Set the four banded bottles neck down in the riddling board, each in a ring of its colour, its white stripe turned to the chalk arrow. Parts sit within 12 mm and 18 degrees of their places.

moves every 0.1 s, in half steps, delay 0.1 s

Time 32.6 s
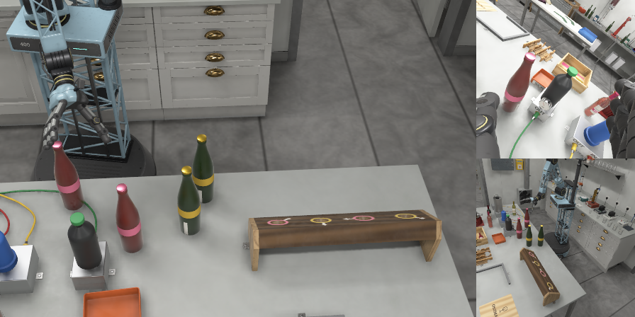C548 R381831567531541414423458452152t500408676i530590678m500590678r470590678e346693661

hold
B500500504
B500500514
B500500527
R504500502 B500500541
B500500552
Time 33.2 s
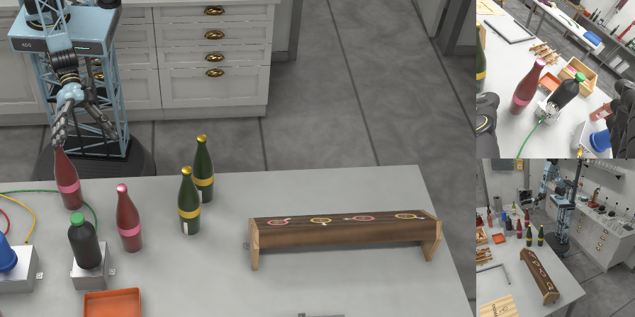C548 R393831571537541417427458447152t500408676i530590678m500590678r470590678e351693662

B500500562
R501500502 B500500568
B500500572
B500500572
R500500500 B500500570
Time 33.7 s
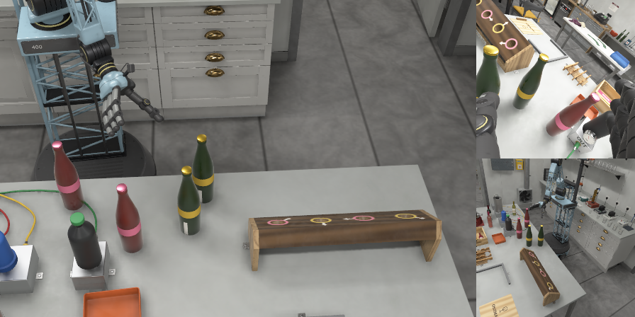C548 R431831592556541428442458431152t500408676i530590678m500590678r470590678e368693670

B500500566
B500500558
B500500548
B500500536
R496498498 B500500523
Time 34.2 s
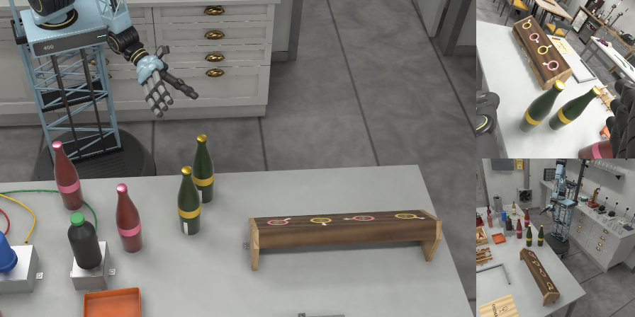C548 R457831615569541440456458421152t500408676i530590678m500590678r470590678e380693679

B501500510
R497500495 B506500505
B515500509
R501502497 B526500517
B536501524
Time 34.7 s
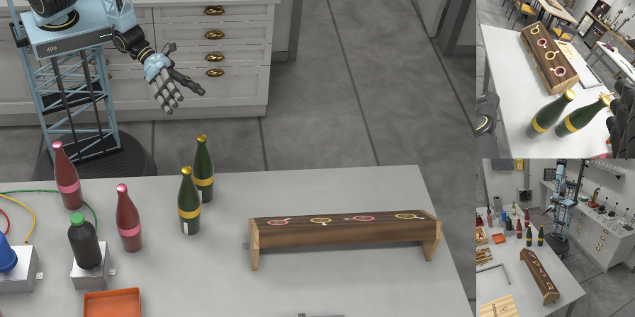C548 R462831615571541443459458419152t500408676i530590678m500590678r470590678e382693678

R503500501 B545501530
B553502534
B559502539
B565502543
B568503544
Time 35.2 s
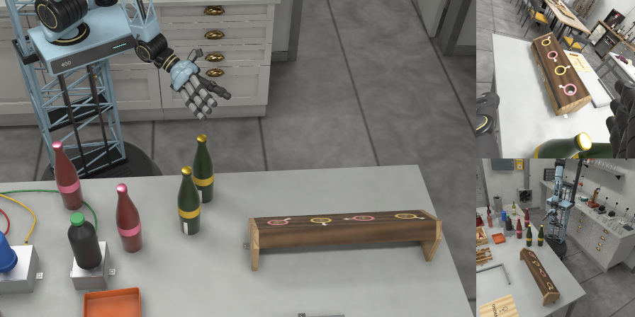C548 R488831610578541452470458415152t500408676i530590678m500590678r470590678e399693663

B570503547
R501500502 B570503546
B569503545
B566503543
B562502540
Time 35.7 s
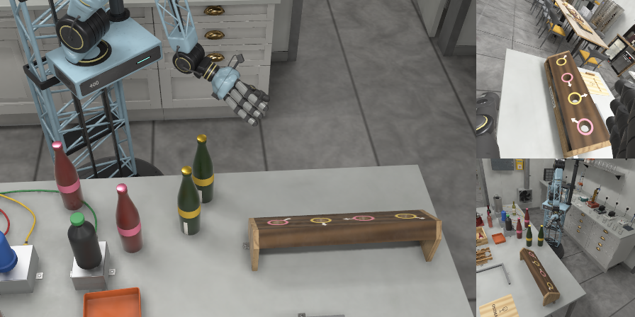C548 R528831607585541467486458410152t500408676i530590678m500590678r470590678e434693641

B555502535
B548502532
B539501526
R498500501 B529501518
R496500498 B519501512
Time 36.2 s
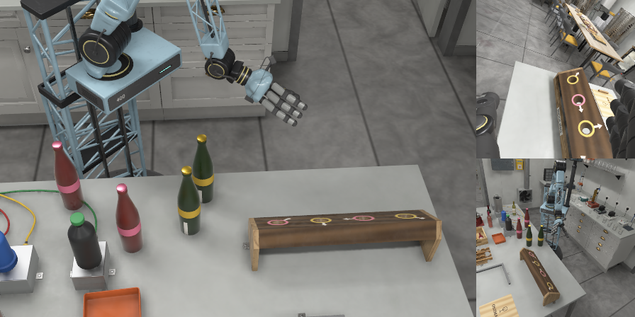C548 R550831608588541476495458410152t500408676i530590678m500590678r470590678e451693633

hold
R497498499
hold
hold
hold
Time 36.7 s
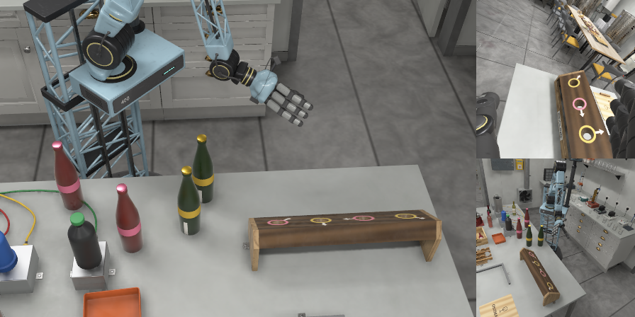C548 R553831608588541477496458409152t500408676i530590678m500590678r470590678e456693631

R506506490502508496500t500503500i500497500m500497500r500497500 B500500500
R510510478503518494500t500506500i500494500m500494500r500494500
R516516468507528492500t500509500i500491500m500491500r500491500
R516516463507536489500t500510500i500490500m500490500r500490500
R509516463506538487500t500509499i500490499m500490499r500490499
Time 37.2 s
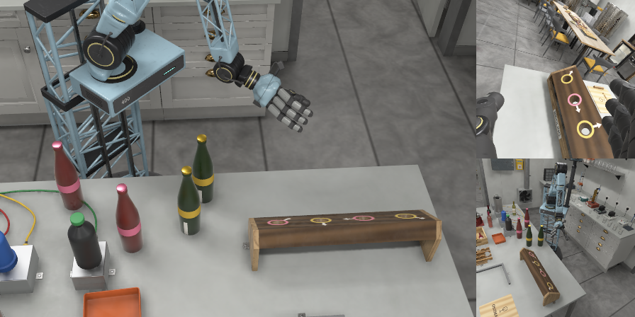C548 R556834603586538466481462410143t500415676i530582679m500582679r470582679e461696631

R502516464505538488500t500508499i500490499m500490499r500490499
R496514465506538490500t500507500i500490500m500490500r500490500
R491514468507540489500t500506500i500496500m500496500r500496500
R488512468506540487500t500507500i500496500m500496500r500496500
R488512470505540488500t500503501i500495500m500495500r500495500
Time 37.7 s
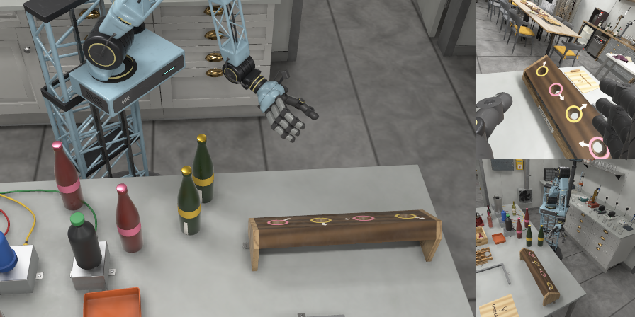C548 R555837593573532440448471420119t500427676i530569678m500569678r470569678e472703634

R484512472506538490500t500497499i500499500m500499500r500499500
R481510474506538490500t500499499
R481510474506540490500t500502499i500501500m500501500r500501500
R481510474506540490500t500513501i500494501m500494501r500494501
R479508475506540490500t500503500i500499500m500499500r500499500
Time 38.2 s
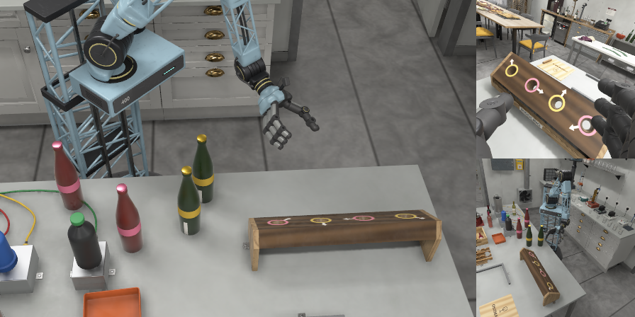C548 R550840585552530420421481442114t500429676i530566678m500566678r470566678e479708637

R477508476507538492500i500501500m500501500r500501500
R478506478507538492500
R478508478506538490500
R476508479504540491500
R476508479505540493500
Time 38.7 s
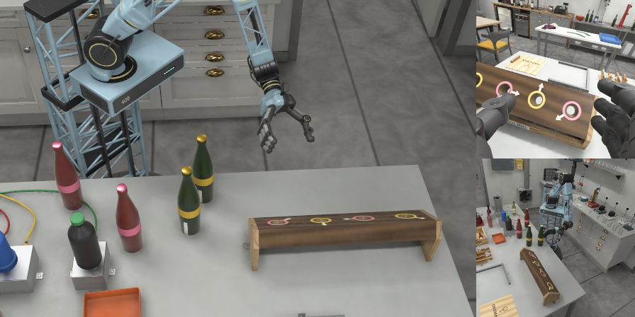C548 R543843579525531408405491471112t500431676i530566678m500566678r470566678e484712637

R475506480507538492500
R475506480507538492500
R475506480507538492500
R477506481507538492500
R476504482507538492500
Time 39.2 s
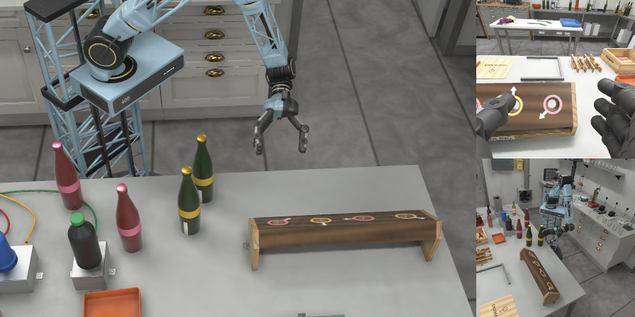C548 R536844574495536407400500506112t500431676i530566678m500566678r470566678e487716634

R475506480507540492500
R475506480507540492500
R475506480506538494500
R476504482506538494500
R474506483508538493500
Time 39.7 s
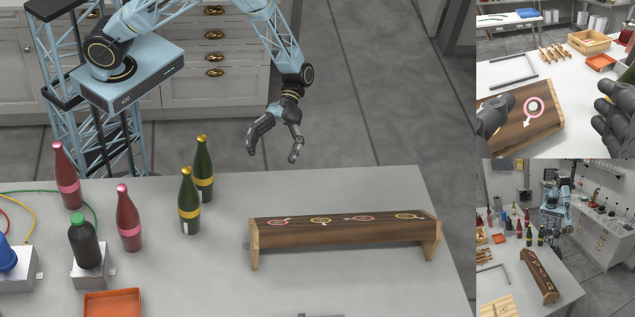C548 R529846569466542416408505540112t500431676i530566678m500566678r470566678e489719628

R473508481508540493500
R472506479506540494500
R472506479506538494500
R471508482506538494500
R468510481506538494500
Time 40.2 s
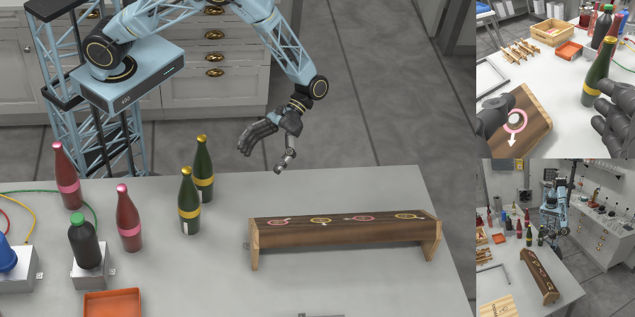C548 R521848565442550435428507569112t500431676i530566678m500566678r470566678e489723619

R466512478507540496500
R464514477507540496500
R460518479508540498500
R453524479507538500500
R445532476504538502500
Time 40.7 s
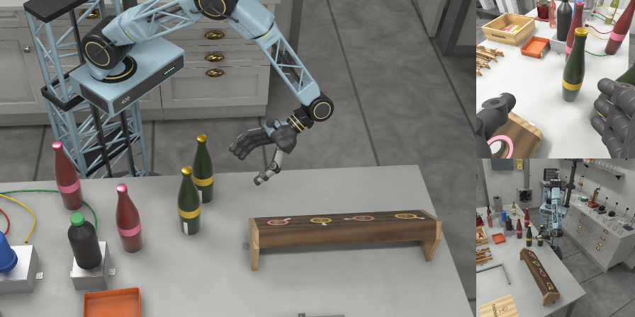C548 R511852561425555463458504591112t500431676i530566678m500566678r470566678e489727607

R430542475503538505500
R422550476503534510500
R421554479503526512500
R427554485501518513500
R437544487500512512500
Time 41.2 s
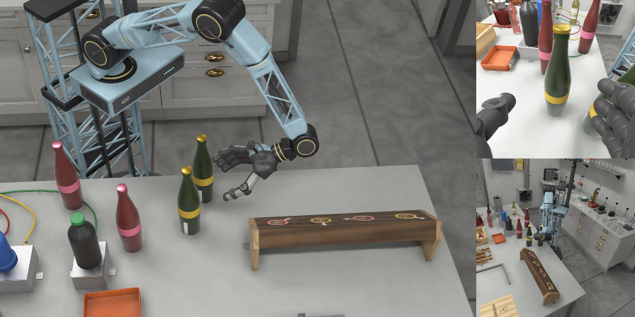C548 R492864555414549487485500599112t500431676i530566678m500566678r470566678e488736594

R451534491499508510500
R472520495
hold
R498500501500500500500
hold
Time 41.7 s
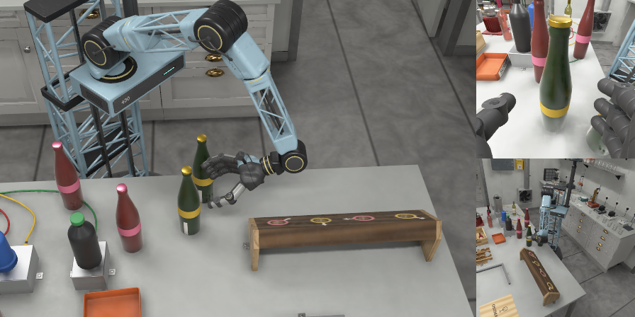C548 R484870554411544491490500600112t500431676i530566678m500566678r470566678e490743589

R496502500501500502500t500502500i500499500m500499500r500499500
R474518499501500506500t500506500i500496500m500496500r500496500
R447536496500500512500t500505500
R424554493498500517500t500504500i500495500m500495500r500495500e521550488
R415564493498500520500i500495500m500495500r500495500
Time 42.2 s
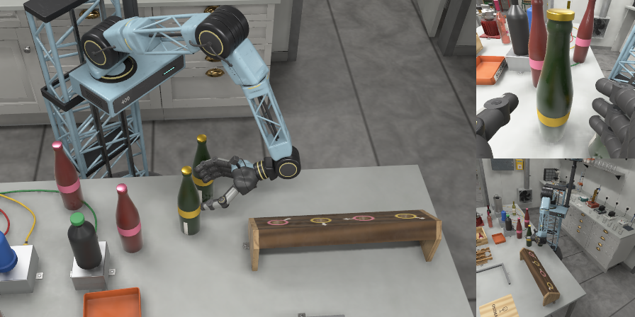C548 R474877553407537492491499600104t500436676i530562678m500562678r470562678e492749587

R416576495498500524500t500502500i500495500m500495500r500495500
R423580494498500524500t500502500i500495500m500495500r500495500
R436576493497500523500t500503500i500495500m500495500r500495500
R449564495497500518500t500504500i500495500m500495500r500495500
R462548499499500514500t500504500i500495500m500495500r500495500
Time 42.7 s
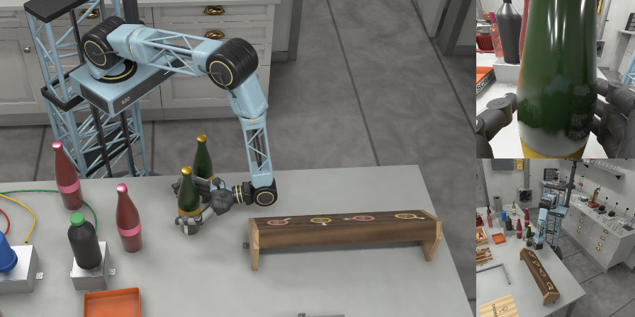C548 R455895552402517491491500600093t500438676i530555678m500555678r470555678e499773582

R474534499501498509500t500504500i500495500m500495500r500495500
R486518499500498504500t500504500i500495500m500495500r500495500
R495506499t500504500i500495500m500495500r500495500
Rt500504500i500495500m500495500r500495500
R500500500t500505500i500495500m500495500r500495500
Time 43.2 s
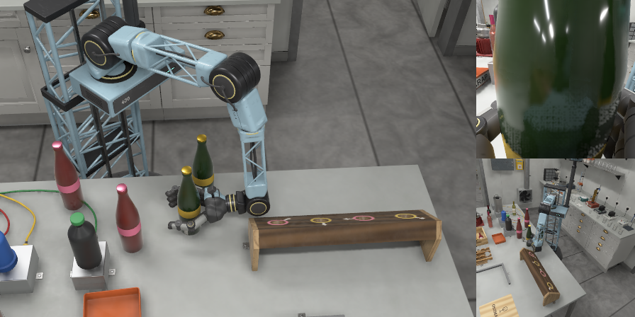C548 R451900551401512491491499600081t500444676i530548678m500548678r470548678e500780581

Rt500505500i500495500m500495500r500495500
Rt500505500i500495500m500495500r500495500
Rt500505500i500495500m500495500r500495500
Rt500505500i500495500m500495500r500495500
Rt500505500i500495500m500495500r500495500
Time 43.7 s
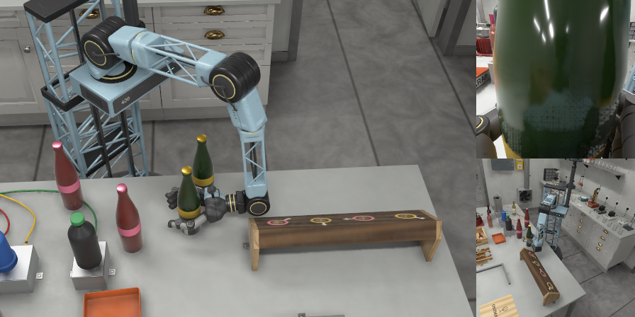C548 R451900551401512491491499600069t500450676i530541678m500541678r470541678e500780581

Rt500505500i500495500m500495500r500495500
Rt500505500i500495500m500495500r500495500
Rt500505500i500495500m500495500r500495500
Rt500505500i500495500m500495500r500495500
Rt500505500i500495500m500495500r500495500
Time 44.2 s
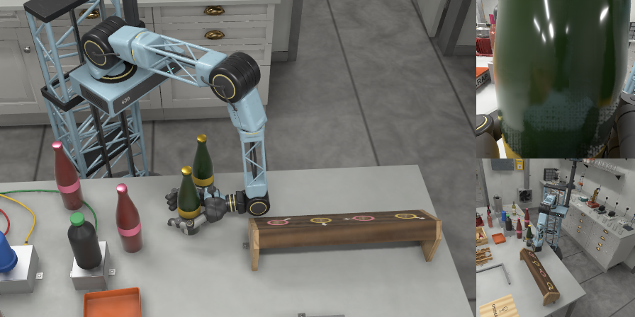C548 R451900551401512491491499600053t500457676i530533678m500533678r470533678e500780581

Rt500505500i500495500m500495500r500495500
Rt500505500i500495500m500495500r500495500
Rt500505500i500495500m500495500r500495500
Rt500505500i500495500m500495500r500495500
Rt500505500i500495500m500495500r500495500
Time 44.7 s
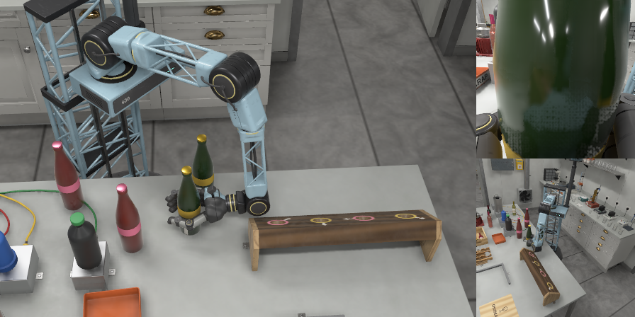C548 R451900551401512491491499600041t500463676i530527678m500527678r470527678e500780581

Rt500505500i500495500m500495500r500495500
Rt500505500i500495500m500495500r500495500
Rt500505500i500495500m500495500r500495500
Rt500505500i500495500m500495500r500495500
Rt500505500i500495500m500495500r500495500
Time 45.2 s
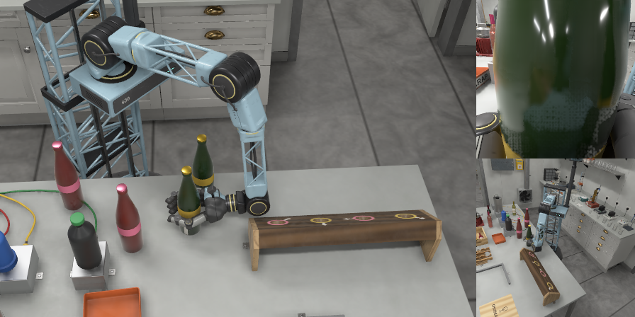C548 R451900551401512491491499600026t500470676i530519678m500519678r470519678e500780581

Rt500505500i500495500m500495500r500495500
Rt500501500i500494500m500494500r500494500
Rt500499500i500500499m500494500r500494500
Ri500501500m500500499r500494500
Rt500507498i500496499m500498499r500498499
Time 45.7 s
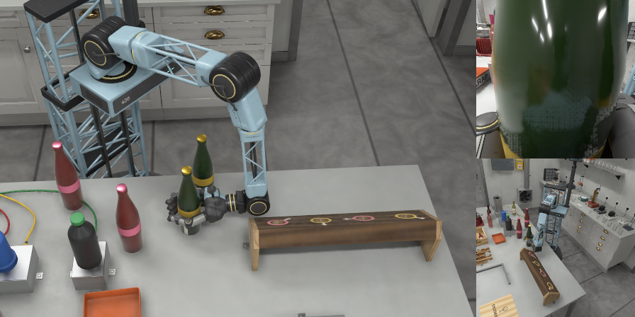C548 R451900551401512491490500600017t500472676i530515678m500512679r470512679e500780581

Rt500520493i500489497m500493497r500493496
Rt500530488i500484494m500487495r500487493
Rt500529487i500485494m500486494r500485493
Ri500489495
Rt500525489i500492497m500491497
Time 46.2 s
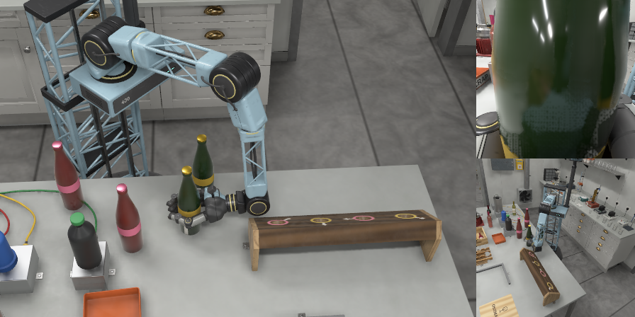C548 R452900551401512490490500600004t500479673i530507674m500506675r470508675e500780581

R500498500r500489496
R499482498
R499462498
R499436498
R507414496499500491500
R522410483498498480500
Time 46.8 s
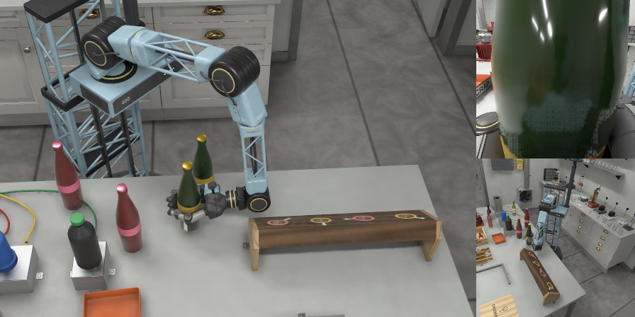C548 R452892551401510491490499600005t500479673i530506674m500507675r470508675e499775582

R540418470498496469500
R556440473500494461500
R565458485501492458500i500494499
R570472501501490458500
R573478511501490458500
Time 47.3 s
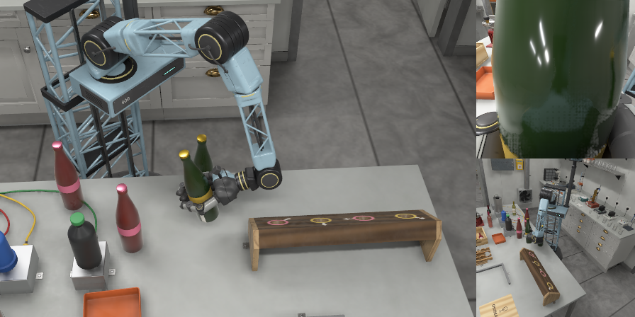C548 R464877546408536485485503599005t500479673i530507675m500507675r470508675e491748585

R578484520501490458500
R580488523503490457500
R585490527503490457500
R586490529504490459500i500490496m500490496
R587492531504488459500
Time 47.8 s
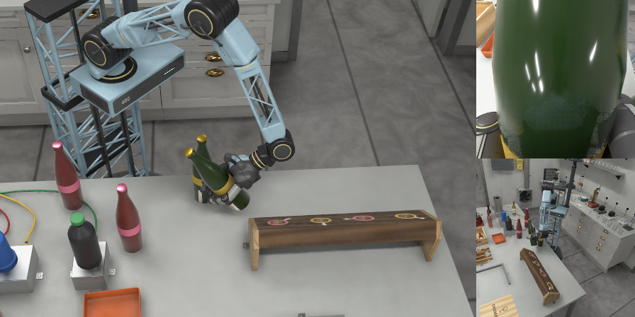C548 R486876551427565478478508597005t500479673i530507675m500507675r470508675e484732591

R592492532504488459500
R595492533504490459500
R597492532504490459500
R599492531506488458500
R600492530507488459500
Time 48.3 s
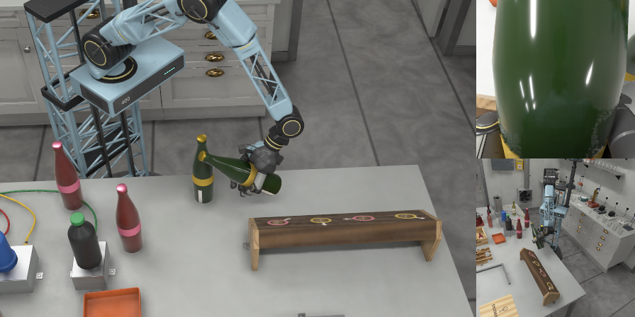C548 R513876560459587474471515595004t500479673i530506674m500506674r470508675e478721597

R602490529507488459500
R604490528505488460500
R604490528505488460500
R604488528505488460500
R603486526508488461500e499494505
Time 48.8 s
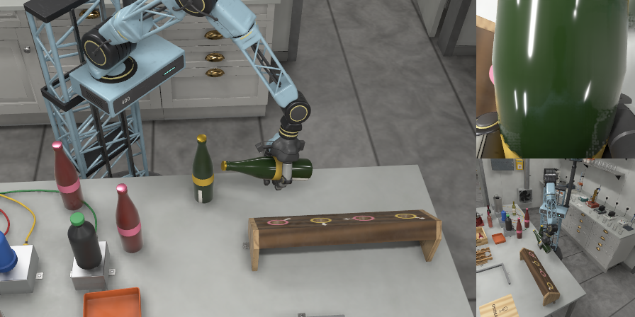C548 R538876566489596474468521592004t500479673i530506674m500506674r470508675e476719599

R604484525508488461500e502498503
R603484524506488462500e504504500
R604484525506486462500
R602482525506486462500
R602478522506486462500
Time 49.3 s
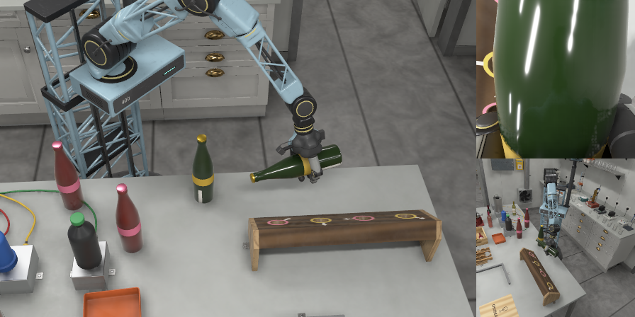C548 R567875573524595480465527590004t500479673i530506674m500506674r470508675e477719600

R601476523507486464500
R600476521507484464500
R596474519505484465500
R593472518505484465500
R589470523506482466500
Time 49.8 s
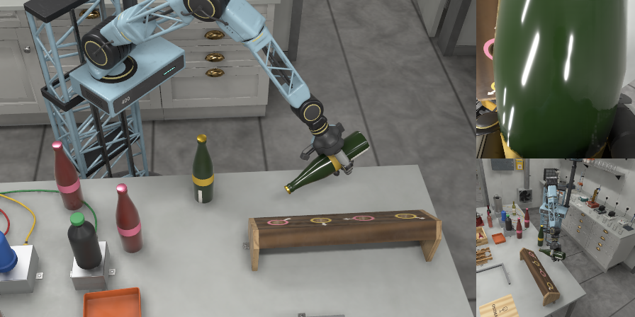C548 R596870579558581491464535586004t500479673i530506674m500506674r470508675e483725601

R586466517506482466500
R581464516504480467500
R578462515503480468500
R573462515503480468500
R571458515503480468500
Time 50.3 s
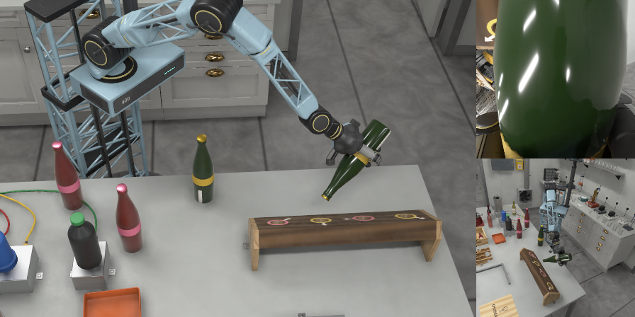C548 R617863584578563505461542582004t500479673i530506674m500506674r470508675e487732596

R567458512503478468500
R565456513503476468500
R563456510504478470500
R563456510502476471500
R561458506502476471500
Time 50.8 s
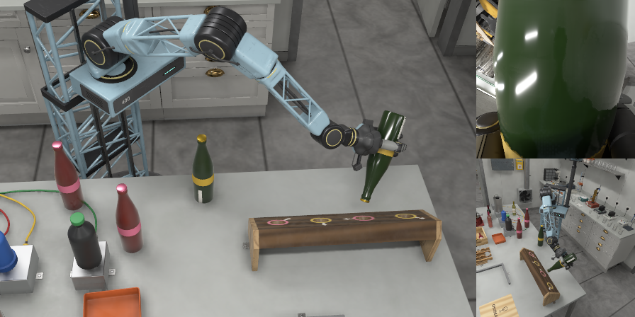C548 R635854588590537523460551576004t500479673i530506674m500506674r470508675e489746585

R558462501503476473500
R552474491502476476500
R544486480500478479500
R525510472500486488500
R509522467
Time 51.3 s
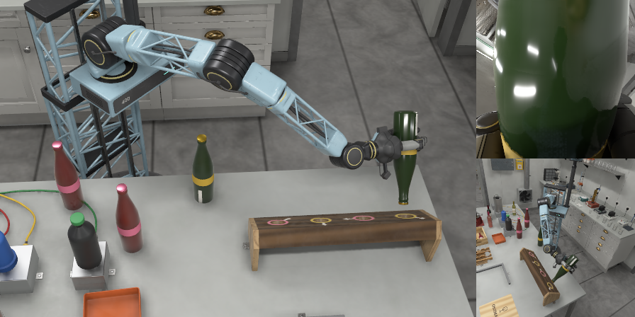C548 R649849587589515543457559568004t500479673i530506674m500506674r470508675e495767579

R499516478498500501500
hold
hold
R498492501496500505500
R497492499495500507500
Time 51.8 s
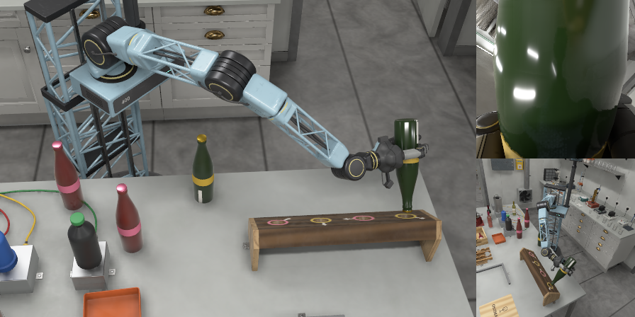C548 R649852583589513544458560568004t500479673i530506674m500506674r470508675e497776577

R497492499
hold
R498494501494500506500
hold
R498494504
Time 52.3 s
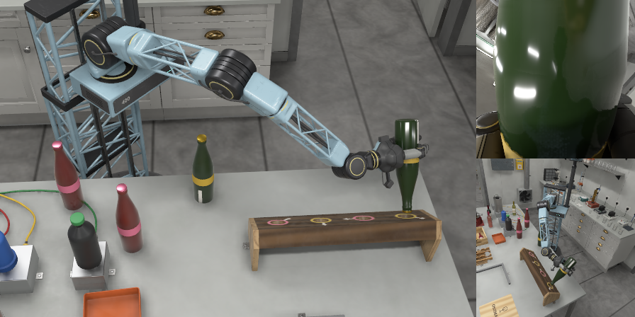C548 R650853583589515543457560567004t500479673i530506674m500506674r470508675e497775578

R495498507496500505500
R496500509
R498496504495500503500
hold
R497492499496500505500
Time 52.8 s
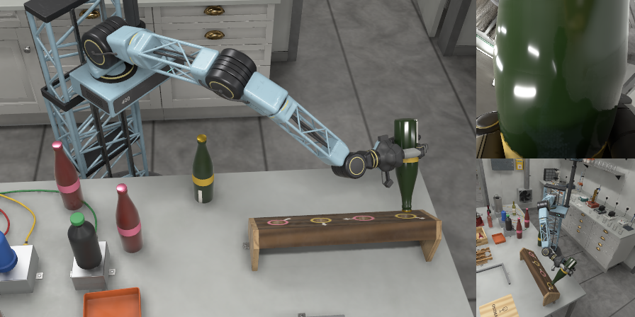C548 R650853584589515543457561567004t500479673i530506674m500506674r470508675e497775578

hold
hold
hold
hold
R496490500
hold
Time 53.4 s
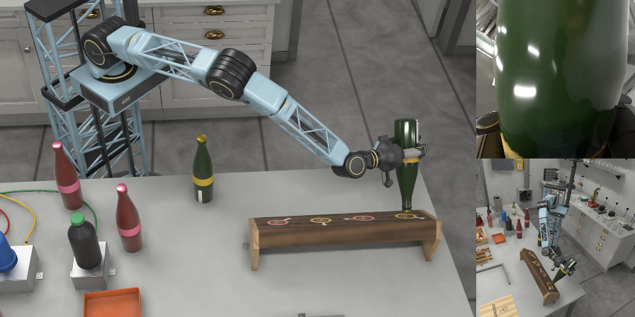C548 R650853584589516543457561567004t500479673i530506674m500506674r470508675e497775578

R496490500
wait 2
R497494499
R496498498
R497502495498500504500
R497504495499500503500
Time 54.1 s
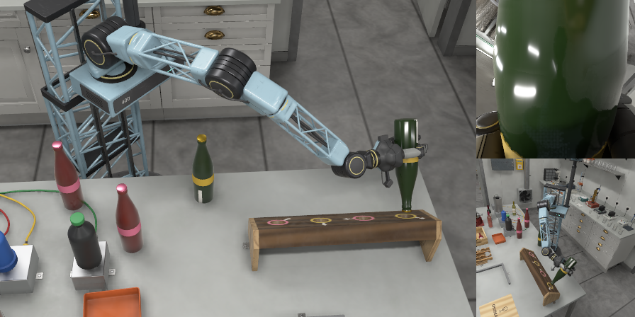C548 R649853584589516543457561567004t500479673i530506674m500506674r470508675e497774578

R499502494
R499502494
R499500494
R497502495
R496502493
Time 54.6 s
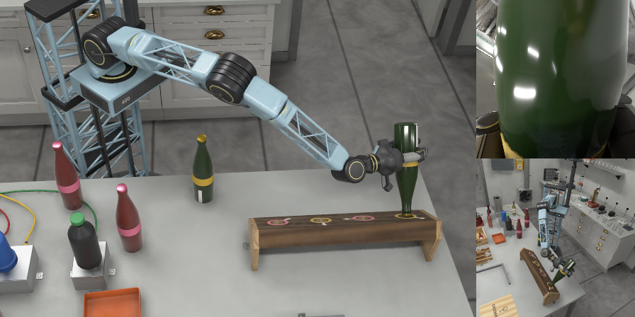C548 R650856582589514543457560567004t500479673i530506674m500506674r470508675e497778577

R498502492
R498502492
R499502494
R497502495
R498500492
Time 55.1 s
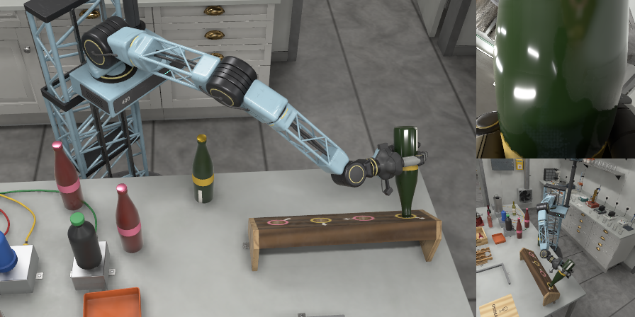C548 R650859580589515543457560567004t500479673i530506674m500506674r470508675e498781577

R498500492
R498502492
R498502492
R498502492
R498502492
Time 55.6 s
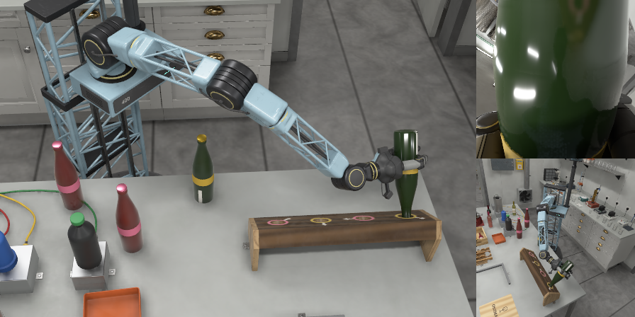C548 R650861578589515543457560567004t500479673i530506674m500506674r470508675e498783576

R499502494
R499502494
R499502494
R498502492
R498502492
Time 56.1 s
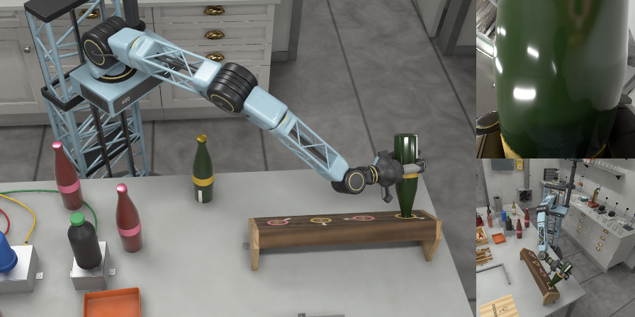C548 R650863576589515543457560567004t500479673i530506674m500506674r470508675e498787576

R499502494
R499502494
R499502494
R499500494
R499500494
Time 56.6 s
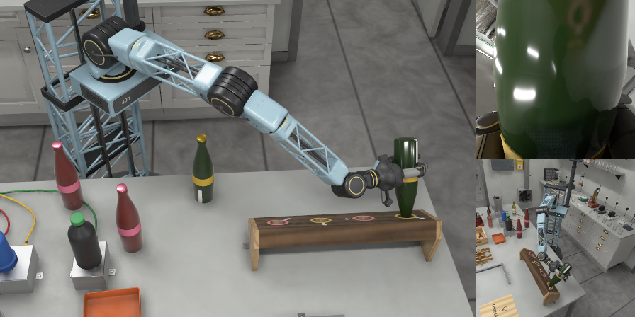C548 R650866574589515543457560567004t500479673i530506674m500506674r470508675e498789576

R498502492
R496504493498498504500
R498502492
R499502494
R499500494
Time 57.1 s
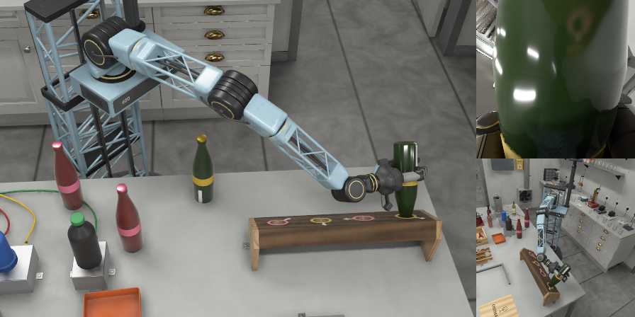C548 R650868572589515544457560567004t500479673i530506674m500506674r470508675e499793576

R499502494
R498502492
R498502492
R498502492
R499502494
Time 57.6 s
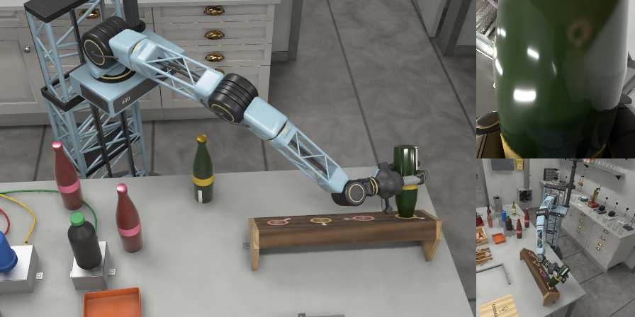C548 R650870570589515544457560567004t500479673i530506674m500506674r470508675e499796576

R499502494
R500502493
R497504490
R497506490e506520506
R497494499
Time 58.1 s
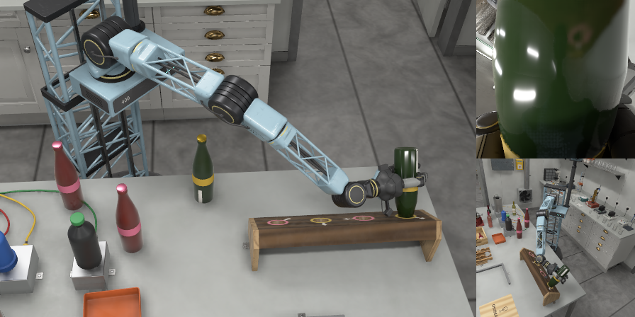C548 R651871569589516543457560567004t500479673i530506674m500506674r470508675e499798576

hold
R497494499498498501500
hold
hold
hold
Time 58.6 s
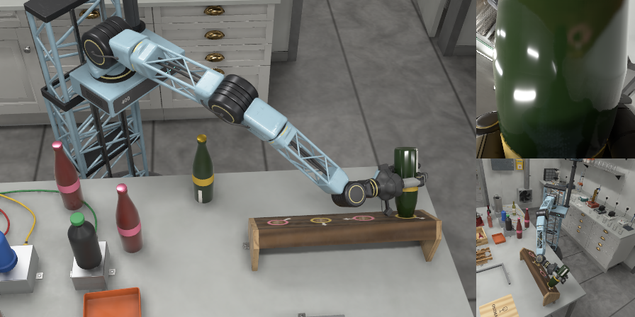C548 R651871569589516543457560567004t500479673i530506674m500506674r470508675e499797576

R497502495501498497500t500513495i500495498m500495498r500495498
R497502495502498496500t500499500i500500501m500499500r500499500
R497504495i500501500m500501500r500501500
Ri500501500
Rt500501499i500500499m500501499r500500499
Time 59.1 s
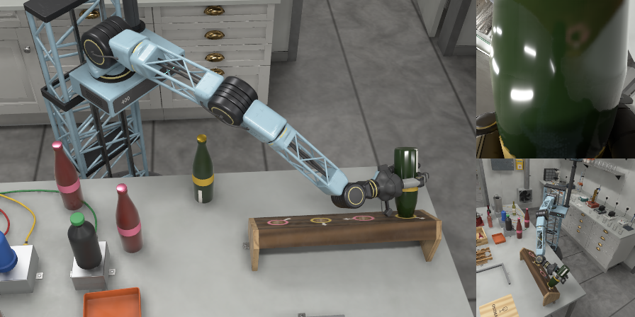C548 R651871569589514543458560568009t500475674i530508675m500508675r470510676e499798575

Ri500500499m500501500r500500499
Rt500497500i500505500m500505500r500505500
Rt500490501i500517502m500517502r500516501
Rt500483502i500523503m500526503r500525502
Rt500483502i500527503m500527503r500523502
Rt500486501m500517502r500516502
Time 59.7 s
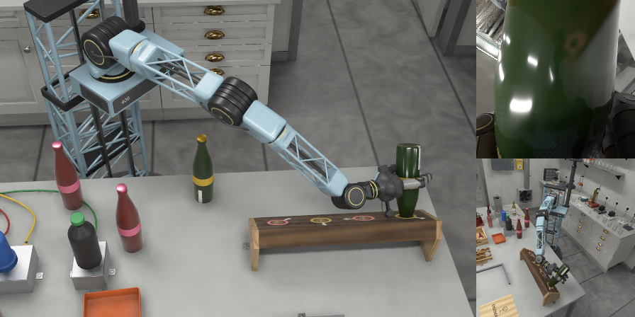C548 R650871568589514543458560568042t500463675i530528677m500528677r470529677e499799575

R502502503t500488500i500513500m500511500r500511500
R500502504t500489500i500508500m500508500r500509500
R499502503t500489500i500508500m500509500r500510500
Rt500490500i500508500m500509500r500509500
R496500498t500494500
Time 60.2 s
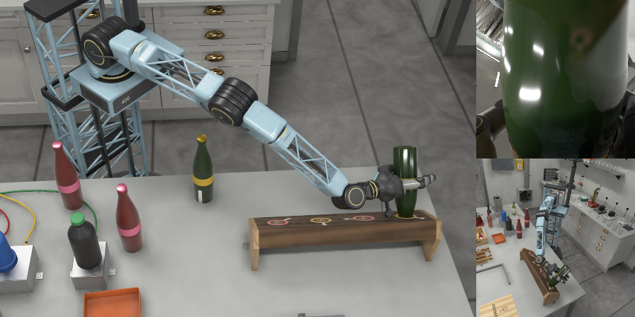C548 R651872569589514543458560568078t500446676i530548678m500547678r470547678e499799576

Rt500498500i500503500
Rt500501500r500502500
R500500500t500502500
hold
Rt500502500
Rt500502500
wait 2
R501500502
R503502501
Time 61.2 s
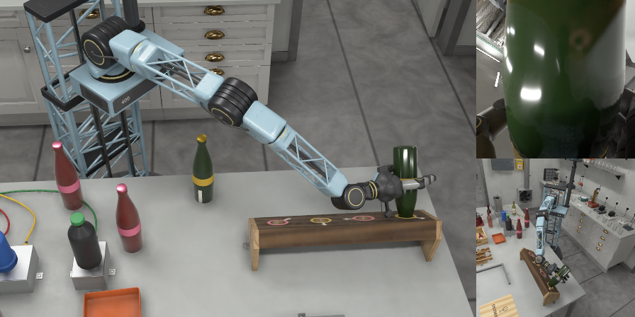C548 R650872569589514544458560568083t500445676i530552678m500552678r470552678e499799575

hold
R500500500
hold
hold
R501498502496504505500t500503500i500496500m500496500r500496500
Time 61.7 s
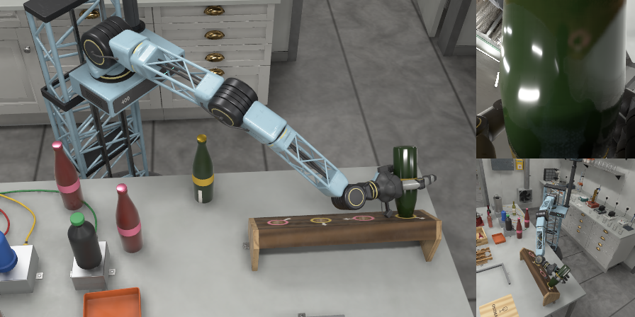C548 R651872569589514544458560568083t500445676i530552678m500552678r470552678e499800576

R501496506493508508500t500505500i500495500m500495500r500495500
R499492510493510511500t500505500i500495500m500495500r500495500
R498496508494510513500t500505500i500495500m500495500r500495500
R499498503496506509500t500505500i500495500m500495500r500495500
Rt500505500i500495500m500495500r500495500
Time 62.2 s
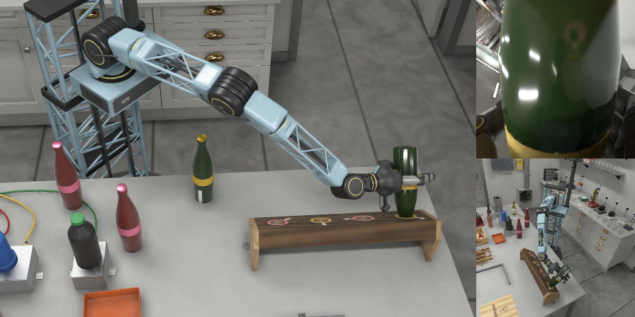C548 R651872570590523536458560568072t500451676i530546678m500546678r470546678e499790576

R500500500t500505500i500495500m500495500r500495500
Rt500505500i500495500m500495500r500495500
Rt500505500i500495500m500495500r500495500
Rt500505500i500495500m500495500r500495500
Rt500505500i500495500m500495500r500495500
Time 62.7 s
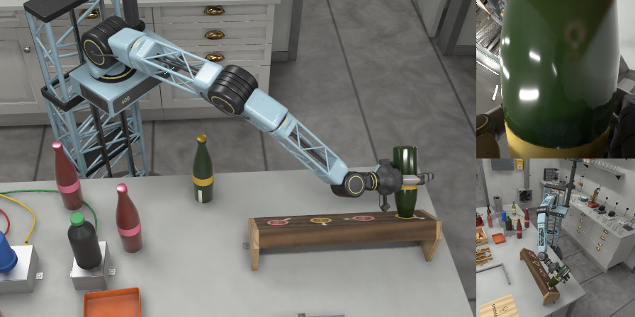C548 R651871570590524536457560568058t500457676i530538678m500539678r470539678e499789577

Rt500505500i500495500m500495500r500495500
Rt500505500i500495500m500495500r500495500
Rt500505500i500495500m500495500r500495500
Rt500505500i500495500m500495500r500495500
Rt500505500i500495500m500495500r500495500
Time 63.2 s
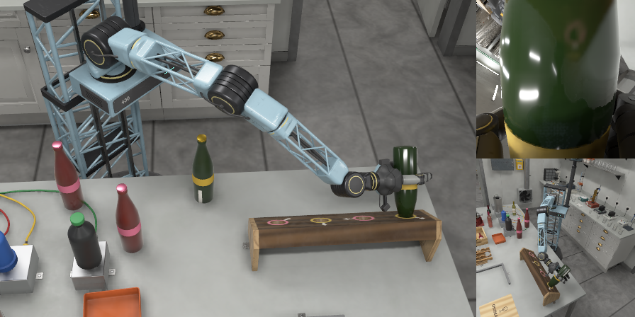C548 R651872570590524536457560568044t500464676i530531678m500531678r470531678e499789577

Rt500505500i500495500m500495500r500495500
Rt500505500i500496500m500495500r500495500
Rt500505500i500496500m500495500r500495500
Rt500505500i500496500m500495500r500495500
Rt500505500i500496500m500495500r500495500
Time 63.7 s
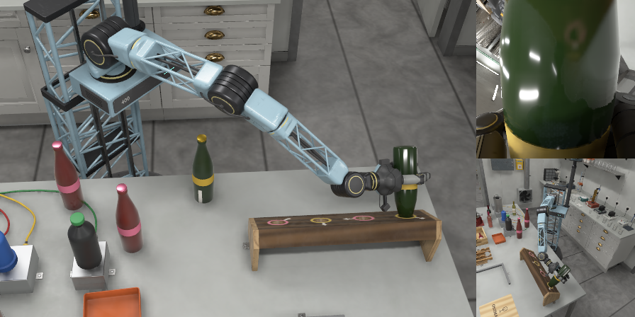C548 R651872570590524536457560568030t500471676i530524678m500524678r470524678e499789577

Rt500505500i500496500m500495500r500495500
Rt500505500i500496500m500495500r500499500
Rt500505500i500496500m500495500r500501500
Rt500500499i500496500m500495500r500502500
Rt500500499i500496500m500495500
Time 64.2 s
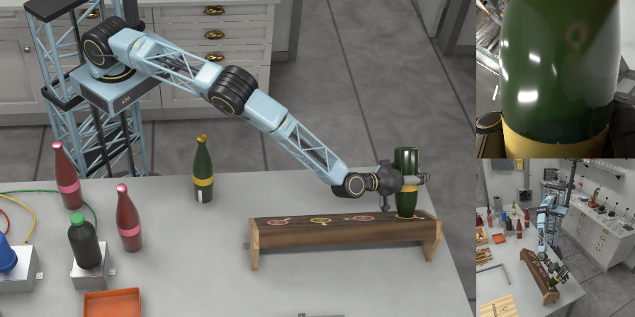C548 R651871569590524536457560568017t500475676i530518678m500516678r470521678e499789577

R500500507i500496500m500495500
R500500507i500496500m500495500
Rt500501500i500495500m500501500
Ri500495500
Rt500501500i500495500
Rt500506498i500499499m500495498r500497499
R499500503t500518493i500494497m500489496r500491497
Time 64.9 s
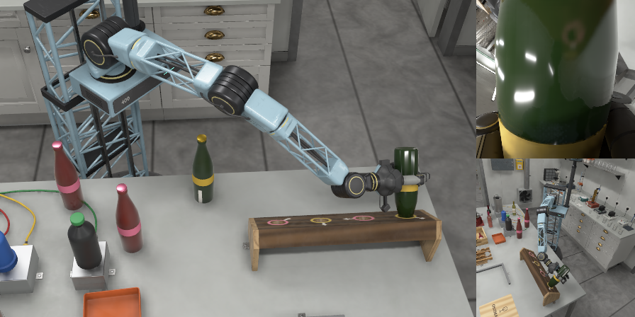C548 R651872570590524537457559568018t500473676i530511678m500514678r470521678e499789577

Rt500529488i500489494m500484494r500486495
R500500504499504498500t500529487i500487494m500487495r500487495
R499498503499510494500t500525489
R500496500499516487500t500523490i500492497r500497499
R501494497500524479500i500493498r500500501
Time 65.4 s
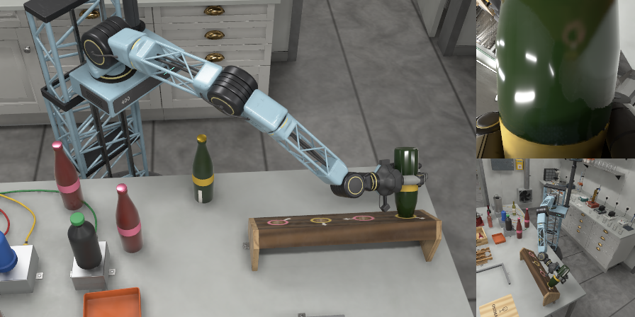C548 R651871569592522533460560569003t500480673i530505674m500506675r470507673e498789576

R500492496499530475500
R500492496500532472500
R497492495500532472500i500492497m500490496r500498499
R495494496499530475500
R495496496500524479500e504524502
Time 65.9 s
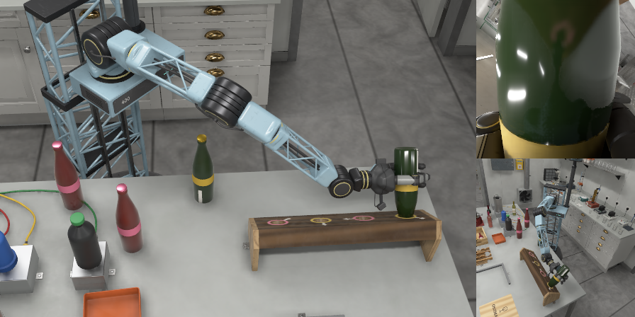C548 R652869566599502511490564576002t500480673i530505674m500506674r470508673e494793570

R493498500499516487500
hold
R493502504
hold
Rt500518493i500494498m500493498
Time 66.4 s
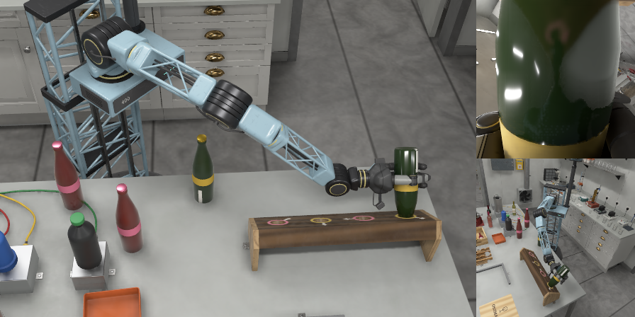C548 R652868565600495503500564577002t500480673i530505674m500505674r470507673e495796570

R493504504t500506498i500498499m500498499r500499500
Rt500499500i500501500m500501500r500501500
hold
R496504500t500501499i500501500r500502500
Rt500502499i500501500m500501500
Rt500500499i500503500m500503500r500503500
Rt500494500i500512502m500512501r500511502
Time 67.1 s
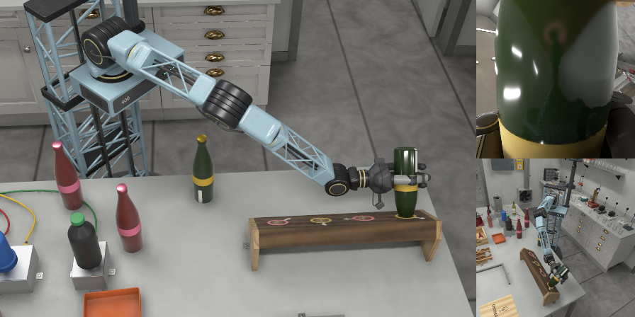C548 R652868565600495503501565576008t500476674i530507674m500507675r470509673e495797570

Rt500487501i500524503m500523503r500517504
Rt500482501i500524503m500524503r500520504
Rt500479501i500519502m500519502r500518503
Rt500484501i500513501m500514501r500516502
Rt500489501i500512501m500512501r500514501
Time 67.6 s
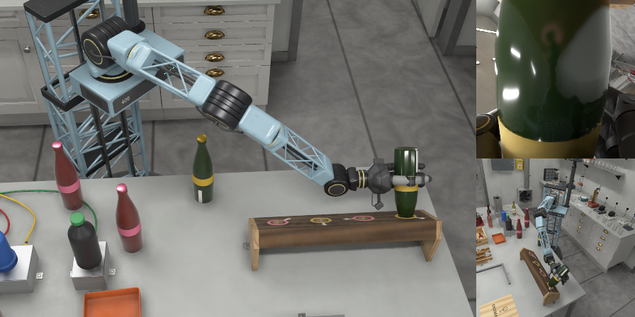C548 R652868565600495503501565576051t500459675i530533678m500533678r470530677e495797570

Rt500492500i500512500m500512500r500513500
Rt500491500i500512500m500512500r500513500
Rt500493500
Rt500497500i500505500
hold
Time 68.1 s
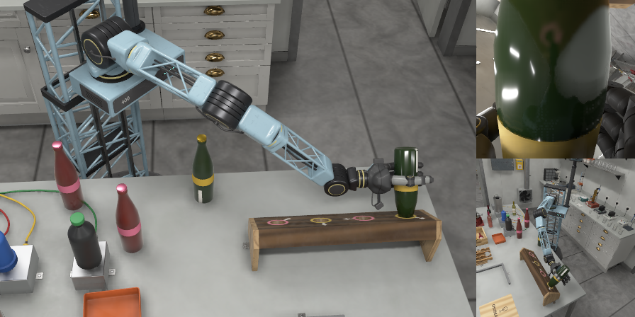C548 R652868565600495502502564576085t500443676i530551678m500551678r470551678e495797570

Rt500502500
hold
Rt500502500
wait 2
R485496502t500497500i500504500m500504500r500504500
R468494505t500494500i500508500m500508500r500508500
R447490508t500490500i500511500m500511500r500511500
R432490509t500489500i500511500m500511500r500511500
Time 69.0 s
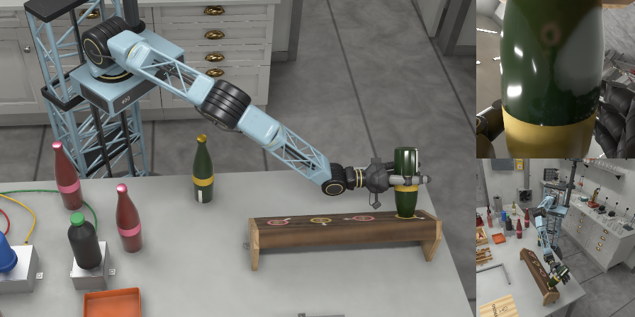C548 R649868566600495502502564576089t500443676i530555678m500555678r470555679e493794568

R412488511t500491500i500508500m500508500
R398484510
R388482506495498499500e450436464
R389482499490496499500
R391480487486494499500
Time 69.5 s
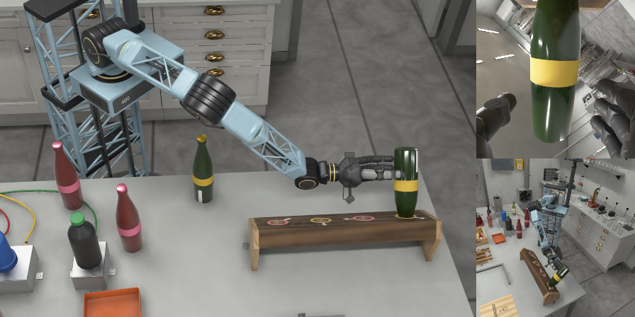C548 R622864568600495502502566575111t500432676i530566678m500566678r470566679e479776557

R391480475481492499500
R392480465477492500500
R396478460474492499500e444442479
R398478455472492500500e444442483
R398480450469490499500e446446487
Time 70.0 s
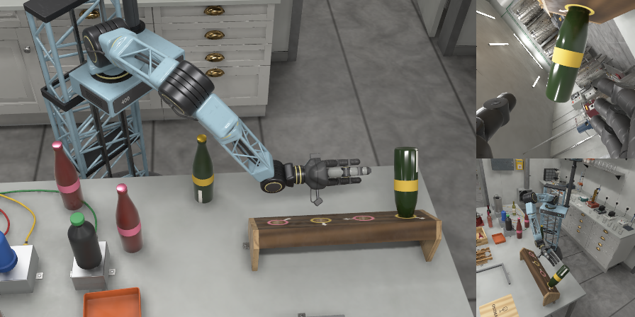C548 R597859562600496507498578563112t500431676i530566678m500566678r470566679e467764551

R398482448469490499500
R400482447469492499500
R400482447469492499500
R399482445468492497500
R401484444468492497500
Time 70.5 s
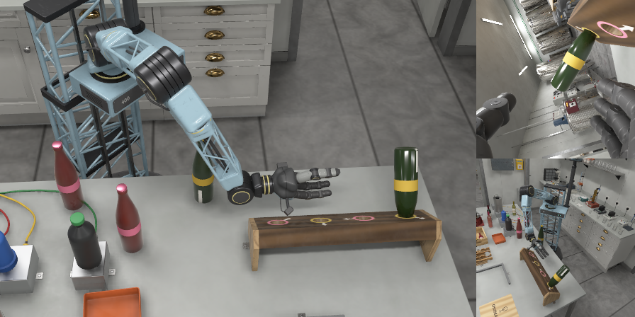C548 R568854548599500515494593537112t500431676i530566678m500566678r470566679e449749548

R401486444469492499500e454466496
R399486445469492499500
R399488445469492499500
R399488445468492497500
R399490445469492499500
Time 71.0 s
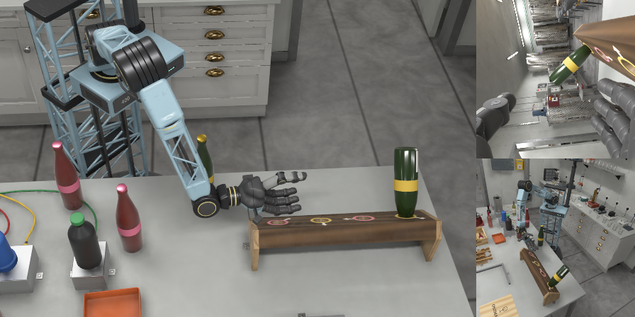C548 R542850534598504521494599510112t500431676i530566678m500566678r470566679e436741546

R398488448469492499500
R397488449469492499500e458480499
R397490449469492499500
R398490450469492499500
R397490453469494499500
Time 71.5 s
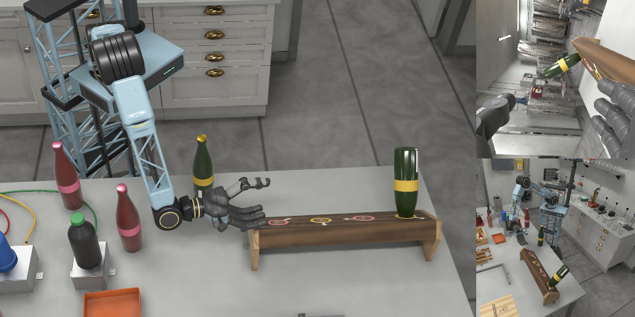C548 R517848522597509524495599485112t500431676i530566678m500566678r470566679e426736546

R395490454469494499500
R396490456472494500500
R395488459472492500500e459488501
R394488460472492500500
R395488461472494500500
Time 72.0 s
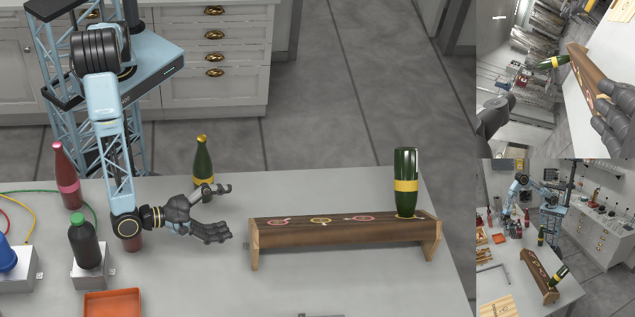C548 R490845510595516526496591459112t500431676i530566678m500566678r470566679e413732546

R394488464472494500500
R392488465473494502500
R393488467473494502500
R393490469473494502500
R393490474473492502500e463496503
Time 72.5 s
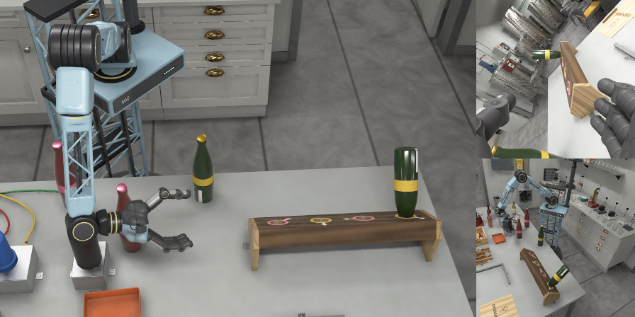C548 R462842501594523526498578437112t500431676i530566678m500566678r470566679e401729546

R391490475474492503500
R393490478476494502500
R390490480476494502500
R388492486476494502500
R388494490476492502500
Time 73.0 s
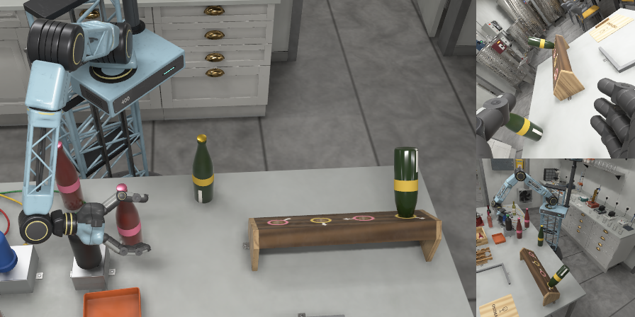C548 R430840494591532525501559419112t500431676i530566678m500566678r470566679e386728548

R388496498476492502500
R387498500479492503500
R388500506480494502500
R389502511479494503500e457504506
R390504517479492503500
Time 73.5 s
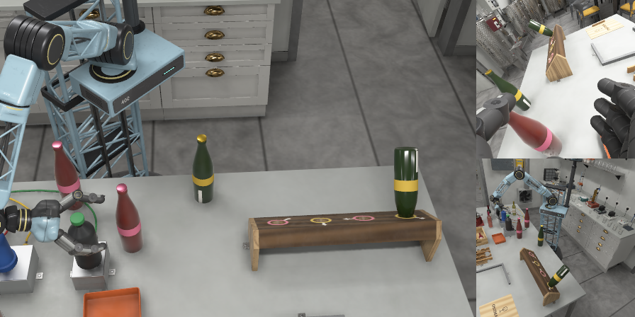C548 R403839494590538523505543410112t500431676i530566678m500566678r470566679e376728549

R392504525480490502500
R395506535483490503500
R396508544485490502500
R404510553485490502500
R409514562486488499500
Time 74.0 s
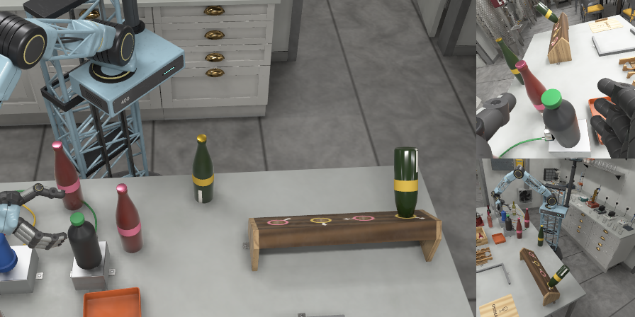C548 R374841502587544523511527404112t500431676i530566678m500566678r470566679e363729553

R414516570486488499500e460502514
R419520576488488500500
R426520580490488499500
R431522585490486499500
R436526590492486498500
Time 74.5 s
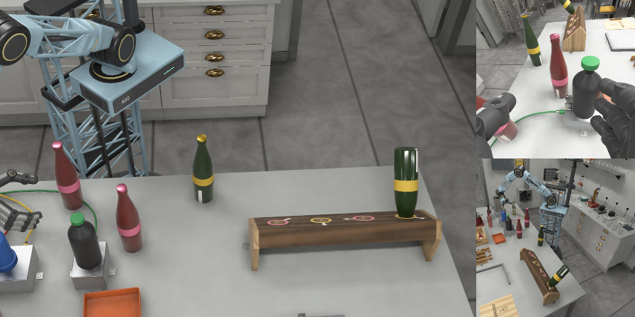C548 R352845520585546525521515403112t500431676i530566678m500566678r470566679e351729557

R444528592492486498500
R453534594493488495500
R459538597493488492500
R473544598495488491500
R488548595497488490500e468528500
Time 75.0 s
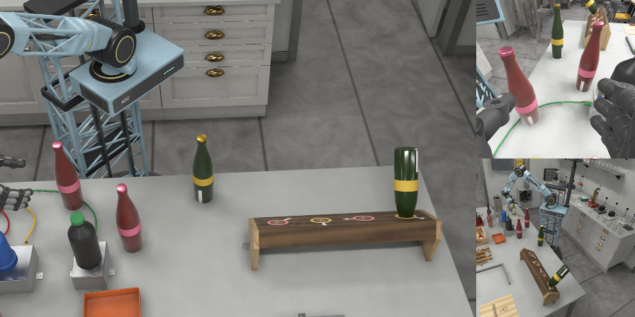C548 R338853545584544531532506405112t500431676i530566678m500566678r470566679e340732562

R508552586499490487500
R520552571501492486500
R525546555501494490500
R524536542502494492500
R516520523
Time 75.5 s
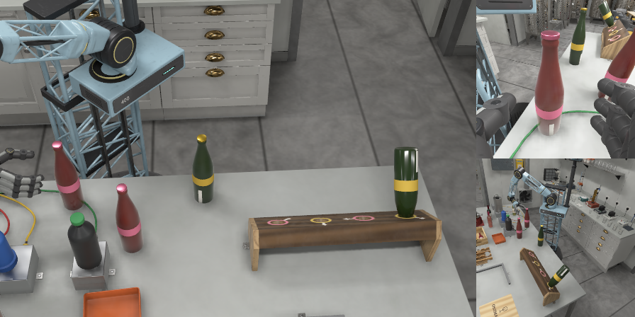C548 R340867567587534537539500408112t500431676i530566678m500566678r470566679e330742561

hold
hold
hold
hold
hold
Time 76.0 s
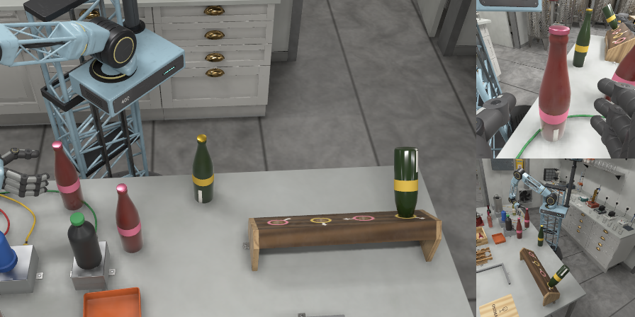C548 R341868569587533538540500408112t500431676i530566678m500566678r470566679e330742561

hold
R502502499
hold
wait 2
R526516513501500495500t500505500i500499500m500499500
R552536526505500488500t500508500i500496500m500496500r500496500
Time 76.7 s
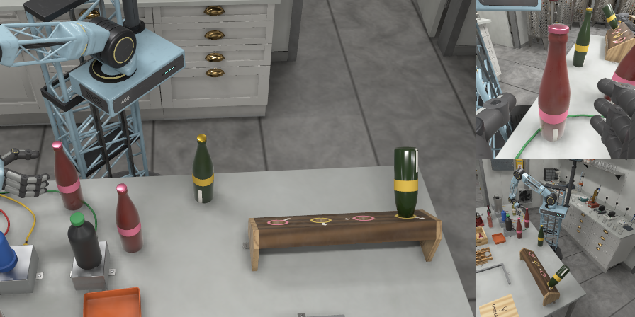C548 R341869568587533538540500408112t500431676i530566678m500566678r470566679e330743561

R573554534508502482500
R579562538510502481500t500503500i500496500m500496500
R579574538509500479500i500496500m500496500r500496500e481594467
R573580532509500479500i500496500m500496500r500496500e485612462
R561574525510500481500t500501500i500495500m500495500r500496500e485612470
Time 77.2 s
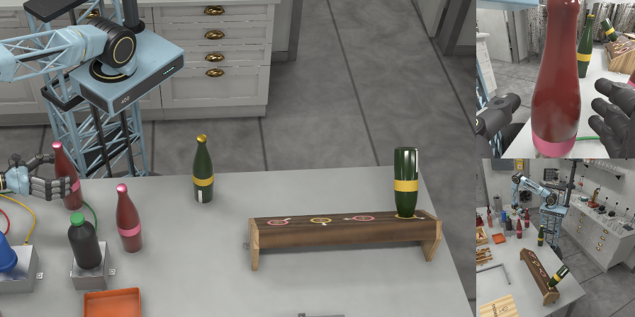C548 R359882577590516539540500408101t500438676i530562678m500562678r470562678e326759555

R547562521507500484500t500503500i500495500m500495500r500496500
R535548517505500488500i500495500m500495500r500496500
R526536513504500491500t500503500i500495500m500495500r500496500
R515520505t500503500i500495500m500495500r500496500
Rt500503500i500495500m500495500r500496500
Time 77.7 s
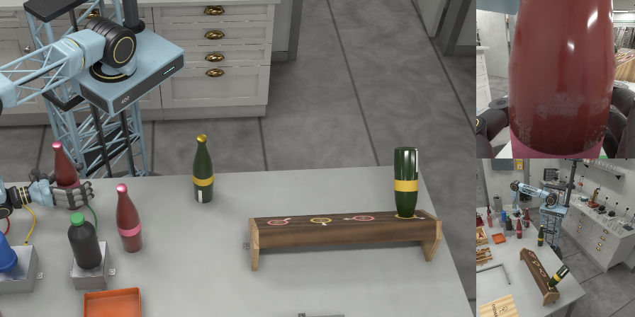C548 R371898582592500540540500408090t500440676i530554678m500554678r470555678e323784549

Rt500504500i500495500m500495500r500496500
Rt500504500i500495500m500495500r500495500
Rt500504500i500495500m500495500r500495500
Rt500505500i500495500m500495500r500495500
Rt500505500i500495500m500495500r500495500
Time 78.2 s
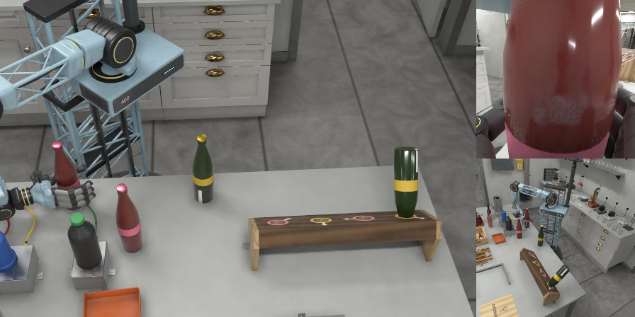C548 R372898582592500540540500408078t500445676i530547678m500547678r470549678e323783549

Rt500505500i500495500m500495500r500495500
Rt500505500i500495500m500495500r500495500
Rt500505500i500495500m500495500r500495500
Rt500505500i500495500m500495500r500495500
Rt500505500i500495500m500495500r500494500
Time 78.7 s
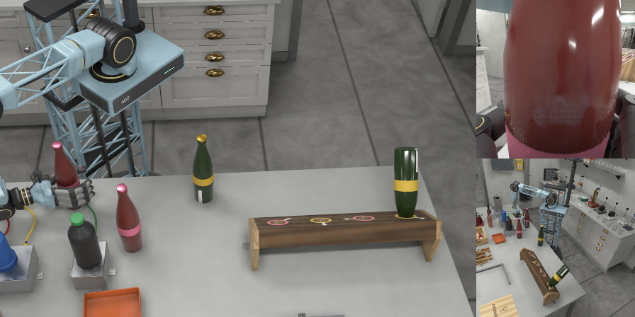C548 R372898582592500540540500408066t500451676i530540678m500540678r470542679e323783549

Rt500505500i500494500m500494500r500494500
Rt500505500i500494500m500494500r500494500
Rt500505500i500494500m500494500r500494500
Rt500505500i500494500m500494500r500494500
Rt500505500i500494500m500494500r500494500
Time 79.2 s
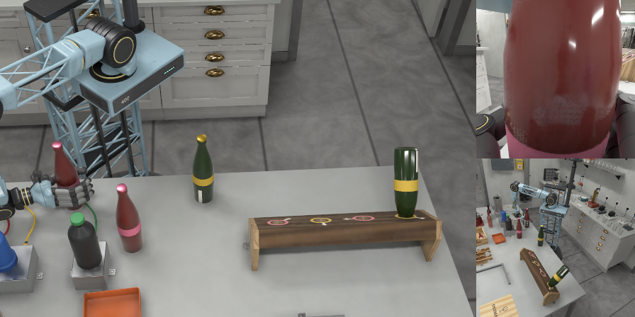C548 R372898582592500540540500408051t500458676i530532678m500532678r470534679e323783549

Rt500505500i500494500m500494500r500494500
Rt500505500i500494500m500494500r500494500
Rt500505500i500494500m500494500r500494500
Rt500506500i500494500m500494500r500494500
Rt500506500i500494500m500494500r500494500
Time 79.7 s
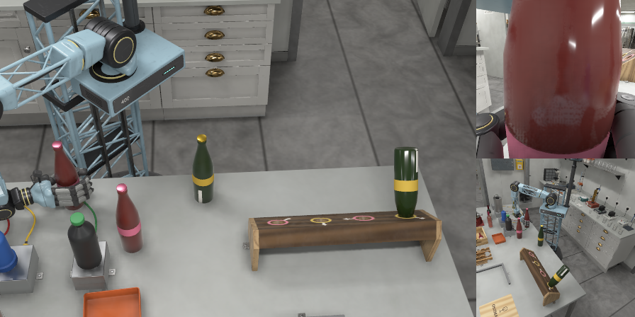C548 R372898582592500540540500408035t500465676i530523678m500523678r470525679e323783549

Rt500506500i500494500m500494500r500494500
Rt500506500i500494500m500494500r500494500
Rt500506500i500500499m500500499r500494500
Rt500505500i500502500m500502500r500494500
Rt500502500r500498500
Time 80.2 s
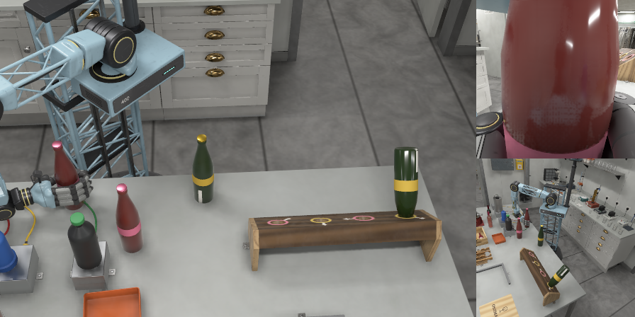C548 R372898582592500540540500408019t500473676i530516678m500516678r470516679e323783549

Rt500511496i500493498m500493498r500494497
Rt500522491i500486496m500486496r500488495
Rt500529486i500482493m500482493r500484493
Ri500487495m500487495
Rt500524489i500492497m500492497r500490496
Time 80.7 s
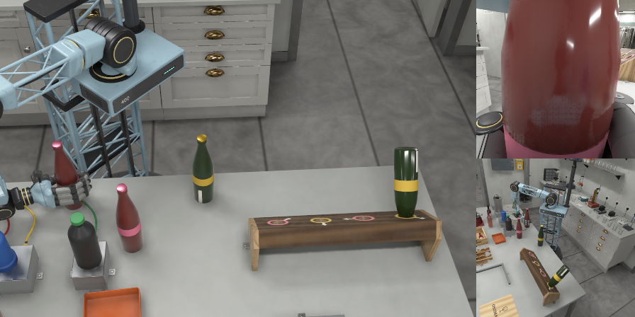C548 R372898582592500540540500408004t500481673i530508675m500508675r470508675e323783549

R498498501m500494499r500493498
R498482501
R500462500
R502436499
R508414498
R526402492504502507500e540396505
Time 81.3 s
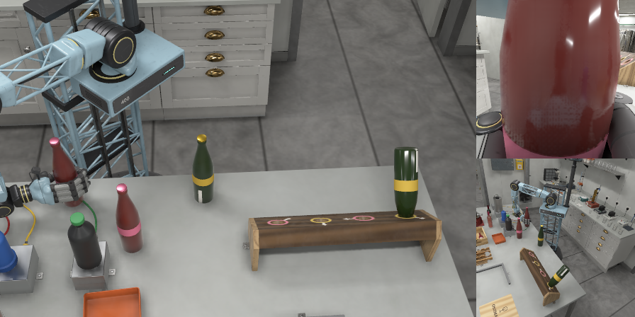C548 R372889582592498540540500408004t500481673i530507674m500508675r470508675e324773551

R547400485508502509500i500495499m500492497
R562406480511500512500
R570412478512500514500
R575418478513502515500
R579420478515502514500
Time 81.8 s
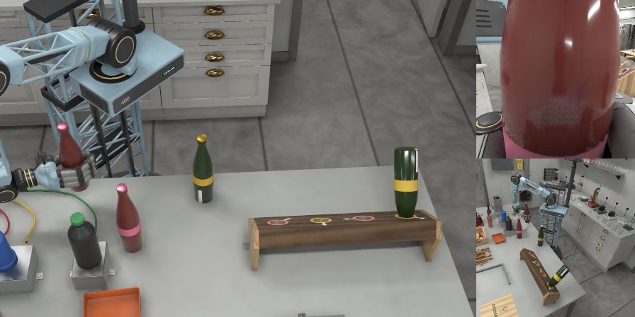C548 R384868578592500539539510408004t500481673i530508675m500508675r470508675e336753551

R582424478515502514500
R586426481515502514500e588420512
R590430483517502513500
R592434484518502515500
R595438485519504517500i500493498m500493498
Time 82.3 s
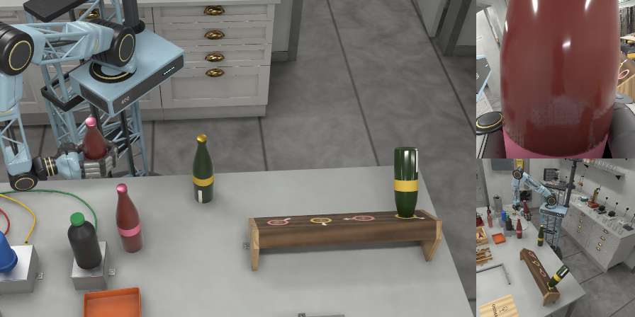C548 R406849572592503538536528411004t500481673i530508675m500508675r470508675e357733552

R598442485519504517500
R600448486520504514500
R602454485520504514500
R604458484521504516500
R604462484522504518500
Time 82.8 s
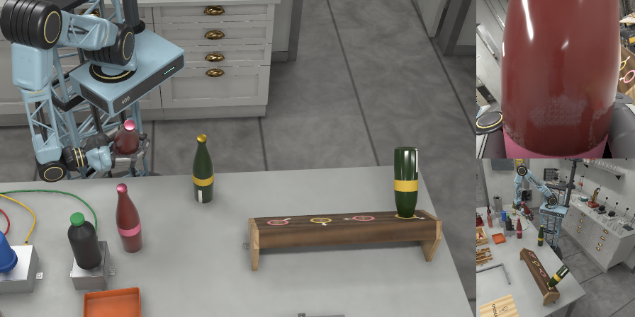C548 R432836569592505538531549418004t500481673i530508675m500508675r470508675e377718558

R606464483523506517500
R606468483523506517500
R608470487522504515500
R610474487523504517500
R610476487523506517500
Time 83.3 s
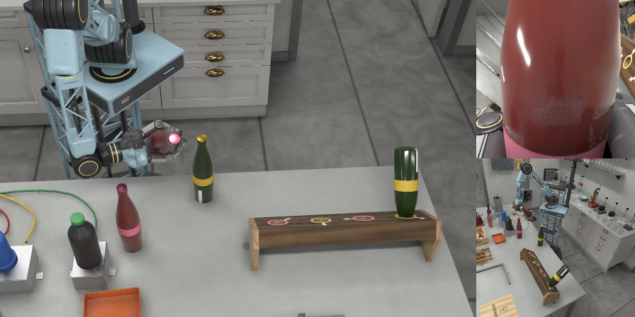C548 R460828565592507537523569432004t500481673i530508675m500508675r470508675e395710563

R610480490525506516500
R610484495525506516500
R612490498526506517500
R612494502526506517500
R611500505526506517500
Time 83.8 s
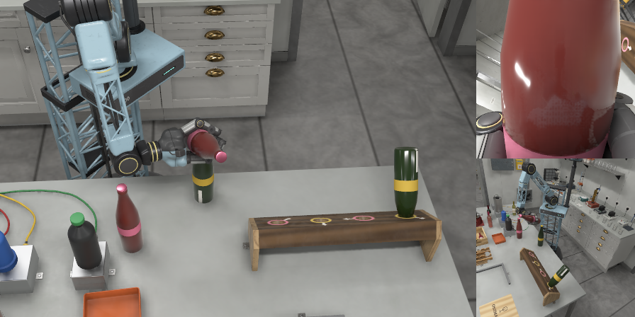C548 R489825563593507537512587452004t500481673i530508675m500508675r470508675e410708567

R611502508526508517500
R610504511526508517500
R609506513526506517500
R612508514528506516500e561512509
R610512515528506516500e562514508
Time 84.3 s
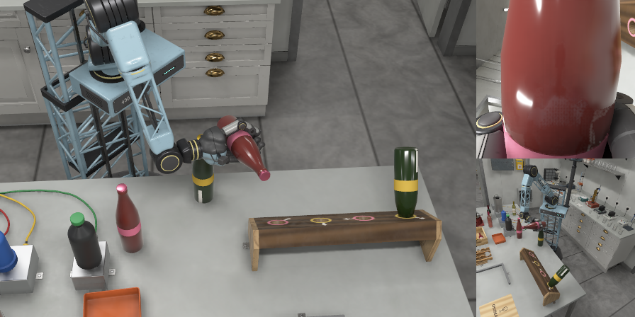C548 R521827566593508536499598480004t500481673i530508675m500508675r470508675e428713566

R609510518526508517500
R608510519527508519500i500492497m500492497r500493498
R609510521529508518500i500491497m500491497r500491497
R610512522529508518500
R610512522529508518500
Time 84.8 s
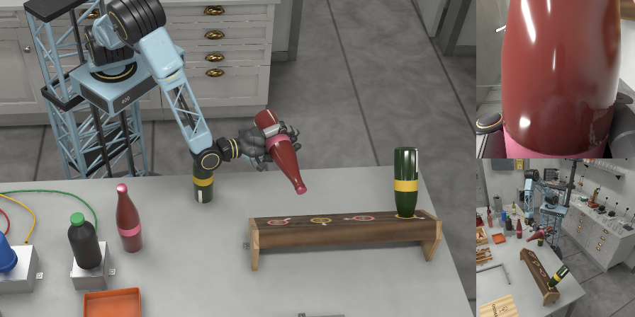C548 R550831572594509534487599509004t500481673i530508675m500508675r470508675e442720565

R608510523529508518500
R609512521529508518500
R610512522529508518500
R608512523529508518500
R607512522530510520500
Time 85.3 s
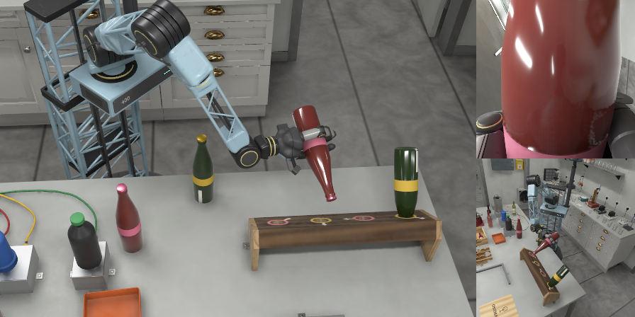C548 R579837578594511532477589538004t500481673i530508675m500508675r470508675e457730565

R606516520530510520500e557532518
R607520517530510520500
R605524514530510520500
R594530504528510516500
R576536491522510515500
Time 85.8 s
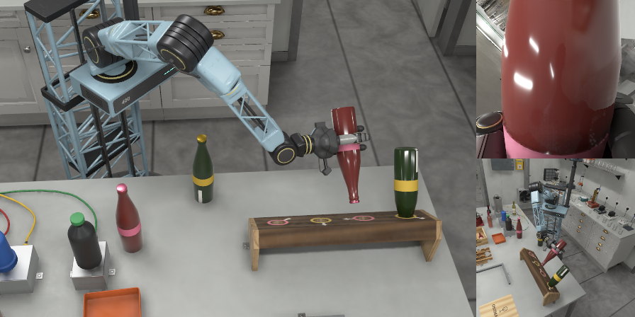C548 R606844583594514530469570565004t500481673i530508675m500508675r470508675e471744565

R546536476511508512500
R519530468
R501516474498502504500
hold
hold
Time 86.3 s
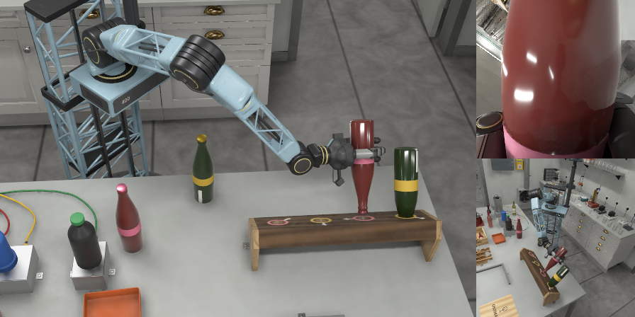C548 R615853579595515528469562572004t500481673i530508675m500508675r470508675e475754563

hold
R499492498497500506500
R499494498496500509500
R499498498
R497502499
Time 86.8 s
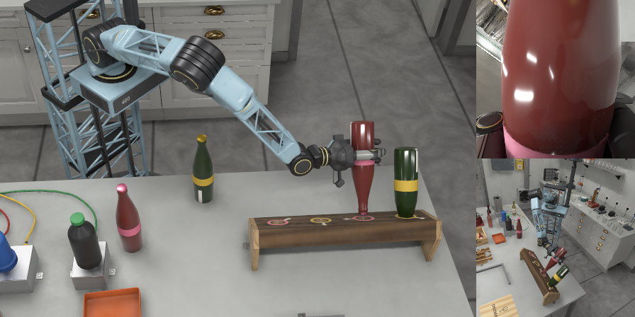C548 R615853578595516528468562571004t500481673i530508675m500508675r470508675e475753563

R498506497497500506500
R500504496495500507500
R498502497
R497502495
R498502492
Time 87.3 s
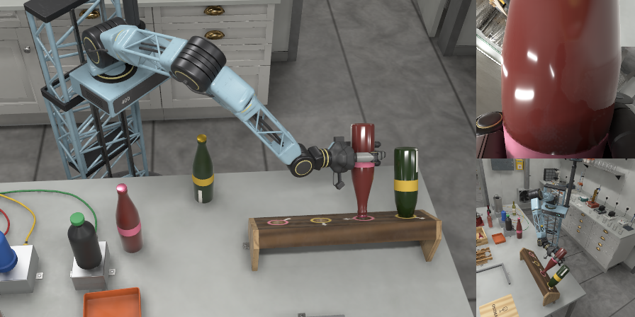C548 R615856578594518527468563571004t500481673i530508675m500508675r470508675e475754563

R498502492
R499502494
R499502494
R498502492
R496502493
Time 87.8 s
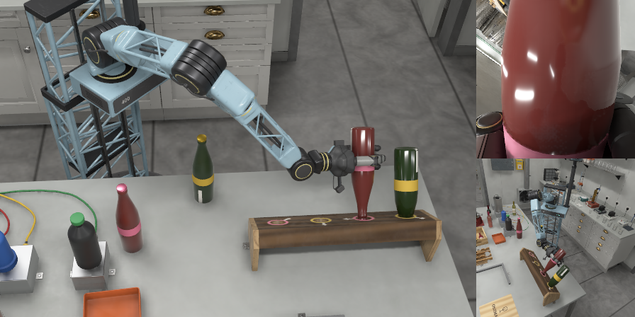C548 R615858575594518527468563571004t500481673i530508675m500508675r470508675e476757562

R496500493
R499500494
R498502492
R498502492
R498502492
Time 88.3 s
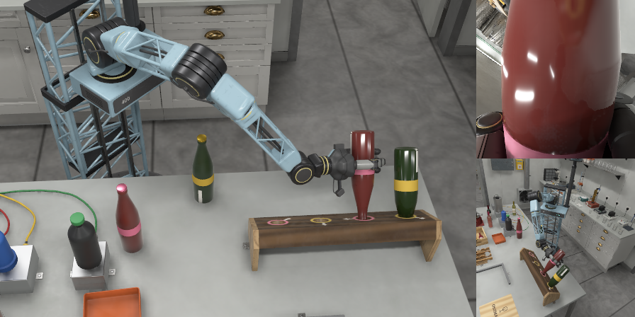C548 R615860573594518528468563571004t500481673i530508675m500508675r470508675e476759561

R498504492
R496504493497500506500
R496502493
R495502491e504502500
R497502490e506500503
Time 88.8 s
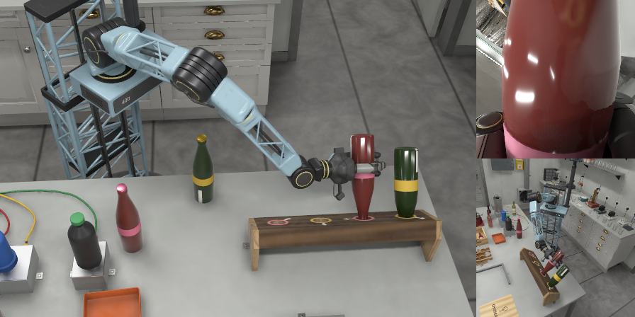C548 R615863572594518528467563570004t500481673i530508675m500508675r470507675e476762560

R498502492e507498505
R497502495e507498505
R496502493e505500501
R495502491e506498503
R496500493e507496505
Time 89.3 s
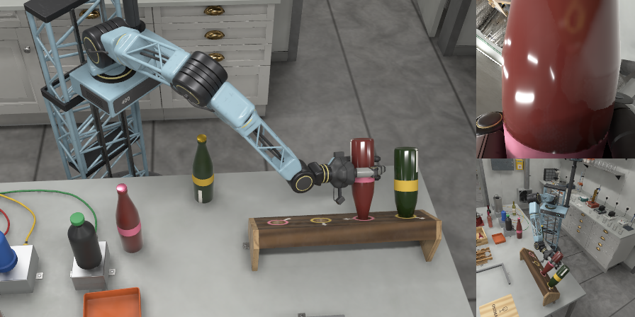C548 R616865570594518528467563571004t500481673i530508675m500508675r470507675e476764559

R497500495e507496505
R496500493e507496505
R497502490e506498503
R498502492e507498505
R496502493e507498505
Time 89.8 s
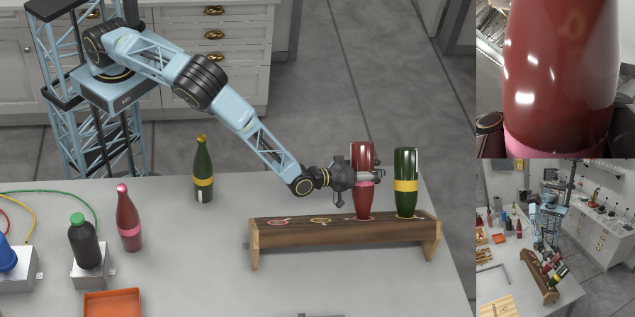C548 R616867568594518528467563570004t500481673i530508675m500508675r470507675e477766559

R496500493e505498501
R495500491e506498503
R495500491e507496505
R496502493e507498505
R498502492e507500500
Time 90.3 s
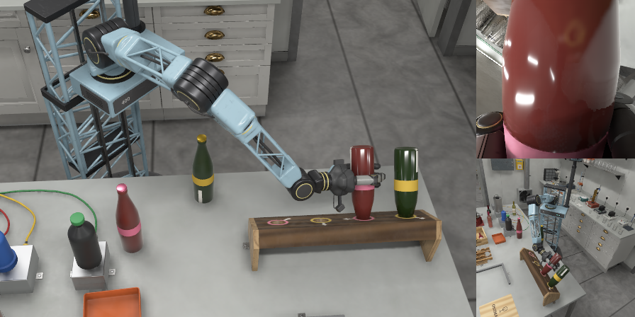C548 R616869566594517529467563570004t500481673i530508675m500508675r470507675e477769558

R496502493e507500500
R495502491e507496505
R495502491e507496505
R495502491e506496503
R494492501499500505500
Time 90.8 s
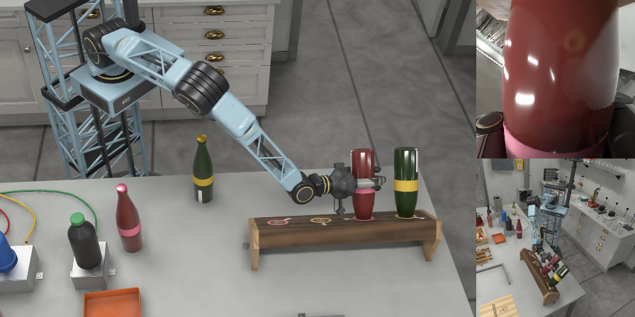C548 R617871565594518529467563570004t500481673i530508675m500508674r470507675e478771558

R492492502498500504500
hold
hold
hold
R495494499497502506500
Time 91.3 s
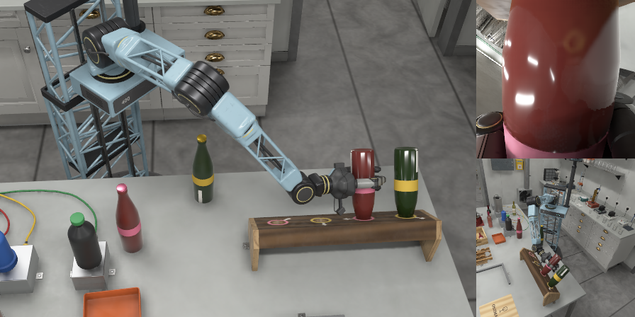C548 R616871565594517529467563570003t500481673i530508675m500508674r470507675e477770558

R495498499501502502500t500515494i500494498m500495498r500495498
R495500499500502500500t500504499i500499500m500499500r500499500
R495502496501502502500t500500499i500501500m500501500r500501500
R492502498t500501499
R492502498498500501500t500501499i500501500m500501500r500501500
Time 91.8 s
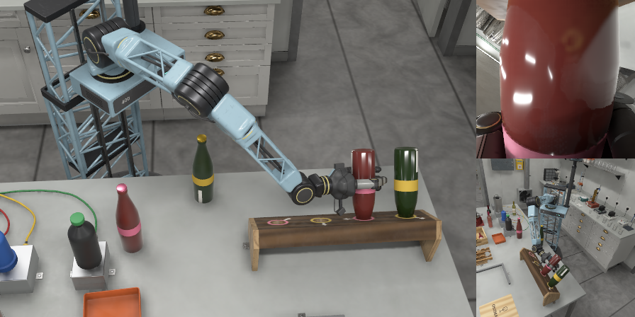C548 R617871564595516528468562572009t500477674i530510675m500509675r470509675e477772557

Rt500501499i500501500m500501500
Rt500499499i500504500m500503500r500503500
Rt500493500i500513501m500513501r500513501
Rt500486501i500521502m500521502r500520502
Rt500480502i500522502m500524502r500525502
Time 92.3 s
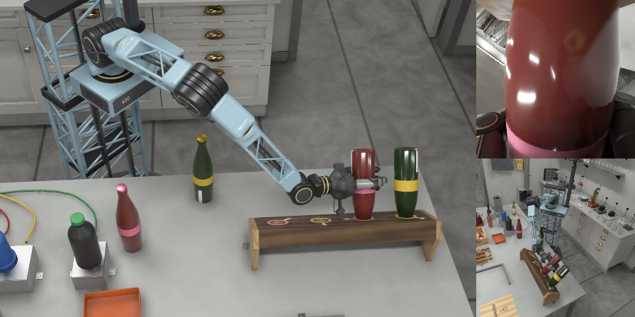C548 R616871564595516528469563571028t500470674i530522676m500521676r470521676e477771557

Rt500482502i500516502m500517502
Rt500487501i500512501m500512501r500513501
Rt500490501i500510501m500510501r500510501
Rt500490500i500511500m500511500r500510500
Rt500489500i500512500m500512500r500511500
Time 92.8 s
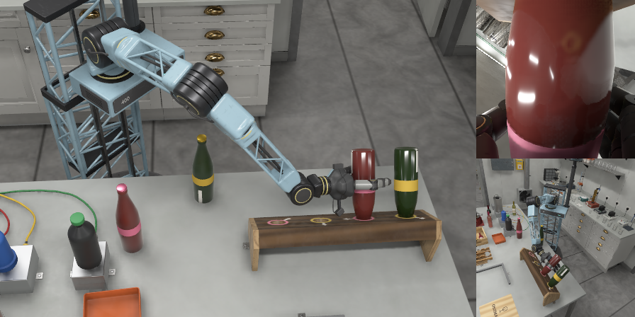C548 R616872564595516528468563571067t500451676i530542678m500542678r470542678e477771557

Rt500493500m500508500
hold
Rt500500499
Rt500501500
Rt500502500
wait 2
R486494499t500498500i500503500m500503500r500503500
R470488496t500494500i500506500m500507500r500507500
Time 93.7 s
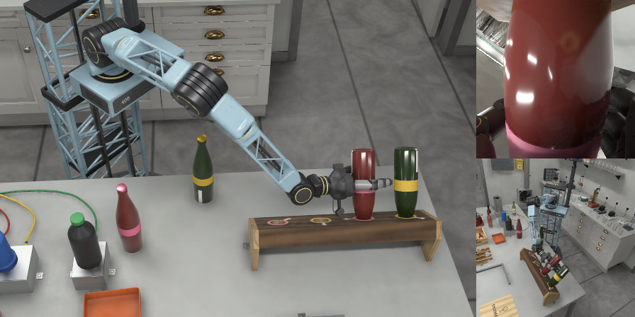C548 R616872564595516528468563571083t500445676i530552678m500551678r470551678e477771557

R450480494t500491500i500509500m500510500r500510500
R435474491t500489500i500511500m500511500r500511500
R418466490t500490500i500509500m500509500r500509500
R403462489
R396462488496496498500e440438488
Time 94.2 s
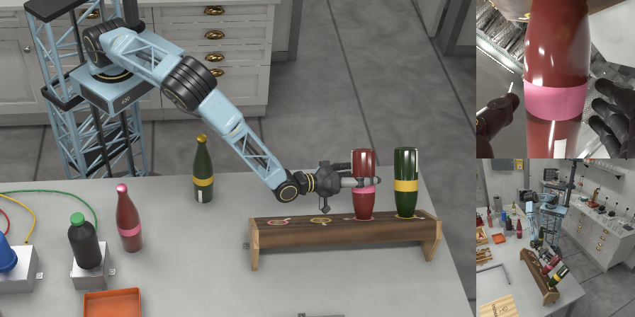C548 R602866562595516527469563571106t500435676i530564678m500564678r470564678e468762553

R396464488492492493500
R400468491483486487500
R404474490477482481500
R416478491474480478500
R427484493474480478500
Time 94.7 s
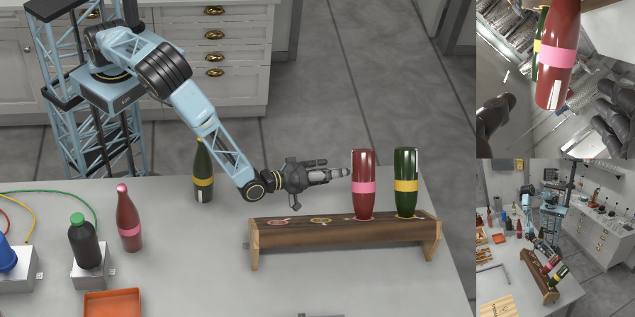C548 R575857560594512533469573561111t500431676i530566678m500566678r470566678e453749550

R434488494473480476500
R439490494473480476500
R443490493473480476500
R445492497475480477500
R445494497475480477500e487508489
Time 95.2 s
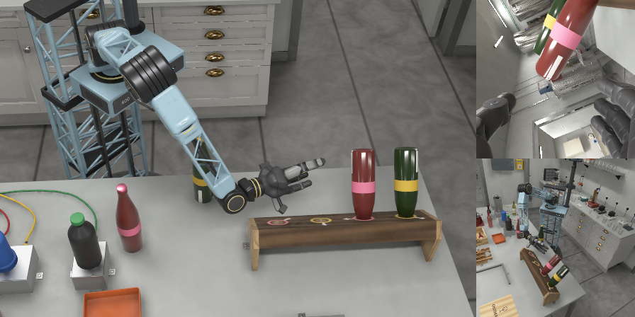C548 R558854558589504545477590536112t500431676i530566678m500566678r470566678e444749545

R449494495475480477500
R451492496473480476500
R449494495473480476500
R449494495475480477500
R451494496475480477500
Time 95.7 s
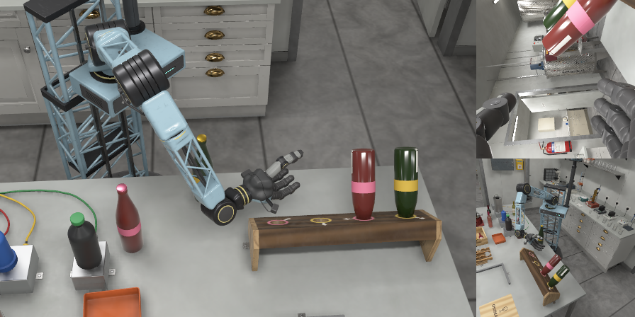C548 R544852558580499560493599511112t500431676i530566678m500566678r470566678e440750543

R453494495475480477500
R453494495475480477500
R453496495475480477500
R453496495475480477500
R453496495477482476500
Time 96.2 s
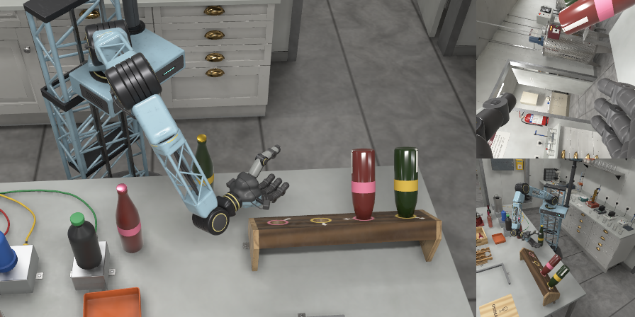C548 R531850557569499573513598489112t500431676i530566678m500566678r470566678e435751541

R453494495477480476500
R453496495475480477500
R454496492475480477500
R454496492477480476500
R457496493477478476500
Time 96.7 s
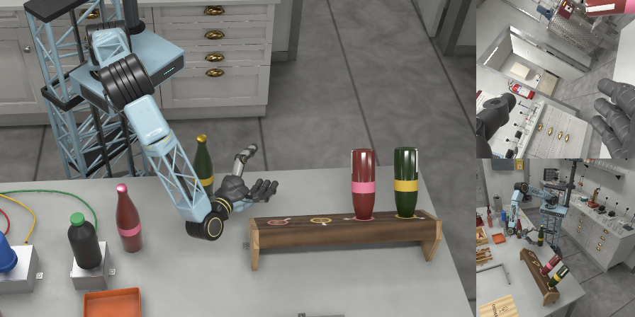C548 R517849555555504584539587470112t500431676i530566678m500566678r470566678e430750539

R457496493476478479500
R457496493476480479500
R454498492477480476500
R456498491477478476500
R457498490478478478500
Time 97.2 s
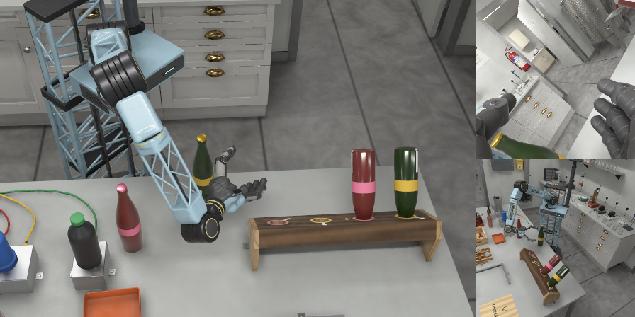C548 R506849554542512590559571463112t500431676i530566678m500566678r470566678e427748540

R458500492478478478500
R456502491480478477500e494488506
R457502490479476475500
R459502493480476477500
R459502493480476477500
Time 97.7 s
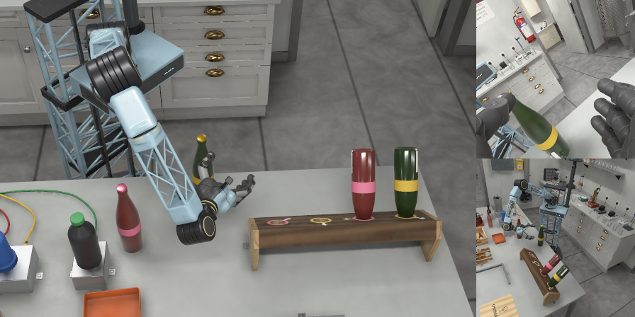C548 R494849551528522594580549465112t500431676i530566678m500566678r470566678e424745541

R459506496480476477500
R460510498482476476500
R460514502483476475500
R460520507485476474500
R462532522488476475500
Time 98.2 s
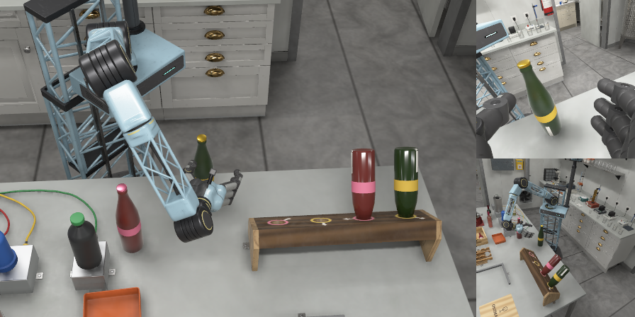C548 R483852550514534593594524477112t500431676i530566678m500566678r470566678e420741542

R465544539493476476500
R471552554500480479500
R479554560504484484500
R488548555506490490500
R494538545506494494500
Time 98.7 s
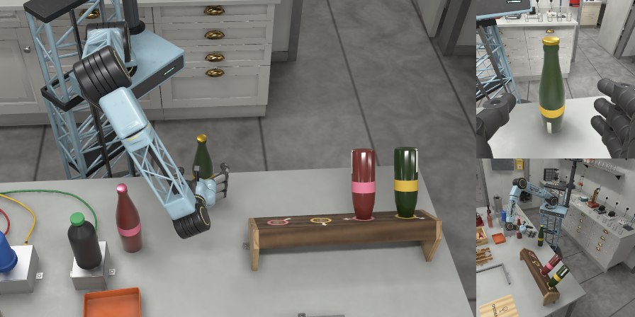C548 R474863561504535594600503495112t500431676i530566678m500566678r470566678e418745539

R496520525
hold
R500500500
hold
R500502504t500504500i500499500m500499500r500498500
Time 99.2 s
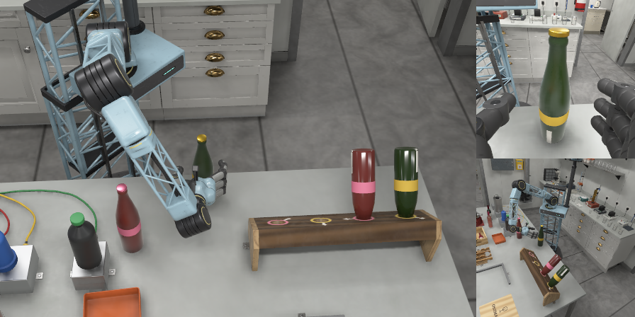C548 R473868567502533595600500497112t500431676i530566678m500566678r470566678e418749537

R501516522504498500500t500507500i500495500m500495500r500495500
R502530543511498498500t500506500
R502544559513500499500t500503500i500495500m500495500r500495500
R500550569516500500500i500495500m500495500r500495500
R500556572518500499500t500501500i500495500m500495500r500495500
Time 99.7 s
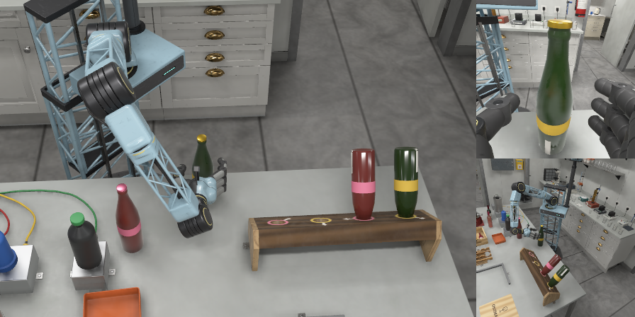C548 R474875577502525597600500498101t500437676i530561678m500561678r470561678e420759533

R502562568518500499500t500502500i500495500m500495500r500495500
R501566562519500501500t500504500i500495500m500495500r500495500
R500566560519502501500t500504500i500495500m500495500r500495500
R500560553518502499500t500504500i500495500m500495500r500495500
R501550541515500498500t500504500i500495500m500495500r500495500
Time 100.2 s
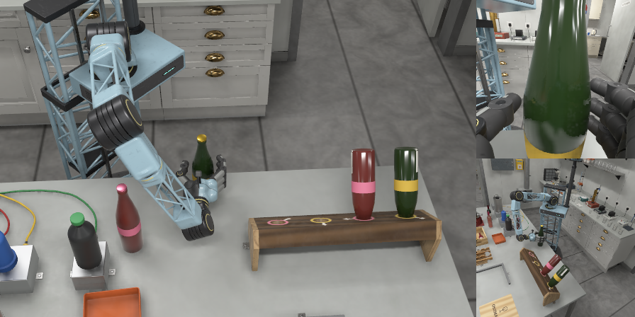C548 R474889592502509600600500498092t500439676i530554678m500554678r470554678e423778528

R501540530511500498500t500504500i500495500m500495500r500495500
R500530521507500500500t500504500i500495500m500495500r500495500
R500516512t500504500i500495500m500495500r500495500
Rt500505500i500495500m500495500r500495500
Rt500505500i500495500m500495500r500495500
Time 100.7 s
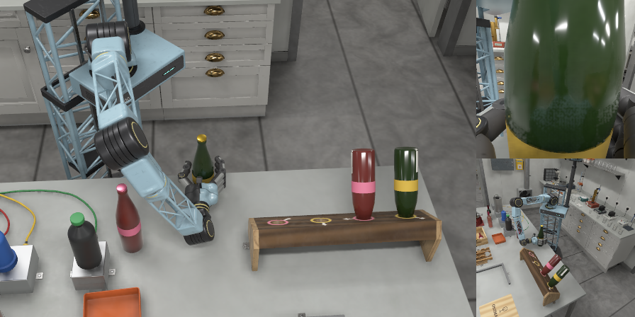C548 R474899600502500600600500498079t500445676i530547678m500547678r470547678e425794527

Rt500505500i500495500m500495500r500495500
Rt500505500i500495500m500495500r500495500
Rt500505500i500495500m500495500r500495500
Rt500505500i500495500m500495500r500495500
Rt500505500i500495500m500495500r500495500
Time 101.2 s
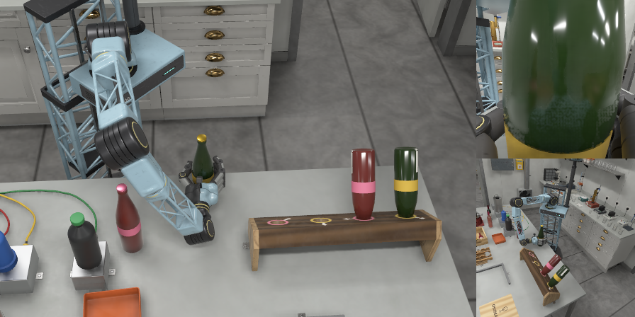C548 R474899600502500600600500498065t500451676i530540678m500540678r470540678e425793527

Rt500505500i500495500m500495500r500495500
Rt500505500i500495500m500495500r500495500
Rt500505500i500495500m500495500r500495500
Rt500505500i500495500m500495500r500495500
Rt500505500i500495500m500495500r500495500
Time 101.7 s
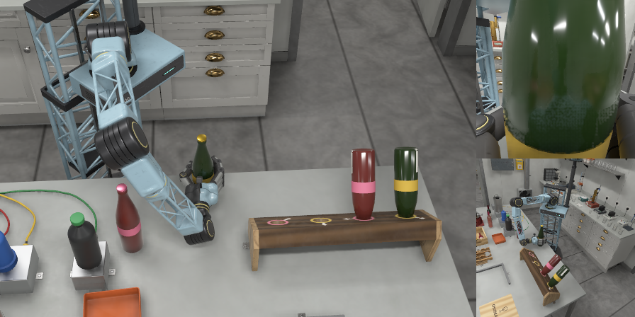C548 R474899600502500600600500498050t500458676i530532678m500532678r470532678e425793527

Rt500506500i500495500m500495500r500495500
Rt500506500i500495500m500495500r500495500
Rt500506500i500495500m500495500r500495500
Rt500506500i500495500m500495500r500495500
Rt500506500i500495500m500495500r500495500
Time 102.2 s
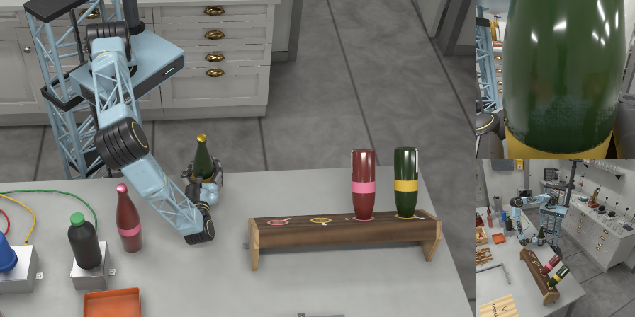C548 R474899600502500600600500498035t500466676i530524678m500524678r470524678e425793527

Rt500506500i500495500m500495500r500495500
Rt500506500i500495500m500495500r500495500
Rt500506500i500499500m500495500r500495500
Rt500506500i500501500m500501500r500501500
Rt500506500m500502500r500501500
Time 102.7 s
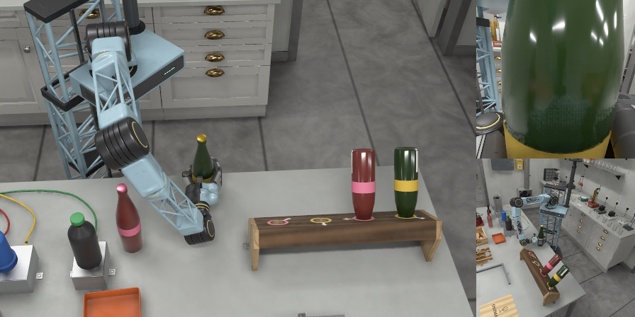C548 R474899600502500600600500498021t500474676i530519678m500518678r470518678e425793527

Rt500510496i500492498m500494498r500494498
Rt500519491i500485495m500485495r500486495
Rt500526487i500481493m500480493r500481493
Ri500487495m500486495r500486495
Ri500493497m500492497r500492497
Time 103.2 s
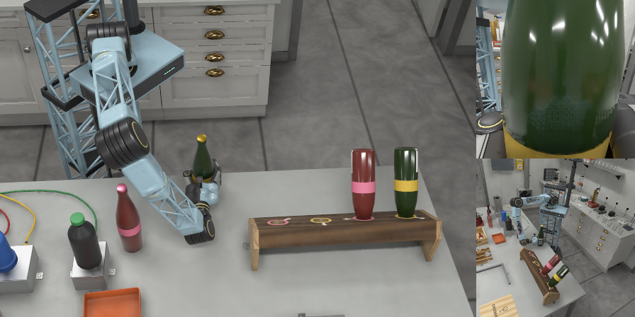C548 R474899600502500600600500498004t500483673i530510675m500510675r470510675e425793527

Ri500496499r500495499
hold
R500496500
R500480500
R500460500
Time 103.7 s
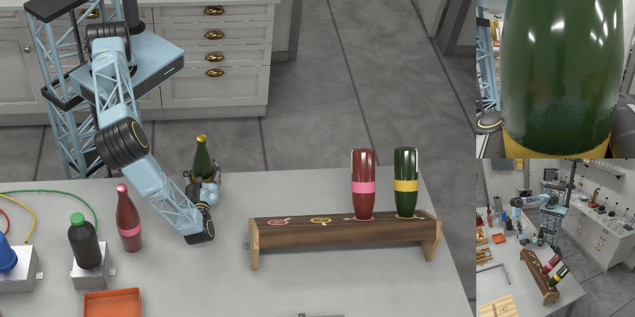C548 R474899600502500600600500498002t500483673i530509674m500508674r470508674e425793527

R501432502498500501500
R504412500496502505500
R517408497496504516500
R532416495495508528500
R541436495496510537500
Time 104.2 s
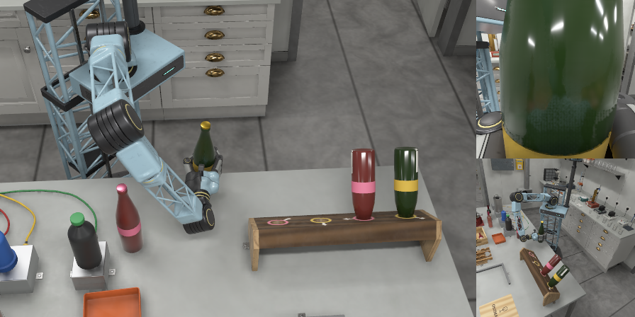C548 R476880599504499600600508496001t500483673i530509674m500508674r470508674e423779528

R543452494497510539500m500495499r500494498
R542466492497510539500e538446526
R543470491496510537500
R544474493494510538500
R543474494494510538500
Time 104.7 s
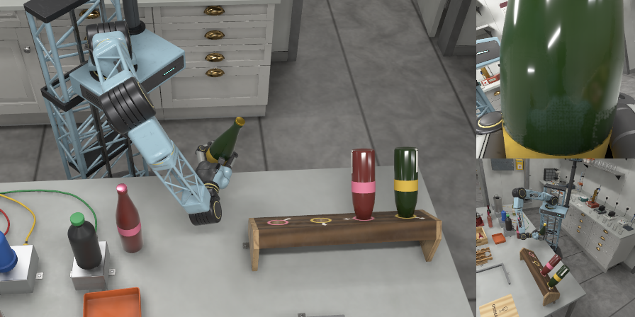C548 R488870597513501599590542488002t500483672i530509674m500509674r470508674e431765534

R543478494494510538500
R544478493496512537500
R544480493496512537500
R543480491494510538500
R544480493494510538500
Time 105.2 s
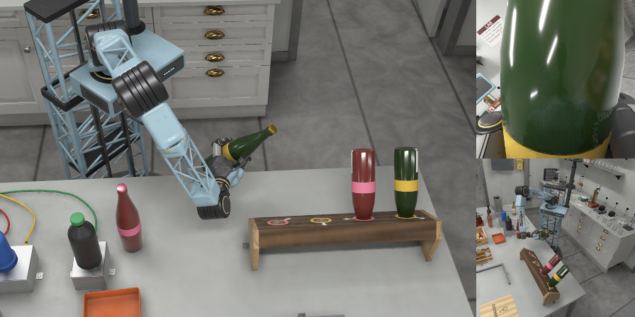C548 R500866595520507598569570481002t500484672i530509674m500509674r470509674e439757540

R545480495494512538500
R544480493496512537500
R544480493495512535500
R546482492493512536500
R545482495494512538500
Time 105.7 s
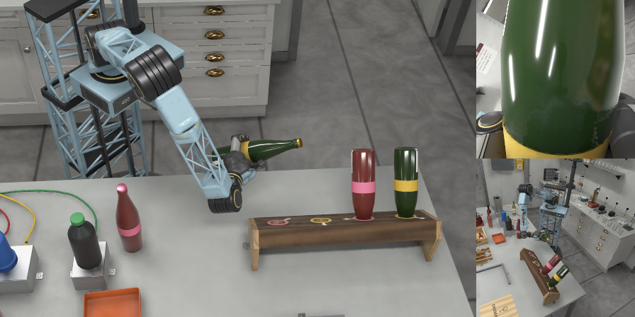C548 R512862594525514596539589477002t500484672i530510674m500509674r470509674e448749547

R545480495496512537500
R544480496496512537500
R543482494493512536500
R545480495493514536500
R544480496496514537500
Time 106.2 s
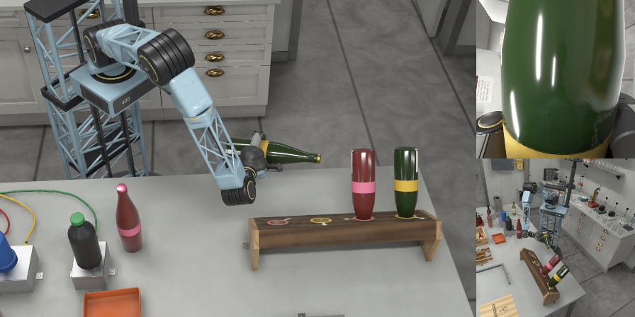C548 R524859592528523593503597475002t500484672i530510674m500509674r470509674e455742555

R544480496496514537500
R544482496495514535500
R545482497495514535500
R543480498495514535500
R544480496493514536500
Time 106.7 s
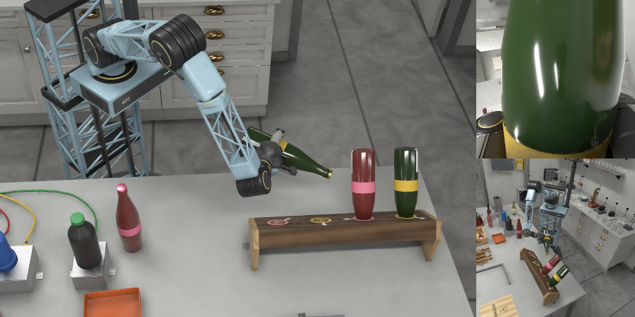C548 R536856591530532590468592478002t500484672i530510674m500509674r470509674e462737564

R542480497493516536500
R541482499496516537500
R540482498495516535500
R541482499495516535500
R541480499493516536500
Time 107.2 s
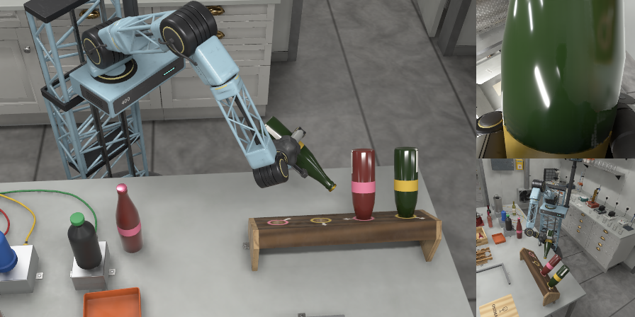C548 R549853590529543586434574486002t500484672i530510674m500509674r470509674e470733575

R539482500495516535500
R540484498495518535500
R538486499495518535500
R538484499492518534500
R537486497492518534500
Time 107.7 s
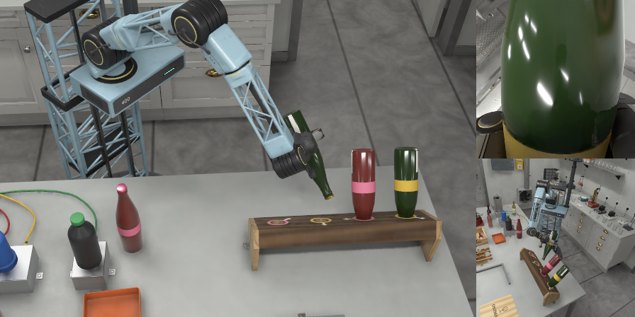C548 R560850590526552582412548498002t500484672i530510674m500509674r470509674e477732583

R538490494494520534500
R536498491494520534500
R534510483493518532500e536516530
R529520474495514528500
R518530467494510517500
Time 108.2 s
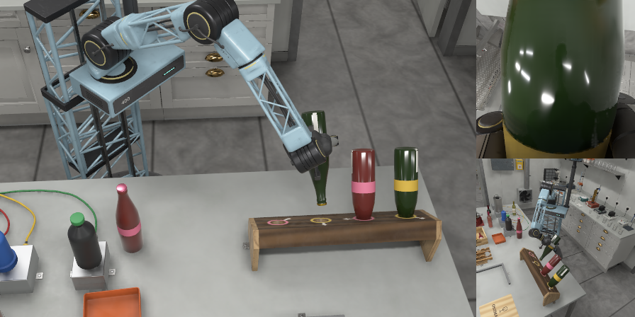C548 R568852588522559578403522511002t500484672i530510674m500509674r470509674e483734589

R507532464
R498516476
R498502492496500500500
hold
hold
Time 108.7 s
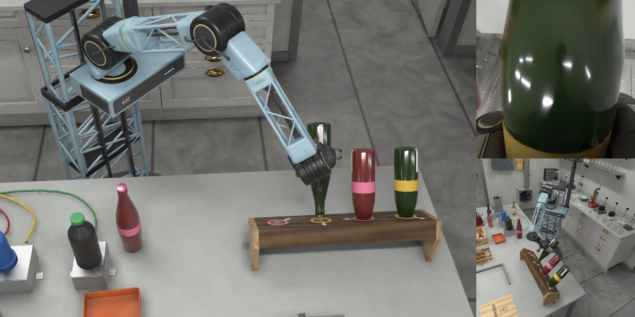C548 R570858582522560577402517514002t500484672i530510674m500509674r470509674e487742586

R498492497491500501500
hold
R499494498491500501500
R498498497491500501500
R499500494491500501500
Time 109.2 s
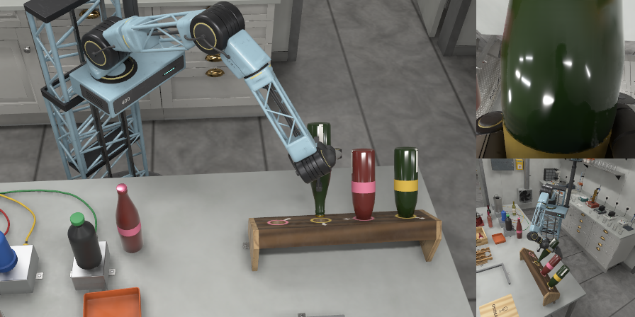C548 R571859582522562576403518513002t500484672i530510674m500509674r470509674e488742587

R499502494491498501500
R499502494492498502500
R500502493
R499502491
R498502489
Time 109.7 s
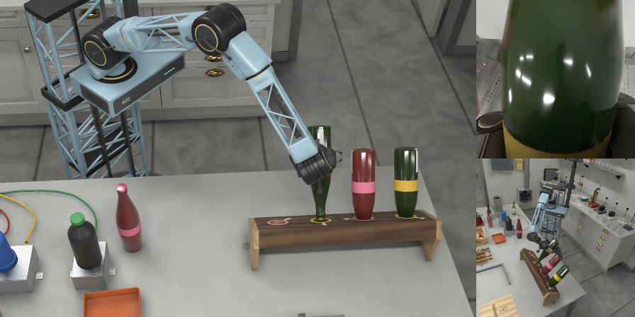C548 R571861581521563575402518512002t500484672i530510674m500509674r470509674e488743587

R498502489
R499500491
R498500492
R497500490
R498502489
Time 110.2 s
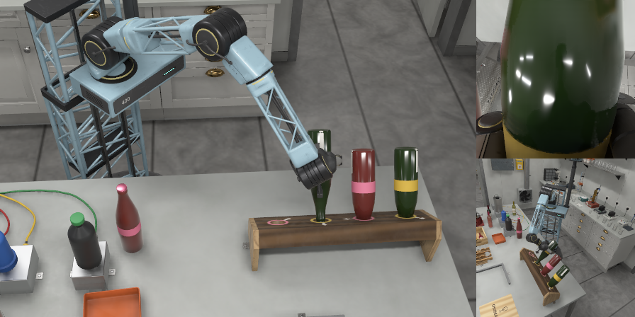C548 R571864579521563575402518512002t500484672i530510674m500509674r470509674e489745585

R498502489
R499502491
R499500491
R499500491
R498500489
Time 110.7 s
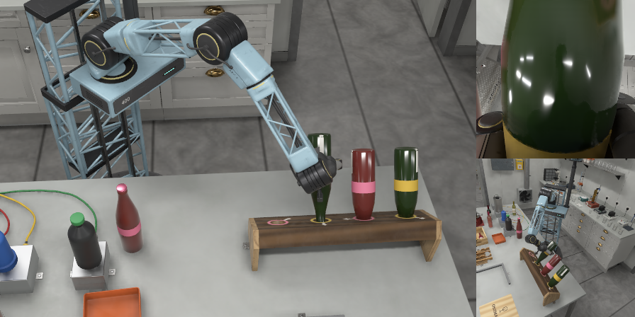C548 R571866577521563575402518512002t500484672i530510674m500509674r470509674e489748584

R497502490
R498502489
R498502489
R498500489
R497500490
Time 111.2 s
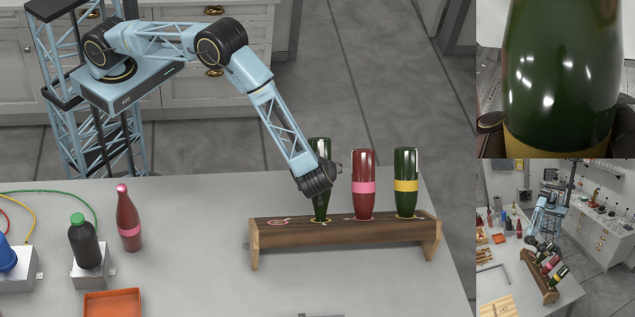C548 R571868575521563575402518512002t500484672i530510674m500509674r470509674e490751582

R498500489
R498500489
R498500489491502501500
R498500489
R498500489
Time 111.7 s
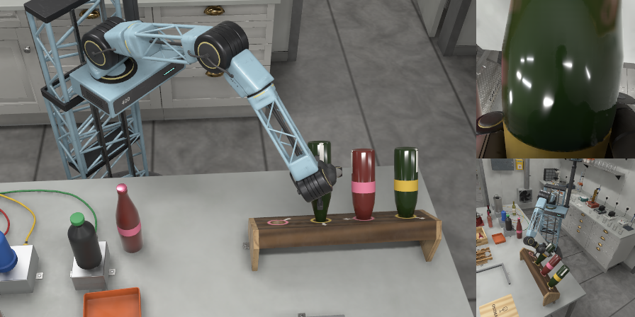C548 R571871573521563575402518512002t500484672i530510674m500509674r470509674e490753581

R497502488
R497502488
R497502488
R497500488
R497500488
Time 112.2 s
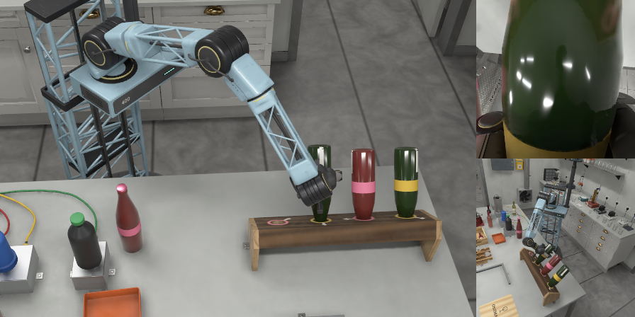C548 R571873571521563575402518512002t500484672i530510674m500509674r470509674e491756580

R498500489
R497500488
R497500488
R497500488
R497502488
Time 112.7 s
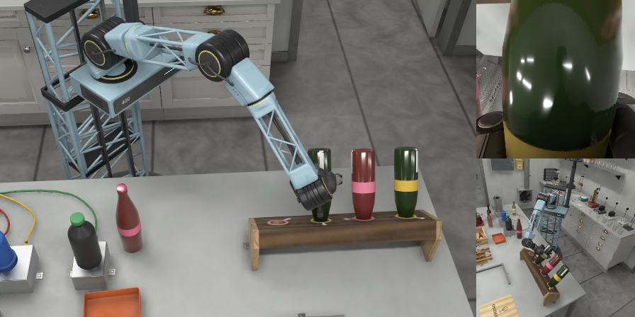C548 R572875569521563575402518512002t500484672i530510674m500509674r470509674e491759578

R499502487
R498502485
R497500483
R496492498494500501500i500493498m500492498r500493498
R496490498
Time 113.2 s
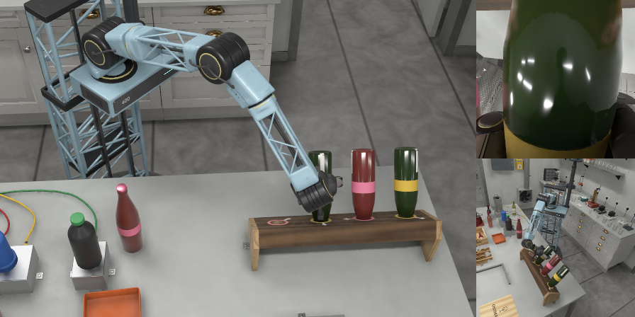C548 R572877568521564574402518512002t500484672i530510674m500509674r470508674e491760578

hold
hold
hold
hold
R495492491497502499500t500518492i500494499m500494498r500495499
R496502493503502498500t500508497i500498499m500497499r500498499
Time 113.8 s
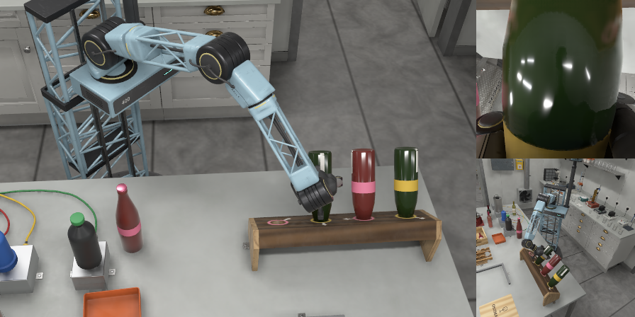C548 R572877568520564574402518512002t500483672i530509674m500509675r470508674e491760578

Rt500500499i500501500m500501500r500501500
R497502495500500500500t500500499
Rt500501499i500501500m500501500r500501500
R497502495t500501499i500501500m500501500
Rt500500499i500502500m500502500r500502500
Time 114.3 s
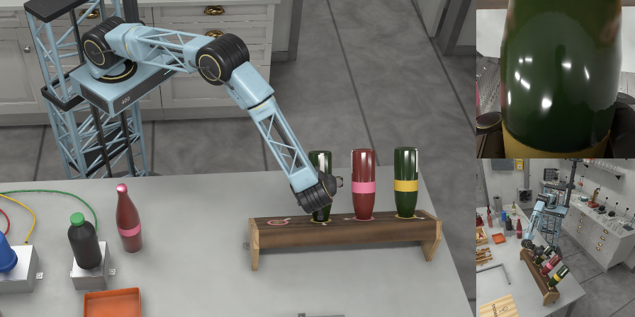C548 R572877568521562575402518512009t500479673i530511674m500511675r470510674e491761577

Rt500495500i500509501m500509501r500509501
Rt500488501i500518502m500518502r500519502
Rt500482502i500522503m500523502r500523503
Rt500478502i500517502m500518502r500518502
Ri500513501m500513501r500513501
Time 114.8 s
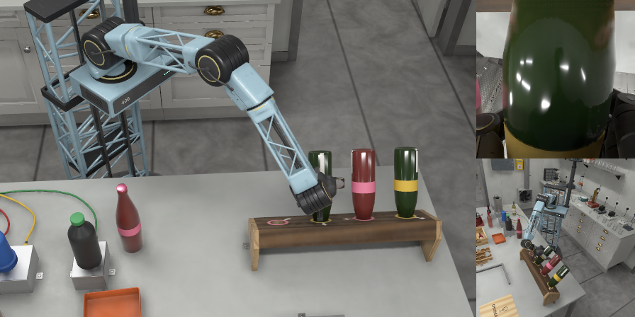C548 R572877567521562575402518512042t500466675i530531677m500531677r470530677e491761577

R499500503t500488501i500511501m500510501r500511501
R499500503t500491501i500511501m500511501r500511501
Rt500491500i500511500m500511500r500512500
Rt500492500i500509500m500509500r500510500
R499500498t500496500r500506500
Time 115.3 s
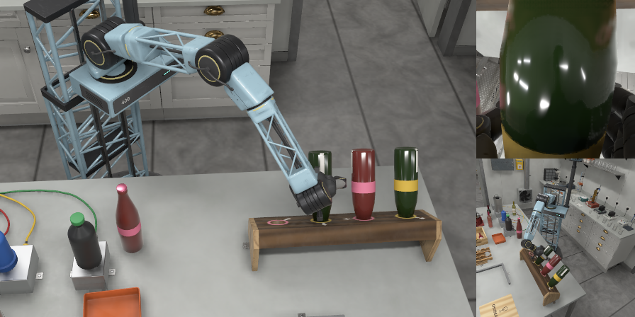C548 R572877568521562575402518513077t500448676i530548678m500548678r470548678e491761577

Rt500499500
hold
hold
R496488493t500497500i500504500m500504500r500504500
R493474483t500493500i500508500m500508500r500507500
R487458469t500490500i500510500m500510500r500510500
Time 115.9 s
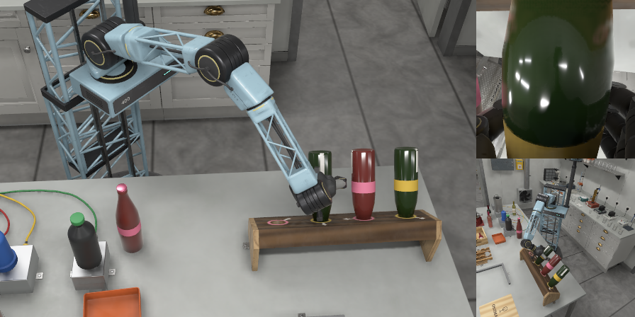C548 R571876566521562575402518512086t500445676i530553678m500553678r470553678e491761577

R483446459t500489500i500511500m500511500r500511500
R481428446t500491500i500508500m500508500r500509500
R477418440500502500500
R473422437498508497500
R469438442495516491500
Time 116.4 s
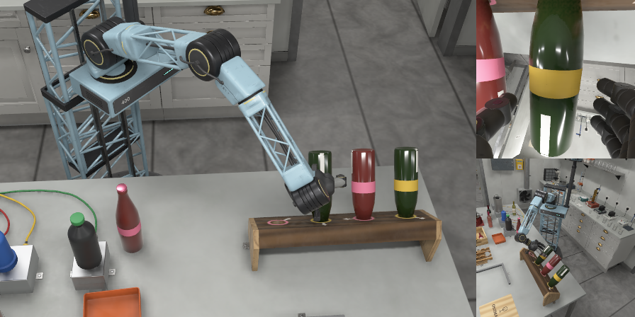C548 R566857552524563574403519515110t500432676i530566678m500566678r470566678e483752573

R469466458493526488500
R473494474490532487500
R479514487488534486500
R480522493486534487500
R478528499485534490500e472448519
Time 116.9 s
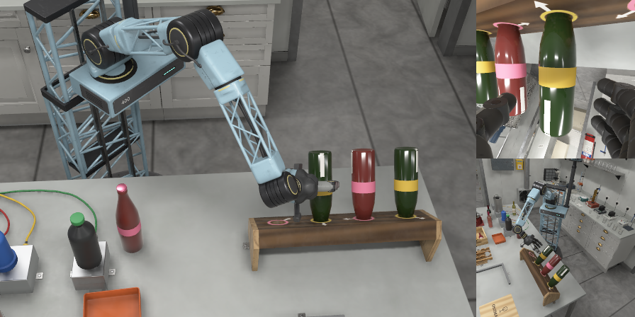C548 R560855545550564558413533538111t500432676i530566678m500566678r470566678e471735574

R477530500485534490500e474452519
R477534504483534494500
R476534502482534497500
R476534507481534499500
R476536507482534501500
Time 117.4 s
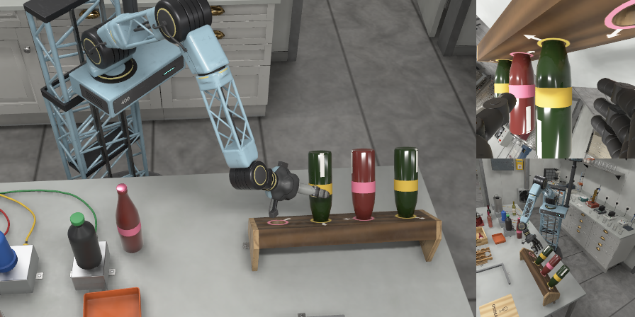C548 R555863545567567533429544555111t500432676i530566678m500566678r470566678e466726577

R474534508480534505500
R474534508480532509500
R473532509480532514500
R474534510481530515500
R471530510481528520500
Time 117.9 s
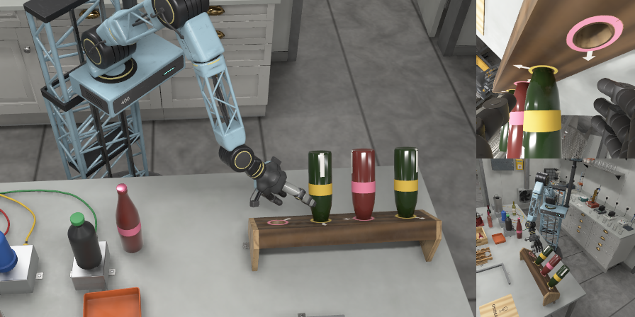C548 R547874546566575498445550566111t500432676i530566678m500566678r470566678e466719586

R471526510482526522500
R471522510483524523500
R470518508485520522500
R468514505484520525500
R463510503485520527500
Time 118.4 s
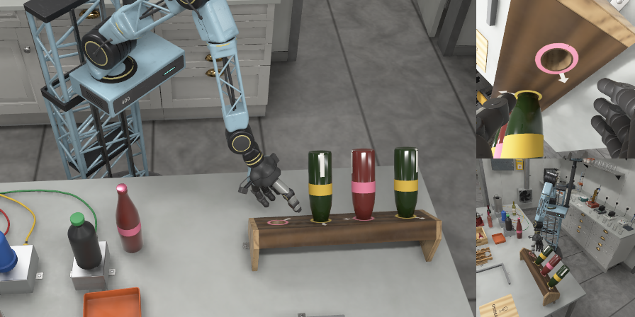C548 R539880547549584477448549570111t500432676i530566678m500566678r470566678e475717601

R457506506486518531500
R449502504487518533500
R445496504485516534500
R440492504485516534500
R436486505488516535500e515502563
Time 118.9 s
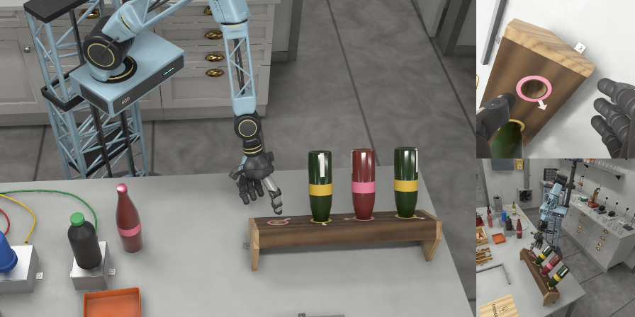C548 R524881548520590462446543573111t500432676i530566678m500566678r470566678e484717622

R430482503489514536500e503496537
R424478500489512536500e499494526
R419474503489512536500e498494524
R416472507489512536500e499496522
R414470503490512538500e501498518
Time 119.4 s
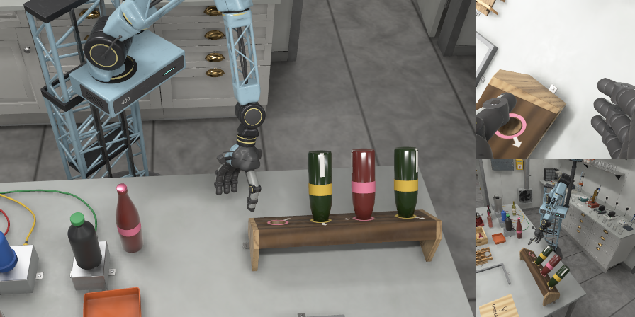C548 R502876550486587453443532576111t500432676i530566678m500566678r470566678e485715633

R413472501491512537500e506504515
R410474501491512537500
R408474500491512537500
R408474497491512537500
R408478493492510539500
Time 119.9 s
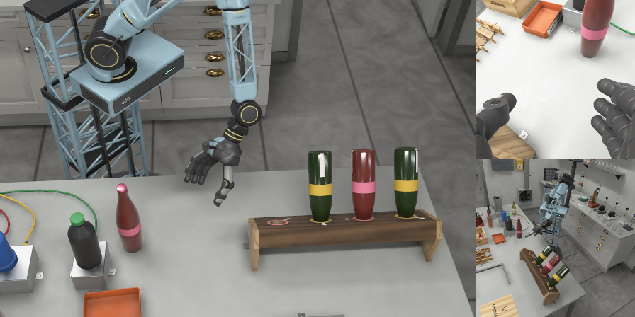C548 R474868551452572451443517581111t500432676i530566678m500566678r470566678e487716637

R405482492491510540500
R403488489490510538500
R403496484490510538500e555564499
R406506478490510535500e561578493
R414516475490508531500
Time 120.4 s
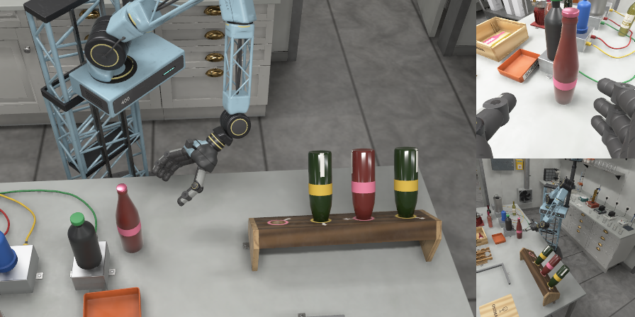C548 R450865549428551452447505584111t500432676i530566678m500566678r470566678e494725636

R424520477492506526500
R437520479492504523500
R456516484495502515500
R480508493
hold
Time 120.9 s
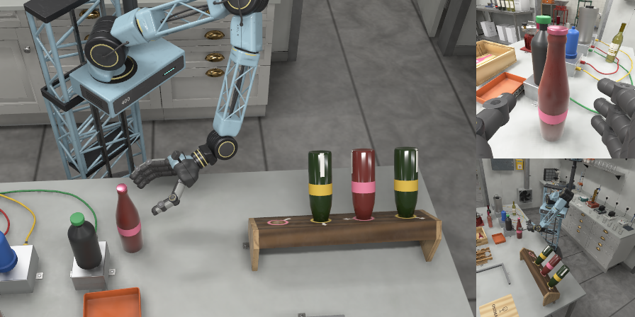C548 R434869544418533453450500587111t500432676i530566678m500566678r470566678e507745632

R500500500500500500500
hold
R491508492499500503500t500505500i500498500m500498500r500498500
R467526479495500507500t500507500i500496500m500496500r500496500
R448544465492500514500t500505500i500496500r500496500e535596461
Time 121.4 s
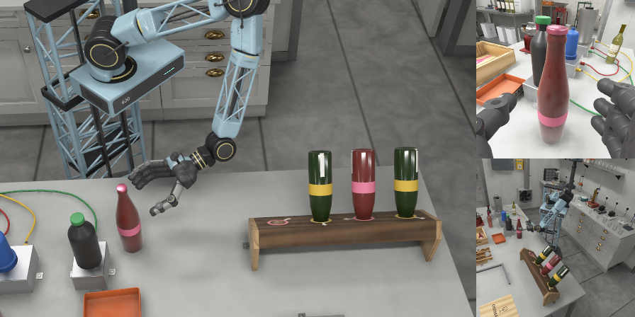C548 R432870543418531453450500587108t500434676i530565678m500565678r470566678e508747631

R435558454489500518500i500496500m500496500r500495500e528608424
R426568452489500520500i500495500m500496500r500495500e513610394
R426580455489500520500t500501500m500496500r500495500e499616378
R435580463489500520500t500502500i500495500m500496500r500495500e495618395
R449570472489498518500t500503500i500495500m500496500r500495500e498622436
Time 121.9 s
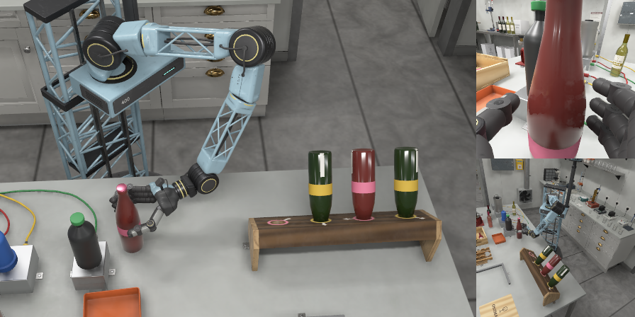C548 R414887532413512451451500587099t500437676i530559678m500559678r470559678e513774610

R460558479492498514500t500504500i500495500m500496500r500495500
R471544486494498510500t500504500i500495500m500495500r500495500
R481528490497500506500t500504500i500495500m500495500r500495500
R490514494t500504500i500495500m500495500r500495500
Rt500504500i500495500m500495500r500495500
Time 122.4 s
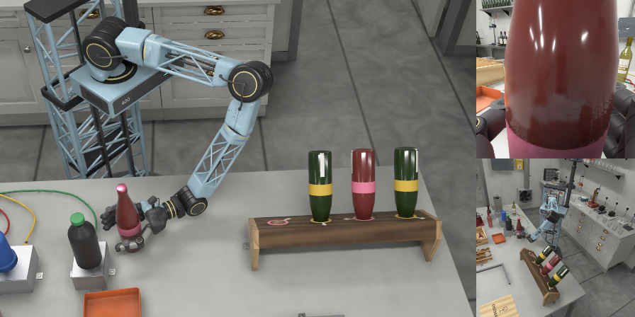C548 R406898527413499451451499587088t500442676i530551678m500553678r470551678e512799600

Rt500504500i500495500m500495500r500495500
Rt500504500i500495500m500495500r500495500
Rt500505500i500495500m500495500r500495500
Rt500505500i500495500m500495500r500495500
Rt500505500i500495500m500495500r500495500
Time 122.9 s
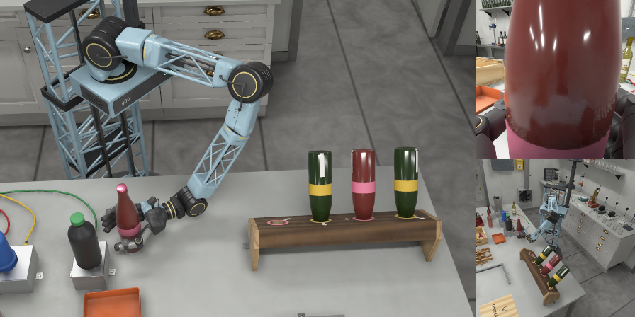C548 R406899527413500451451499587075t500447676i530544678m500546678r470544678e512800599

Rt500505500i500495500m500495500r500495500
Rt500505500i500495500m500495500r500495500
Rt500505500i500495500m500495500r500495500
Rt500505500i500495500m500494500r500495500
Rt500505500i500495500m500494500r500495500
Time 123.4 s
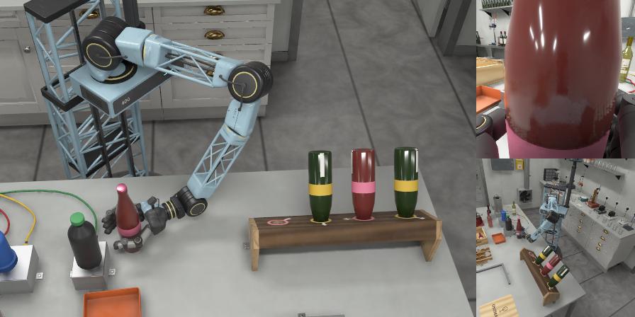C548 R406899527413500451451499587061t500454676i530537678m500538678r470537678e512800599

Rt500505500i500494500m500494500r500494500
Rt500505500i500494500m500494500r500494500
Rt500505500i500495500m500494500r500495500
Rt500505500i500494500m500494500r500495500
Rt500506500i500494500m500494500r500495500
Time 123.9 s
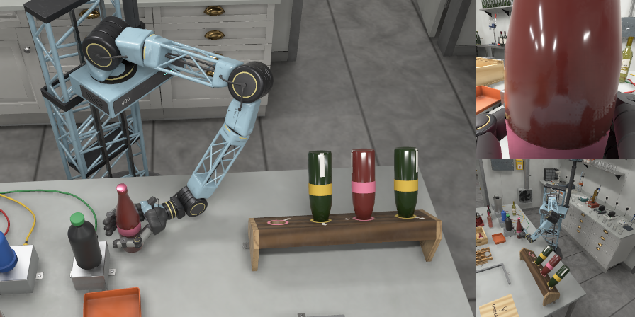C548 R406899527413500451451499587046t500461676i530529678m500529678r470529678e512800599

Rt500506500i500494500m500494500r500495500
Rt500506500i500494500m500494500r500495500
Rt500506500i500494500m500494500r500495500
Rt500506500i500494500m500494500r500495500
Rt500506500i500494500m500494500r500494500
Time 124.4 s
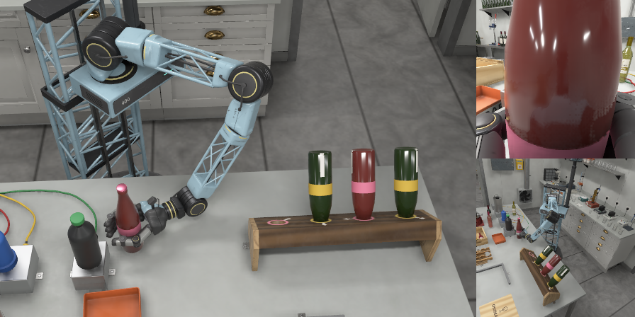C548 R406899527413500451451499587028t500469676i530520678m500520678r470522678e512800599

Rt500506500i500499500m500494500r500494500
Rt500506500m500500499r500494500
Rt500506500r500494500
Rt500504499i500496499m500496499r500498499
Rt500515494i500489496m500488497r500493496
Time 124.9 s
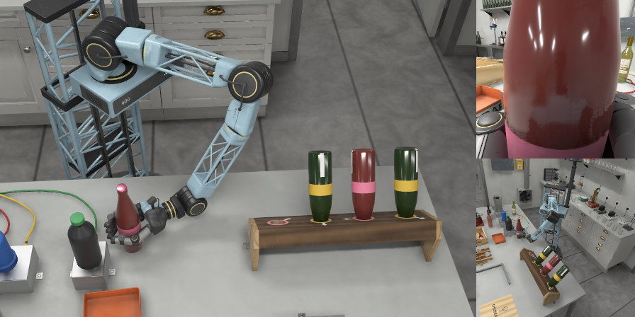C548 R406899527413500450450499587017t500476676i530518678m500517678r470515679e512800600

Rt500525488i500483494m500484495r500487494
Rt500528486i500485494m500486494r500486494
Ri500490497m500489496
Rt500524489i500493498r500493498
Rm500492498
R502492499r500494499
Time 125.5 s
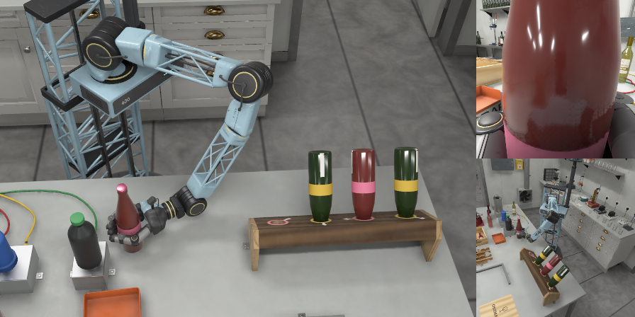C548 R405899527413500450450499587004t500481673i530509675m500508675r470508674e512800600

R502474499
R503448501
R502426503501500497500
R513420506506500490500e499400526
R533438513513502479500e493378532
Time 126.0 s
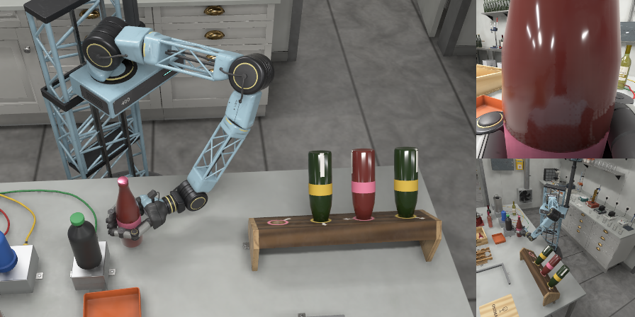C548 R406888527413499450450499587004t500481673i530509675m500508675r470509675e513793601

R551460521518504471500
R562480527521504467500
R564492528521504465500
R568502530522504462500
R571508531524502461500
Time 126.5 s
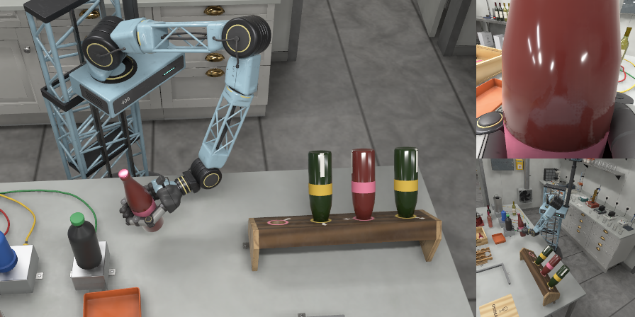C548 R421883534415526454452498588004t500481673i530509675m500508675r470509675e508762606

R573510530524502461500
R571512531524502461500i500492497m500490497r500491497
R573512532524502461500
R574512533524504461500
R579510533524502461500
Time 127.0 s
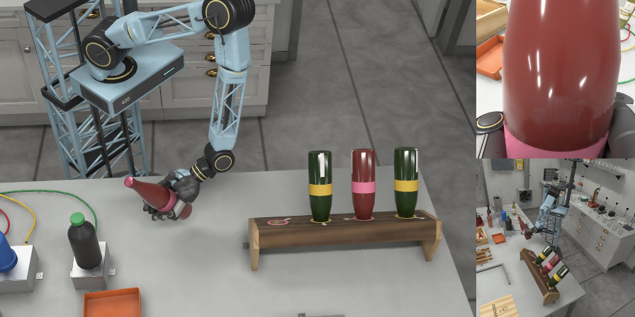C548 R439888542428558463452496588004t500481673i530508674m500508675r470508675e495739603

R579510533524502461500
R580510535523502459500
R582510534521502460500
R583508536521502460500
R585508536521500460500
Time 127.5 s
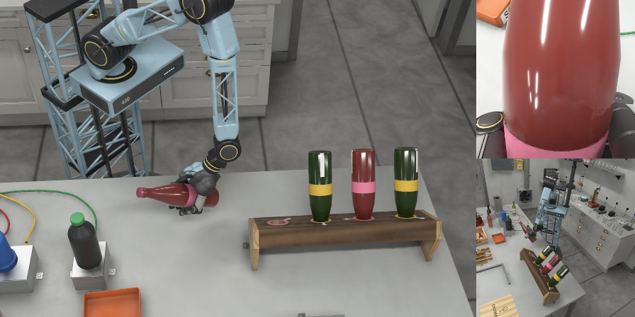C548 R460893551449583477452495587004t500481673i530508674m500508675r470508675e480725597

R585506536521500460500
R585504536521502460500
R587502535520502459500
R587502535518500460500
R589500534517500461500
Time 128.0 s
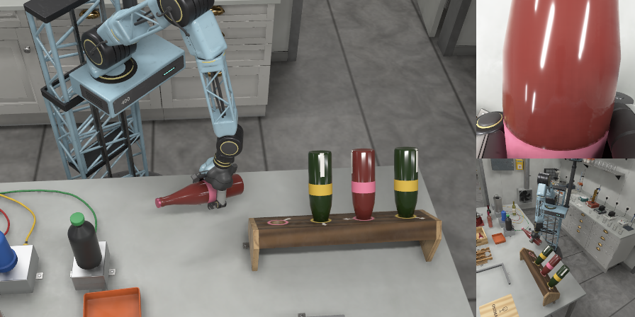C548 R482896561479598492451496587004t500481673i530508674m500508675r470508675e467719587

R589498534516502459500
R588496533516502459500
R587494531514500460500e438524427
R587492531513500458500e443530429
R584488530513502458500e456530444
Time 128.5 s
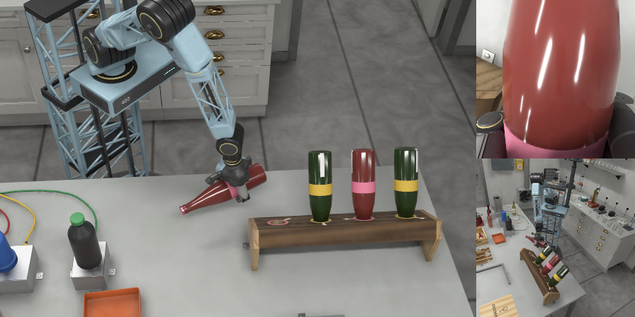C548 R506898570512599505450502587004t500481673i530508674m500508675r470508675e455721573

R579482529510502457500
R573478527508502458500
R568470526507500459500e484518477
R563466526505500460500e493514488
R557456532504498459500e492510491
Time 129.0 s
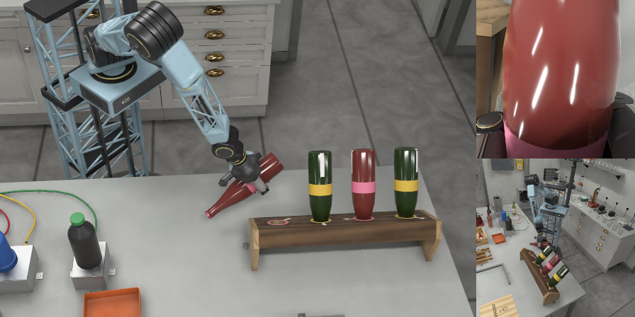C548 R525895577547588512454513588004t500481673i530508674m500508675r470507675e448727562

R547450530502498460500e487510489
R538440526500498461500e485504490
R533434525499498462500e482504492
R527426524498498460500
R518422520496496461500
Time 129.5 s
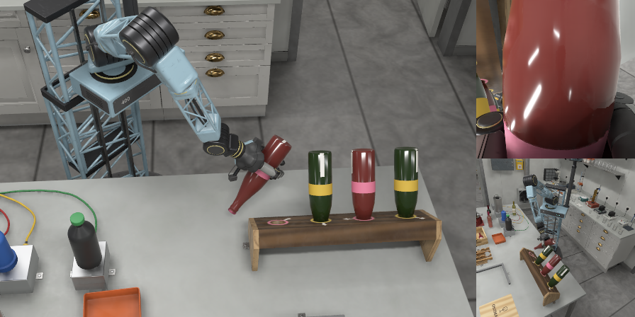C548 R537882584575565514460528587004t500481673i530508674m500508675r470507675e445729559

R513416511492494463500
R509416504491494464500
R507416496489492465500
R505418488487492466500
R506422478487492466500
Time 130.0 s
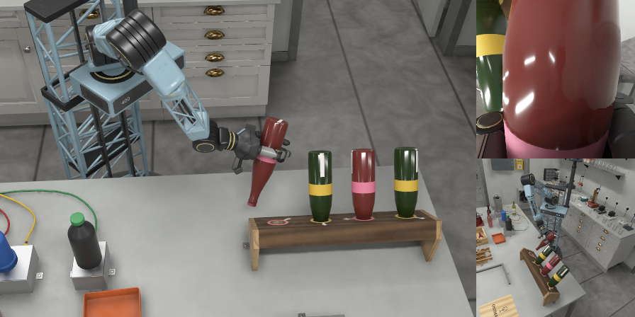C548 R541861586592536515468546583004t500481673i530508674m500508675r470507675e438729555

R511430471486494467500
R519448461485494470500
R527468455485494474500
R520498454491496484500
R509520460495498496500
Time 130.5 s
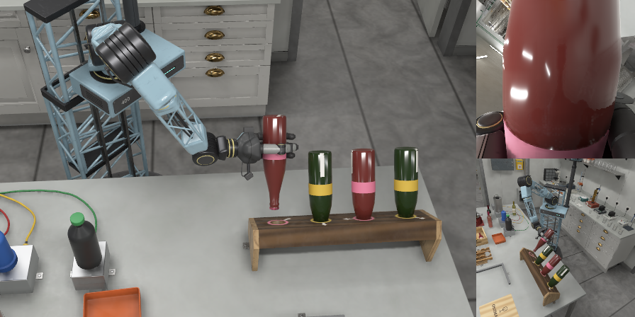C548 R546848577598510517481563575004t500481673i530508674m500508675r470507675e432735549

R500518477
R499506491498500504500
hold
hold
R499494503498500508500
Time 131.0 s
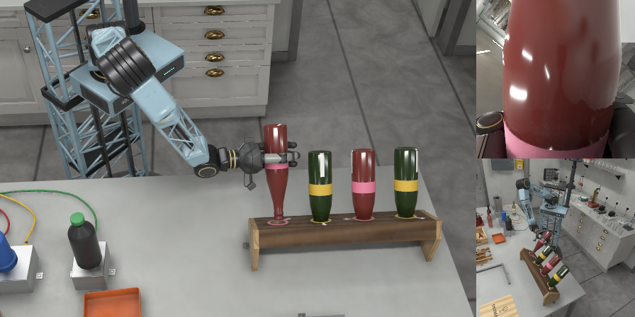C548 R546852572598507518482564574004t500481673i530508674m500508675r470507675e432742544

hold
R498494501
R498500497497500506500
R496502493
R497502495498500508500
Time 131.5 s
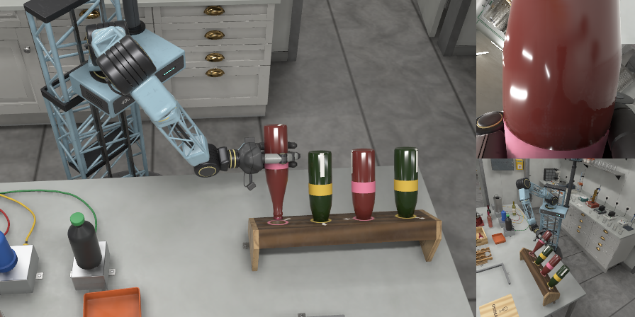C548 R546853572598509518480564574004t500481673i530508674m500508675r470507675e432741545

R497502495
R499504494497500506500
R499504494
R499504494
R499502494
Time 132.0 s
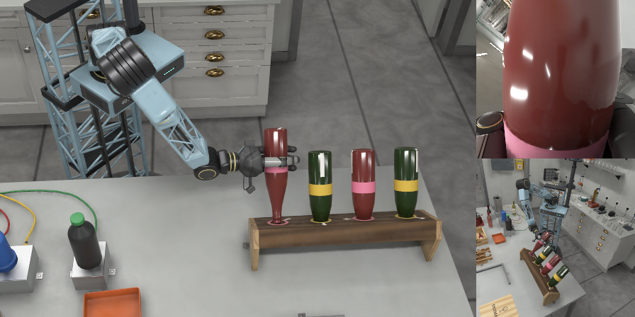C548 R546855570598510518480564574004t500481673i530508674m500508675r470507675e432742544

R498504492
R499504491
R499504494
R499502494
R499502494
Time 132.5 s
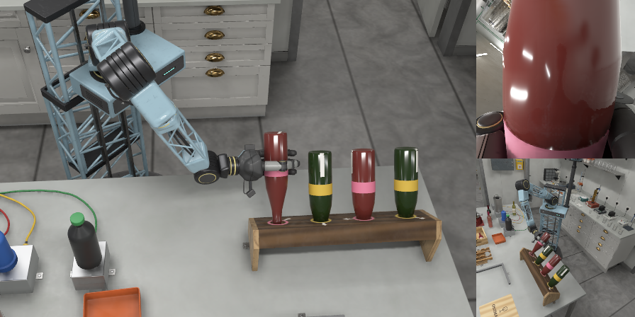C548 R546857568598510518480564574004t500481673i530508674m500508675r470507675e432744543

R499502491
R498504492
R499504494497500506500
R499504494
R499504494
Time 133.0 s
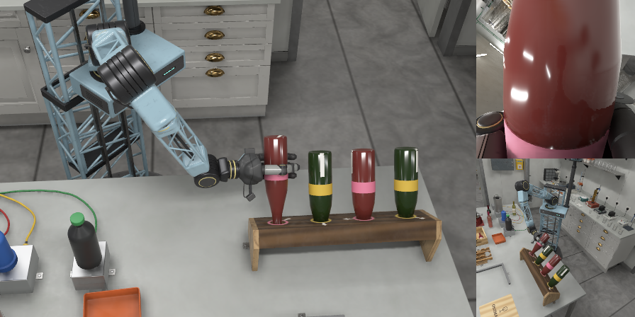C548 R546860566598511518479564574004t500481673i530508674m500508675r470507675e432747542

R498504492
R498502492
R498502492
R498502492
R498504492
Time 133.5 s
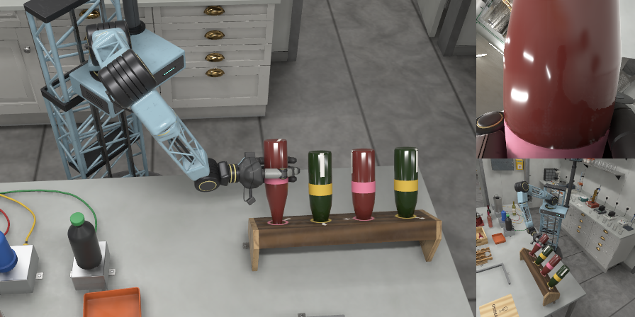C548 R546862564598511518479564574004t500481673i530508674m500508675r470507675e432749541

R498504492
R498504492
R498502492
R498502492
R498502492497502506500
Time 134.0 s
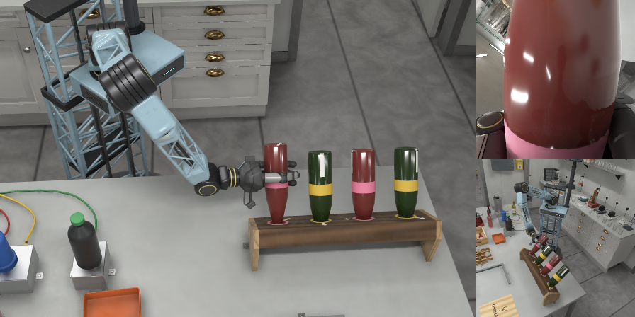C548 R546864562598510518479564574004t500481673i530508674m500508675r470507675e432751540

R498504492
R498504492
R498504492
R498502492
R498502492
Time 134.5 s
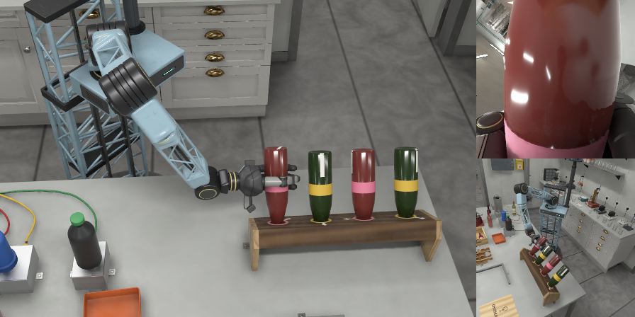C548 R547867560598510518480564574004t500481673i530508674m500508675r470507675e432754539

R498504492
R498504492
R498502492
R498502492
R498504492
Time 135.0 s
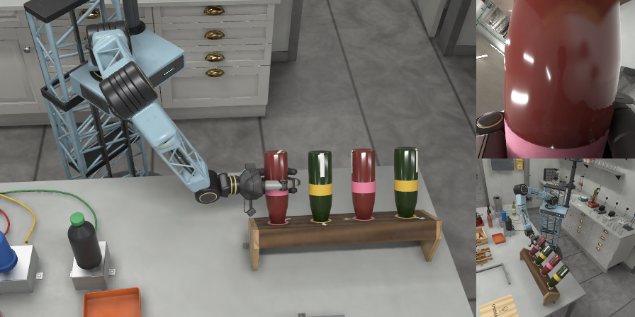C548 R547869558598510518480564574004t500481673i530508674m500508675r470507675e432756538

R497504490
R495504491
R496492500499500505500
R496490500499500505500
hold
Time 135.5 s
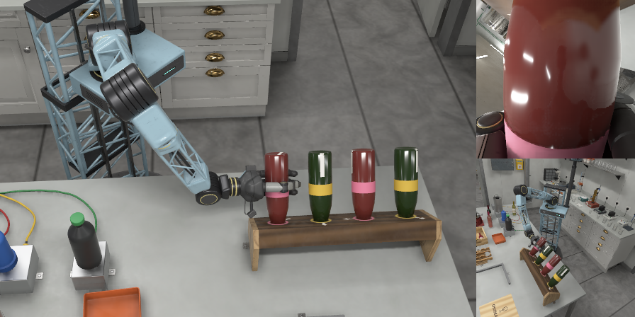C548 R547870558598510518480564574004t500481673i530508674m500508675r470507675e433757537

hold
hold
hold
R496502498500500500500t500518492i500494498m500493497r500495498
R495504496499500498500t500506498i500498499m500498499r500498499
R495504496t500499500i500501500m500501500r500501500
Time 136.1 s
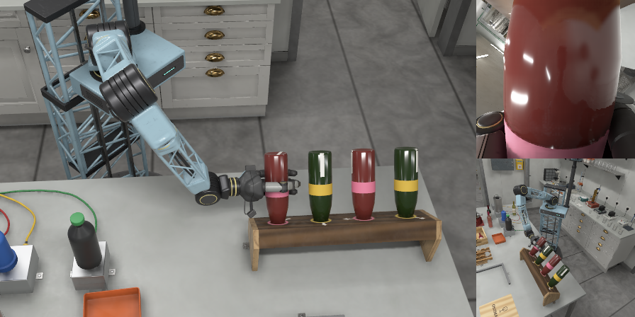C548 R547870558598507518481564575004t500480673i530508674m500508675r470508674e432759536

hold
Rt500501499i500501500m500501500
Rt500501499i500501500r500501500
Rt500499499i500503500m500503500r500502500
Rt500494500i500512501m500511501r500511501
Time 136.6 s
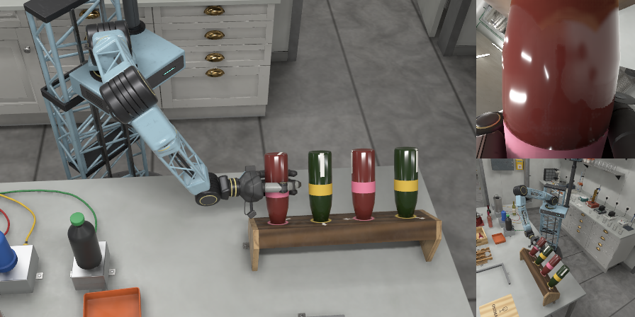C548 R547870558598509518481565574012t500476674i530512675m500511675r470511675e432758537

Rt500487501i500520503m500520502r500520502
Rt500482501i500523503m500524502r500524502
Rt500482501i500517502m500518502r500520502
Rt500486501i500512501m500513501r500516501
Rt500489501i500510501m500510501r500511501
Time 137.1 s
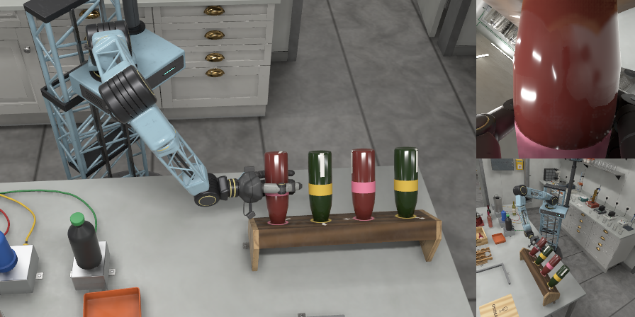C548 R546870557598509518481565574055t500458675i530536678m500536678r470537678e432758537

Rt500490500i500510500m500510500r500509500
Rt500489500i500511500m500511500r500509500
Ri500509500r500507500
Rt500496500m500505500r500505500
Rt500499500
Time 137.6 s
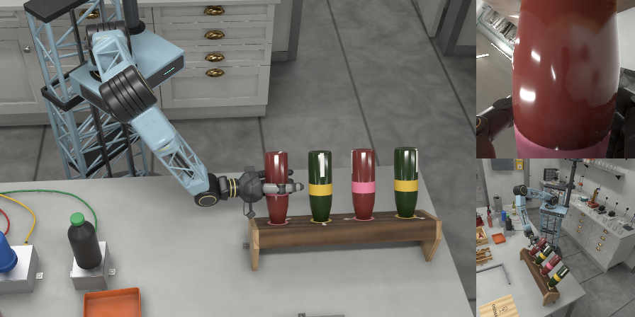C548 R546870557598509518480564574083t500444676i530550678m500550678r470550678e432758537

Rt500501500
Rt500502500
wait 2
R486494499t500497500i500504500m500504500r500504500
R468490500t500493500i500508500m500508500r500508500
R446484499t500490500i500510500m500511500r500510500
R431482500t500488500i500511500m500511500r500511500
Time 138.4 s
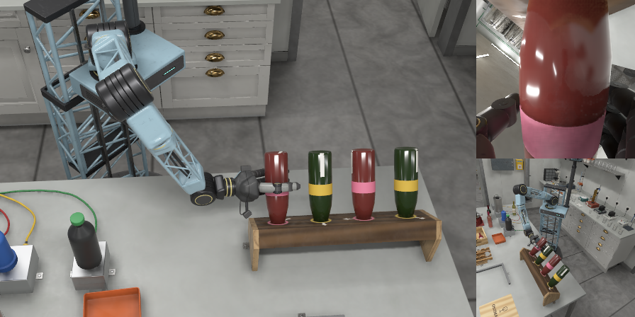C548 R542869557598509518480564574092t500442676i530557678m500557678r470557678e430757537

R414476499m500508500r500508500
R399470496
R398460492497494506500
R411450486491490512500
R442446483486486520500e465394559
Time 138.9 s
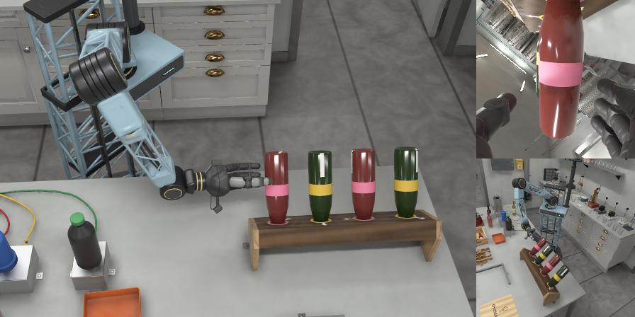C548 R518861556597513519477565572111t500432676i530566678m500566678r470566678e415745539

R468448481483482523500e487394570
R487448477481482527500e509396580
R501448478477482529500e523400588
R511448482477482529500
R516448484477484529500
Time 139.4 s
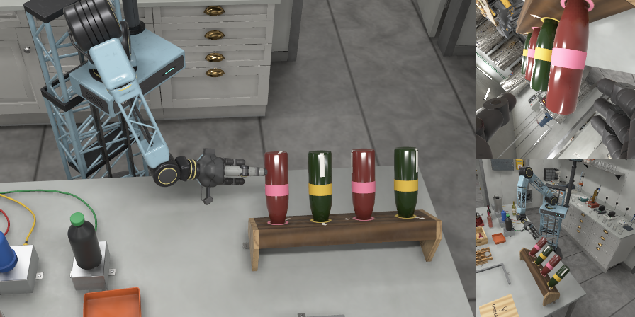C548 R512848551588538529452568556112t500431676i530566678m500566678r470566678e413718557

R520450486476486530500
R525448491476486530500
R527448494475488528500
R528448493472490528500
R527450494472490528500
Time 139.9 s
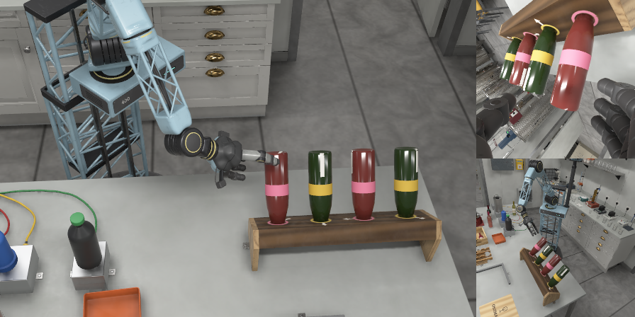C548 R517835548571565527430562534112t500431676i530566678m500566678r470566678e421700581

R529450497471490526500
R530450499470490524500
R531450501470492524500
R530450504467492523500
R531454505467492523500
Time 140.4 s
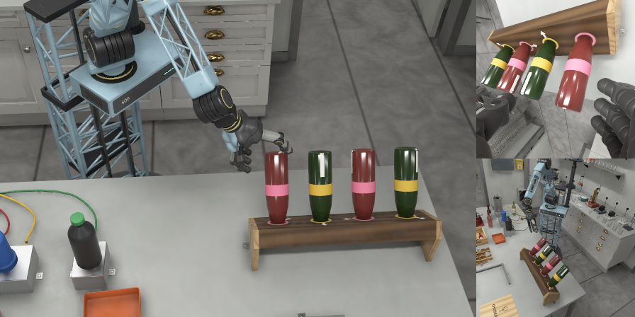C548 R524823547552585513415550513112t500431676i530566678m500566678r470566678e427690601

R529454506466492522500
R528456505467492519500
R526458506468492516500
R525462507468494516500
R524466509468494516500
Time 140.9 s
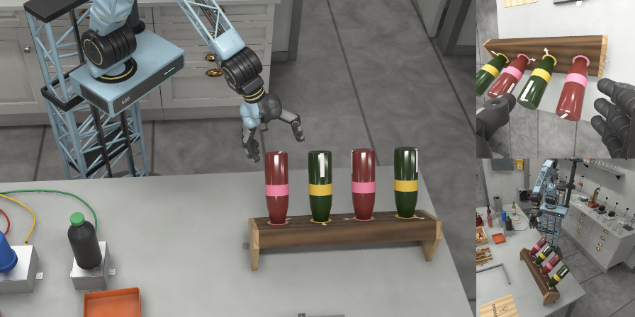C548 R531811548536593490407536493112t500431676i530566678m500566678r470566678e431686618

R524466509470494515500
R520470507472494511500
R516478504477494508500
R509486504485496506500
hold
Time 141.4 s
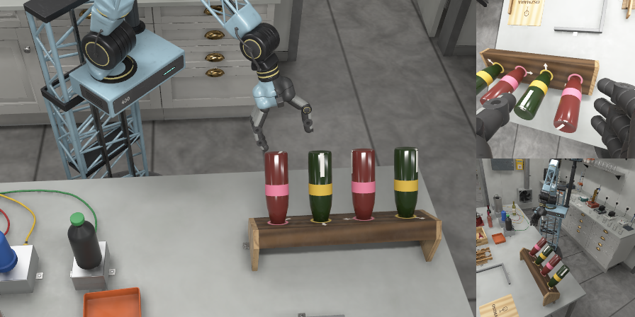C548 R536803549528591469405523480112t500431676i530566678m500566678r470566678e434684629

hold
R499500498498500501500
R500500500
hold
hold
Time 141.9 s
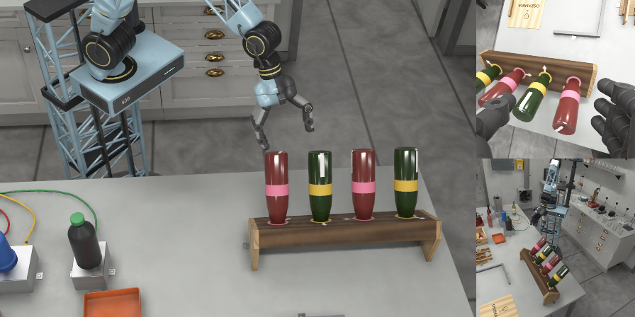C548 R536803549527591467404521480112t500431676i530566678m500566678r470566678e434684630

hold
hold
hold
hold
hold
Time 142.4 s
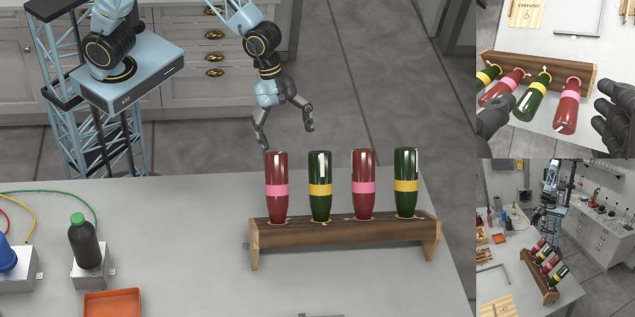C548 R536803549527591467404521480112t500431676i530566678m500566678r470566678e434684630

hold
hold
hold
hold
hold
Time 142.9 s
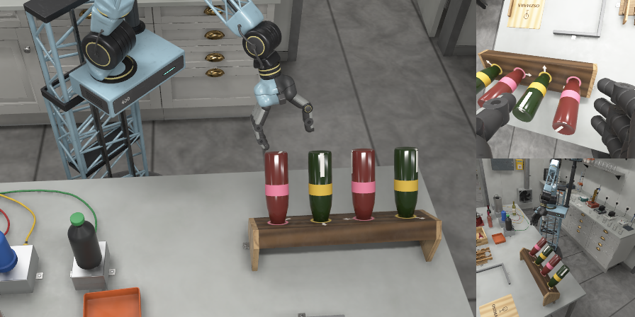C548 R536803549527591467404521480112t500431676i530566678m500566678r470566678e434684630

done
